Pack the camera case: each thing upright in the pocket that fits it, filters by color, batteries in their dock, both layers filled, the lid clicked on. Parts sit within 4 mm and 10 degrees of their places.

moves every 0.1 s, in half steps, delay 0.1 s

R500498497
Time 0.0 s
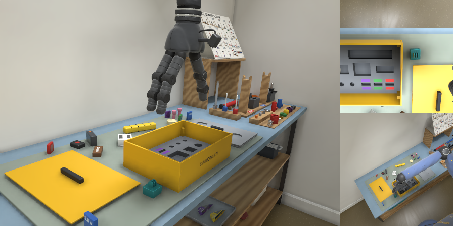C516 R510536407500600499436500424152t500408677i515590678m485590678e590420474

B502503501
B508511502
B516521504
B524531506
B530539508
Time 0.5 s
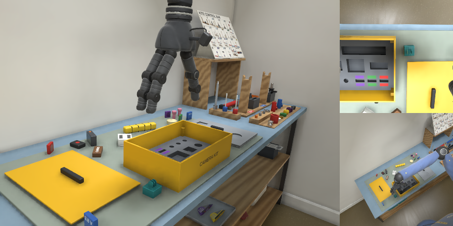C516 R502536404500600499436499423152t500408677i515590678m485590678e583421472

B534545509
B536549510
B537549510
B535546509
B532542509
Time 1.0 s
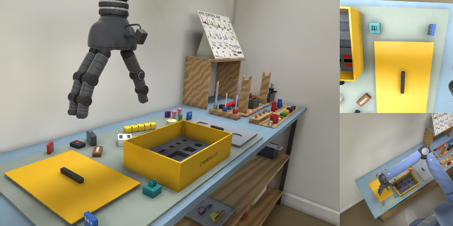C516 R465536390501600499439500421152t500408677i515590678m485590678e542420461

B527535508
B520526505
B511516503
hold
hold
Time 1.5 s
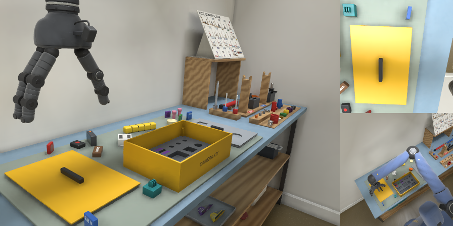C516 R450537383501600500441500420152t500408677i515590678m485590678e526420455

hold
hold
hold
hold
hold
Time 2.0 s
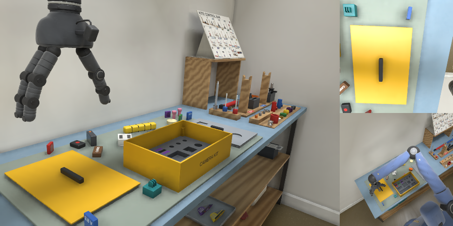C516 R450536383501600499441500420152t500408677i515590678m485590678e525420455

hold
hold
hold
R519516504500484500500t500506500i500494500m500494500e509480499
R541538511500466500500t500512500i500488500m500488500e517476508
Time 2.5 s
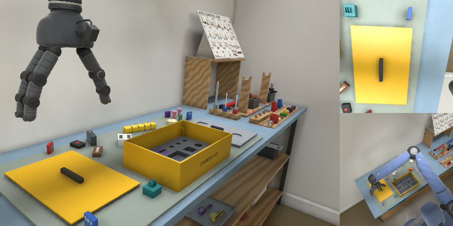C516 R451537383500600499442499419152t500408677i515590678m485590678e526420455

R564554520500450500500t500511500i500489500m500489500e523496528
R579568524500440500500t500509499i500490499m500490499e525516541
R586576527500434500500t500507499i500489499m500489499e526540553
R587578526500434500500t500506500i500489500m500489500e527546554
R587578526500434500500t500506500i500488500m500488500
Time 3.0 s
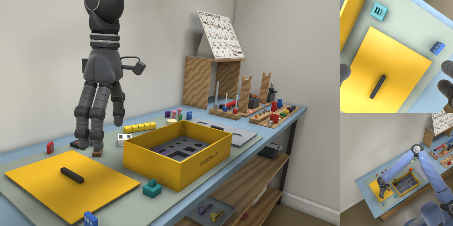C516 R470554390500600500491500400124t500425676i515571678m485571678e532420463

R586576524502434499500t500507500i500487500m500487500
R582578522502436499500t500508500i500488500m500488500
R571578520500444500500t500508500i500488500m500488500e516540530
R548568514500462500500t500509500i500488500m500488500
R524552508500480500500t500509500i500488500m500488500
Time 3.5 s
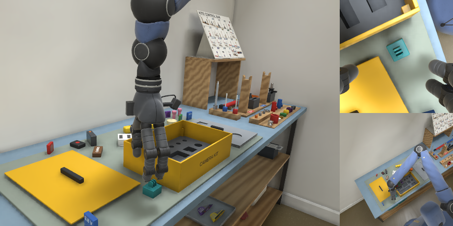C516 R492576396500600500547500411095t500435677i515553678m485553678e538430473

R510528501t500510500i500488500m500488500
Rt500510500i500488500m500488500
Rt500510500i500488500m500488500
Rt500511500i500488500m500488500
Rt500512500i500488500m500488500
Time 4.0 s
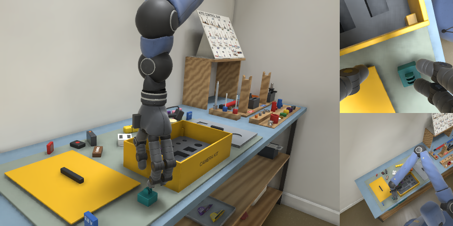C516 R494582397500600500551500414059t500452677i515533678m485533678e537435475

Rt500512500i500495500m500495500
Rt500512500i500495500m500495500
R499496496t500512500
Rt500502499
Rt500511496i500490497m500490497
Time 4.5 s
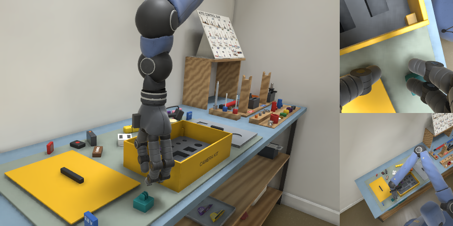C516 R493581397500600500551500414034t500469677i515525678m485525678e537435475

Rt500503500i500499500m500499500
Rt500512498i500493498m500493498
R499496496t500499502i500504501m500504501
R498490494500514500500t500499501i500504501m500504501
R498482489500532500500
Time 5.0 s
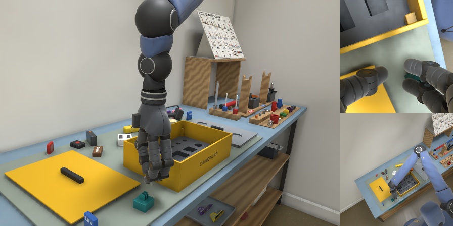C516 R493581396500600500548500412025t500475676i515522677m485522677e537435475

R498482482500552500500e495504496
R496484476500570500500e491506494
R494486473500582500500e491516497
R495490475500586500500e492524498
R495492475500586500500e489522495
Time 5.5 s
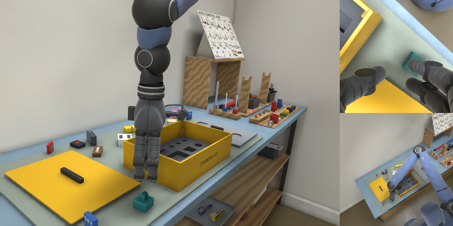C516 R492577392500600500492500400028t500474676i515524678m485525678e536436474

R495496475500586500500e488522493
R492500474500582500500e488528496
R494508477500574500500e488532496
R495518482501556502500
R497524488501534502500
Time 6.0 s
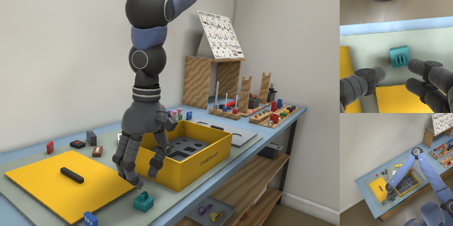C516 R490578386500600500426500433028t500474676i515525678m485525678e532442472

R500516493500516500500
hold
hold
hold
R501522497
R499540498
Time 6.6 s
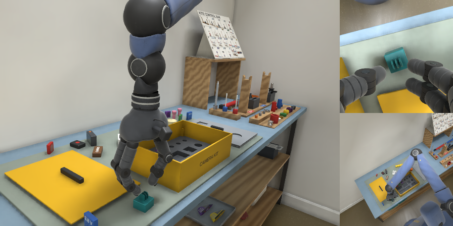C516 R490581385500600500419500441028t500474676i515525678m485525678e531446471

R499530498
hold
hold
R503498498
hold
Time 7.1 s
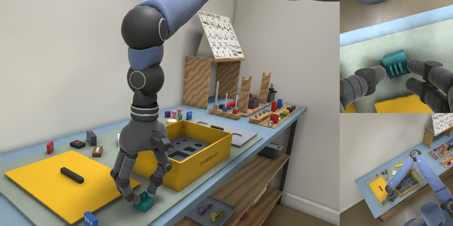C516 R490587385500600500419500441028t500474676i515525678m485525678e530451471

hold
Rt500504500i500495500m500495500
hold
Rt500504500i500495500m500495500
Rt500504500i500495500m500495500
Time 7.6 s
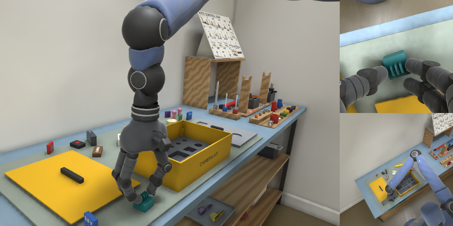C516 R490587385500600500419500441021t500477676i515521678m485521678e530451471

Rt500504500i500495500m500495500
Rt500504500i500495500m500495500
Rt500499500i500499500m500495500
Ri500500499m500495500
Rm500495500
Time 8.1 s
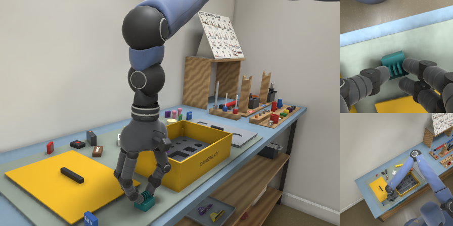C516 R490587385500600500419500441014t500479676i515518679m485513678e530451471

Rm500495500
Rm500495500
Rt500503499i500497499m500498499
Rt500507498i500494499m500497498
Rt500505499i500496499m500499499
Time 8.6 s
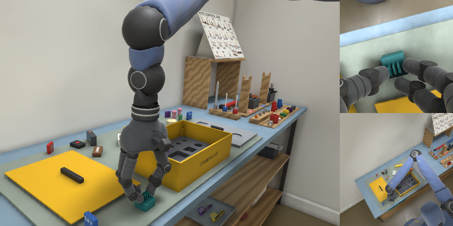C516 R490587385500600500419500441011t500480676i515518678m485508678e530451471

R500480500m500499499
R501448502t500505498i500495498e512458504
R508418516t500506498i500494498m500498499
R519396538m500497499
R530400566500504500500t500506498i500493498e584428557
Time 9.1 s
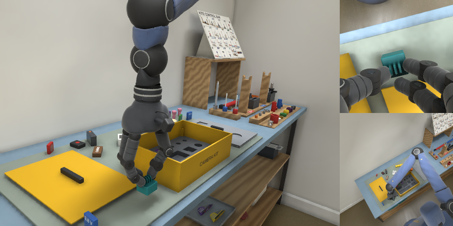C516 R491575388500600500419500441009t500481676i515518678m485507677e533443473

R541422593t500507498i500492497m500497499e602446569
R548452610499506498500t500507497i500491497e615468577
R552478620501506497500t500507497m500498499e620486578
R551496622502506499500t500506498i500492497m500500499e617502570
R551508622502506499500t500506498i500491497e620512566
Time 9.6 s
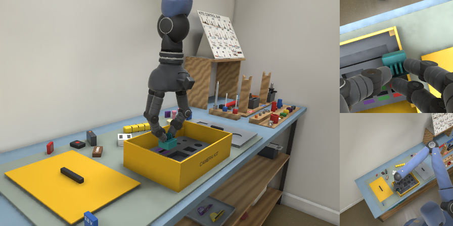C516 R503560416499600500417499445007t500483676i515519679m485504676e561430491

R553514621502506499500t500505498m500501500e616520557
R553518621502506499500t500504498i500492497m500501501e617522552
R549526616t500503498i500493497m500502501e608526543
R547544608502504499500t500502499i500494498m500502501e595540537
R537558584502504499500t500504499i500493498e567544527
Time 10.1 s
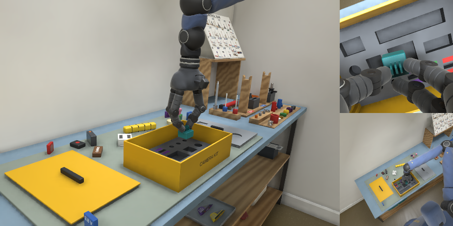C516 R517566450500600499414499449008t500482676i515519679m485505676e593435507

R521560549i500493497m500499500e533540516
R508546519503502501500t500506498i500492497
R501520502t500507497i500491497m500498499
Rt500506497i500492497
Rt500503499i500494498m500502501
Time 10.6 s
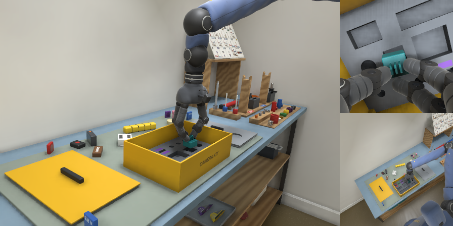C516 R521578460500600500413500451007t500482676i515519679m485505676e602443511

Rt500501499i500495498m500503501
hold
hold
hold
R501500497499494503500
R501504494499486506500
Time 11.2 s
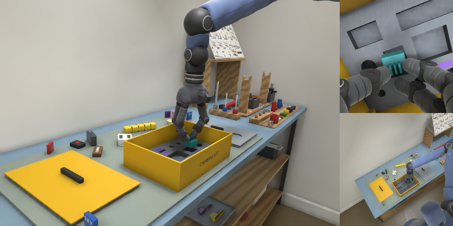C516 R521578460500600500413500451009t500481675i515518678m485507676e602443511

R503506493497484507500
R501506494497486507500
R502506496498490504500
R502508496
R501518497500500500500
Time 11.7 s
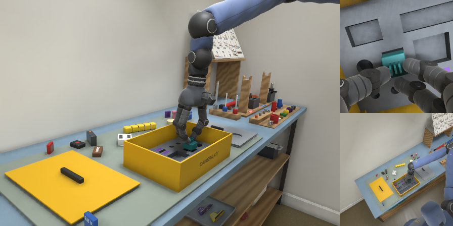C516 R521580459495600498420495441009t500481675i515518678m485507676e606446512

R501526497
R501518497
R499504498
hold
hold
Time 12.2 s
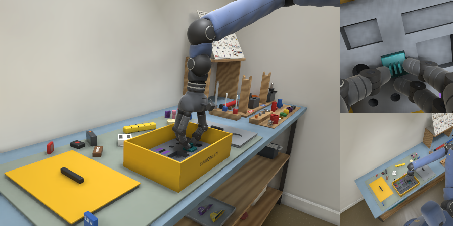C516 R521585459495600498420495441009t500481675i515518678m485507676e605449512

hold
Rt500500501i500498499m500505501
Rt500495501i500503500m500512502
Rt500492501i500507500m500517502
Ri500508500
Rm500508500
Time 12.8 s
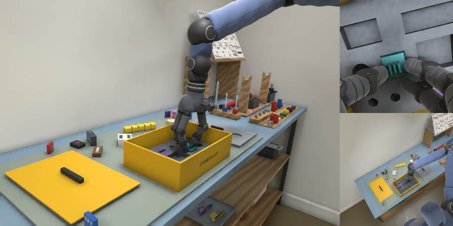C516 R521585459495600498420495441023t500475677i515522678m485520678e605449512

hold
hold
R501492497e502494499
R501466504e511478498
R500434517e525466498
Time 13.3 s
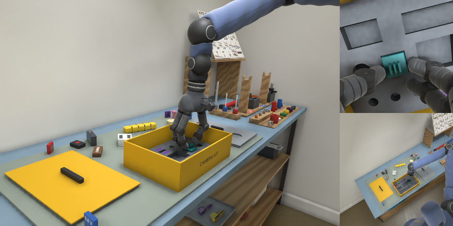C516 R521582459495600498420495441030t500473677i515526678m485525678e606446512

R499418549502504499500e547462502
R497420582501506497500e557464502
R497440610501508497500e554476502
R496464626501508497500e546488503
R495484631501510497500e531500503
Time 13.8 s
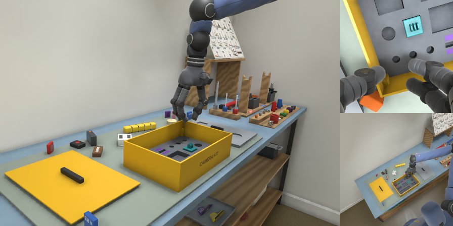C516 R521566480496600498417496444030t500473677i515526678m485525678e617438512

R493494633502510499500e518506502
R495502631503508498500e507512503
R496506630503508498500e497512502
R496510630504510499500e487514502
R496512633504510499500e479516502
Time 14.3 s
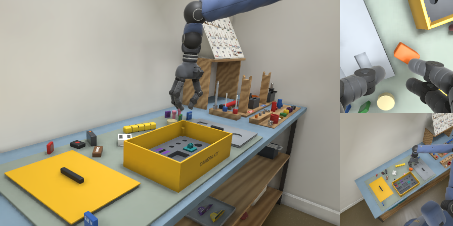C516 R519567520498600498412497453030t500473677i515526678m485525678e621440513

R496512633504508499500e467518501
R495512631504508499500e463534503
R494510630504510499500e456544503
R496512630503510498500
R495516629504508499500
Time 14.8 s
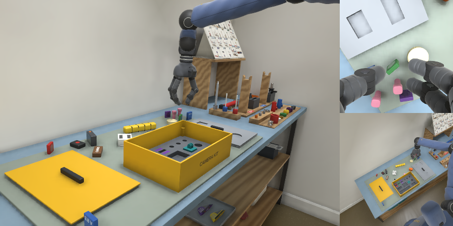C516 R518571557499600498408499460030t500473677i515526678m485525678e611447513

R494522620504508499500
R495532585504506499500
R495538547
R500526517
R501508502504500499500
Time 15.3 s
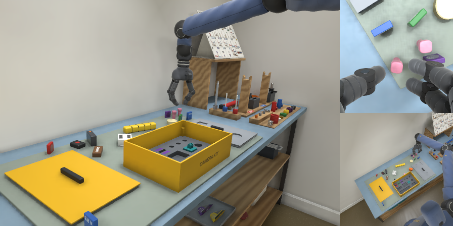C516 R517579577500600499407499464030t500473677i515526678m485525678e598454512

hold
hold
hold
hold
R502510496500506500500
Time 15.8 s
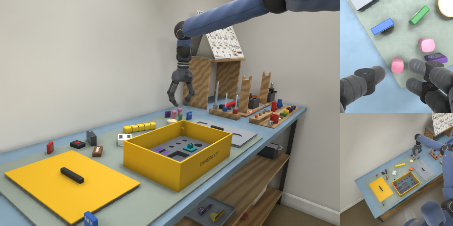C516 R517580578500600500407500464030t500473677i515526678m485525678e598455512

R504522495500510500500
R504530495500508500500
R501526497
R501514497
hold
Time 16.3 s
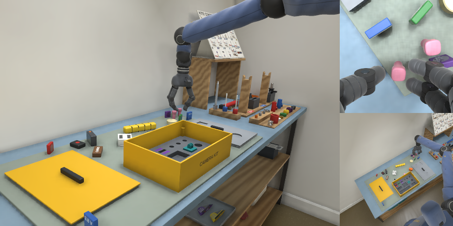C516 R517587578500600500405500469030t500473677i515526678m485525678e597460512

hold
hold
hold
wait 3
Rt500505500i500495500m500495500
hold
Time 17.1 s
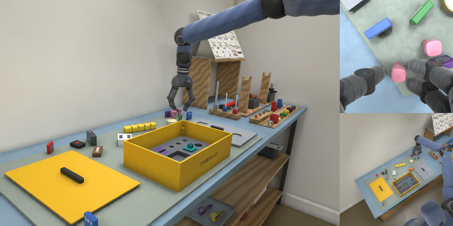C516 R517587577500600500405500469029t500474677i515525678m485524678e597460512

Rt500505500i500495500m500495500
Rt500505500i500495500m500494500
Rt500505500i500495500m500495500
Rt500505500i500495500m500494500
Rt500502500i500495500m500498500
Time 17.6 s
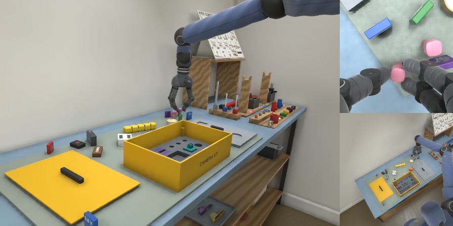C516 R517587577500600500405500469014t500481677i515518678m485517678e597460512

Ri500499499m500498499
Rt500505498i500497499m500496498
Rt500509496i500495497m500493497
R501480494t500508497i500496498m500494498e492496498
R500450493i500495498m500494498e496478498
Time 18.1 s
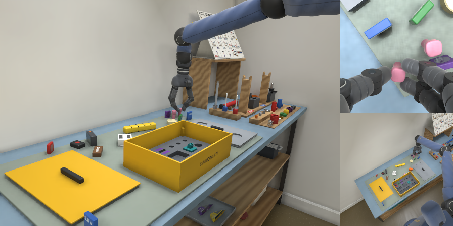C516 R517587577500600500405500469011t500483676i515516678m485516678e597460512

R500432478500498500500i500496499e509466499
R497436449500492500500m500493498e520466501
R495452417500488500500t500508497e531468503
R492468387499484498500t500509497i500494498m500492497
R490478371499480498500m500491497
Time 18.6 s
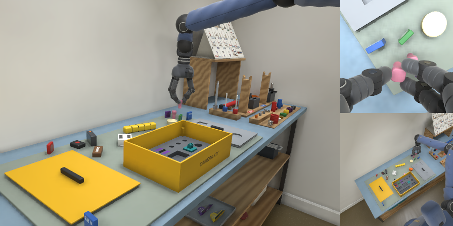C516 R516573564499600501407500463011t500483676i515516678m485516678e606449513

R488480368499480498500
R489480365497480499500e514486500
R489478365497480499500e506484498
R489478365497480499500e501486497
R489478365497480499500e493490497
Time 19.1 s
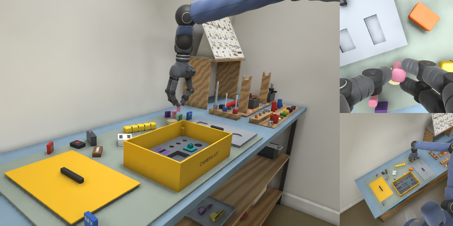C516 R513567529500600501416501446011t500483676i515516678m485516678e614443513

R489480365497480499500e485490496
R487480366497478499500e477488494
R487480366497478499500e471488493
R487478366497480499500e463488491
R489486365497480499500e454492490
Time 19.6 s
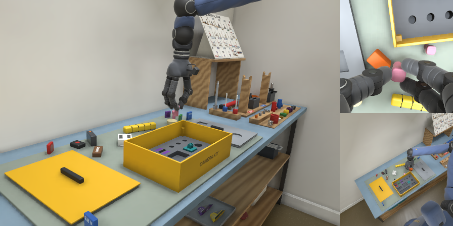C516 R510561490499600501429500429011t500483676i515516678m485516678e609437511

R488498368499480498500e447498490
R490526381499482498500e441516491
R491560407496486498500e443536495
R493578440497492499500e456548499
R499574469498496501500e471548500
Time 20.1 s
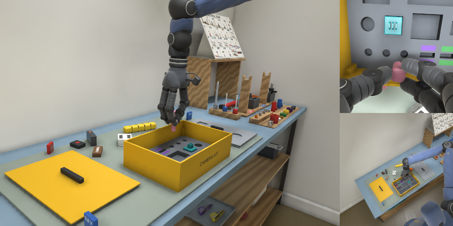C516 R508569464500600501440501420011t500483676i515516678m485516678e596439509

R501550487498498501500
R501518494
hold
hold
hold
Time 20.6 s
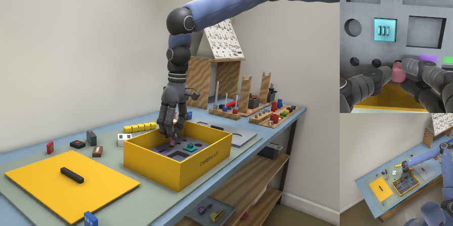C516 R508578462500600500441500419011t500483676i515516678m485516678e592445509

hold
hold
R501498497
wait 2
R499500498498492501500
R499502498498484504500
R500504500
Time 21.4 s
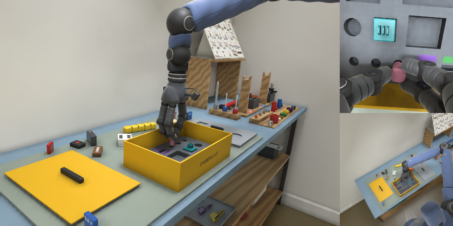C516 R507579462500600500443499418011t500483676i515516678m485516678e592446509

R502506499500496500500
R501518497
R501528497
R501520497
hold
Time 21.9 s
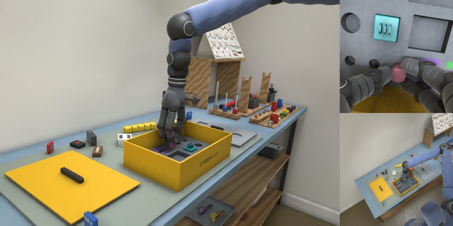C516 R507583462499600499447498415011t500483676i515516678m485516678e592449509

hold
hold
Rt500504498i500497499m500495498
Rt500501500i500499500m500499500
Rt500498500i500502500m500502500
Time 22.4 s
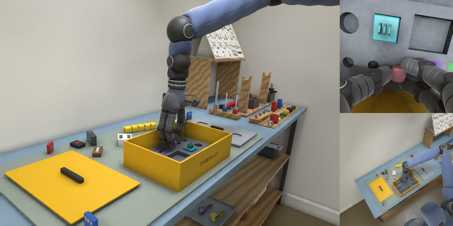C516 R507584462499600499447498415011t500483676i515516678m485516678e592449509

Rt500497500i500503500m500503500
Rt500496500i500504500m500504500
Rt500492500i500509500m500509500
Ri500507500m500507500
hold
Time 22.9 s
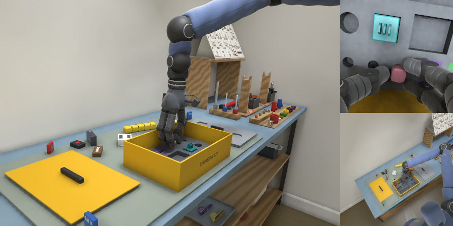C516 R507584462499600499447498415025t500476677i515523678m485523679e592449509

hold
hold
R501482497
R500456500500502500500e509478499
R496428508500506500500e519460499
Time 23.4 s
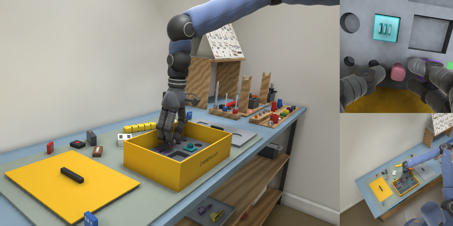C516 R507582462499600499447498415030t500473677i515525678m485526679e592449509

R492404520502510499500e522450497
R485404539502516499500e525454498
R478424561501526497500e518466498
R474460568501530497500e503486498
R475502560501526497500
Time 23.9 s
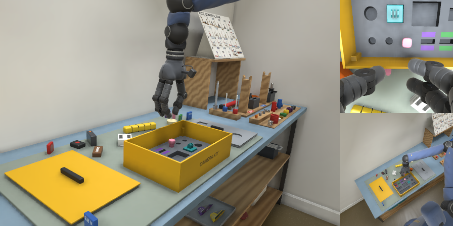C516 R503561473499600500434499425030t500473677i515525678m485526679e598437509

R482540541502518499500
R493572522502510499500
R499580506503504501500e484550506
R502568499e488538503
R501542497
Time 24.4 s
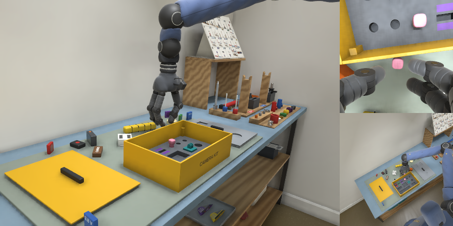C516 R500577481501600500425500433030t500473677i515525678m485526679e594446509

R501516497
hold
R502498496
hold
hold
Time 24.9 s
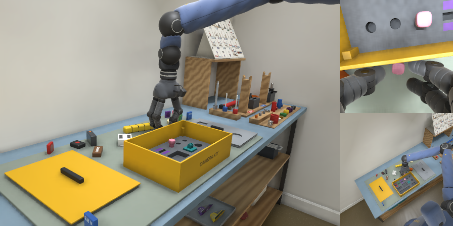C516 R500580481500600500426500433030t500473677i515525678m485526679e593447509

R501510497500502500500
R501524497
R501528497500502500500
R499524498
R501512497
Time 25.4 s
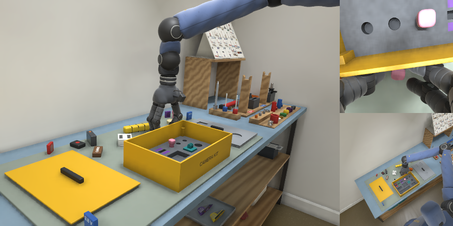C516 R500585481500600500425500434030t500473677i515525678m485526679e592450510

hold
hold
hold
Rt500504500i500497500m500495499
Rt500505500i500496500m500494499
Rt500505500m500494500
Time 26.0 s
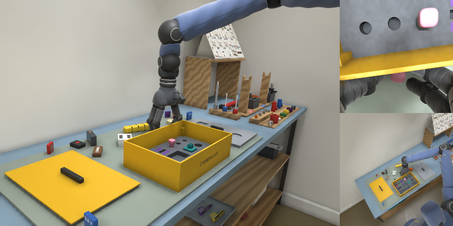C516 R500586481500600500425500434027t500475677i515524678m485524678e592451510

Rt500505500i500496500m500495500
Rt500505500i500496500m500495500
Rt500505500i500496500m500495500
Rt500505500i500496500m500495500
Rt500500499i500496501m500500499
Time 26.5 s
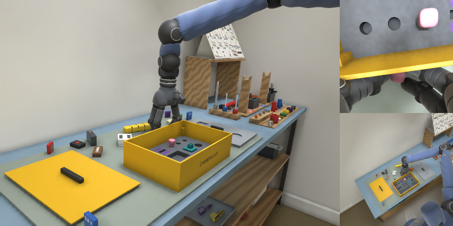C516 R500586481500600500425500434013t500482677i515518678m485517679e592451510

Rt500499499i500496500m500500499
Ri500499500
Rt500506499i500499499m500496499
Rt500510497i500497498m500493498
R501494497i500496498
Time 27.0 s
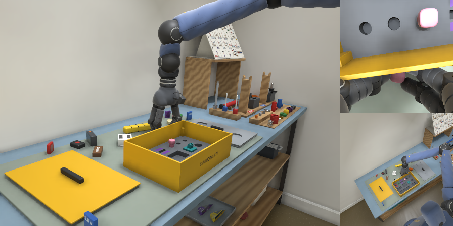C516 R500586481500600500425500434012t500483676i515516678m485517678e592451510

R501470497t500507498
R501440497t500506498m500493498e512468499
R506408494e521450498
R509390489500496500500e527442497
R519398482500490500500e532448498
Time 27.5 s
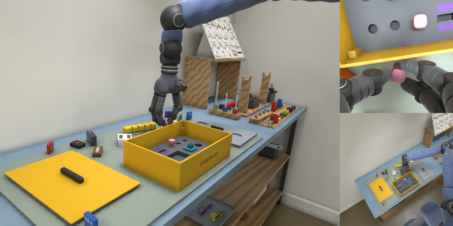C516 R501572481499600500425500434011t500483676i515516678m485517678e595444509

R528422474499486498500t500508497i500495498m500492497
R537466465501482497500t500509497i500494498m500491497
R542512459501480497500
R542558462499480498500t500507497i500495498e511530509
R533584470499484498500t500506498i500496499m500493498e500546510
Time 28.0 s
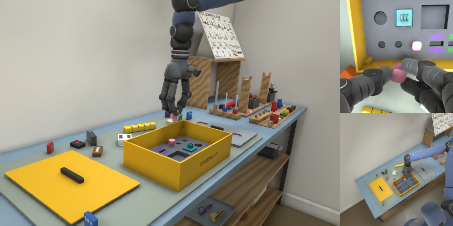C516 R511565472500600500437500422010t500484676i515515677m485517678e603438510

R519580482499490498500e490544507
R508558490500496500500t500508497i500495498m500492497
R503528493m500491497
R502506496m500492497
Rt500506498i500497499m500493498
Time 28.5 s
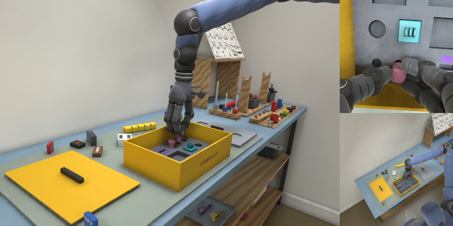C516 R514579470500600500441500419010t500483676i515515677m485517678e601445511

hold
hold
hold
hold
R501498497498494501500
R499500498497488502500
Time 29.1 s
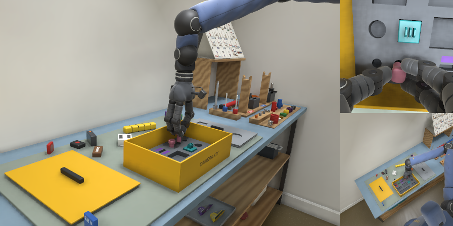C516 R514579470500600500442500418011t500483677i515515677m485517678e601445511

R499500498497486502500
R499500498497486502500
R501502497
R501506497
R501514497
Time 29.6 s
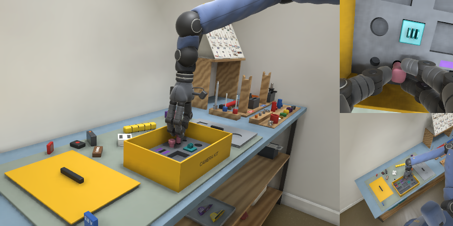C516 R513580470499600497450497414011t500483677i515515677m485517678e603447512

R501522497
R501514497
R501502497
hold
hold
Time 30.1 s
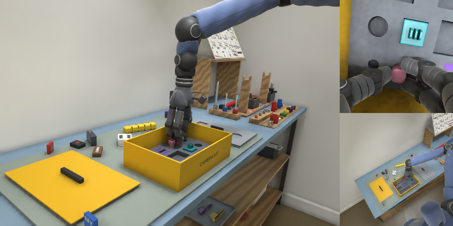C516 R513583470498600497450497414011t500483677i515515677m485517678e602449512

Rt500503499i500498500m500496499
Rt500501500i500499500m500499500
Rt500498500i500501500m500501500
R501498497t500497500i500503500m500503500
Rt500497500i500504500m500504500
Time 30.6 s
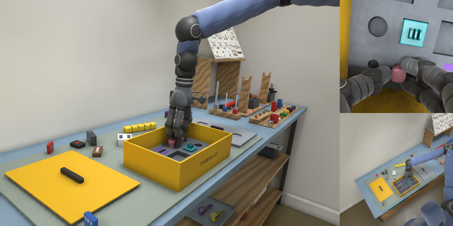C516 R513583470498600497450497414013t500481677i515516678m485518679e602449512

hold
Ri500501500m500503500
hold
R501486497
R501462497t500499500
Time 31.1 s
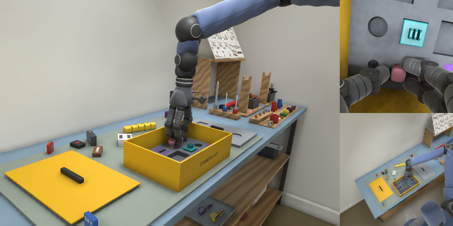C516 R513583470498600497450497414019t500479677i515519678m485522678e602449512

R501448497i500501500m500499500e511472498
R501448497e513468498
R501460497
R499480498500500500500
hold
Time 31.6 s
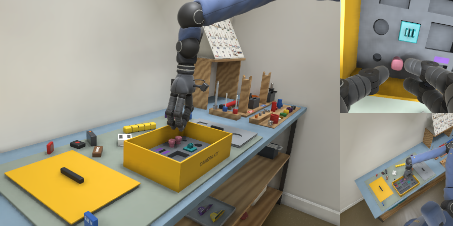C516 R513572470498600497450496414020t500478677i515520678m485521678e605442511

hold
hold
R498474508502508499500t500492500i500508500m500507500
R492456524503522498500t500484500i500516500m500516500
R481460558507548496500t500481499i500519500m500518499
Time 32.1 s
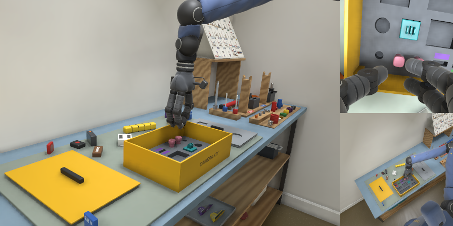C516 R513569472498600498446497416028t500474677i515524678m485524678e606442511

R471480589509572492500e471496493
R465502606508584487500m500507500e454508492
R465520608508586487500t500498500e440520490
R469544601508580487500
R475560584505566489500
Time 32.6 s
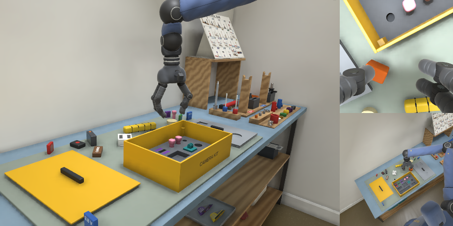C516 R505569498509600502405509471060t500458676i515540678m485540678e598441510

R484564552503542493500
R494556523503520498500
R499532506
R501508497503500501500
hold
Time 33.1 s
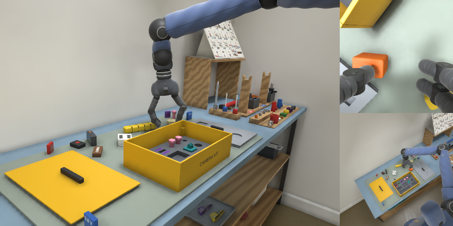C516 R502583508514599500401514498060t500458676i515540678m485540678e588452509

R501496497
hold
hold
hold
R501498497
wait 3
Rt500490500i500497501m500497501
Ri500492499m500492499
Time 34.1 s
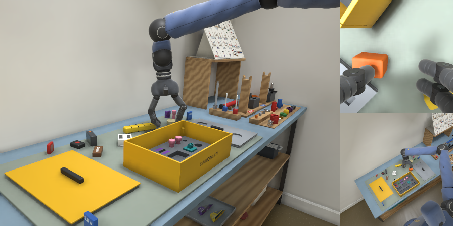C516 R502583508514599500401514497060t500458676i515540678m485540678e588452509

Rt500490500
Rt500490500i500492499m500492499
Rt500492500i500492498m500492498
Rt500493500i500492498m500492498
Rt500495500i500492498m500492498
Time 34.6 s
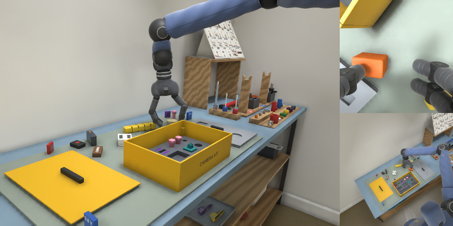C516 R502583508514599500401514497065t500442677i515529676m485529677e588452509

Ri500492498m500492498
Rt500497501i500493498m500493498
Rt500497501i500493498m500493498
Ri500494498m500493498
Rt500497500i500494498m500494498
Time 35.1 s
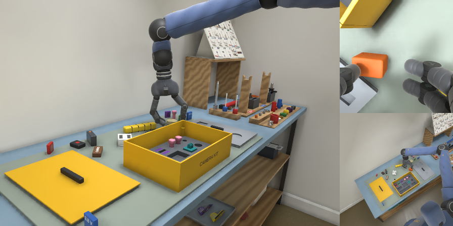C516 R502583508514599500401514497060t500436677i515518674m485518674e588452509

Rt500496500i500494498m500494498
Ri500495499m500494498
Rt500497500i500495499m500495499
Rt500497500i500495499m500495499
Ri500495499m500495499
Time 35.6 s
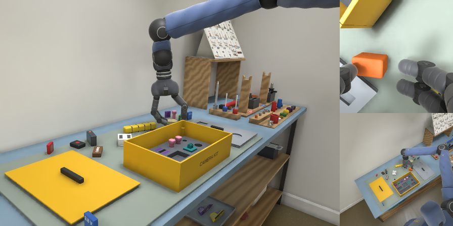C516 R502583508514599500401514497056t500432677i515510671m485510671e588452509

Rt500497501i500495499m500495499
Ri500495499m500495499
Rt500497500i500495498m500495498
Rt500496500i500495498m500495498
Rt500496500i500495498m500495498
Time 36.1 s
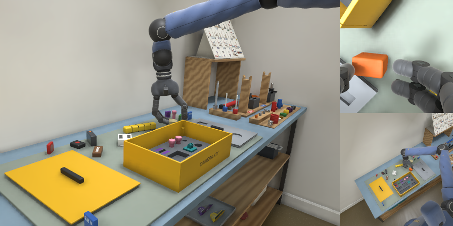C516 R502583508514599500401514497053t500428678i515503669m485502669e588452509

Rt500496500i500495499m500495499
Rt500496500i500495499m500496499
Rt500496499i500497499
Rt500496499
Rt500496499
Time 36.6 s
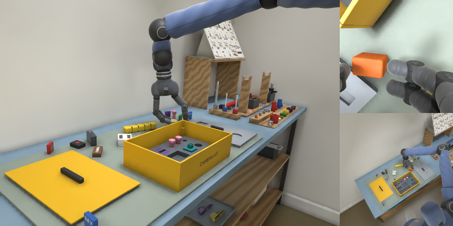C516 R502583508514599500401514497053t500421678i515497668m485497668e588452509

hold
Rt500498500
Rt500498500
Rt500498500
Rt500497500
hold
R504504499t500497500
R512518499t500496499
R513526498t500496499e498516501
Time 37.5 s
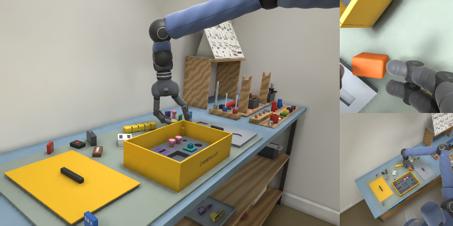C516 R503585508514599500401514497062t500412677i515496667m485496668e589453509

R511528498t500496499e498516501
R508518497
hold
R501498497
hold
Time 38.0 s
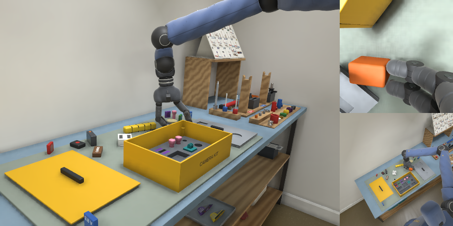C516 R505590508514599500401514497066t500408676i515496667m485496668e589455509

Rt500502500
Rt500503501
Rt500503501
Rt500504501
hold
Rt500503501
Rt500503501
Rt500503501
Rt500502500
Rt500502500
Rt500502500
Rt500503500
Rt500503500
Rt500500499
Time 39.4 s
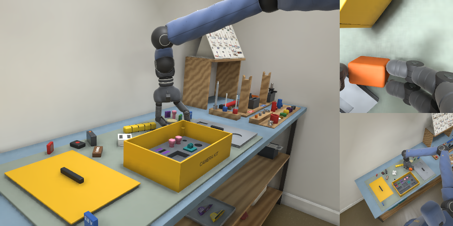C516 R505590508514599500401514497055t500419678i515496667m485496668e589455509

Rt500504500
Rt500505501
Rt500506501
Rt500506501
Rt500506500m500499499
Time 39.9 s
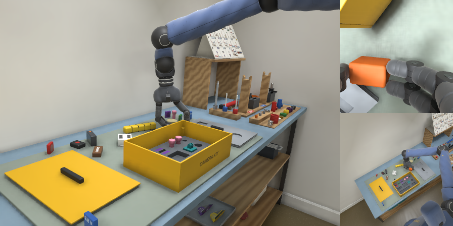C516 R505590508514599500401514497051t500423678i515497667m485497668e589455509

Ri500498499m500498498
Rt500506500
Rt500508500i500496498
Rt500510501m500496497
Rt500513502i500495497m500495497
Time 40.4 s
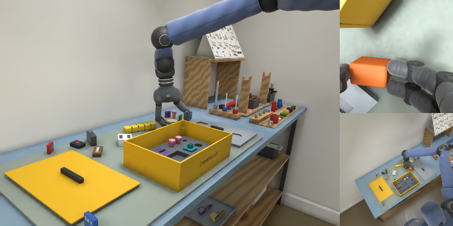C516 R505590508514599500401514497049t500426677i515497668m485497667e589455509

hold
hold
R501464494i500498499m500497499
R505426489500498500500m500496499
R514394474500490500500e524446500
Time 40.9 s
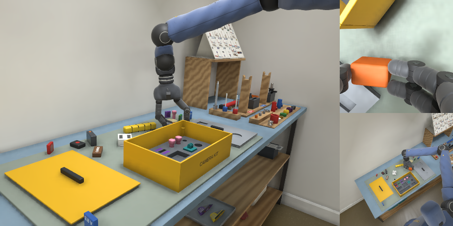C516 R505583507514599501401514497048t500429678i515499669m485499669e591451509

R522380454500482500500m500493497e527430497
R531386428500472500500t500509501
R542406409501462497500
R548434393499454496500
R553456382498450497500e514458493
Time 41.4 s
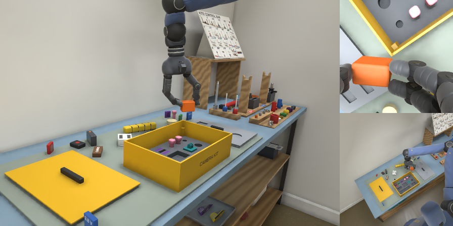C516 R513558491512599505405513473048t500429678i515500669m485499670e600437509

R557476377499448498500e501430480
R557492377499446498500e485420471
R556522380498450497500e472462480
R553552389498454497500e461510492
R541588414498462497500e452550504
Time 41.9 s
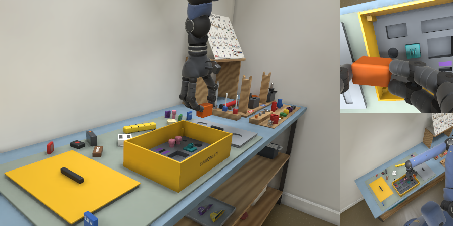C516 R528557459509599511428514432048t500429678i515500669m485499670e599421504

R527608440497474499500
R515600466497486499500e470590516
R508576483
R504540492500498500500
R504512495
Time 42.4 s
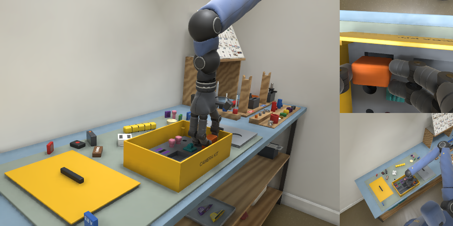C516 R533581448509599511441514420048t500429678i515500669m485499670e587438506

hold
hold
R499496498
hold
hold
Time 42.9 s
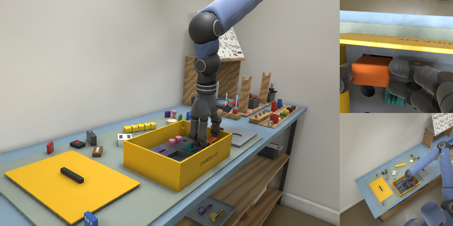C516 R533582448508599511441514420048t500429678i515500669m485499670e586440506

hold
R504498502497502507500
R506498506495502513500
R507500503495502511500
R503506498
R499520496
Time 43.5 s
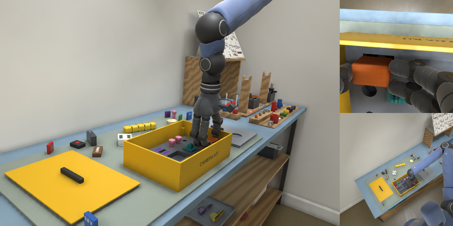C516 R534582449502600509440508421048t500429678i515500669m485499670e595441509

R498528497
R498518497
R501504497
hold
hold
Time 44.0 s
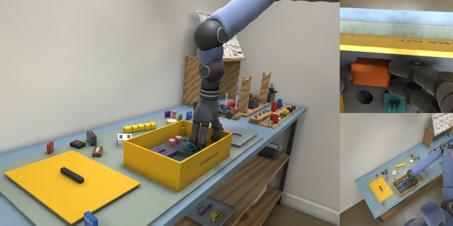C516 R534587449502600508440508421048t500429678i515499669m485499670e594445509

Rt500494499i500499500m500499500
Rt500491498i500499500m500499500
Rt500490498i500499500m500499500
Rt500492498i500501500m500501500
Rt500497500
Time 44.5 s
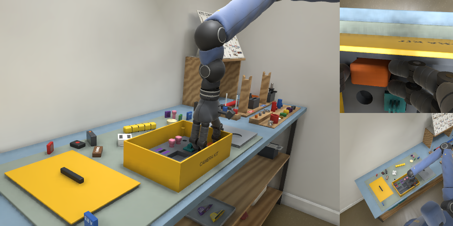C516 R534587449502600508440508421056t500421676i515499669m485499670e594445509

hold
Rt500502502m500499500
Rm500499500
Rt500500501i500499500
Rt500496500
Rt500495499
Rt500494498
R501494497t500491497
R501474497t500490496
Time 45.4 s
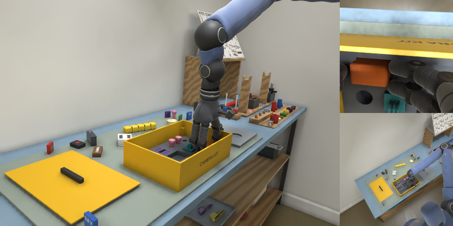C516 R534587449502600508440508421059t500417677i515499669m485499670e594445509

R501448497e515464497
R499418503502496499500t500490496e527444497
R500402514502490499500e540438495
R497414543503472498500e551446497
R491438569505452497500t500497499
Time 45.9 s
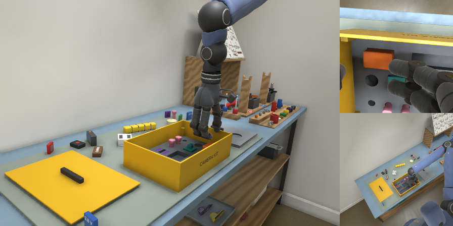C516 R533572450501600508442507419063t500413676i515499669m485499670e599435509

R486470587507440496500t500508502
R484494595507434496500
R486506597508432497500t500508502e549508508
R487508595509432499500t500507501e552508509
R486506594507434500500e552512509
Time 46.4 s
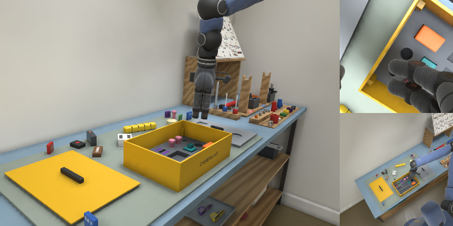C516 R530566474498599512494512401061t500416676i515499669m485499670e614431510

R488506593507434500500e554516509
R486508594508434502500e557522510
R487510595508434504500t500501500e558522507
R487508595508434504500e557516505
R489506594508434504500
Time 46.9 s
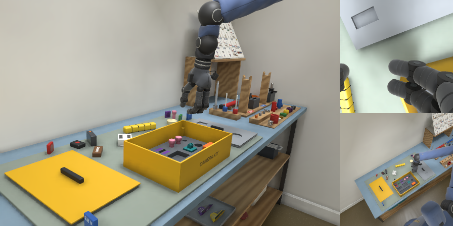C516 R525569503488598513558518421055t500422676i515499669m485499670e630435512

R487506595506434506500
R487508595504434507500
R487508595504434507500e518514502
R485508599504430507500e501508502
R484506602504428507500e485510503
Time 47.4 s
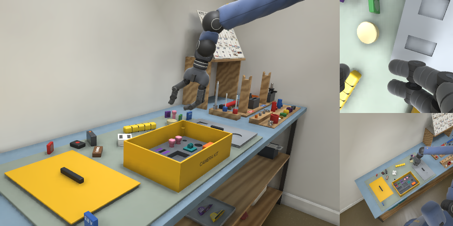C516 R522572526479597506591522465054t500422676i515499669m485499670e637438513

R484508605503428508500e469512504
R483510608503426508500e446510503
R483510608503428508500e427522503
R483512600500432507500e413540503
R487520584501442504500e410556503
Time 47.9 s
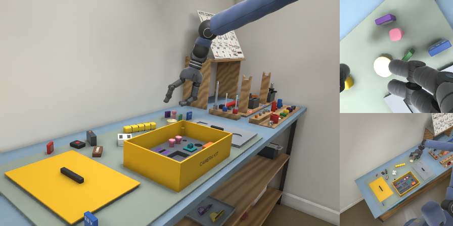C516 R517575555474596490591528531054t500422676i515499669m485499670e625440513

R491532552502462503500e435562503
R497534521501482502500e463552503
R501518504e482534502
hold
hold
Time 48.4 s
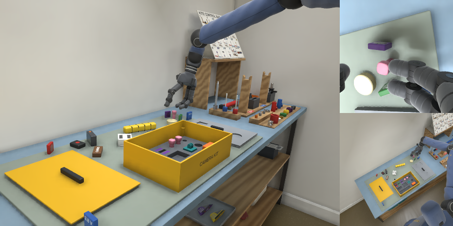C516 R515583569475595481576531557054t500422676i515499669m485499670e612450514

hold
hold
Rt500508501i500497499m500497498
Rt500512502i500497498
Rt500512502m500498498
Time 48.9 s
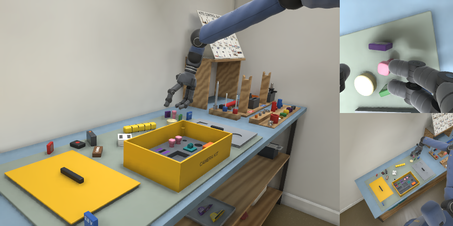C516 R515583569475595482577531556052t500424677i515498669m485498669e612451514

Rt500512501i500499499
Rt500510501
Rt500508500
Rt500506500
Rt500505499
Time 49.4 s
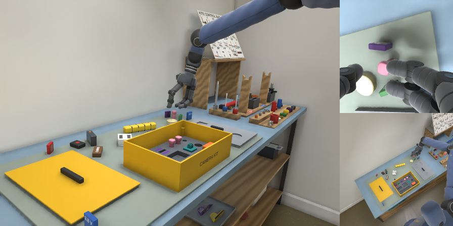C516 R515583569475595482577531556031t500442679i515496667m485496667e612451514

Rt500504499
Rt500504499
Rt500504499
hold
R499498496
R496508491500508500500e503530505
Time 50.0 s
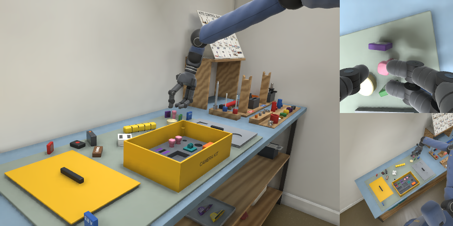C516 R515583568475595482577531556024t500450677i515496667m485496667e612451514

R493520486500516500500e509546506
R495530486500512500500e503550505
R493528490e496548505
R497516495
hold
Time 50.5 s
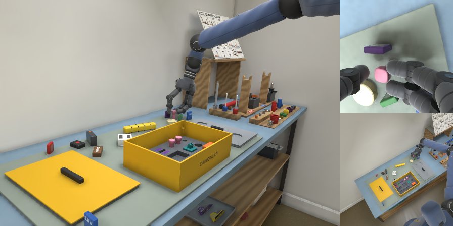C516 R513590566474595483581531550024t500450677i515496667m485496667e615459515

hold
R501494497
hold
hold
Rt500508500
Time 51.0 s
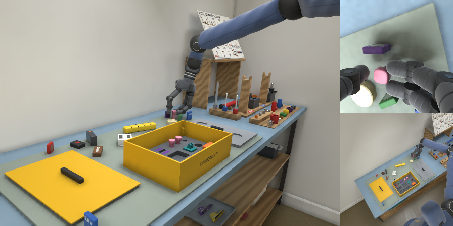C516 R513590567474595483581531551024t500450677i515496667m485496667e615460515

hold
Rt500508500
Rt500507500
Rt500507500
Rt500506500
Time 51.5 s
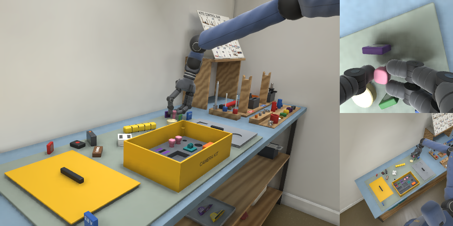C516 R513590566474595483581531551014t500460677i515496667m485496667e615460515

Rt500506501
Rt500506500i500499500m500499499
Rt500507500i500498500
Rt500507499i500497499m500497498
Ri500496498
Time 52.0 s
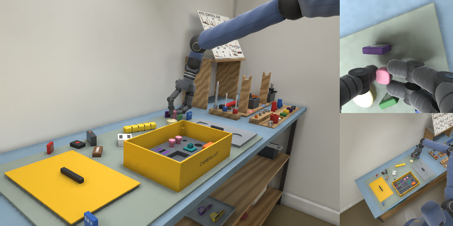C516 R513590567474595483581531551010t500464678i515497668m485497667e615460515

Ri500495497m500496498
R501492494500502500500
R502470484500506500500
R503448469501510502500
R507440435501522502500
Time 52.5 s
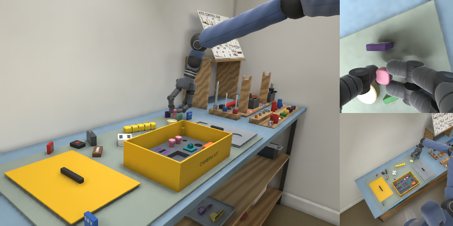C516 R513586565473595484582531548009t500464678i515496667m485496667e617459515

R512448400500536500500
R514458382499542498500i500500499m500500501
R511466377497544499500
R510472375498544501500e555502496
R512472374498544501500i500497499m500499499e545498496
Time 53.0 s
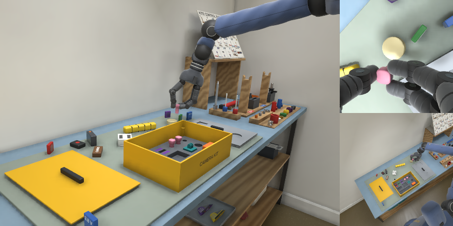C516 R516575537470595496594531517010t500465678i515498668m485497668e640455515

R512472374497544499500i500496498m500498498e529498497
R513472376497544499500i500495498e513498498
R513472376497544499500e497494499
R512472374497544499500
R510472375499544498500
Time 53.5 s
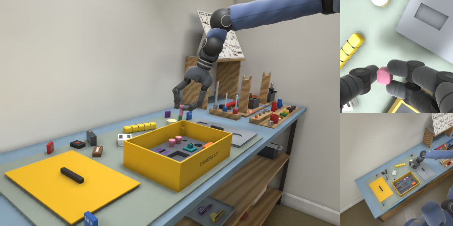C516 R520567501470595509591532472010t500465678i515497668m485497667e646453515

R509474378499542498500
R508492391499538498500e432484503
R507516411499532498500e426492502
R504550442499522498500e439514503
R503574469499510498500e459538504
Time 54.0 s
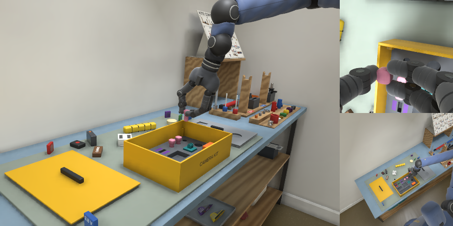C516 R522566476474595518578532446010t500465678i515497668m485497667e632449515

R503574486499504498500e481540503
R503558493
R501530497
hold
hold
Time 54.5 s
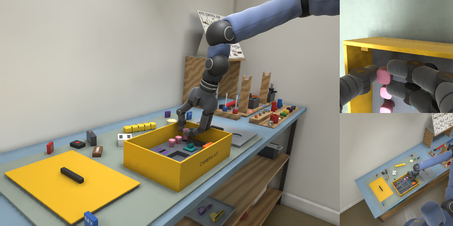C516 R523582474476595519576531443010t500465678i515497668m485497667e624457516

hold
hold
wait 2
R499498498499502503500
R497500499499506503500
R497504499
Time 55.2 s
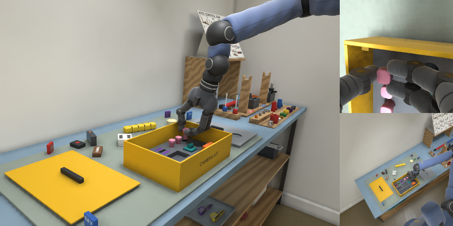C516 R523582474475595518575531442010t500465678i515497668m485497667e625458516

R498508497501502502500
R501520494504500507500
R504528495508500512500
R505520497507500510500
hold
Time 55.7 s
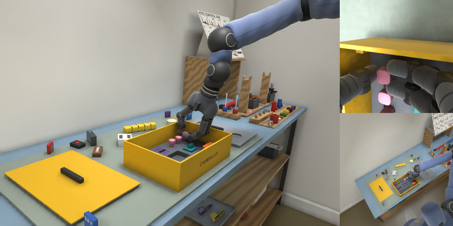C516 R522587474470593522573537442010t500465678i515497668m485497667e626462516

hold
hold
hold
Rt500492500i500499500m500499500
Ri500499500m500498499
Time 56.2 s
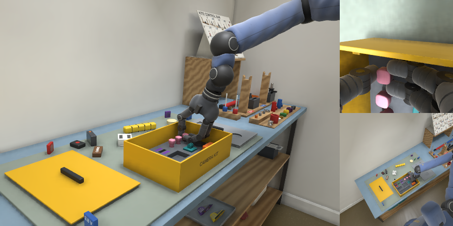C516 R522587474469592523572538443010t500465678i515497668m485497667e627463516

Rt500492500i500501500m500497499
Rt500492500i500501500m500498500
Rt500495499m500501500
Rt500499499
Rt500501498
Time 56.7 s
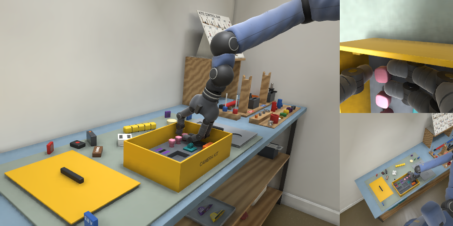C516 R522587474469592523572538443020t500454678i515497668m485495667e627463516

Rt500502499
hold
hold
R501470497
R501440497e512470499
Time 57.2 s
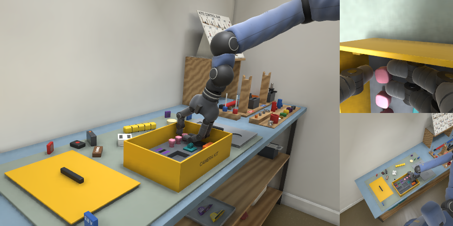C516 R522587474469592523572538443019t500455676i515497668m485496667e627463516

R499414503e518454498
R497402517500502500500e528446495
R490422550499504498500e535462495
R484454583499506496500
R478486611499510496500
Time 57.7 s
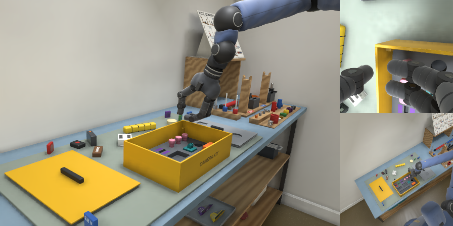C516 R522568480469592523571538442019t500456676i515497668m485496667e633451515

R476510625498510497500
R475520628499510498500e513512501
R476520629501510497500
R476516629501510497500
R476518629500510500500
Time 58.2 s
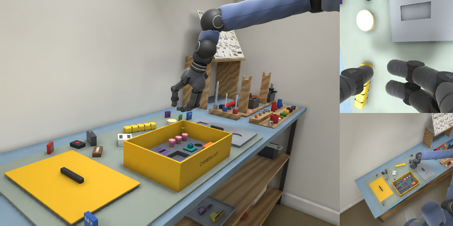C516 R515570513475594523568534435019t500456676i515497668m485496667e635453515

R475520630500510500500e472514502
R475520631502510499500
R475522628502510499500
R477528617502510499500
R483536586502508499500
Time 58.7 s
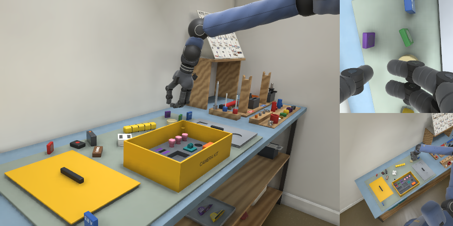C516 R508577549479595523562531428019t500456676i515497668m485496667e627456516

R489542548
R496526519
hold
hold
hold
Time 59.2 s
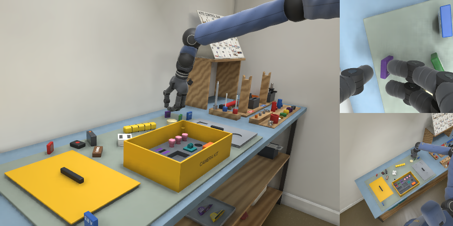C516 R506585563481595524560530426019t500456676i515497668m485496667e620461516

hold
hold
R498498497
hold
hold
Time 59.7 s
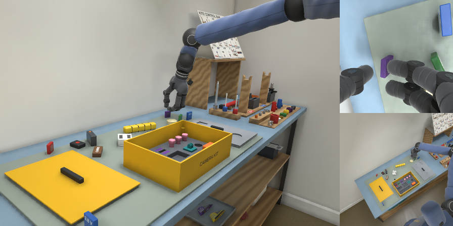C516 R506585563481595524560531426019t500456676i515497668m485496667e620461516

hold
R497510502500502500500e484506498
R493524504500504500500
R493528504
R496522505
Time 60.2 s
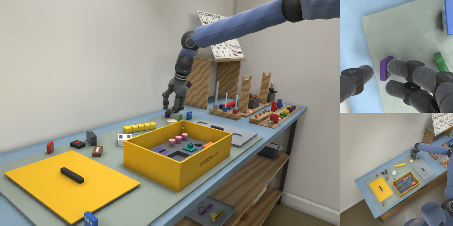C516 R504590564481595524558531425019t500456676i515497668m485496667e616463515

R498510501
hold
hold
hold
hold
hold
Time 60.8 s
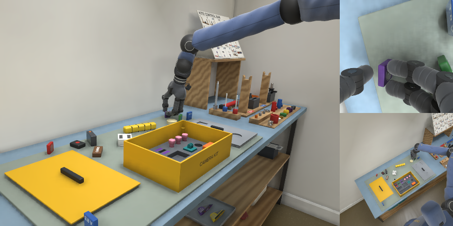C516 R504592564481595524558531425019t500456676i515497668m485496667e616464515

hold
R502494499
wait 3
Rt500505501
hold
Rt500505501
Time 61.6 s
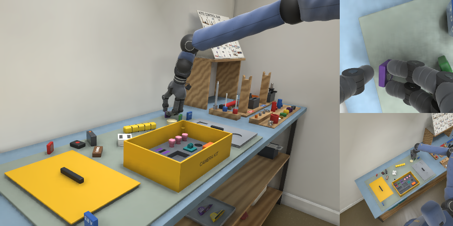C516 R504591565481595524558531425016t500458677i515497668m485496667e616464515

Rt500506501
Rt500506500
Rt500507500
Rt500507500
Rt500507500
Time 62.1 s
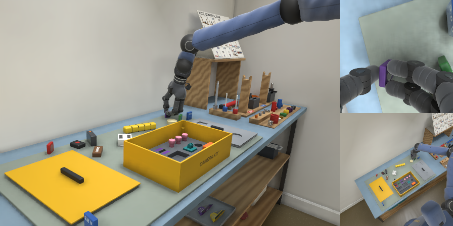C516 R504591565481595524558531425007t500468678i515497668m485496667e616464515

Rt500507499
Rt500507499i500499500m500499500
Rm500498500
Rt500505499i500498499m500497500
R501496494m500496499
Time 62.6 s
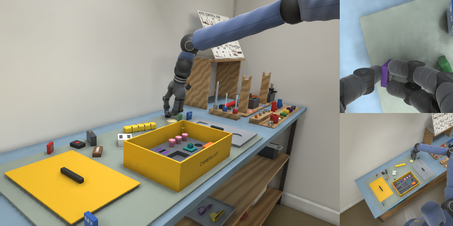C516 R504591565481595525558531425005t500470678i515498668m485497668e616464515

R501482480
R500468461500498500500m500496498
R500460428500496500500
R499464399500494500500e517482500
R497464381500492500500e512478499
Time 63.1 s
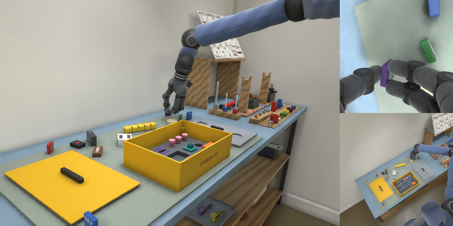C516 R504584550480595524560532427005t500470678i515498668m485496668e621460516

R497466374499490498500
R499464373499490498500
R500466375499492498500
R499464373499492498500
R496464372499492498500e479482497
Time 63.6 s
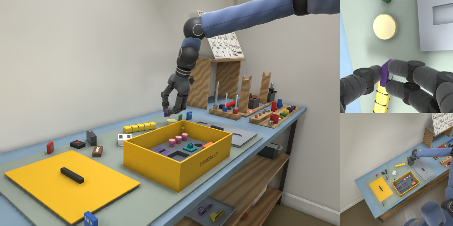C516 R504576520478595523565532431005t500470678i515498668m485496668e623456515

R498464371499492498500e471478496
R499466373498490497500e468478495
R499466373496490498500e461478492
R497464374499492498500
R498466371499492498500
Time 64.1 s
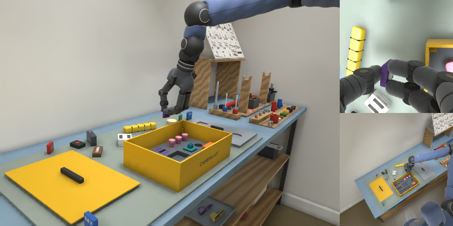C516 R504566483476595521571532437005t500470678i515498668m485496668e612448513

R498472371499490498500
R497492374499492498500e431492487
R497518381499492498500e421502483
R498556407499494498500e428530486
R498584436499496498500e444558492
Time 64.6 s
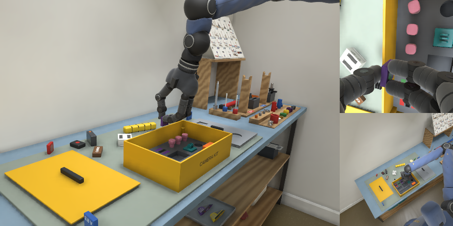C516 R503569453475595520576532443005t500470678i515498668m485496668e591447509

R501584466e470558499
R502562484498498501500
R503532493
hold
hold
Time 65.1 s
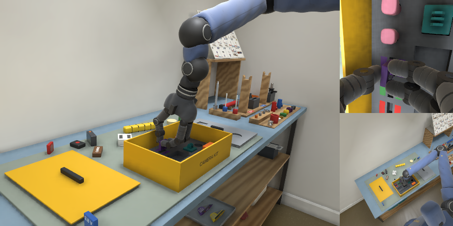C516 R503583448475595518577531444005t500470678i515498668m485496668e586457508

hold
hold
hold
hold
R500498500499496496500
R499498503498492494500
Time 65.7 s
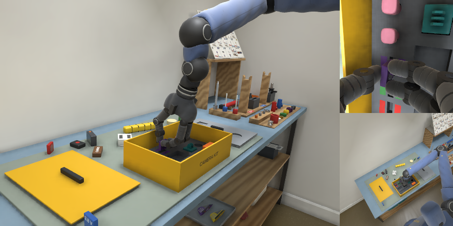C516 R503583448476595518578530445005t500470678i515498668m485496668e586457508

R498500501498494497500
R500506500499498498500
R502520496503500501500
R504530495503500505500
R502520496503500505500
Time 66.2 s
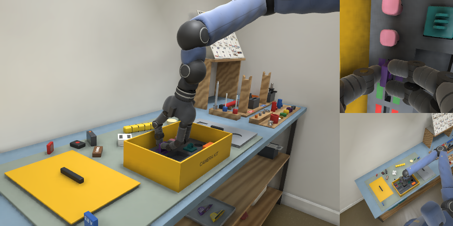C516 R503586449477596517580529447005t500470678i515498668m485496668e586458508

hold
Rm500500499
Rm500501499
R501498497t500494500i500499500m500502499
Ri500499500m500500499
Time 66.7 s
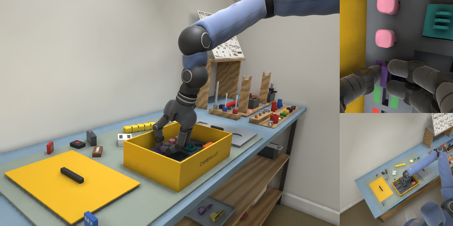C516 R503588449475595518579531447006t500469678i515498668m485497667e586461509

Rt500495499i500500499m500499499
Rt500495499i500501500m500499500
Rt500495499i500501500
Rt500495499
Rt500498499
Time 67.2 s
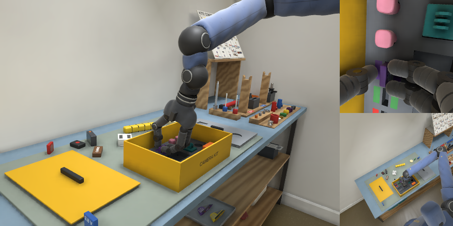C516 R503588449475595518579531447014t500461677i515498668m485497667e586461509

hold
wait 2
R502470496
R503442498e517462503
R504418509e533446506
R506412530500498500500e552446509
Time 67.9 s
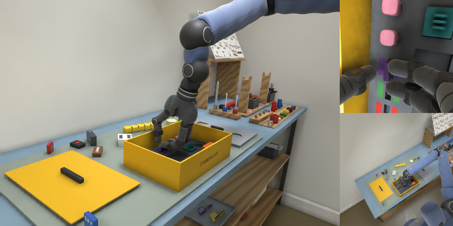C516 R503582449475595518579531447015t500460676i515498668m485497667e588457509

R514436568500494500500
R521466602500492500500
R526488625500490500500
R528496631500490500500e622514516
R526500632500490500500e613512510
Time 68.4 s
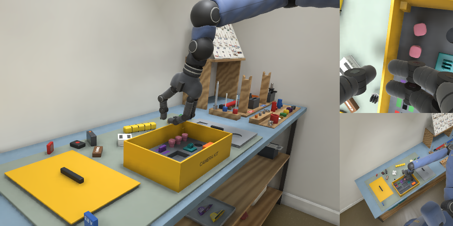C516 R508569470474595516582531452015t500460676i515498668m485497667e612451514

R525498630500490500500e604518507
R528500631501490502500e596518503
R529500632501490502500e579518500
R531500631503490501500e568514497
R528498631501490502500e551512497
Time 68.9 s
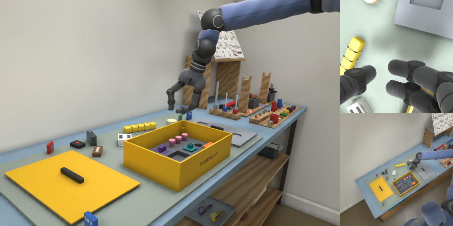C516 R515570506473595513586530460015t500460676i515498668m485497667e638454515

R528504631501490502500e539516498
R527508629501492502500e528512498
R526528620503492501500
R521544606503492501500
R514558570
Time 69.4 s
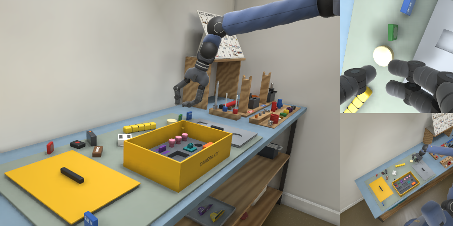C516 R523575545471595510590530469015t500460676i515498668m485497667e647458515

R508554533503498501500
R503532508
R501508497
hold
hold
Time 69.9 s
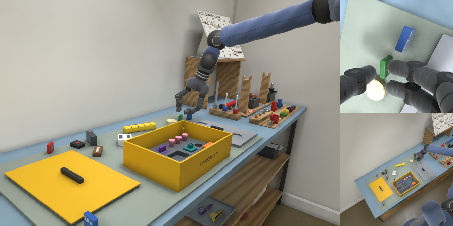C516 R524585553471595510590531471015t500460676i515498668m485497667e646461515

hold
hold
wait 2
R499496496
hold
hold
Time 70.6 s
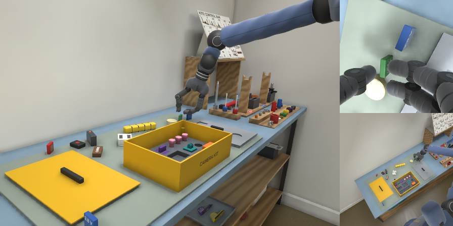C516 R524585553471595510590531471015t500460676i515498668m485497667e646461515

hold
R494510499500504500500
R489522502500506500500
R489526502e475512502
R493522500e479508502
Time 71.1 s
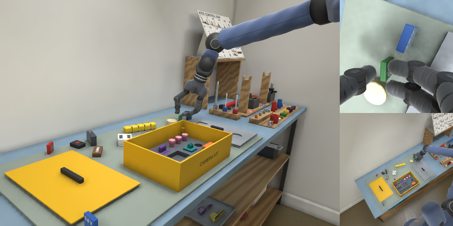C516 R522589553471595510590531468015t500460676i515498668m485497667e644463516

R496510498
hold
hold
hold
hold
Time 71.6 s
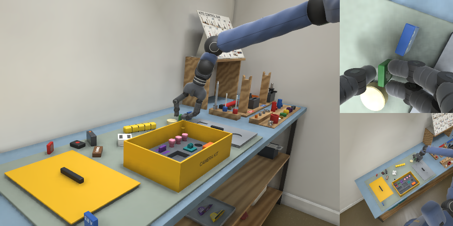C516 R522591553471595511590531468015t500460676i515498668m485497667e642463516

hold
Rt500504501
hold
Rt500505501
Rt500506500
Rt500506500
Rt500506500
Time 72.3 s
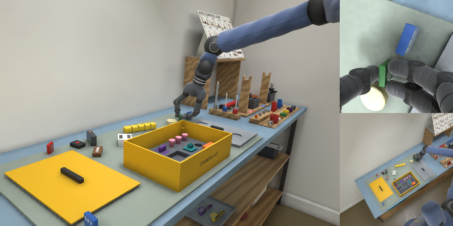C516 R522591553471595511590531468009t500466677i515498668m485497667e642463516

Rt500506500
Rt500506500m500499500
Rt500507499
Rt500506499i500499500m500497500
Rm500496500
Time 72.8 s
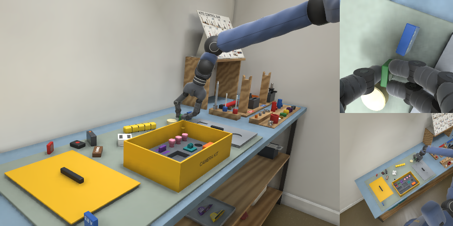C516 R522591553471595511590531468005t500471678i515499668m485497668e642463516

R501498497i500498499
R501492497m500496498
R500468493
R496438483500502500500
R489420455500504500500
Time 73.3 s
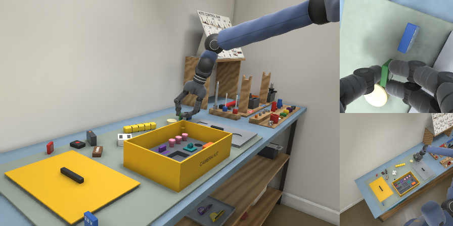C516 R522587553471595511589531468005t500470678i515499668m485496668e643462516

R482418423500506500500
R477442395499508498500e494474499
R473466378499508498500
R469480371499508498500
R470486370499508498500e461494502
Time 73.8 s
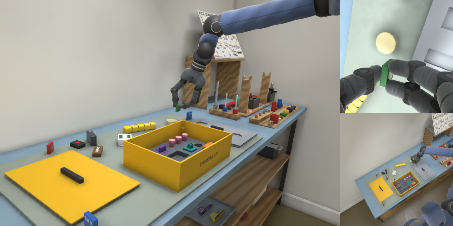C516 R516572528471595513587531462005t500470678i515499668m485496668e644456515

R470484370500508500500e448488501
R472482369500508500500e445488501
R472482369497508499500e437488499
R472484369497510499500e423486497
R470482370499510498500
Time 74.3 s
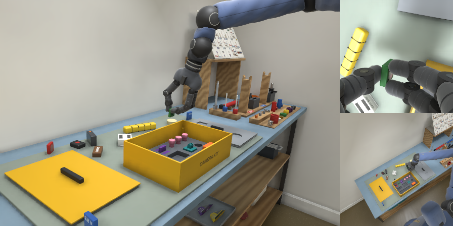C516 R508568490472595516583532454005t500470678i515499668m485496668e625451515

R470482370499508498500
R470484370499508498500e399482486
R473486371499508498500e389482478
R472496372500508500500e379490471
R472514376500508500500e378498466
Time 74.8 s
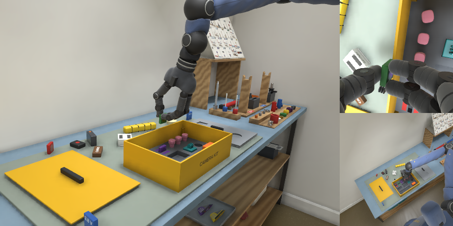C516 R501565459474595517579531448005t500470678i515499668m485496668e602447511

R478546399500508500500
R484574426499506498500
R492576460
R499562484
R501532494
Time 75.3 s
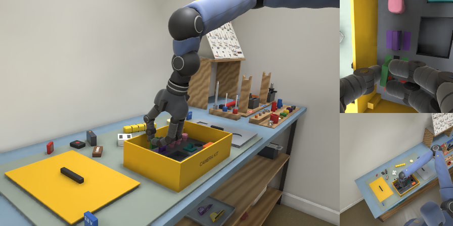C516 R496580440476595519577530443005t500470678i515499668m485496668e574454503

hold
R501496497
hold
R501498497
hold
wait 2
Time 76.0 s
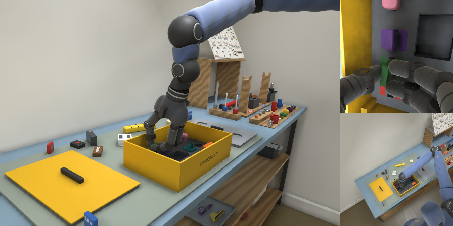C516 R496583439475595518577531444005t500470678i515499668m485496668e574458503

hold
R502496499
hold
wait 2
R499498498498492497500
R497500499497484495500
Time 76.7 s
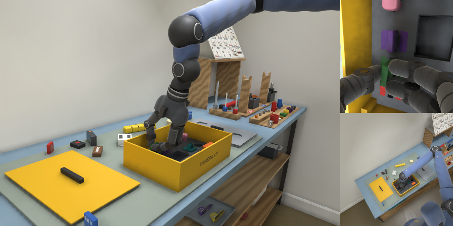C516 R496583439475595518577531444005t500470678i515499668m485496668e574457504

R498502501496488498500
R500508500
R501520497502500503500e501514502
R501528494505500504500
R501518494503500505500
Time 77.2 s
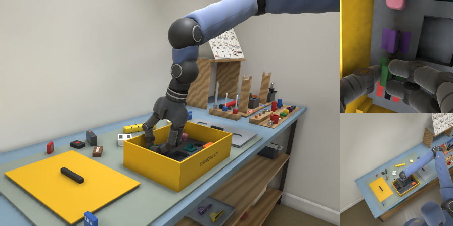C516 R496586440476596515581529449005t500470678i515499668m485496668e576459505

R502506496
hold
hold
Rt500494500i500499500m500501499
Rt500495499i500499500m500502499
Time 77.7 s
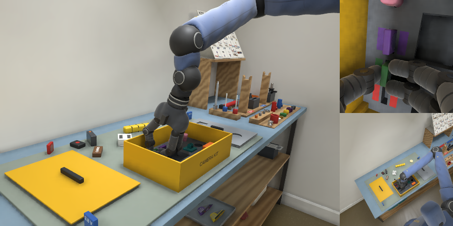C516 R496588439473595516581531450005t500470678i515499668m485496668e576461505

Ri500501500
Rt500495499i500501500m500501500
Rt500494499m500499500
Rt500496499
Rt500499500
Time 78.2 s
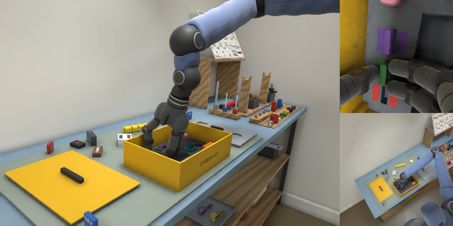C516 R496588439473595516581531450014t500461677i515499668m485497667e576461505

Rt500501500
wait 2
R502474496
R502446496
R496418498
R484406498501496497500e507436496
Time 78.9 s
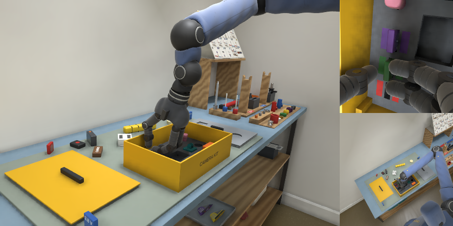C516 R496581439473595516581531450014t500462677i515499668m485496667e578455505

R457420500501490497500e497444492
R426446504502484499500e482470488
R397480509500480500500e468498485
R381504513500476500500
R374516513500474500500
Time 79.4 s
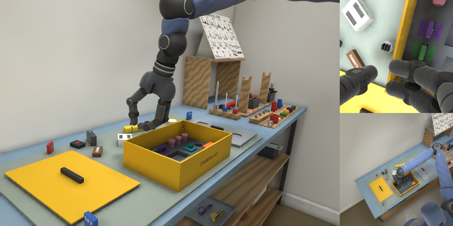C516 R478567441473595513587530461014t500462677i515499668m485496667e570448501

R372518511501472502500
R375518512501472504500e446524474
R377520511501474504500e439522467
R375520512499474503500e437526463
R374520513499474503500e433530458
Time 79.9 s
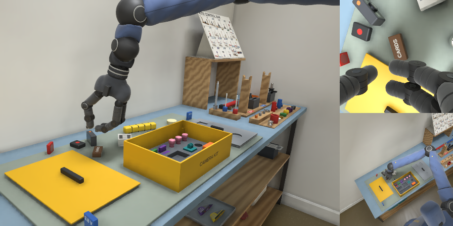C516 R447573445471596506594530481014t500462677i515499668m485496667e557452494

R375522512502474503500e428528450
R386530510502476503500
R418536507501482504500
R455542504501490504500
R484528501
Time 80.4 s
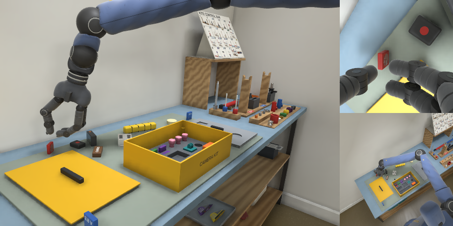C516 R416581448471596499596529502014t500462677i515499668m485496667e538459481

hold
hold
hold
hold
R501500497
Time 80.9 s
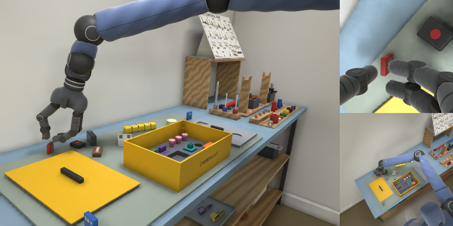C516 R414585448469595499595531504014t500462677i515499668m485496667e537462480

R501500497
hold
hold
R494510499
R487522499
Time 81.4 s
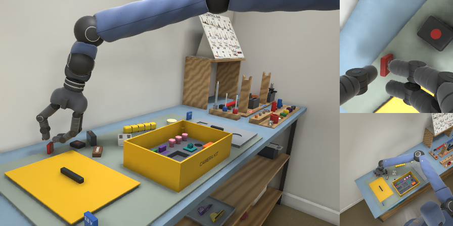C516 R414585448469595499595531504014t500462677i515499668m485496667e536463479

R487528499
R492522498
R497512499
hold
hold
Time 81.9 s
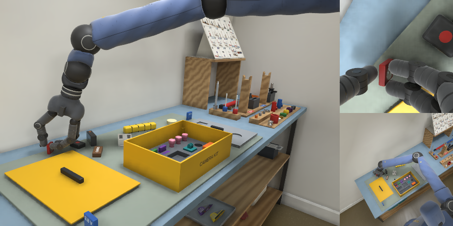C516 R411591448469595499595531504014t500462677i515499668m485496667e534467477

hold
hold
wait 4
Rt500505501
hold
Rt500505501
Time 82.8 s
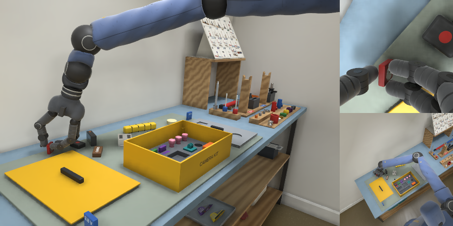C516 R411591448469595499595531504011t500464677i515499668m485496667e534467477

Rt500507500
Rt500507500
Rt500507499
Rt500508499m500499500
Rt500508499i500499500
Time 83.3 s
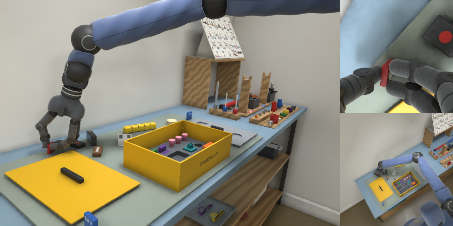C516 R411591448469595499595531504005t500471678i515500669m485497667e534467477

Rm500497499
R502498499t500507498i500498499m500496499
Rm500495498
hold
R503494498
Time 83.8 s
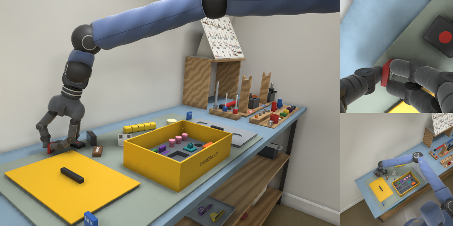C516 R411591449469595499595531504005t500471678i515500669m485497668e535467478

R513472494502502499500
R528448491500506500500
R563438482500516500500
R594444475500524500500e552462542
R612456470500528500500
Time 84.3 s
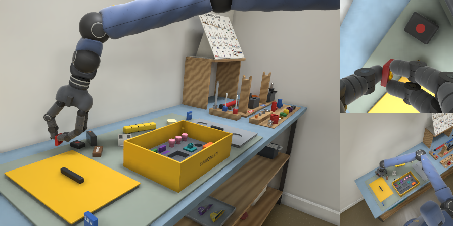C516 R421581446469595502595531496005t500472678i515500669m485497668e540461482

R616462468499528498500
R617468467499528496500
R619468468501530497500e545478527
R619470468501530497500e543474524
R620468467499530498500e537478519
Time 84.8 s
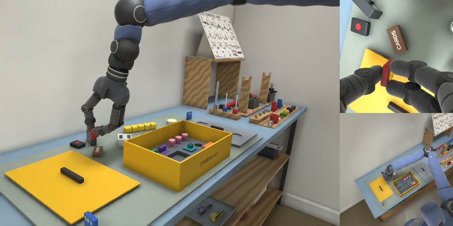C516 R456571438470595511589532468005t500472678i515500669m485497668e558452495

R619468468499530496500e532476515
R616472468499530496500e522468507
R602488469501526497500e509450496
R585512476501522497500e501464494
R556546484499516496500e492512498
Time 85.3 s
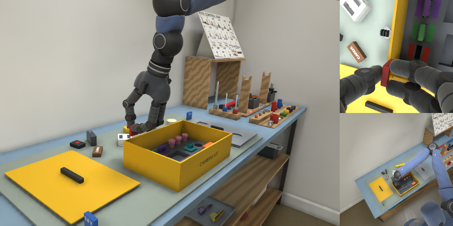C516 R485567431473595518578532447005t500472678i515500669m485497668e564442496

R530572492e486546500
R513576494501502497500
R503560498
R501530497
hold
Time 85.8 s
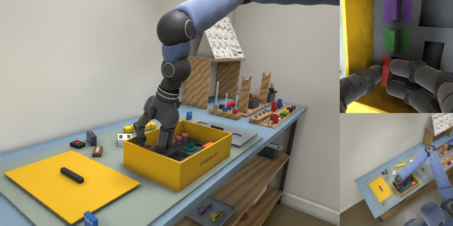C516 R489583430475595519577531444005t500472678i515500669m485497668e560452496

hold
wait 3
R501498497
hold
hold
R499498498498496497500
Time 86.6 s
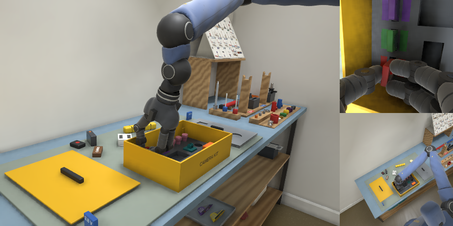C516 R489583430475595518577531444005t500472678i515500669m485497668e560453496

R498498501495490496500
R497498502494488494500
R497498502494490494500
R497502499497494495500
R499508498499498498500
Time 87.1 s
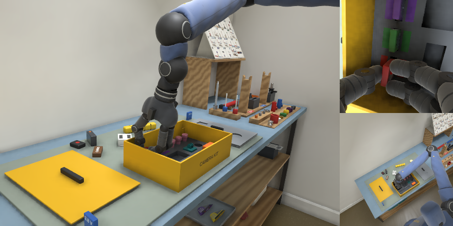C516 R489583431478597512582525449005t500472678i515500669m485497668e564453498

R502518496502500503500
R505526497504500507500
R505522497
hold
hold
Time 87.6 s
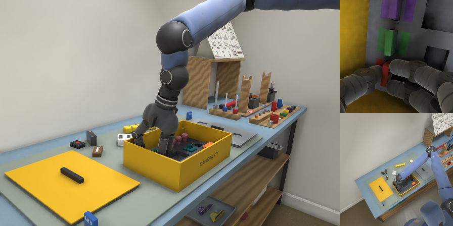C516 R489588431476596514582528450005t500471678i515500669m485497668e564457498

Rt500494500i500499500m500499500
Rt500495499i500500501m500499500
Ri500501500m500501500
Rt500495499i500501500m500501500
Rt500493500
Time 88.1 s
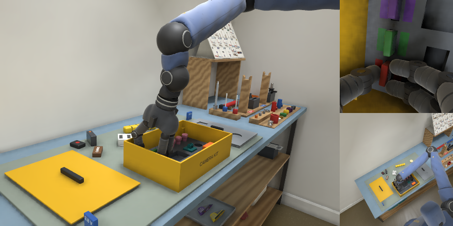C516 R489589431476596514582528450009t500467678i515500669m485496668e564458498

Rt500495500
Rt500496500i500499500
Rt500495499
Rt500495499
Rt500495499
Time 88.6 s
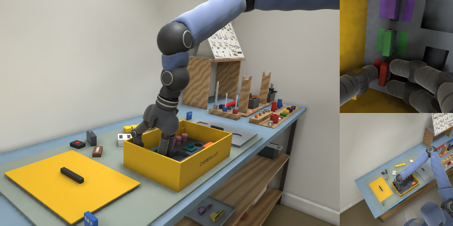C516 R490589431476596514582528450015t500462676i515500669m485497668e564458498

Rt500495500
Rt500496501
R497490499
R497466499t500498502e504474499
R499440498t500500502
R499424496t500502502
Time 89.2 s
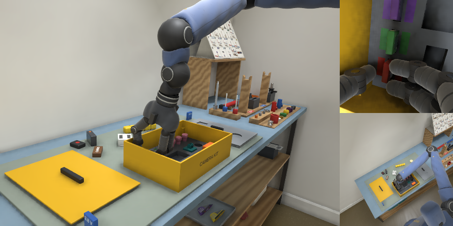C516 R489584431476596514582528450017t500459678i515500669m485497668e564455498

R502428496t500503500
R501454497t500502499
Rt500501498
hold
hold
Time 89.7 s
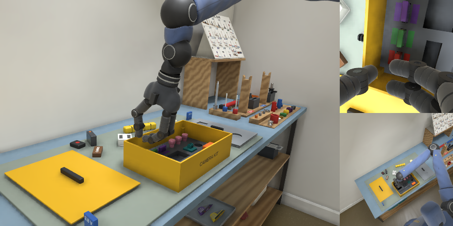C516 R489573431476596514582528450014t500462677i515500669m485497668e566446498

R496474508501494497500t500507500i500529509m500526509
R485452524499486496500t500499500i500532509m500541510e531472510
R466454557496472491500t500492500i500537507m500536508e549474520
R450470587494458485500i500523502m500526503e552490523
R441484605493450483500m500513500e529496511
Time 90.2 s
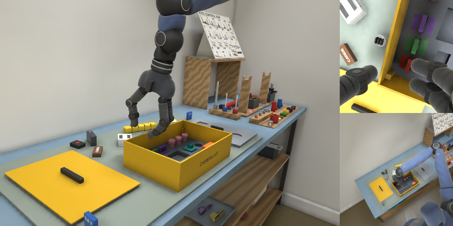C516 R483565442481598507592520467057t500458677i515538678m485536678e574441501

R437498607495448482500e503496501
R436512606499448481500e468498485
R439524599500450483500
R449548585503456486500
R461570567505466489500
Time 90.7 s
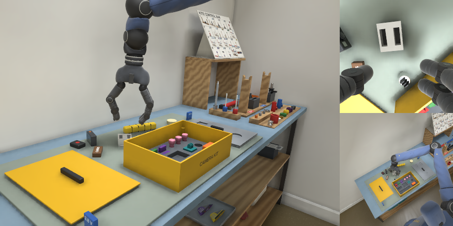C516 R468569468496600498599504509065t500455677i515543678m485543678e569440498

R476570540506480494500
R490556514503490498500
R500532500
hold
R502498496
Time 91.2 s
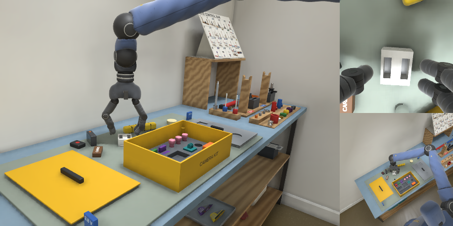C516 R463584476501600499597499523065t500455677i515543678m485543678e559448494

hold
R501502497
R499520498
R499536498
R499526498
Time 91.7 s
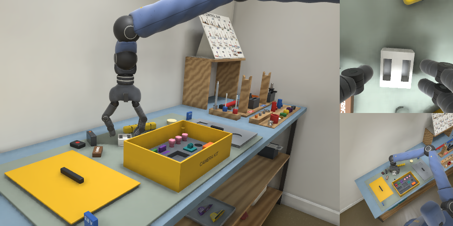C516 R463587476501600500597499523065t500455677i515543678m485543678e558450494

R499506498
hold
hold
hold
Rt500504500i500496500m500496500
Rt500505500i500495500m500495500
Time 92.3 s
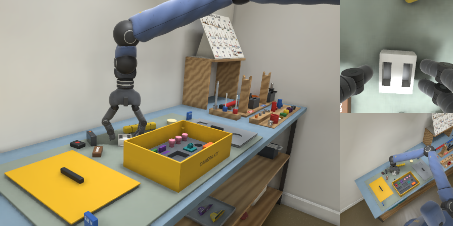C516 R463589476500600500597500523065t500455677i515543678m485543678e557452494

Rt500505500i500495500
Rt500506500i500495500m500495500
Rt500506500i500495500m500495500
Rt500506500i500495500m500495500
Rt500506500i500495500m500495500
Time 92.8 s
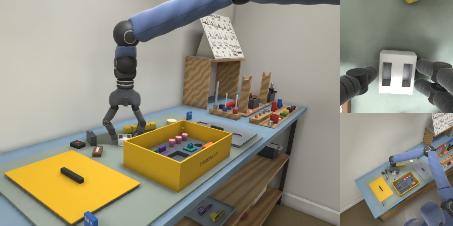C516 R463589476500600500597500523049t500464677i515535678m485536678e558452494

Rt500501500i500499500m500495500
Rt500504498i500497499m500498499
Rt500508498i500494499m500495499
R501492497t500512497i500492498m500494498
R504466495500502500500m500493498e506484501
R509434492500506500500i500491498m500492498e514462503
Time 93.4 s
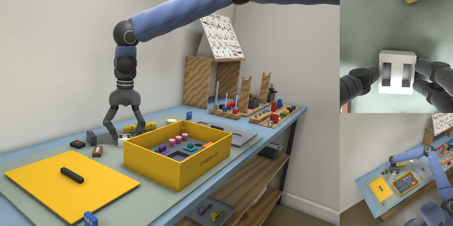C516 R463589476500600500597500523046t500466677i515534678m485534678e558452494

R527406479500514500500e534448511
R550396464500524500500e551448519
R575412450500536500500e563462525
R591436438499546498500e564480527
R603464431499550498500e565494528
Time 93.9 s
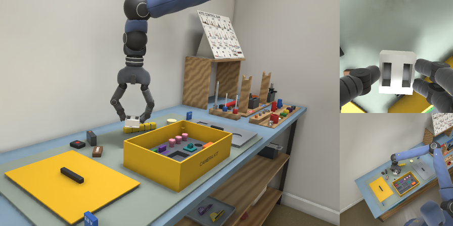C516 R473567469499600500600501504045t500466677i515534678m485534678e570439499

R608484427499554498500e561504526
R609504426498554497500e553518525
R606522428498552497500e544530523
R593552437498546497500e527544518
R573578448498536497500e514560517
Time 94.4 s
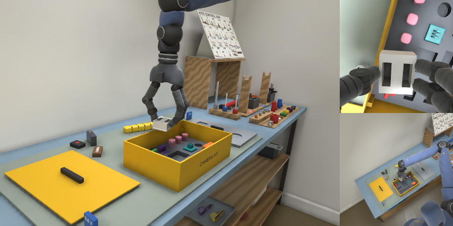C516 R504566449499600501588501453045t500466677i515534678m485534678e587442506

R544578468499522498500e502558511
R519562485499510498500e496546505
R507534493e497526502
hold
hold
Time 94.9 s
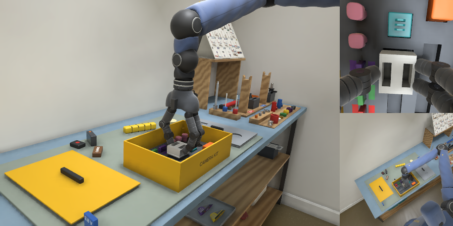C516 R513582444500600500580500441045t500466677i515534678m485534678e586451508

hold
hold
hold
hold
hold
R499502498
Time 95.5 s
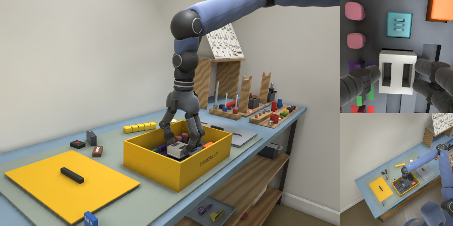C516 R513581444500600500581500441045t500466677i515534678m485534678e586451508

R499508498499502498500
R499516498
R499518498
R501512497
hold
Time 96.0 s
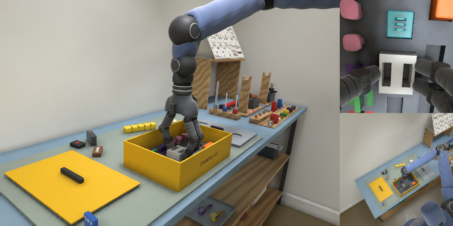C516 R512586444501600499580499440045t500466677i515534678m485534678e585454508

hold
hold
Rt500505499i500495499m500496499
Rt500499500i500499500m500499500
Rt500498500i500502500m500502500
Rt500498500i500503500m500503500
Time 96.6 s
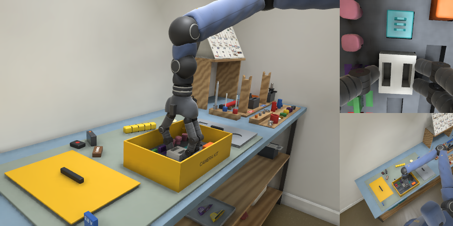C516 R512586444501600499580499440047t500465677i515534678m485535678e585454508

Rt500497500i500504500m500504500
hold
Rt500497500m500501500
hold
R499480498500498500500
R494448499
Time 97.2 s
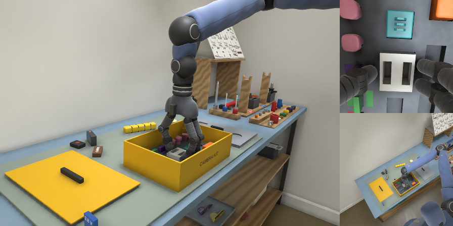C516 R512586444501600499580499440055t500461677i515538678m485538678e585454508

R479418505500490500500
R453404512502478499500e492434488
R422420524502464499500e465442477
R391454535502452499500e442466471
R377488542500446500500e426486465
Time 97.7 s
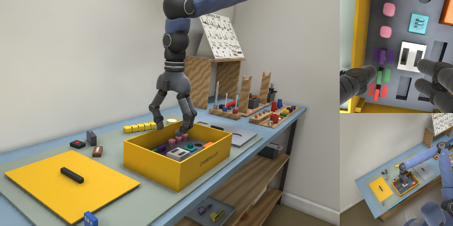C516 R499566449501600500591499458055t500461677i515539678m485538678e579440503

R373508544500444500500
R373516545501444502500
R374518542502444503500
R374518542502442503500e412508448
R375518543502442503500e406510440
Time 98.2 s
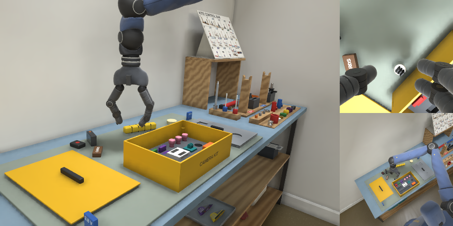C516 R468569460502600499600498505055t500461677i515539678m485538678e560440494

R377520542502446503500e409516436
R384522540502448503500
R410530532502458503500
R447542519502476503500
R480538509502490503500
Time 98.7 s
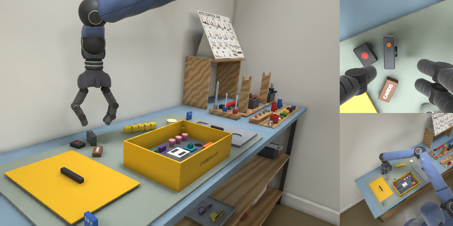C516 R437575471502600499586499551056t500460677i515539678m485538678e536444476

R494518502
R501502497502500503500
R502498496
hold
R502506499
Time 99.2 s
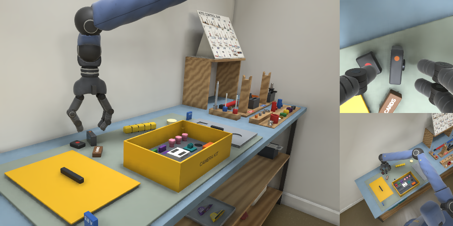C516 R433581472500600500583500555056t500460677i515539678m485538678e534447475

R503520498
R503530498
R501530497
R501520497
R502508496
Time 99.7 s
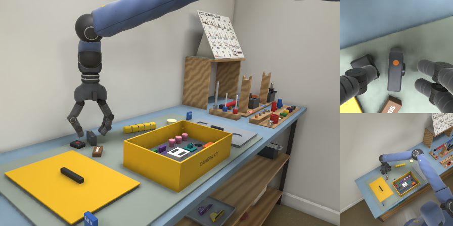C516 R434587472500600500583500555056t500460677i515539678m485538678e533451475

hold
R501496497
hold
Rt500505500i500495500m500495500
hold
Rt500505500i500495500
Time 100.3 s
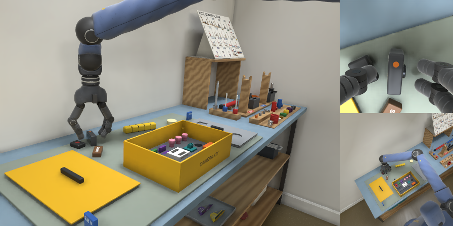C516 R434588472500600500583500555054t500461677i515538678m485537678e533452475

Rt500505500i500495500m500496500
Rt500505500i500495500m500496500
Rt500505500i500495500m500496500
Rt500505500i500495500m500496500
Rt500505500i500495500m500496500
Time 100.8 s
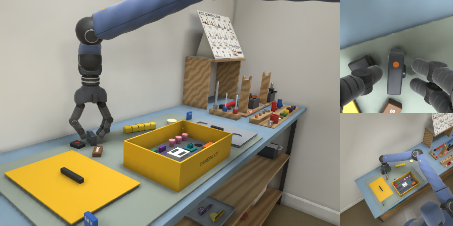C516 R434588472500600500583500555038t500470677i515530678m485530678e533452475

Rt500505500i500495500m500496500
Rt500505500i500495500m500496500
Rt500505500i500495500m500496500
Rt500505500i500495500m500496500
Rt500505500i500495500m500496501
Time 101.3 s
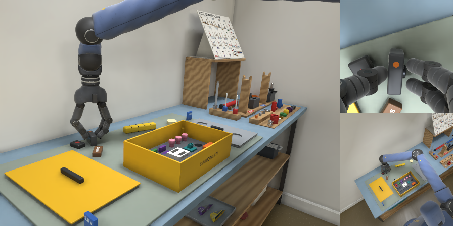C516 R434588472500600500583500555024t500477677i515523678m485525678e533452475

Rt500502500i500494500m500496501
Rt500500499i500499499m500495500
R501498497t500500499i500500499m500494499
Rm500497499
Rt500508497i500493498m500496498
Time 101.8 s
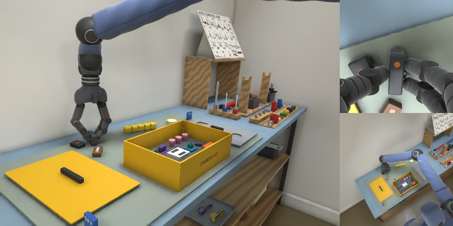C516 R434588472500600500583500555019t500478677i515520678m485519678e533452475

Rt500515495i500488497m500491497
Rt500520492i500485495m500487495
R506480494500502500500t500518493
R512450489500506500500i500485495
R532426476500516500500
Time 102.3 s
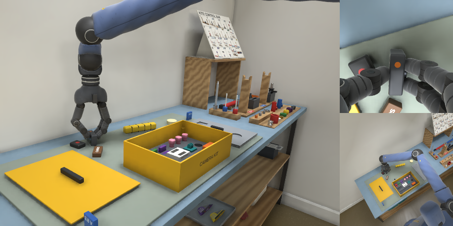C516 R434585472500600500584500554016t500481676i515519678m485519678e535449476

R561416459500532500500
R583422441500544500500e564456544
R597438432499552498500
R605454427499556498500
R607464426498556497500
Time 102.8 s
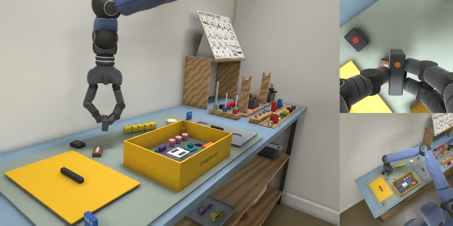C516 R451568460499600501597501526015t500481676i515518678m485519678e549439486

R608472425498558497500e555498535
R610478423498558497500e552494530
R611488421498558497500e541476518
R609504422498558497500e534482515
R599532428498554497500e521518517
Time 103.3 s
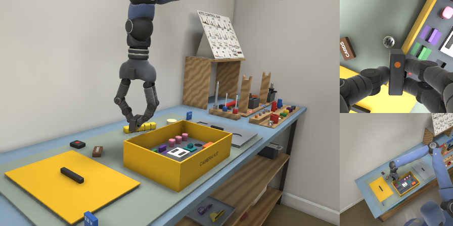C516 R483561439499600501594501467015t500481676i515518678m485519678e566434496

R583566441499544498500e507556517
R557582459499530498500e497564514
R529576478499516498500e490558507
R510550491e493540504
R504520495e501520504
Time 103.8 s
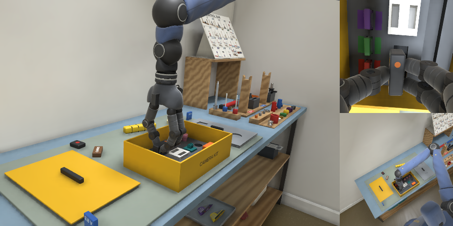C516 R499577428500600501581501441015t500481676i515518678m485519678e566445498

Re505506504
hold
hold
hold
Ri500484494
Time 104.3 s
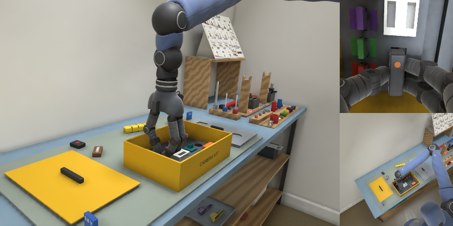C516 R500579428500600500581500441015t500481676i515518678m485519678e565447498

R501498497
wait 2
R499500498494502492500
R496504498491502487500
R496508498493500490500
R499510498
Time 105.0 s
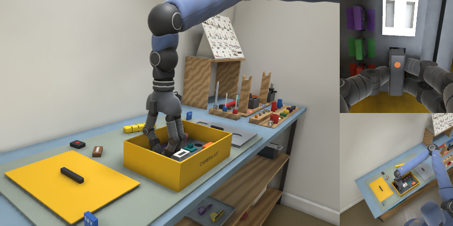C516 R499581428506600496580493440015t500481676i515518678m485519678e564449498

R502516499
R501522497
R501516497
R501506497
hold
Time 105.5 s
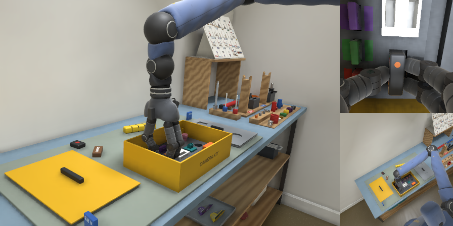C516 R499585428507600496580492441015t500481676i515518678m485519678e563452498

hold
Rt500512496i500488496m500490497
Rt500504499i500496499m500497499
Rt500499500i500501500m500501500
Rt500498500i500502500m500502500
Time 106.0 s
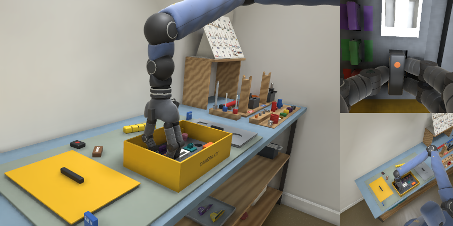C516 R499585428507600496580492441017t500480677i515519678m485519678e563452498

Rt500497500i500503500m500503500
Rt500496500i500504500m500504500
Rt500494500i500507500m500506500
Ri500505500
hold
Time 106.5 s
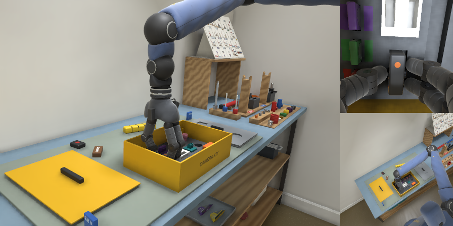C516 R499585428507600496580492441027t500475677i515524679m485524678e563452498

hold
R501492497
R499468496e504478499
R498440489500496500500e504456495
R487414470501484502500
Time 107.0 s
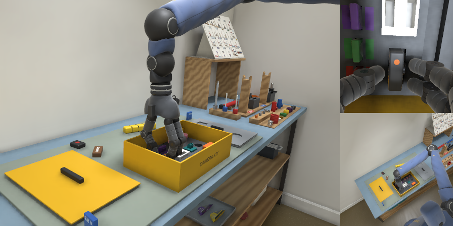C516 R499579427506600496581492441033t500472677i515527679m485527678e564447497

R477404448501470502500
R464420421503452501500
R453450402503438501500e414458433
R448482388501432502500e403478423
R447502386499430503500e405490420
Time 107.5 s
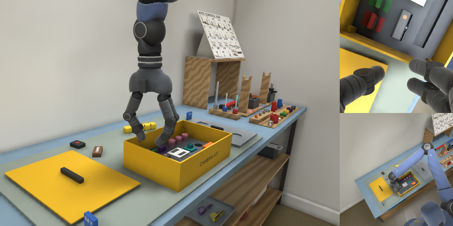C516 R490563409505600500597495478033t500472677i515527679m485527678e552435487

R448518388499430503500e407500416
R448526388499430503500
R450528387498430504500
R449530389498430504500
R452534393498434504500e430518414
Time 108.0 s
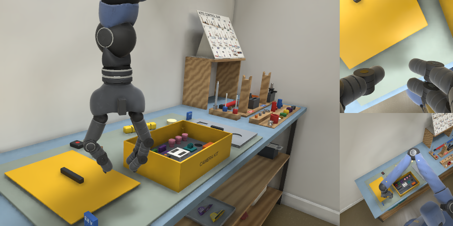C516 R476569379503600502590497543033t500472677i515527679m485527678e526434462

R454540400496440505500e440524422
R469544429498456504500e458528444
R484544462498476504500e475532471
R494526487
R499508496498498501500
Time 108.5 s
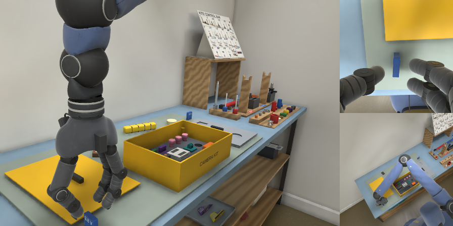C516 R467580360500600501565499576033t500472677i515527679m485527678e511440442

hold
hold
R503520501
R502538503
R501530502
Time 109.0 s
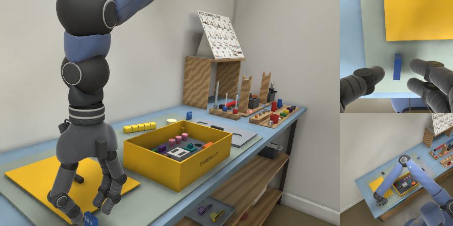C516 R467584360500600500565500576033t500472677i515527679m485527678e510442442

hold
hold
hold
Rt500505500i500494500m500494500
hold
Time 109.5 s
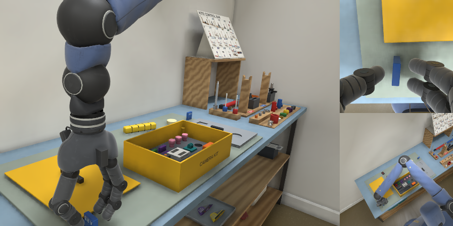C516 R467586360500600500565500576031t500473677i515526679m485526678e510445443

Rt500505500i500494500m500494500
Rt500505500i500494500m500494500
Rt500505500i500494500m500494500
Rt500505500i500494500m500494500
Rt500505500i500493500m500494500
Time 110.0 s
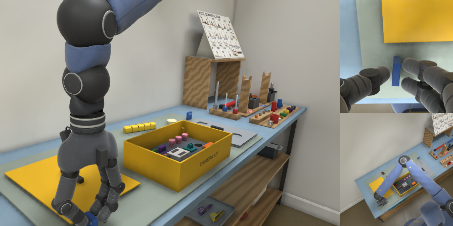C516 R467586360500600500565500576014t500480677i515517679m485517678e510445443

Rt500505500i500494500m500494500
Rt500502500i500493500m500494500
Rt500503498i500497498m500498498
Rt500507497i500495497m500496497
Rt500512495i500493496m500494496
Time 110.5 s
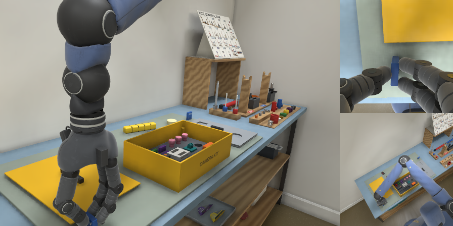C516 R467586360500600500565500576008t500483677i515512679m485513678e510445443

R503482501500502500500t500511496
R507454510500506500500i500492497m500493498
R518430534500518500500
R534422564500532500500
R546430590500544500500e572460589
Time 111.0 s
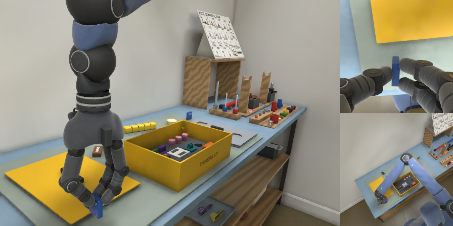C516 R470576366500600500572500569006t500484676i515512678m485513678e514440447

R553446604500552500500e583470598
R557460609499556498500e590484601
R557470613501558497500e594488596
R558476615502558499500e599490590
R560478614502558499500e604496587
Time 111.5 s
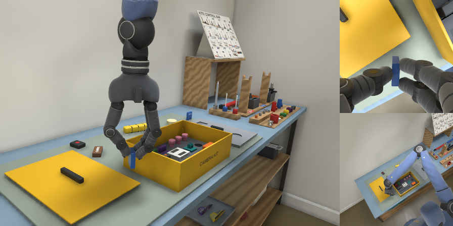C516 R484564395499600500597501525006t500484676i515512678m485513678e537432473

R559478612501558497500e609498583
R557482613501560497500e613500578
R558490615502560499500e612508569
R558502615502558499500e614516565
R554522606502554499500e604528558
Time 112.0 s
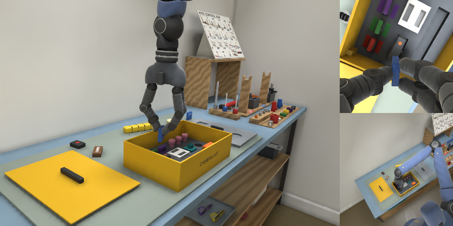C516 R502560430500600500594500465006t500484676i515512678m485513678e574432499

R548546593502548499500e585544547
R536562567502534499500e557550534
R517564537502518499500e522546519
R505546511502508499500e504534509
R502518499e499516503
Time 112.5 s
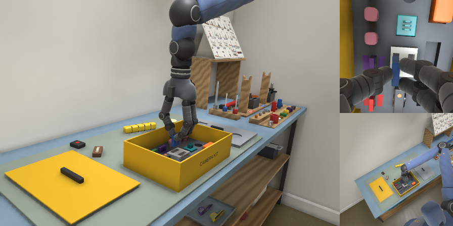C516 R510574446501600499581499441006t500484676i515512678m485513678e586442506

hold
hold
hold
hold
R499498498
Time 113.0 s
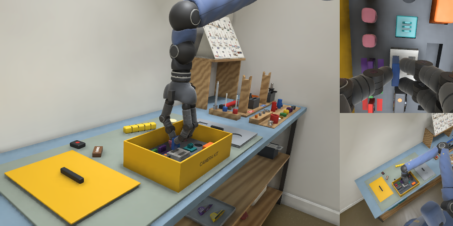C516 R510575446500600500580500440006t500484676i515512678m485513678e586443506

hold
hold
hold
R499500496497502499500
R497502495494504499500
R498504497496504498500
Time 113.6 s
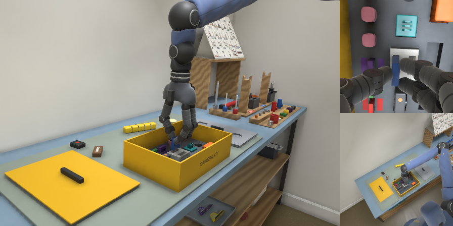C516 R510576446501600498580498440006t500484676i515512678m485513678e586444506

R499506498
R501512497
R501518497
R501520497
R501518497
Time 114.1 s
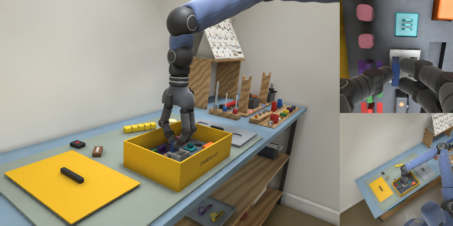C516 R510581446502600497579497439006t500484676i515512678m485513678e585447507

R501510497
hold
hold
Rt500507498i500494498m500494498
R501498497t500502499i500498499m500498499
Rt500499500i500501500m500501500
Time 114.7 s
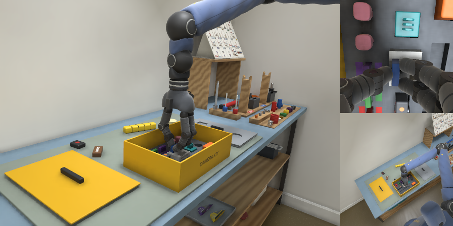C516 R510582446502600497579497439007t500484677i515513679m485513678e585448507

Rt500498500i500502500m500502500
Rt500497500i500503500m500503500
Rt500496500i500504500m500504500
Rt500489500i500513500m500512500
Rt500491500
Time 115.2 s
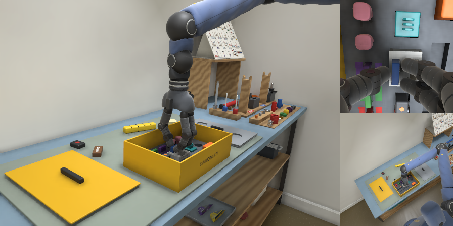C516 R510582446502600497579497439019t500477677i515519679m485519678e585448507

hold
hold
hold
hold
R502492499
R503466505500502500500
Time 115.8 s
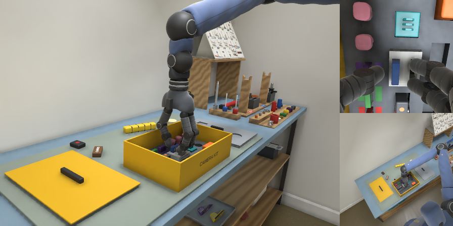C516 R510582446502600497579497439034t500471677i515528679m485527678e585448507

R505438518501508502500e531462503
R510426554501518502500
R516432588500528500500
R522454615500536500500
R522476625502540499500e582500517
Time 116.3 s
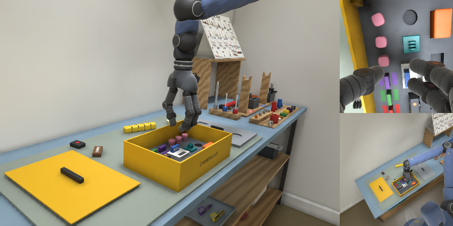C516 R512567461500600497568498427034t500471677i515528679m485527678e597440509

R522494630502540499500e569506513
R521502628502540499500e564514512
R524506629503542501500e554516509
R525508630503542501500
R524508629503540501500
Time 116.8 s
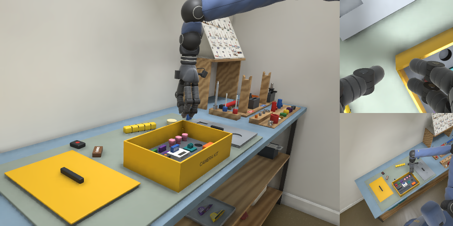C516 R518567497500600497535498406034t500471677i515528679m485527678e617442513

R526510627504540499500
R525508630504540499500e517516503
R522508630504540499500e504512502
R522506630504542499500e499518503
R524508629504542499500e492522503
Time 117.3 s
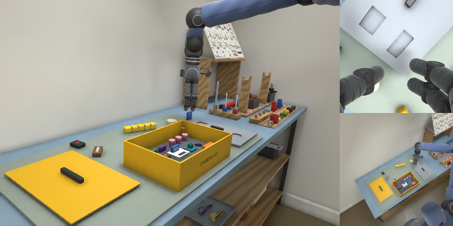C516 R525570537500600498493498400034t500471677i515528679m485527678e625447515

R525514626504540499500e482524502
R521518616504536499500e472526502
R514528585503526501500e468532502
R507536546503516501500e472530502
R502524518
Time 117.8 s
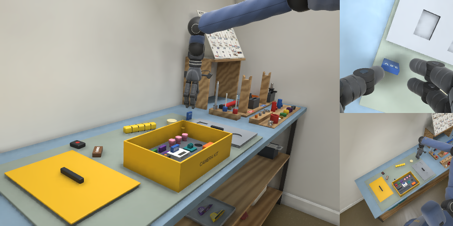C516 R530578564500600498465499406034t500471677i515528679m485527678e620453515

hold
hold
hold
hold
hold
R498498497
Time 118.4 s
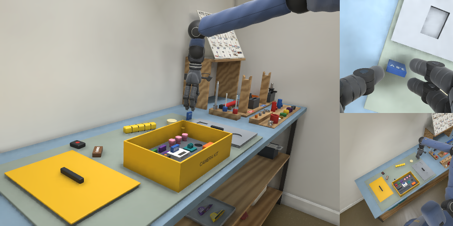C516 R531579564500600500465500406034t500471677i515528679m485527678e621454515

hold
hold
hold
R501512497500502500500t500493500i500507500m500507500
R501528497
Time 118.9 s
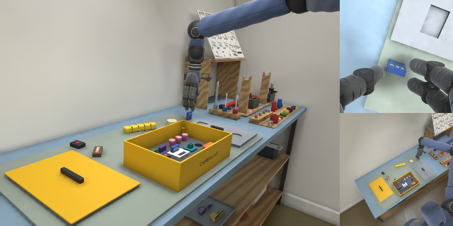C516 R530580564500600500464500407036t500470677i515529679m485528678e620454515

R501534497500502500500
R502528499i500502499
R501514497i500501499
hold
hold
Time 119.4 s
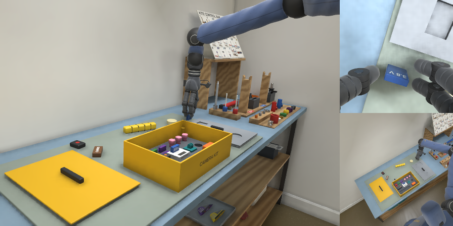C516 R530587564500600500464500407047t500464677i515534678m485534679e619458515

hold
hold
R501496497500502500500
Rt500506499i500495500m500494499
hold
Rt500505500
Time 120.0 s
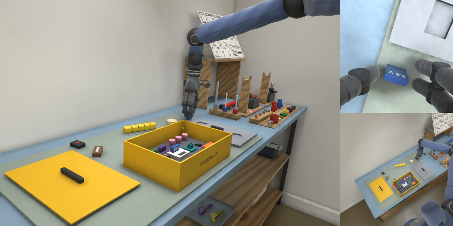C516 R530587564500600500463500407046t500465677i515534678m485533678e619458515

Rt500504500i500495500m500495500
Rt500504500i500495500
Rt500505500m500496500
Rt500504500i500495500m500496500
Rt500499500i500496500m500501500
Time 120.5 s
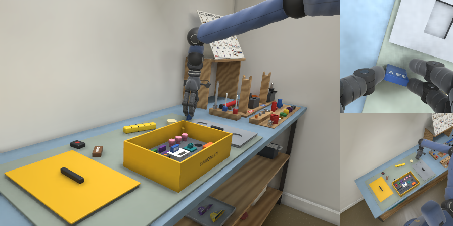C516 R530587564500600500463500407031t500473676i515526678m485526678e619458515

Ri500496500
Ri500495500
hold
Ri500495500
Ri500495500
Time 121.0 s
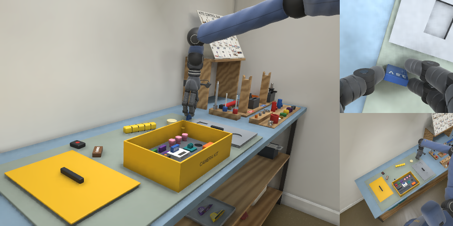C516 R530587564500600500463500407029t500472676i515520678m485527678e619458515

Ri500495500
Ri500495500
Ri500495500
Ri500495500
Ri500495500
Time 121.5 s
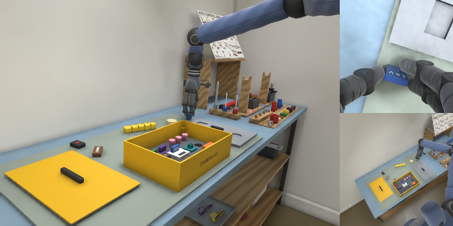C516 R530587564500600500463500407026t500472676i515513678m485527678e619458515

Ri500495500
Rt500504499i500498499m500497499
Rt500503500i500498500m500497500
Rt500504500m500495500
Rt500502500i500498500m500498500
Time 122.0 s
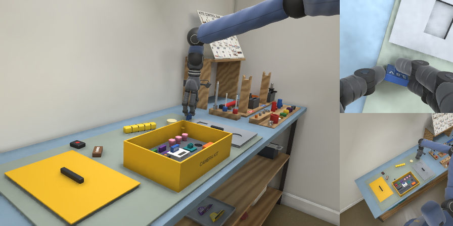C516 R530587564500600500463500407021t500474676i515507678m485526678e619458515

Rt500505498i500496498m500496498
Rt500509497i500494497m500493498
Rt500508497m500493498
R500480493t500508498i500496499m500491498
R502452484m500490497
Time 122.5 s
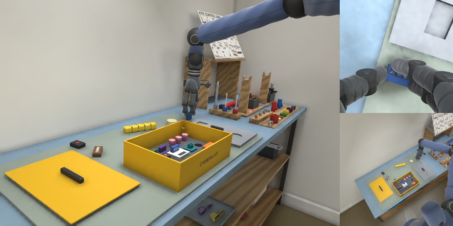C516 R530587564500600500463500407016t500476676i515501675m485527678e619457515

R498430461i500498500
R492422423m500489497e521466498
R489432394e522466497
R486448379e518478498
R486464372499498498500e509490499
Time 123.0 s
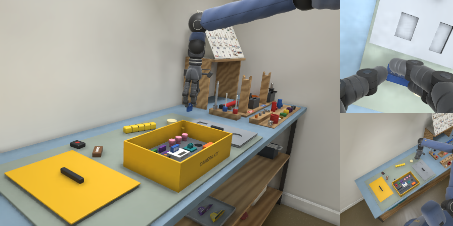C516 R529571549499600501463500407014t500476676i515499675m485527678e626450515

R485474370e502492499
R487482369e494494499
R485484368e487496499
R484480366e476484497
R484480366e467466494
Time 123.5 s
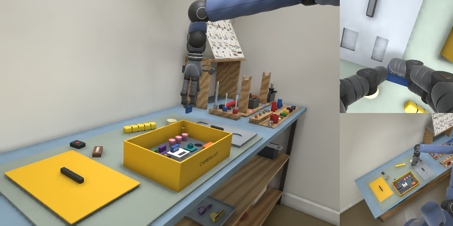C516 R525564515500600501464501407014t500476676i515499675m485527678e628446515

R484480366e458468492
R484482366e457480493
R487484366e452490494
R487488366e441492491
R484496366e434498491
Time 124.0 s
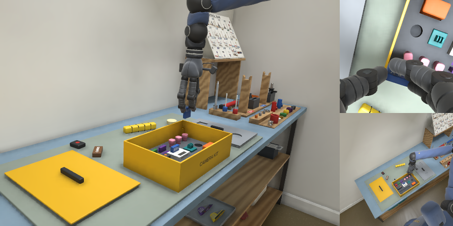C516 R521560480500600501464501407014t500476676i515499675m485527678e617438512

R484508366e421502486
R485528375497498499500
R488552390
R493566418
R496566455e459544496
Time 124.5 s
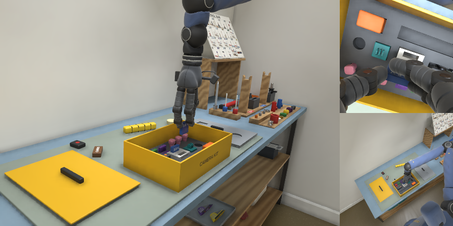C516 R517567444500600501465501407014t500476676i515499675m485527678e591443508

R499546481
R501520494
R501502497
hold
hold
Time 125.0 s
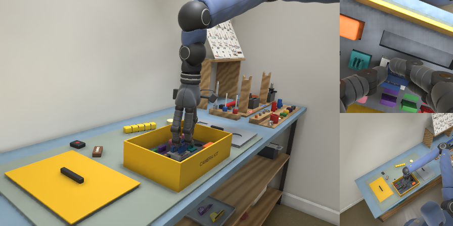C516 R517576441500600500464500407014t500476676i515499675m485527678e588446508

hold
hold
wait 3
R502496499
hold
hold
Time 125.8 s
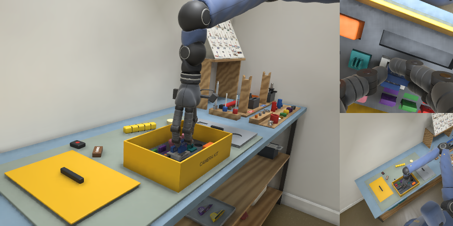C516 R517575441500600500464500407014t500476676i515499675m485527678e588446508

hold
R501502497502498499500
R500506500
R500508500503498501500i500499500m500488497
R501508497
R502512496
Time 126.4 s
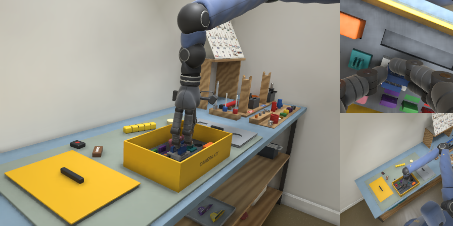C516 R517577442500600501466501406014t500476676i515499675m485527678e588447508

R501518497
R501520497
R501518497
R501510497
hold
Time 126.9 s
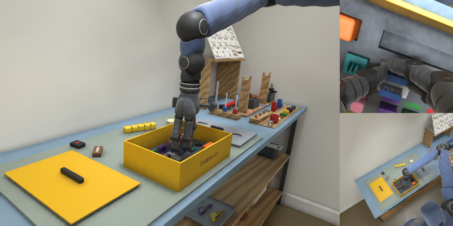C516 R517583441500600501466501406014t500476676i515498675m485527678e586451508

hold
Rt500505499m500491498
Rt500502499m500497499
Rt500499500i500501500m500501500
Rt500498500i500503500m500502500
Rt500497500i500504500m500503500
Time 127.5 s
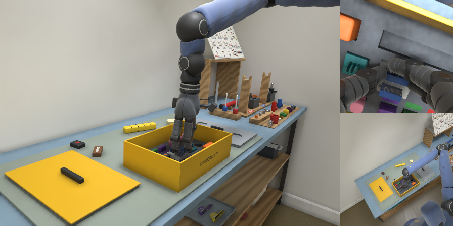C516 R517583441500600501466501406016t500475676i515499675m485528679e586451508

Rt500496500i500505501m500504500
Rt500488500i500522502m500511500
Rt500481500i500532502m500517499
Rt500486500i500528502m500513499
Rt500495500i500523501m500505499
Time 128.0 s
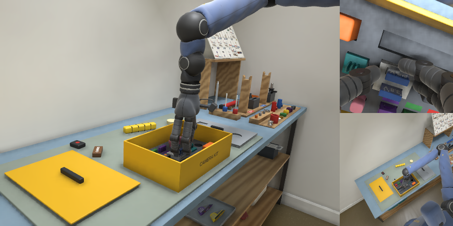C516 R517583441500600501466501406043t500463677i515518677m485538679e586451508

Rm500498500
hold
R501494497m500497500
R501476497
R501458497e513472501
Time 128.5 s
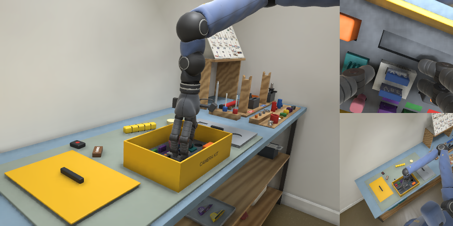C516 R517582441500600501466501406061t500458677i515540678m485542678e586451508

R501452497
R501456497
R501474497
hold
hold
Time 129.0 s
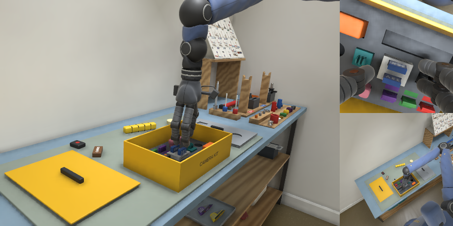C516 R517573441500600501466501406061t500458677i515540678m485541678e589444508

hold
R493474507500502500500t500496500i500505500m500504500
R482452524500506500500t500487500i500513500m500512500
R465456555500514500500t500479500i500521500m500520500e524480503
R449476585499522498500t500475500i500525500m500525500e519490504
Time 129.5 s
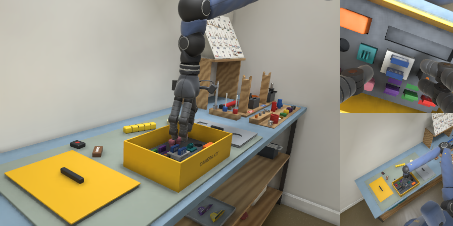C516 R514567446500600501463501407076t500450677i515548678m485548678e592441508

R438492602500526500500t500473500i500526500m500526500e508500502
R436502606500526500500t500474500i500525500m500522501e498510501
R436506606501524502500t500479500i500521500m500516501e490516500
R433504605503526501500t500489500i500514499m500511500e482516498
R433504605503526501500t500495500m500509499e472516495
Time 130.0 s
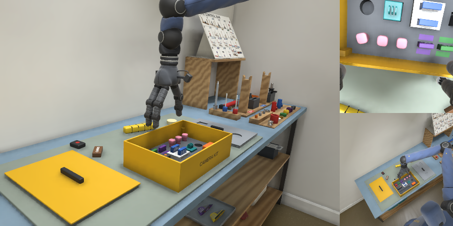C516 R499566471501600499444500417148t500413677i515585679m485582679e592441508

R435506604502526503500e472518495
R435512604502526503500e463522491
R437520603503524501500
R441538595504522502500
R448556581504520502500
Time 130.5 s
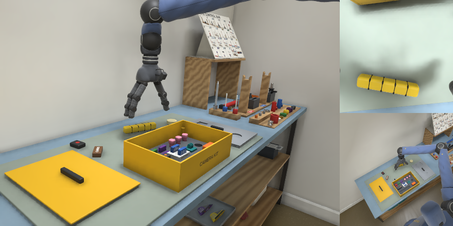C516 R481570500501600499426500433152t500408677i515591678m485591678e582446505

R468560553504514502500
R484552523e473534492
R496530505504502502500e488518496
R499506496e494514499
Re497508499
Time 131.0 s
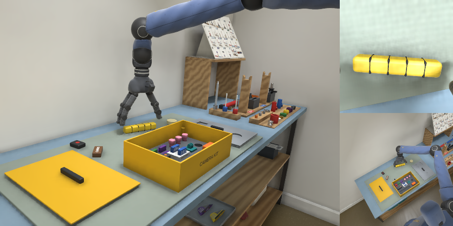C516 R473584514500600500419500442152t500408677i515591678m485591678e573455503

hold
hold
R499522498500500500500
R499542498
R501532497
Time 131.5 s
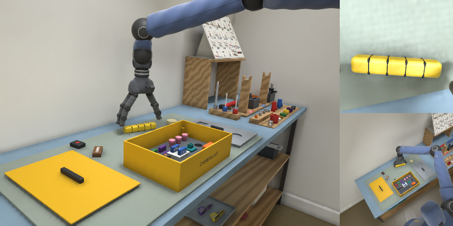C516 R473585513500600500419500442152t500408677i515591678m485591678e573456503

R501506497
hold
hold
hold
hold
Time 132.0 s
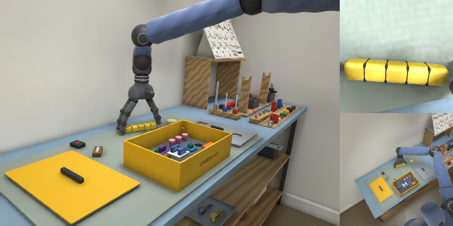C516 R473590513500600500419500442152t500408677i515591678m485591678e572459503

Rt500505499i500494500m500495500
R501498497
Rt500504499i500495500m500495500
Rt500504500i500495500m500496500
Rt500504500i500495500m500495500
Rt500499500i500500501m500499500
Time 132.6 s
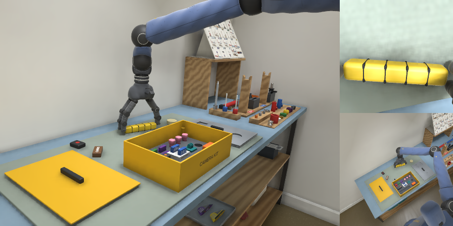C516 R473590513500600500419500442147t500414676i515583678m485583678e572459503

Rt500503502i500498501m500498501
Rt500508503i500494502m500496502
Rt500512503i500491502m500493502
Rt500511503m500493502
R502480496t500511503i500491502m500492502
R505448489
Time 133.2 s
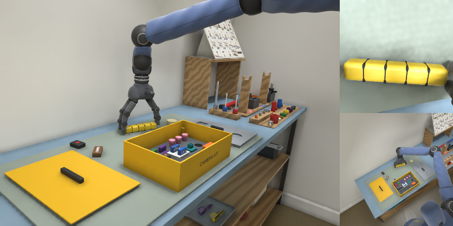C516 R473590513500600500419500442146t500415677i515583678m485583679e572459503

R514418471500498500500
R530404441500494500500e532446508
R545410417500490500500e543444510
R556430397499488498500e543458510
R561452386499488498500e541476511
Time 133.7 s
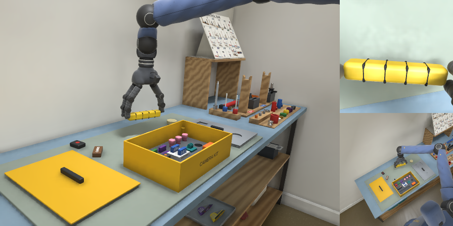C516 R479571502499600501421500438145t500415677i515582678m485583679e582447505

R562468381498488497500e533488509
R564478380498488497500e526488507
R564488377498488497500e512466497
R566494376499486498500e502462492
R566498376499486498500e499480496
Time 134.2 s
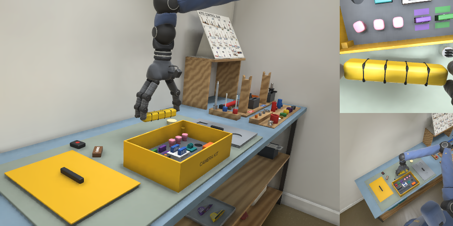C516 R496562471499600501429500430145t500415677i515582678m485583679e590439507

R566506376496488498500e493498497
R565518379496488498500
R561538387498488497500
R554564398499488498500
R540574423499492498500e459552496
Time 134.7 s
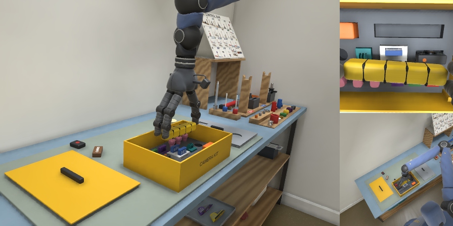C516 R513566440499600501437500422145t500415677i515582678m485583679e586438505

R523570455499496498500e470550499
R509550482e487538502
R503522493
hold
hold
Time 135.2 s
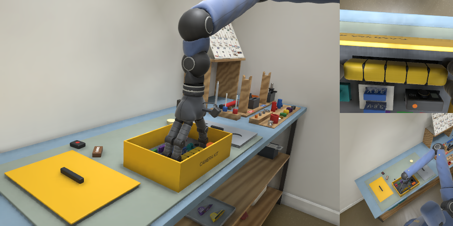C516 R519582429500600501440501420145t500415677i515582678m485583679e577448504

hold
hold
R502500496503498508500
R501502494506496513500
R501504494506498508500
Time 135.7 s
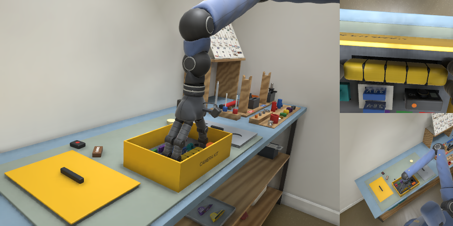C516 R519582429498600501441500419145t500415677i515582678m485583679e578448504

R499508496
R501516497
R501520497
R501512497501500502500
hold
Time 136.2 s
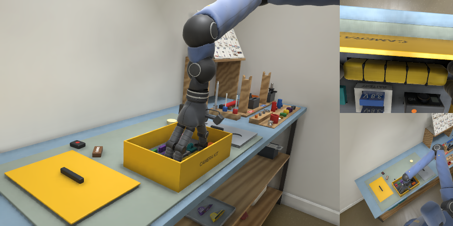C516 R519586428494600504441500419145t500415677i515582678m485583679e577452504

hold
hold
Rt500505501i500495501m500496501
Rt500501500i500500501m500500501
Rt500499500i500502500m500502500
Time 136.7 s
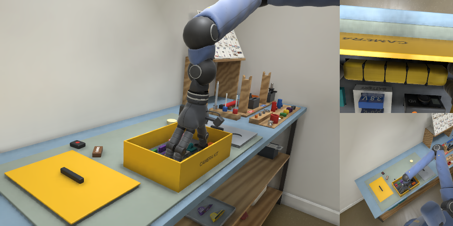C516 R519586428494600504441499419147t500414677i515583678m485583679e577452504

R501498497t500497500i500503500m500503500
hold
Ri500502500
R501482497
R501454497m500501500e517468503
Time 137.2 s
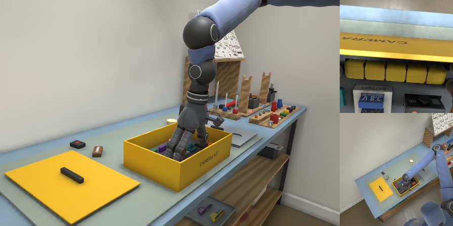C516 R519585429494600504441499419152t500411677i515587678m485586679e577451504

R501438497t500501500e516454499
R501436497
R501452497
R501478497
hold
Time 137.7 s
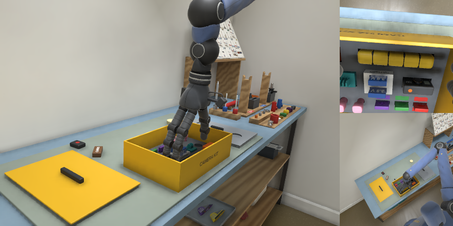C516 R519572428493600504442499419152t500412677i515587678m485587678e580442504

hold
hold
R491476501500502500500t500504500i500496500m500497500
R477458508499506498500t500512500i500488500m500489500
R451464524499516498500t500512500m500489500e498478494
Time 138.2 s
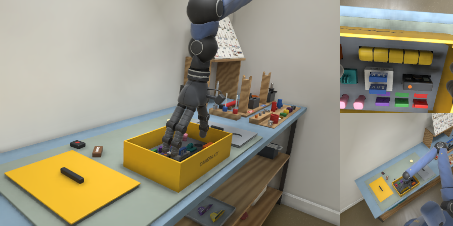C516 R517570429494600504440499420148t500414677i515584678m485585679e581441504

R424480537498524497500t500509500i500489500m500490500e484488491
R404488548498528497500t500506500i500489500m500490500e473500489
R393490553498530497500t500505500i500489500m500490500e464506486
R392490554498532497500t500505500i500489500m500490500e461506485
R396490553499532498500t500507500i500489500m500490500e456510481
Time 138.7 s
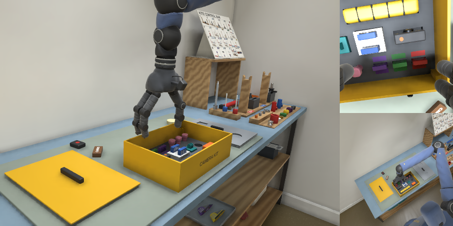C516 R494566441499600502423500436116t500428677i515565678m485567679e575437501

R407494548497528499500t500507500i500489500m500490500e460514484
R420502539498524501500t500508500i500489500m500490500
R449518525501514502500t500508500i500488500m500489500
R476532511501506502500t500509500i500488500m500489500
R492522503t500509500i500488500m500489500
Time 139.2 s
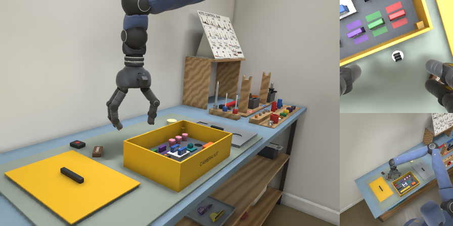C516 R474568452501600500411501454088t500440677i515549678m485552679e564441496

R499506498501502502500t500509500i500488500m500488500
Rt500509500i500488500m500488500
Rt500511500i500488500m500487500
Rt500512500i500487500m500487500
Rt500512500i500494500m500487500
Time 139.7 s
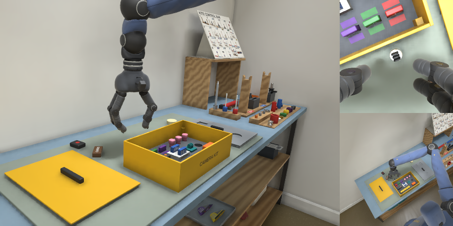C516 R473570453500600500411500455056t500454677i515531678m485534679e563443496

Rt500513500i500495500m500494500
Rt500513499m500495499
Rt500502499i500497499m500497499
Rt500503499i500496499m500495499
R501502497t500502500i500499500m500499500
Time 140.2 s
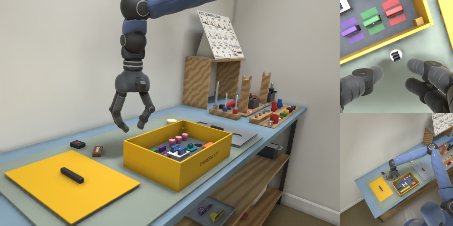C516 R473570453500600500411500455032t500469676i515523678m485523678e563443496

R501522497t500505499i500498499m500498499
R502540499t500508499i500496499m500496499
R502550499t500503500i500501500m500501500e490532500
R502552499i500501500m500501500e489528498
R502550499t500499501i500503501m500503501e494534502
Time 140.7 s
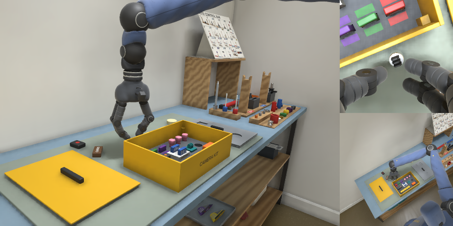C516 R473580453500600500411500455023t500476676i515521677m485521677e561448496

R501540497e493532500
R501522497
hold
Rm500501500
hold
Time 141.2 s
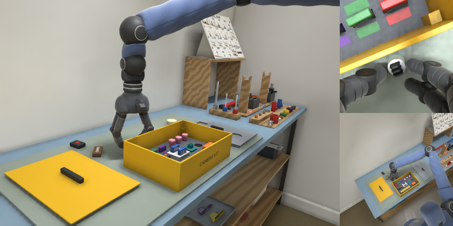C516 R473587453500600500411500455026t500475676i515523678m485523678e560453496

Rt500505500i500495500m500495500
Rm500495500
Rt500505500i500495500m500495500
Rt500505500i500495500m500495500
Rt500505500i500495500m500495500
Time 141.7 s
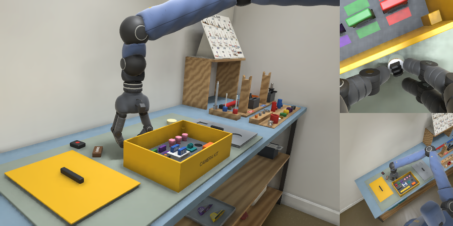C516 R473587453500600500411500455014t500481676i515517678m485518678e560453496

Rt500505500i500495500m500495500
Rt500505500i500495500m500495500
Rt500499500i500500499m500495500
Ri500500499m500495500
Rm500495500
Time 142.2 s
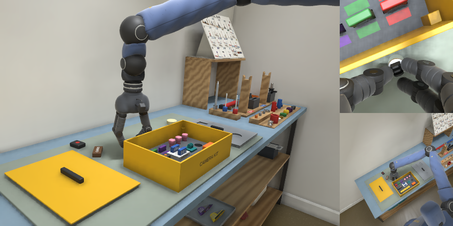C516 R473587453500600500411500455008t500483677i515516679m485511678e560453496

Rt500505499i500496499m500499499
Rt500509497i500493498m500497498
Rt500512496i500490497m500496497
Rt500509496i500489496
R502492499i500488496
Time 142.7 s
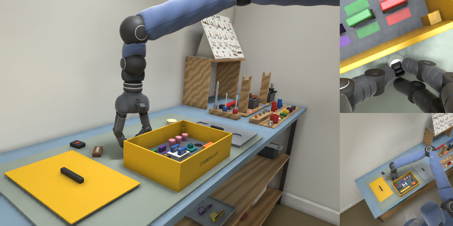C516 R473587453500600500411500455002t500487676i515517679m485506676e560453496

R502468499t500506498i500487495
R501438497500502500500
R502416496
R508408497500502500500e521448503
R527408504500510500500e533446506
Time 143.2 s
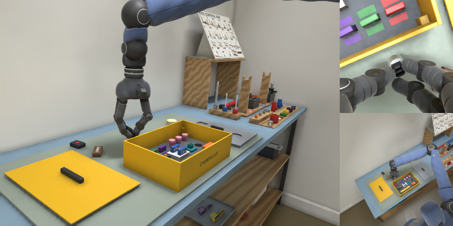C516 R474573453500600500410500456001t500487676i515516679m485505675e563447497

R551418511502520499500
R582452522499530498500
R605488530499538498500
R617514534499544498500e605522545
R619526533499544498500e606522539
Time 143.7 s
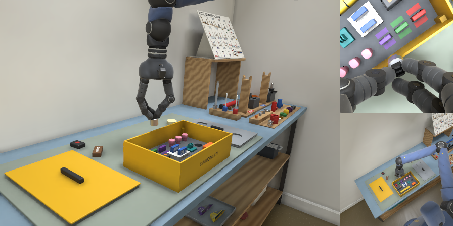C516 R494561459499600500402499480001t500487676i515517679m485505675e582439504

R618530532499544498500
R617532530499544498500
R612542530500542500500
R598552528502536499500i500486495m500499500e593540519
R564554517501524497500e557534512
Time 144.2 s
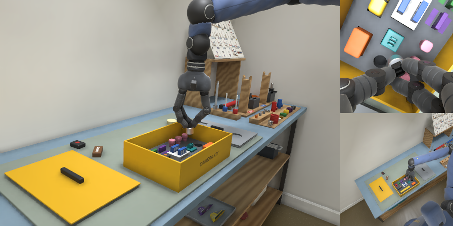C516 R525571468499600500402499521001t500487676i515516679m485505675e612447513

R531546506501512497500e521528505
R510528501
hold
hold
hold
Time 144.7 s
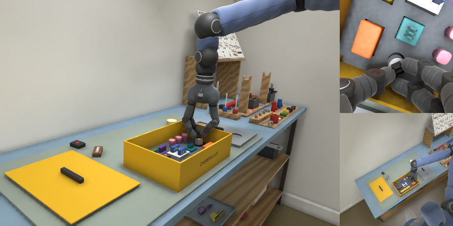C516 R531580470501600500404500529000t500487676i515516679m485504675e619453515

hold
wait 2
R501496497
hold
R502498496501502504500
R505498497501504512500
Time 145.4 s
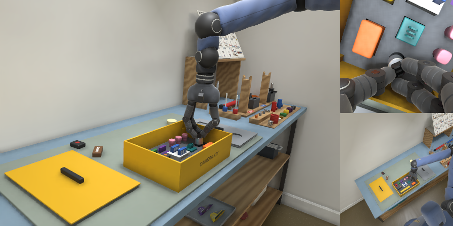C516 R532579470501600500404500528000t500487676i515516679m485504675e619452515

R507500496501504516500
R507500496501502516500
R502500496501502512500t500505498i500486494
R501504497
R499514496
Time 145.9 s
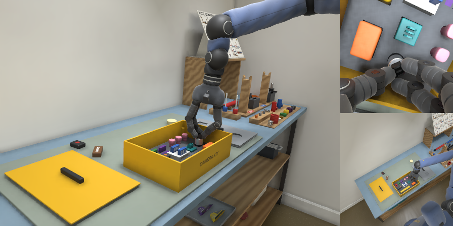C516 R532580470489599501406489531000t500487676i515516679m485504675e630456516

R499526496
R501524497
hold
hold
hold
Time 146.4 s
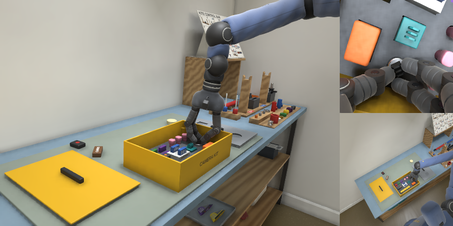C516 R532585470489599501406489531001t500487676i515516679m485504675e629459516

Rt500504499i500490496
R501498497t500501500i500497499
Rt500499500i500501500m500501500
Rt500498500i500503500m500503500
Rt500496500i500504500m500504500
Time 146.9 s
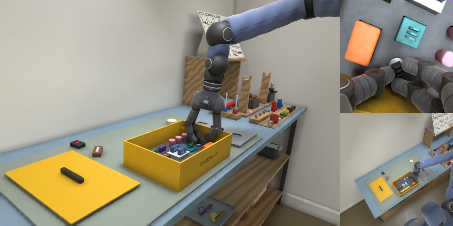C516 R532585470489599501406489531002t500486676i515517679m485504675e629459516

Rt500495500i500504500m500506501
Rt500494500i500502499m500510502
Rt500494500i500499499m500510502
hold
Rt500497500m500504501
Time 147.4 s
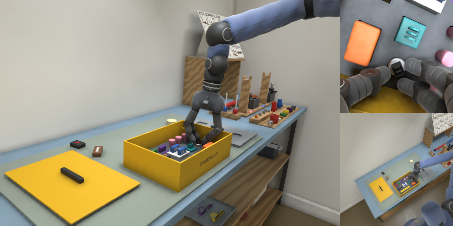C516 R532585470489599501406489532016t500479676i515520678m485515677e629459516

R502490499m500502501
R502464499e513482498
R502434499e523466499
R504410507500492500500t500502500m500501500e534458496
R511408519499482498500e542458494
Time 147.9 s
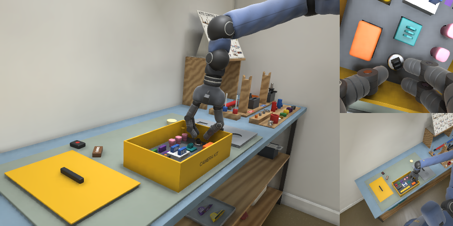C516 R533578470488599501406489531019t500477676i515519678m485518678e631455516

R525436548499464496500
R534468576501446494500t500501500
R542500590503438493500
R543518592503436493500e545510496
R543526589504436492500e534506496
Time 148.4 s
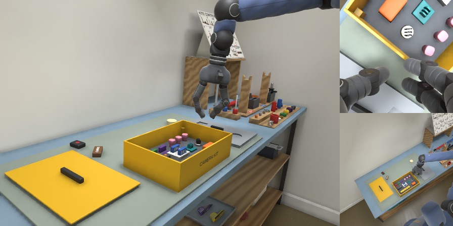C516 R540565485491600497401491494017t500479676i515519678m485519678e646450514

R544526591506434494500e527508497
R545528592506432494500
R547532594507432496500
R546538590508436497500
R532542565508452497500e507512500
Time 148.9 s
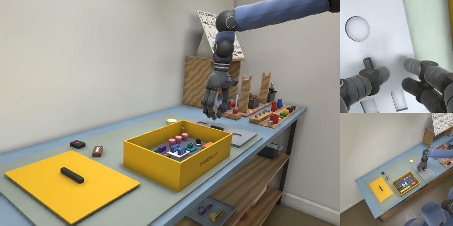C516 R552574511498600497423497436017t500479676i515519678m485519678e655452513

R517544537506472498500e494510502
R506526513504488499500
hold
R501496497
R501496497502500499500
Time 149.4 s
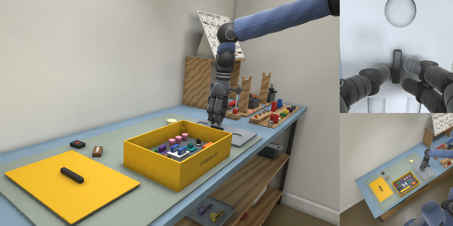C516 R557583521500600500441500419017t500479676i515519678m485519678e656454513

hold
Rt500495500i500505500m500505500
Rt500494500i500506500m500506500
hold
hold
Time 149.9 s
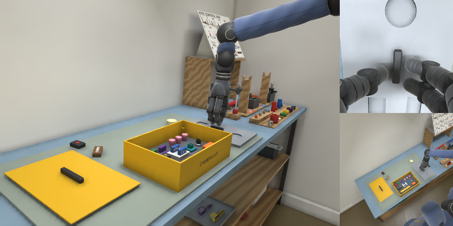C516 R557583522500600500441500419024t500476676i515522678m485522678e655454514

R501500497
R501520497
R499538498500498500500
R501530497
hold
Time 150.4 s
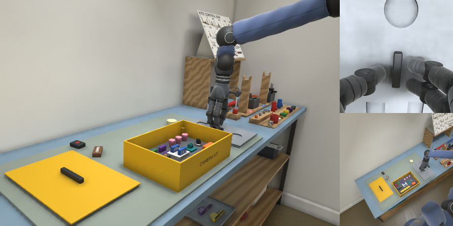C516 R557588522501600500442500419029t500473676i515525678m485525678e653456514

R499496496
R499496496
hold
hold
Rt500504500i500495500m500495500
hold
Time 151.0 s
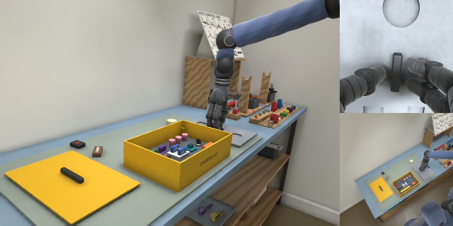C516 R557589521500600500442500419029t500473676i515525678m485525678e654456514

Rt500504500i500495500m500495500
Rt500504500i500495500m500495500
Rt500504500i500495500m500495500
Rt500504501i500495500m500495500
Rt500504501i500494500m500495500
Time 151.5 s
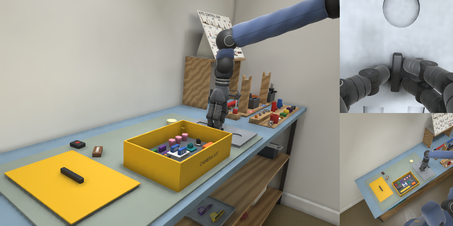C516 R557589521500600500442500419016t500480676i515518678m485517678e654456514

Rt500505500i500499500m500499500
Rt500503499i500497499m500497499
Rt500510495i500491496m500491496
Rt500516492i500485494m500485494
Rt500518491i500484493m500484493
R501480497t500518492
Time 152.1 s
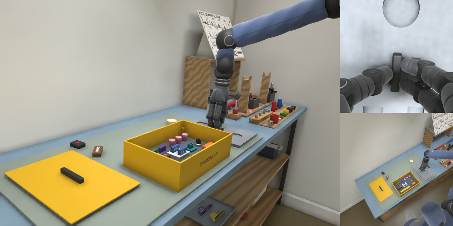C516 R557589521500600500442500419009t500484676i515515678m485515678e654457514

R498452494500498500500
R492422484500492500500e509472496
R482400466500482500500e502464496
R470396445500470500500e491458497
R459410424500458500500
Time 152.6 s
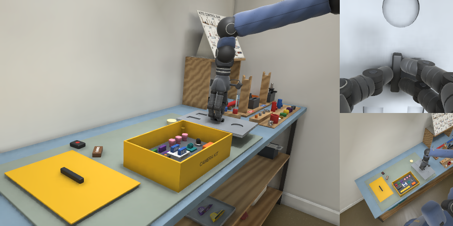C516 R554572517499600500450500413008t500484676i515515678m485514678e655449513

R450432411501448497500
R443454398501442497500e430468504
R439470392499438498500e422468502
R438482390499436498500e416470501
R441492391499436498500e411480500
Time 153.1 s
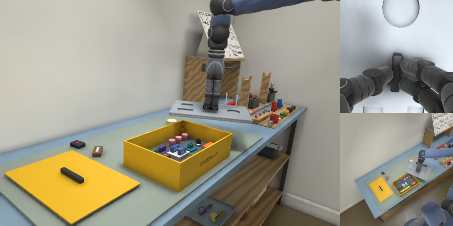C516 R540559491500600501500501400008t500484676i515515678m485514678e636439513

R439498389498436501500e405482494
R439500389498436501500
R439500389500436500500
R441502391499436498500e392490483
R443506394497440499500e396488478
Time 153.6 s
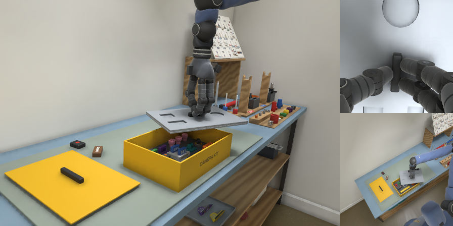C516 R525559465500600501552501415008t500484676i515515678m485514678e613435511

R455516415498452501500
R470526445498468501500
R488526472498484501500
R498512489
hold
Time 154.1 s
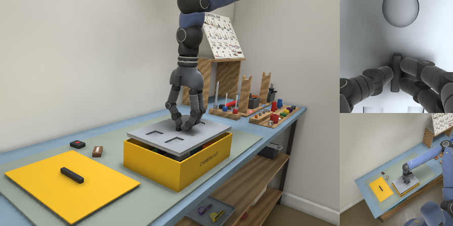C516 R515565446501600500580500440008t500484676i515515678m485514678e591435506

hold
hold
hold
hold
hold
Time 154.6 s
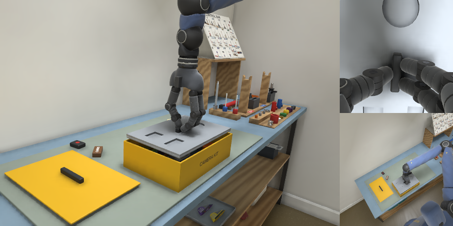C516 R514565446500600500580500440008t500484676i515515678m485514678e591435506

R501500497500498500500
R502504496499498498500
R501506497
R501506497
R501516497
R501524497
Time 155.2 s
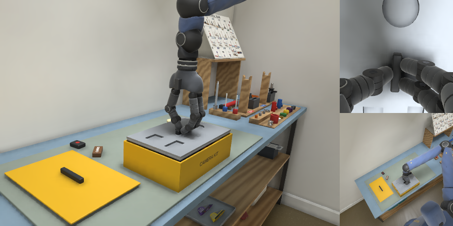C516 R515567446501600499581499441008t500484676i515515678m485514678e591437507

R501528497
R501526497
R501516497
hold
hold
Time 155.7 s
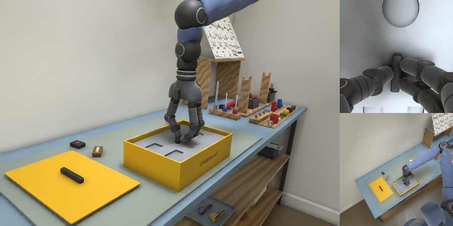C516 R514574446501600499581499441008t500484676i515515678m485514678e589442507

Rt500513495i500488496m500489496
R501498497t500505499i500496499m500496499
Rt500499500i500501500m500501500
Rt500498500i500502500m500502500
Rt500497499i500503499m500503499
Rt500496500i500504500m500504500
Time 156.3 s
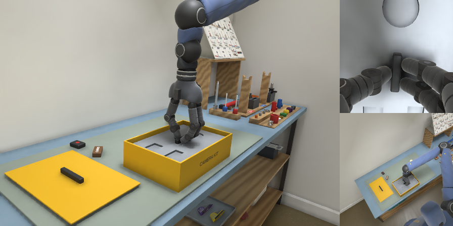C516 R515574446501600499581499441013t500481677i515517678m485516678e589442507

Rt500488500i500512500m500512500
Rt500481500i500519500m500519500
Rt500481500i500519500m500520500
R501496497i500513500
hold
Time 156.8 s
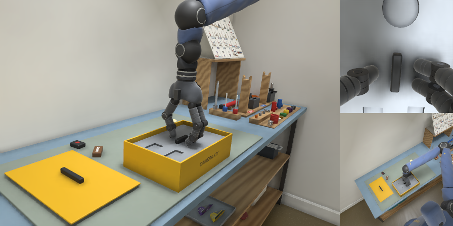C516 R515574446501600499581499441056t500460676i515538678m485538678e589442507

hold
R500494500
R500472510i500501500e516484502
R499450527e530468501
R496448563e552472509
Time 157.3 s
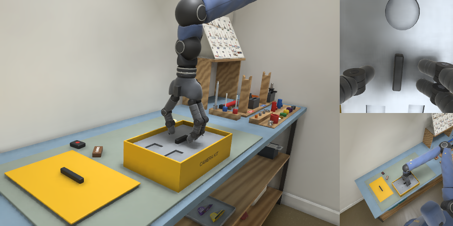C516 R514571448501600499581499441060t500458676i515540678m485540678e590440507

R494462598e562486513
R491480622e558500514
R488496629e547506512
R490502628503500501500e538512510
R488502626e530512509
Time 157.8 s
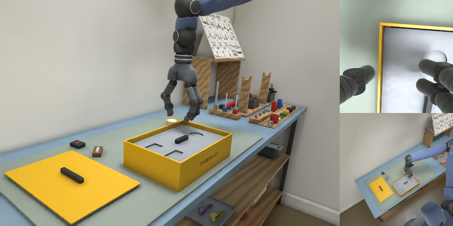C516 R512565481501600499581499441060t500458676i515540678m485540678e606437510

R490502625e521508505
R491504627e509508503
R491506627503498501500e502512503
R490508628e494512502
R490518625
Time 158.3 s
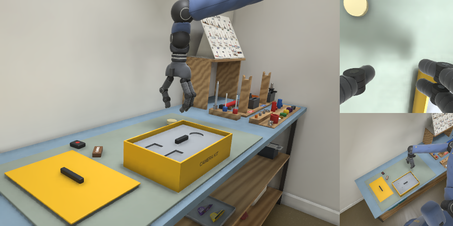C516 R509567513501600498582499442060t500458676i515540678m485540678e609438511

R490528620
R489550609
R491568590504500502500
R495570557e476562504
R497558524e486560505
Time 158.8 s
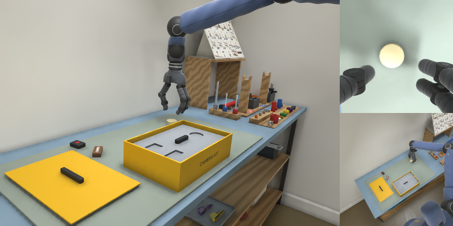C516 R507580543501600498581499442060t500458676i515540678m485540678e602446511

R498532504e492538503
Re494522502
hold
hold
R501522497
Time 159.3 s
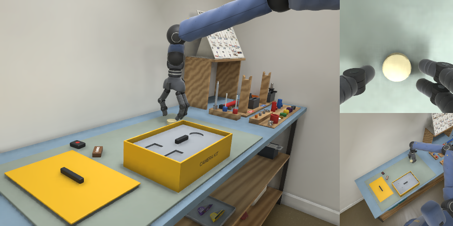C516 R507586544500600500581500442060t500458676i515540678m485540678e601454512

R499540498
R499530496
R499506496
R501494497
hold
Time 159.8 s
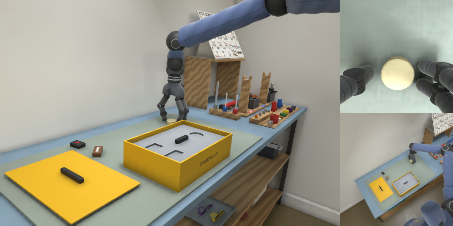C516 R506593544500600500581500442060t500458676i515540678m485540678e600457512

hold
hold
Rt500505500i500495500m500495500
hold
Rt500505500i500495500m500495500
Rt500505500i500495500m500495500
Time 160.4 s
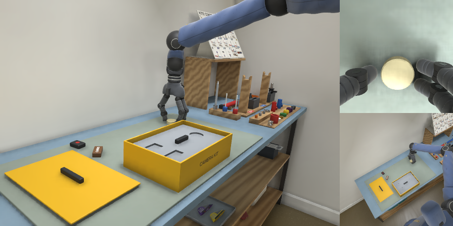C516 R506592544500600500581500442052t500462677i515537678m485537678e600457512

Rt500505500i500495500m500495500
Rt500505500i500495500m500495500
Rt500505500i500495500m500495500
Rt500501500i500495500m500495500
Rt500501500i500499500m500499500
Rt500505499i500497499m500497499
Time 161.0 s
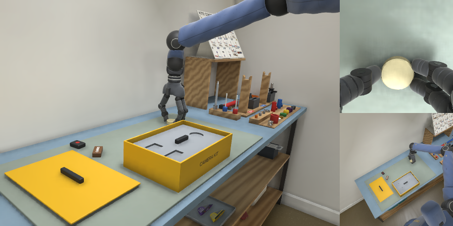C516 R506592544500600500581500442041t500467677i515530679m485530678e600457512

Rt500510497i500494498m500495498
Rt500511497i500493498m500493498
R503480493t500511497i500492498m500492498
R504452488
R508426466e517464500
R517414436e534452501
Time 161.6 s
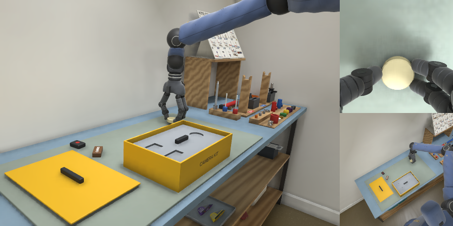C516 R507586543500600500581500442038t500469676i515530678m485530678e603452513

R525420408
R529438389
R532458379
R533470377498502497500
R533478374e520490501
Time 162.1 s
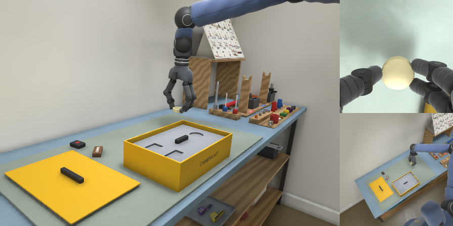C516 R513570519499600501581502442038t500469676i515530678m485530678e615445513

R532484372e514490500
R534486371e510496501
R534488368e503500501
R532494372497502499500e492498498
R529506379
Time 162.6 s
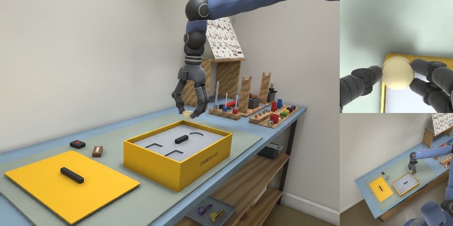C516 R522566485499600501581501441038t500469676i515530678m485530678e619442513

R524522404
R516538438
R509536470
R504516488
hold
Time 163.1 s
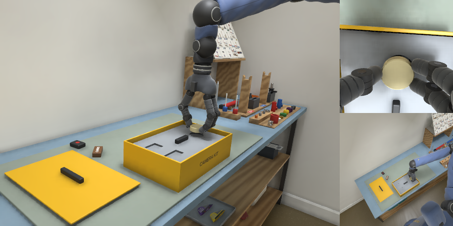C516 R528572465500600500580500441038t500469676i515530678m485530678e614445513

hold
hold
hold
hold
hold
R499504496
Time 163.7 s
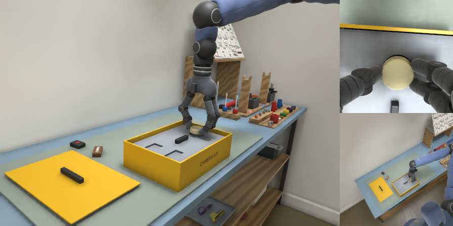C516 R528572464500600500580500441038t500469676i515530678m485530678e614445513

R499510496502500499500
R499510496
R501506497
R501502497
R501500497
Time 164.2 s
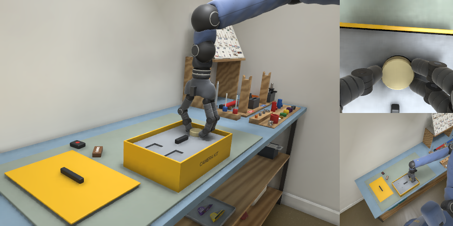C516 R527575464500600501580500441038t500469676i515530678m485530678e612447513

hold
hold
Rt500505499i500496499m500496499
Rt500499500i500499500m500499500
Rt500499500i500502500m500502500
Rt500498500i500503500m500503500
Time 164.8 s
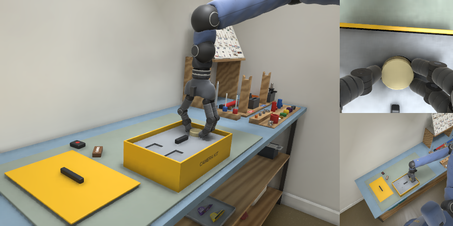C516 R527575464500600500580500441040t500467677i515530678m485530678e612447513

Rt500497500i500505500m500505500
Rt500494500i500507500m500507500
Rt500494499i500508500m500508500
Rt500496500i500507501m500507501
Rt500499500i500505500m500505501
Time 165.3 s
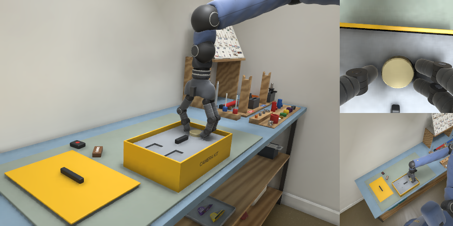C516 R527575464500600500580500441053t500461676i515537678m485537677e612447513

Rm500504501
R495484496500496500500i500503500
R481460496500490500500i500500501e495476496
R449446496500476500500i500498500m500499500e462466487
R408452497502456499500i500497500m500497500e427466482
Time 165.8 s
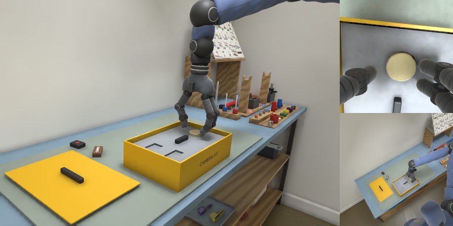C516 R522568464500600500586500448057t500461676i515540678m485541678e608442512

R377472496502444499500e398476474
R365490497500438500500e386486466
R365500497500436500500e389494464
R367500496501436502500m500499500e390496458
R367500496502436503500e390496451
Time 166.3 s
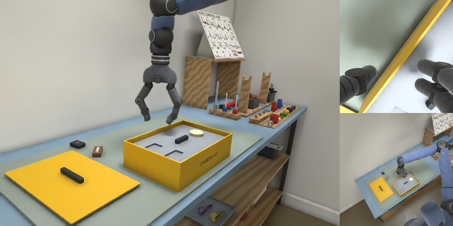C516 R487566464502600500600499504055t500461676i515538678m485538678e577437502

R367502496502436503500e391498446
R367504496501436502500e391498439
R365504497501436502500
R365510497499436503500
R368520497502438503500
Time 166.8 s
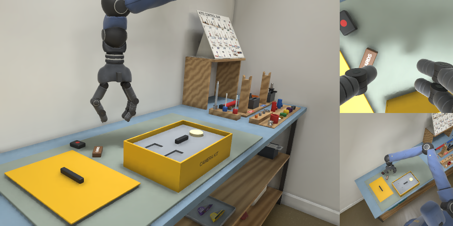C516 R453567463501600500583499555055t500461676i515538678m485538678e552436487

R376538499502440503500
R390558497502446503500
R417570498502460503500e426580441
R456568499502478503500e457578469
R487552502502492503500e479558487
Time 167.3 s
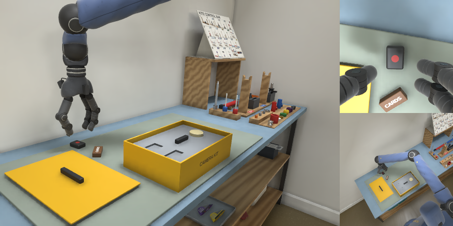C516 R425582463501600499549500587055t500461676i515538678m485538678e526447466

R498522501e492528496
hold
hold
hold
R502520499
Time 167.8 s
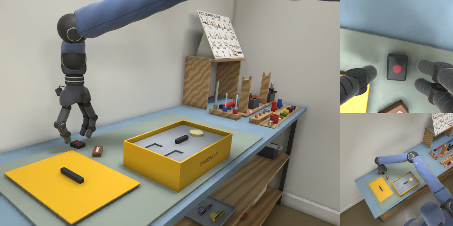C516 R424587463500600500547500588055t500461676i515538678m485538678e524453465

R504538499
R505530497
R503508498
hold
hold
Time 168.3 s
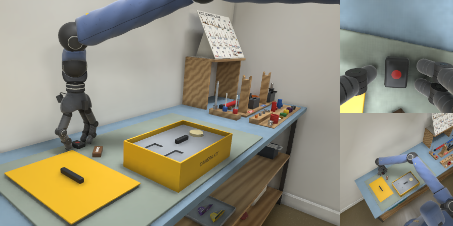C516 R424593463500600500547500588055t500461676i515538678m485538678e523457465

Rt500504500i500496500m500495500
Rt500505500i500495500m500494500
Rt500505500i500495500m500494500
R501498497t500505500i500495500m500494500
Rt500505500i500495500m500494500
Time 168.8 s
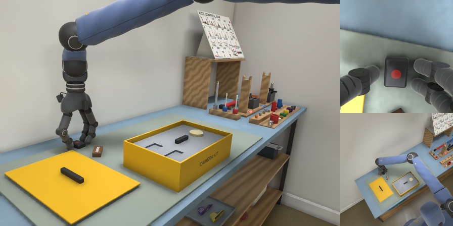C516 R424593463500600500547500588044t500466676i515533678m485532678e524457465

Rt500505500i500495500m500494500
Rt500505500i500495500m500494500
Rt500505500i500495500m500494500
Rt500501500i500495500m500499499
Rt500499500i500495500
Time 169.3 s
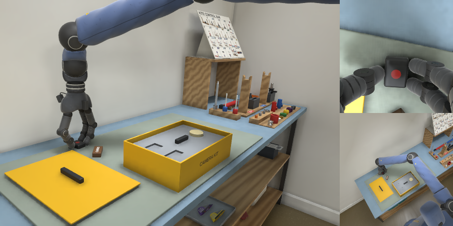C516 R424593463500600500547500588031t500472677i515526678m485525679e524457465

Rt500504499i500498499m500495499
Rt500509497i500497498m500493498
R502494496t500512497i500495498m500491498
R513474491500508500500t500511497i500494498
R529452485500520500500i500493498
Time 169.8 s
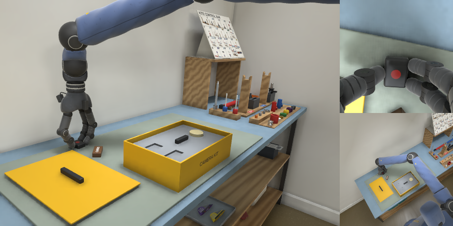C516 R425591462500600500549500587029t500473676i515525678m485525678e525455466

R560444474500542500500
R586446459500560500500
R600448454497570499500
R605452451497574499500
R603454449499574498500e567494553
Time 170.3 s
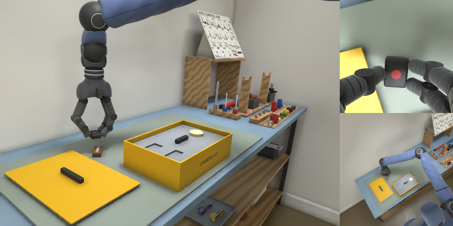C516 R447576453499600501587501548029t500473676i515525678m485525678e544448484

R602454451498574497500e562492545
R602452451498574497500e563496544
R603456450498574497500e560498539
R603464450498574497500e558500536
R605474451498574497500e552502530
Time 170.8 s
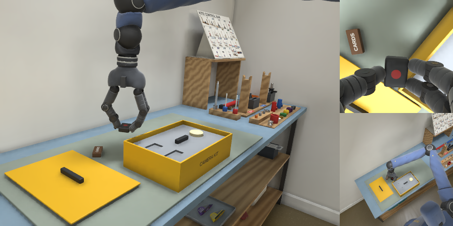C516 R475565440499600501598501481029t500473676i515525678m485525678e562446496

R592498455498566497500e539480519
R578522462498556497500e518460502
R551538473498538497500e502480496
R526544485499520498500
R511532495
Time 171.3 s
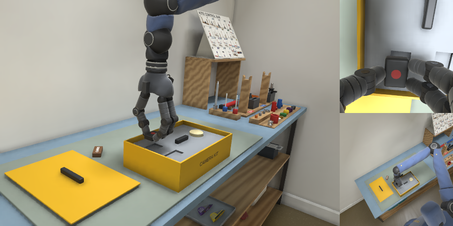C516 R492569432499600500581501442029t500473676i515525678m485525678e567440497

R503510498
hold
hold
hold
hold
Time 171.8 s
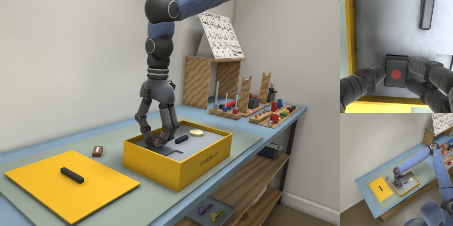C516 R493572432500600500581500441029t500473676i515525678m485525678e566443498

hold
R499500498499500498500
R498502497498498497500
R498504497498498497500
R501504497
R501506497
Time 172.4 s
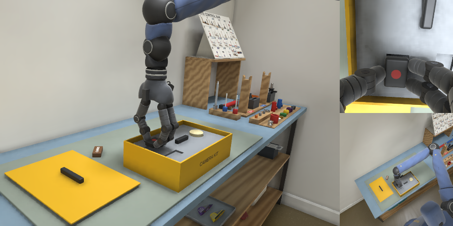C516 R493573432502600499581498441029t500473676i515525678m485525678e566444498

R501506497
hold
hold
Rt500507498i500495499m500493499
Rt500502499i500498499m500498499
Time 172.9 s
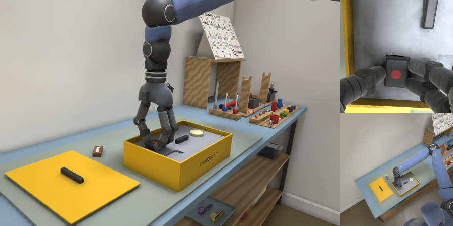C516 R493575432502600499581498441029t500473676i515525678m485525678e565445498

Rt500499500i500501500m500501500
Rt500498500i500502500m500502500
Rt500497500i500503500m500503500
Rt500496500i500504500m500504500
Rt500494500i500504500m500506499
Rt500494500m500504499
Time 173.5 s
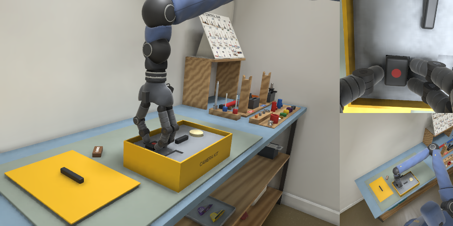C516 R493575432502600499581498441038t500469676i515530678m485529679e565445498

Rt500495500m500502500
Ri500501500
R499494498
R493470500500496500500
R482446505500490500500t500502500
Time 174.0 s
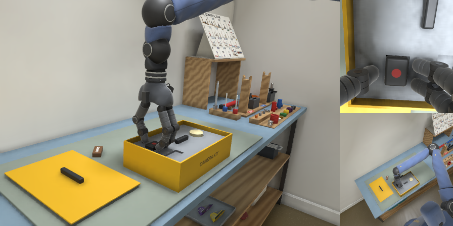C516 R493574433502600499581498442046t500464676i515532678m485532678e566444498

R451448516500476500500e483464482
R418468529503462501500t500502500e462472472
R393488538503450501500e444486463
R382504543501444502500t500501500e436498459
R379514546501444502500e431504455
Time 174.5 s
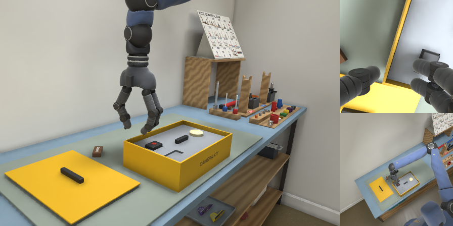C516 R473566440502600499596498471044t500466676i515532678m485532678e555437489

R383524545502444503500e429514452
R400552538502452503500e431534455
R424578527501464504500e439554464
R457582515502478503500
R483568507
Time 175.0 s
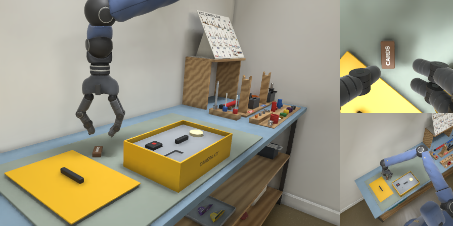C516 R447577450502600499599498512043t500466676i515532678m485532678e540443479

R496536498
R502510496
hold
R501498497501500502500
R501502497
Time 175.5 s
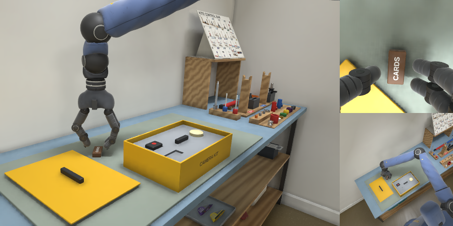C516 R445587451501600500599499515043t500466676i515532678m485532678e537448478

R502518499
R502532499
R501524497
R501508497
hold
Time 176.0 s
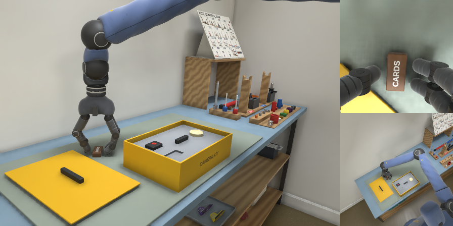C516 R445592451500600500599500515043t500466676i515532678m485532678e536452478

hold
Rt500503500i500496500m500495500
Rt500504500i500495500
Rt500504500i500495500m500494500
Rt500504500i500495500m500494500
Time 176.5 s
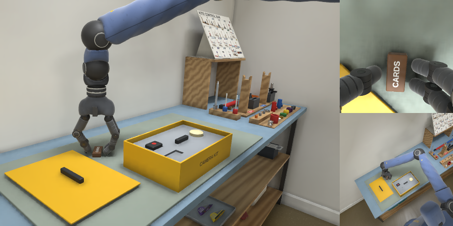C516 R445592451500600500599500515038t500469676i515529678m485529678e536452478

Rt500504500i500495500m500494500
Rt500504500i500495500m500494500
Rt500504501i500495500m500494500
Rt500504500i500495500m500494499
Rt500501500i500499500m500498499
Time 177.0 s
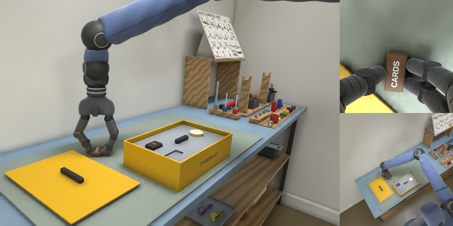C516 R445592451500600500599500515025t500474677i515522678m485521679e536452478

Rt500505498i500497499m500496498
Rt500509496i500494497m500493497
Rt500510496i500493497m500492497
R501492497t500510497i500493498m500491498
R505464497
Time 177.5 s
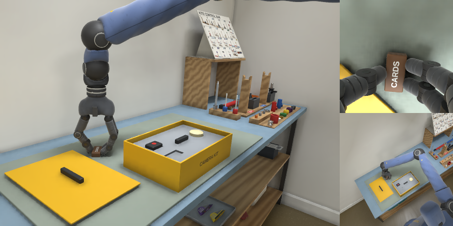C516 R445592451500600500599500515023t500475676i515521678m485520678e536452478

R513432491500504500500
R537406480500512500500
R562398467500522500500e552442530
R588416455499532498500e561452536
R606442446499538498500e563472540
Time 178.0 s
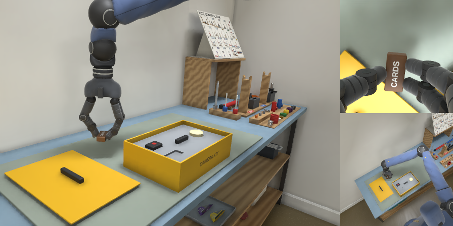C516 R453574448499600501600501506023t500475676i515521678m485520679e545440483

R617466441499542498500e561490541
R621480440498544497500e556500537
R622490437498544497500e551506533
R623496439498544497500e550510531
R620504438498544497500e543516529
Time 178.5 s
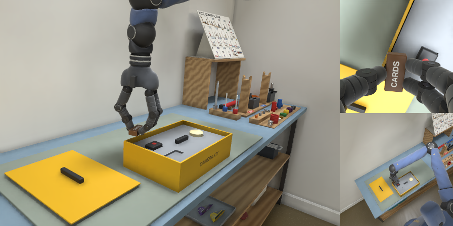C516 R483565433499600501595501468023t500475676i515521678m485520679e562436493

R612518444499540498500e533522524
R579534459499528498500e516534516
R542544476498516497500e501540509
R517532489
hold
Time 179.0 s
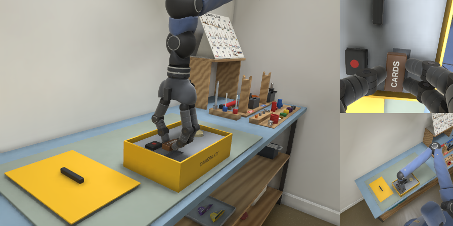C516 R507571422499600500581501441023t500475676i515521678m485520679e568442498

hold
R502496496
hold
hold
hold
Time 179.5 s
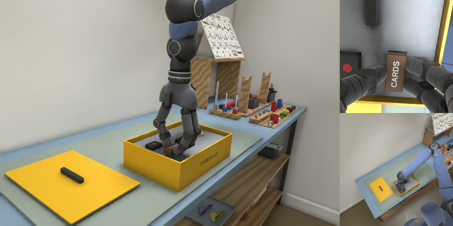C516 R508572421500600500581500441023t500475676i515521678m485520679e568443499

R502500496501498497500
R501502494499494496500
R501504494
R501506497499498498500
R502506499
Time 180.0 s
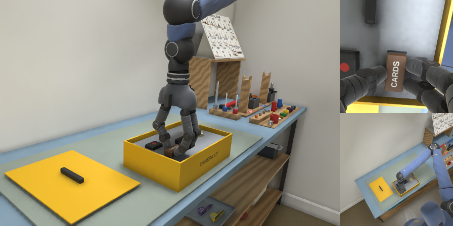C516 R508573421502600499582498443023t500475676i515521678m485520679e567443498

R501506497
hold
R501500497
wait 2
Rt500505499i500496499m500496499
Rt500501500i500499500m500499500
Rt500498500i500502500m500502500
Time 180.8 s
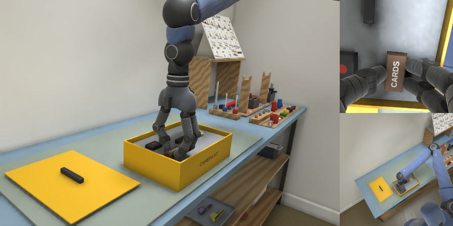C516 R508575421502600499582498443025t500474677i515522678m485521679e567444498

Rt500497500i500503500m500503500
Rt500496500i500504500m500504500
Rt500494500i500506500m500509500
Rt500493500m500509499
Rt500494500m500508499
Rt500495500m500503499
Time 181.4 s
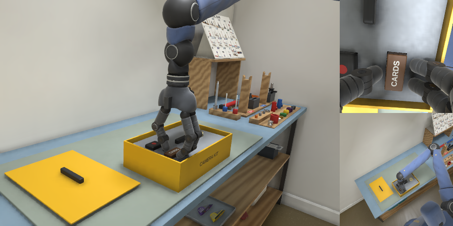C516 R508575421502600499582498443039t500468676i515529678m485530678e567445498

Rm500499500
R495484496500504500500t500498501
R487458495500510500500
R463448489500524500500t500503500
R429456480501548502500t500505500
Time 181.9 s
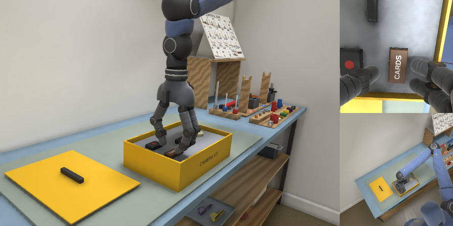C516 R506569421502600499579498439043t500464677i515529678m485530678e567442498

R398476474501566502500e435500462
R384500472500576500500e424510455
R380516472501580502500e414500440
R380526472501580502500e414506437
R380526472502580503500
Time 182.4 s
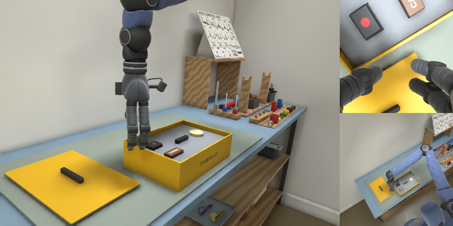C516 R474569413501600498517498401038t500469677i515529678m485530678e544441483

R383530473502580503500
R386534473502578503500
R387538472502576503500e428552436
R408542478502562503500e435524433
R442546486502540503500e454520449
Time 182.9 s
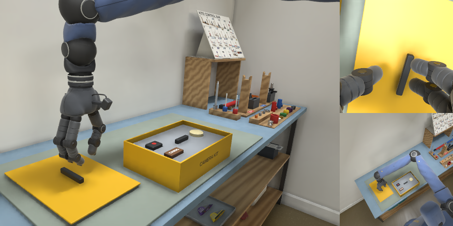C516 R446578407501600499454500411038t500469677i515529678m485530678e528452469

R474536494502520503500e477524477
R493518497e494514494
Re501506502
hold
hold
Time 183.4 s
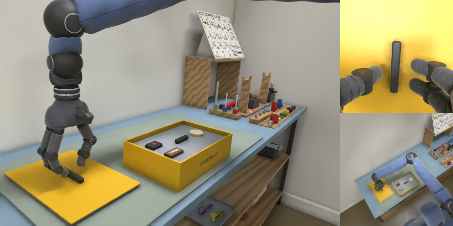C516 R440584406500600500442500419038t500469677i515529678m485530678e521454462

R502518499500498500500
R502534503
R502526503
hold
R502498496
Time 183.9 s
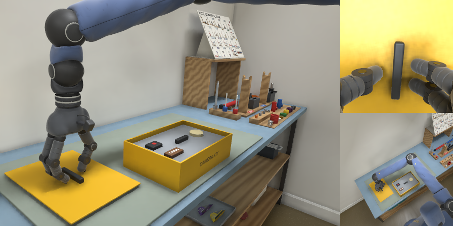C516 R440589407500600500443500418038t500469677i515529678m485530678e521458462

hold
Rt500505500i500495500m500496500
Ri500494500m500495500
Rt500505500
Rt500505500i500494500m500495500
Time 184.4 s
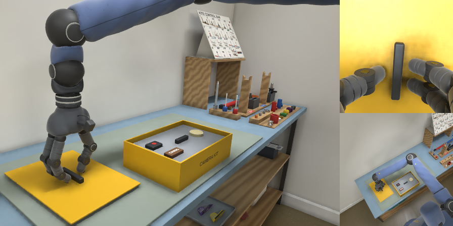C516 R440589407500600500443500418030t500473677i515525678m485526678e521458463

Rt500505500i500494500m500495500
Rt500505500i500494500m500495500
Rt500505500i500494500m500495500
Rt500505500i500494500m500495500
Rt500505500i500499500m500495500
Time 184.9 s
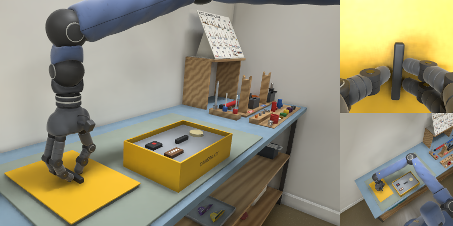C516 R440589407500600500443500418015t500481677i515518679m485519678e521458463

Rt500505500i500500499m500495500
Rt500501500i500497499m500499500
Rt500507497i500490497m500495498
Rt500514493i500485495m500489495
Rt500519491i500482493m500485494
R501492497t500518491m500486494
R501468497m500486494
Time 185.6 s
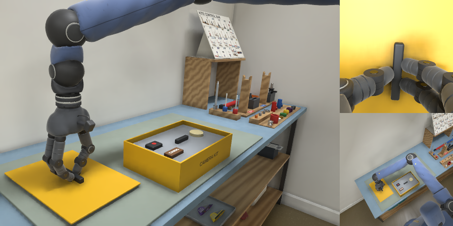C516 R440589407500600500443500418008t500485676i515516678m485516678e521458463

R501438497
R502412499500498500500e509446503
R507398500500494500500e516432506
R529394511502482499500
R557404527502468499500
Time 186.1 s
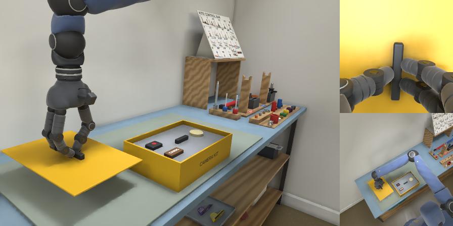C516 R442570407499600500446500416008t500485676i515516678m485516678e524446464

R582432543499452498500
R605466555499438498500e584454567
R615488560501430497500e589464568
R619496562501428497500e592472565
R618500560501430497500e596478563
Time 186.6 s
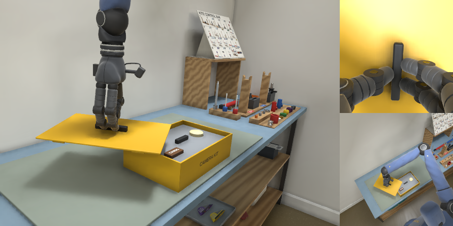C516 R467558421499600500496500400008t500485676i515515678m485516677e544431480

R620502559501430497500e599482561
R620502559501428497500e603484556
R618500560501430497500e608486553
R615504560501432497500e611492550
R606508554501436497500e604500543
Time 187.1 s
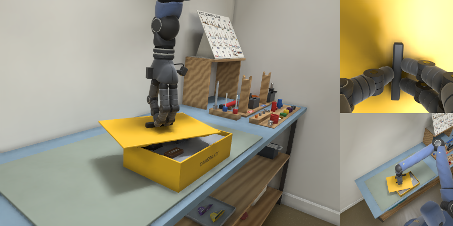C516 R502560440499600500563501423008t500485676i515515678m485516677e579424499

R579520538501452497500e572512531
R546530522501472497500e534520518
R517522508
R504506499502498499500
hold
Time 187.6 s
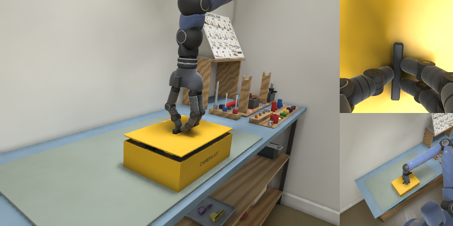C516 R514565446500600500580500440008t500485676i515515678m485516677e589427503

hold
R501494497500500500500
R501496497
hold
hold
hold
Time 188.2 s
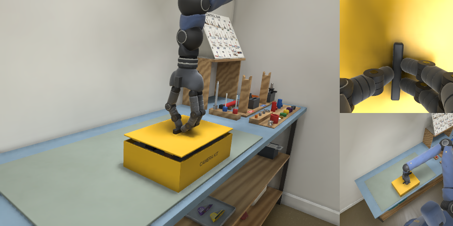C516 R514565446500600500580500441008t500485676i515515678m485516677e589427503

R499498498499500498500
R499502498501502497500
R499504498
R498504497
R501508497
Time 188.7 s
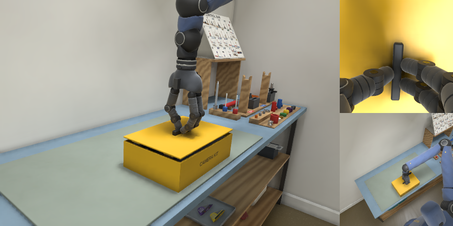C516 R514567446501600500580499440008t500485676i515515678m485516677e587428503

R501510497
hold
hold
hold
R501504497
R501512497
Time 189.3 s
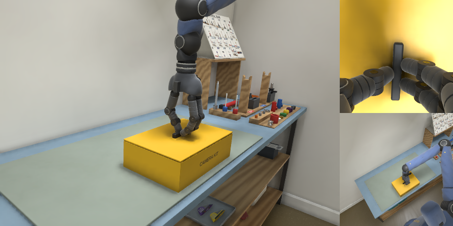C516 R514569446501600500580499440008t500485676i515515678m485516677e587429503

R499516498
R499522498
R499522498
hold
hold
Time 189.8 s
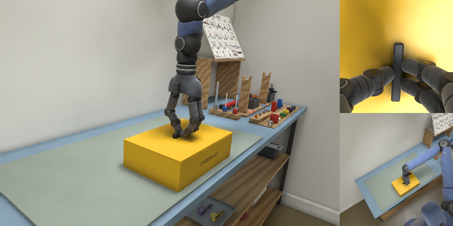C516 R514570446501600500580499440008t500485675i515516678m485516676e586430504

R499512496
R499504496
R499498496
R499492496
R499492496
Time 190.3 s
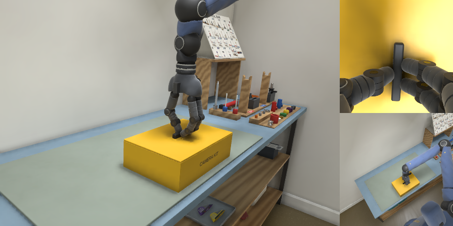C516 R514569446502600500580499440008t500485675i515516678m485516677e587430504

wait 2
R498492497
R498490497
R498496497e503498501
R498504497e501504502
R498510497e501510504
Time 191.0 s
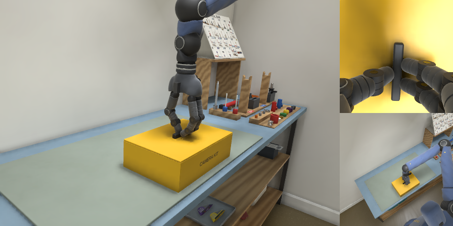C516 R514569446501600500580499440008t500485675i515516678m485516677e587430503

R498516497e499516506
R498522497e496520505
R499526498e496522505
R499528498e495522503
Re498520504
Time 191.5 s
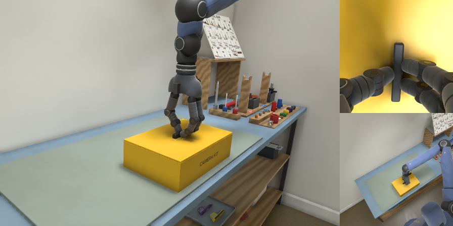C516 R514570446501600500580499440008t500486675i515516677m485516676e586430503

R501526497
hold
hold
R499518496
R499508496
R499500496
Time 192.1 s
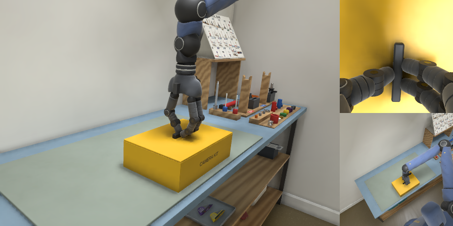C516 R514570446502600500580499440008t500486675i515516677m485516677e586430503

R499494496
R499494496
hold
hold
R499492496
R499488496
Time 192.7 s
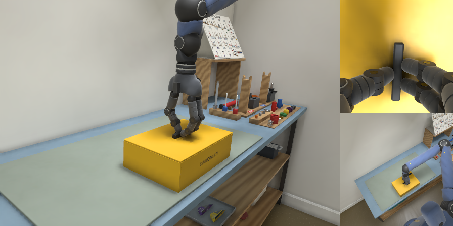C516 R514569446501600500580499440008t500485675i515516678m485516677e587430503

R499496496
R498504497
R498512497
R498520497
R499526498e495518503
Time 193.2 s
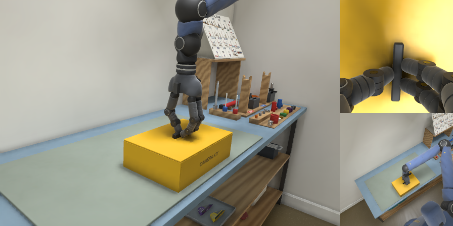C516 R514570446501600500580499440008t500485675i515515678m485516677e587430503

R499532498e496518505
R501532497
R501532497
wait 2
R501522497
R501514497
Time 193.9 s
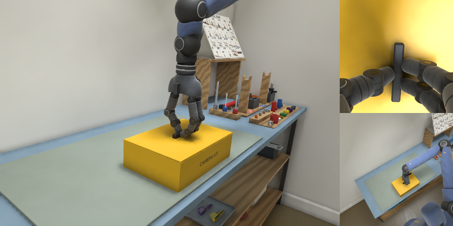C516 R514570446501600500580499440008t500486674i515516677m485516676e586430503

R501506497
R499498496
R499498496
R499498496
hold
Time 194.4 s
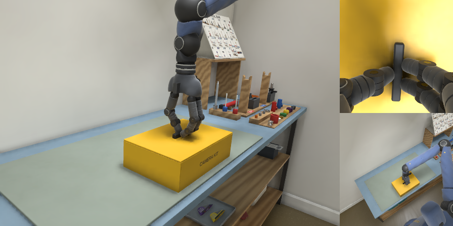C516 R514570446502600500580499440008t500486675i515516678m485517677e586430503

hold
R499502496t500509497i500491497m500493498
Rt500501500i500500501m500500501
Rt500499500i500502500m500502500
Rt500498500i500503500m500503500
R501502497t500497499i500504499m500504499
R501500497t500491500i500509500m500508500
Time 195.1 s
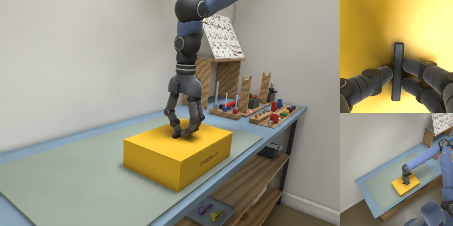C516 R514570446501600500580499440014t500483675i515518678m485519677e586430503

Rt500480500i500519500m500517500
Rt500472501i500529500m500526501
Rt500471500i500531499m500528500
Rt500482500i500525498m500524499
Rt500496500i500509499m500518499
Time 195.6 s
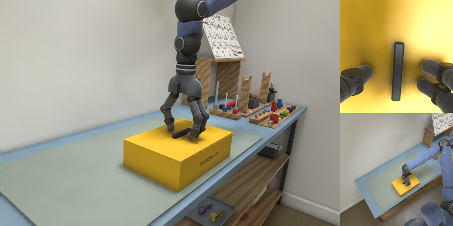C516 R514570446501600500580499440079t500449676i515552677m485549677e587430503

R501498497500500500500t500504501i500495501
R501498497i500490502m500504501
Ri500494501m500495501
Rt500501500i500500501m500493501
Rt500509499i500494500m500492501
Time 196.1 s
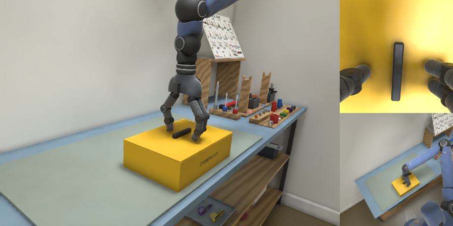C516 R514570446501600500580499440078t500452677i515548678m485556678e587430504

Rt500517497i500487499m500488500
Rt500522496i500482498m500485499
R499482498t500494501i500501500m500493500
R501450497t500486502
R502420496e527452494
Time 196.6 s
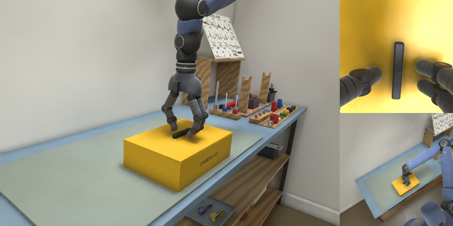C516 R514567446501600500580499440054t500464675i515538677m485542678e587430503

R502400496m500502500e534438489
R499400496e535444491
R499416496e528456491
R501444497
R499474498
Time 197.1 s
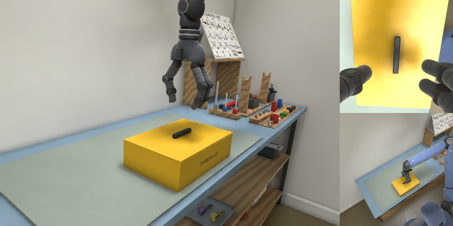C516 R514543446501600500580499440069t500454676i515545678m485545678e596414500

hold
hold
hold
hold
hold
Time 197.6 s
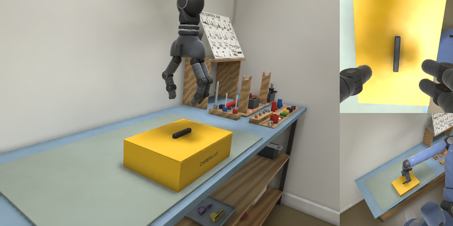C516 R514542446501600500580499440069t500454676i515545678m485545678e596413500

hold
hold
hold
hold
hold
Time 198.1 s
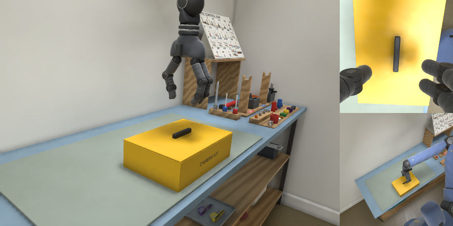C516 R514542446501600500580499440069t500454676i515545678m485545678e596413500

done
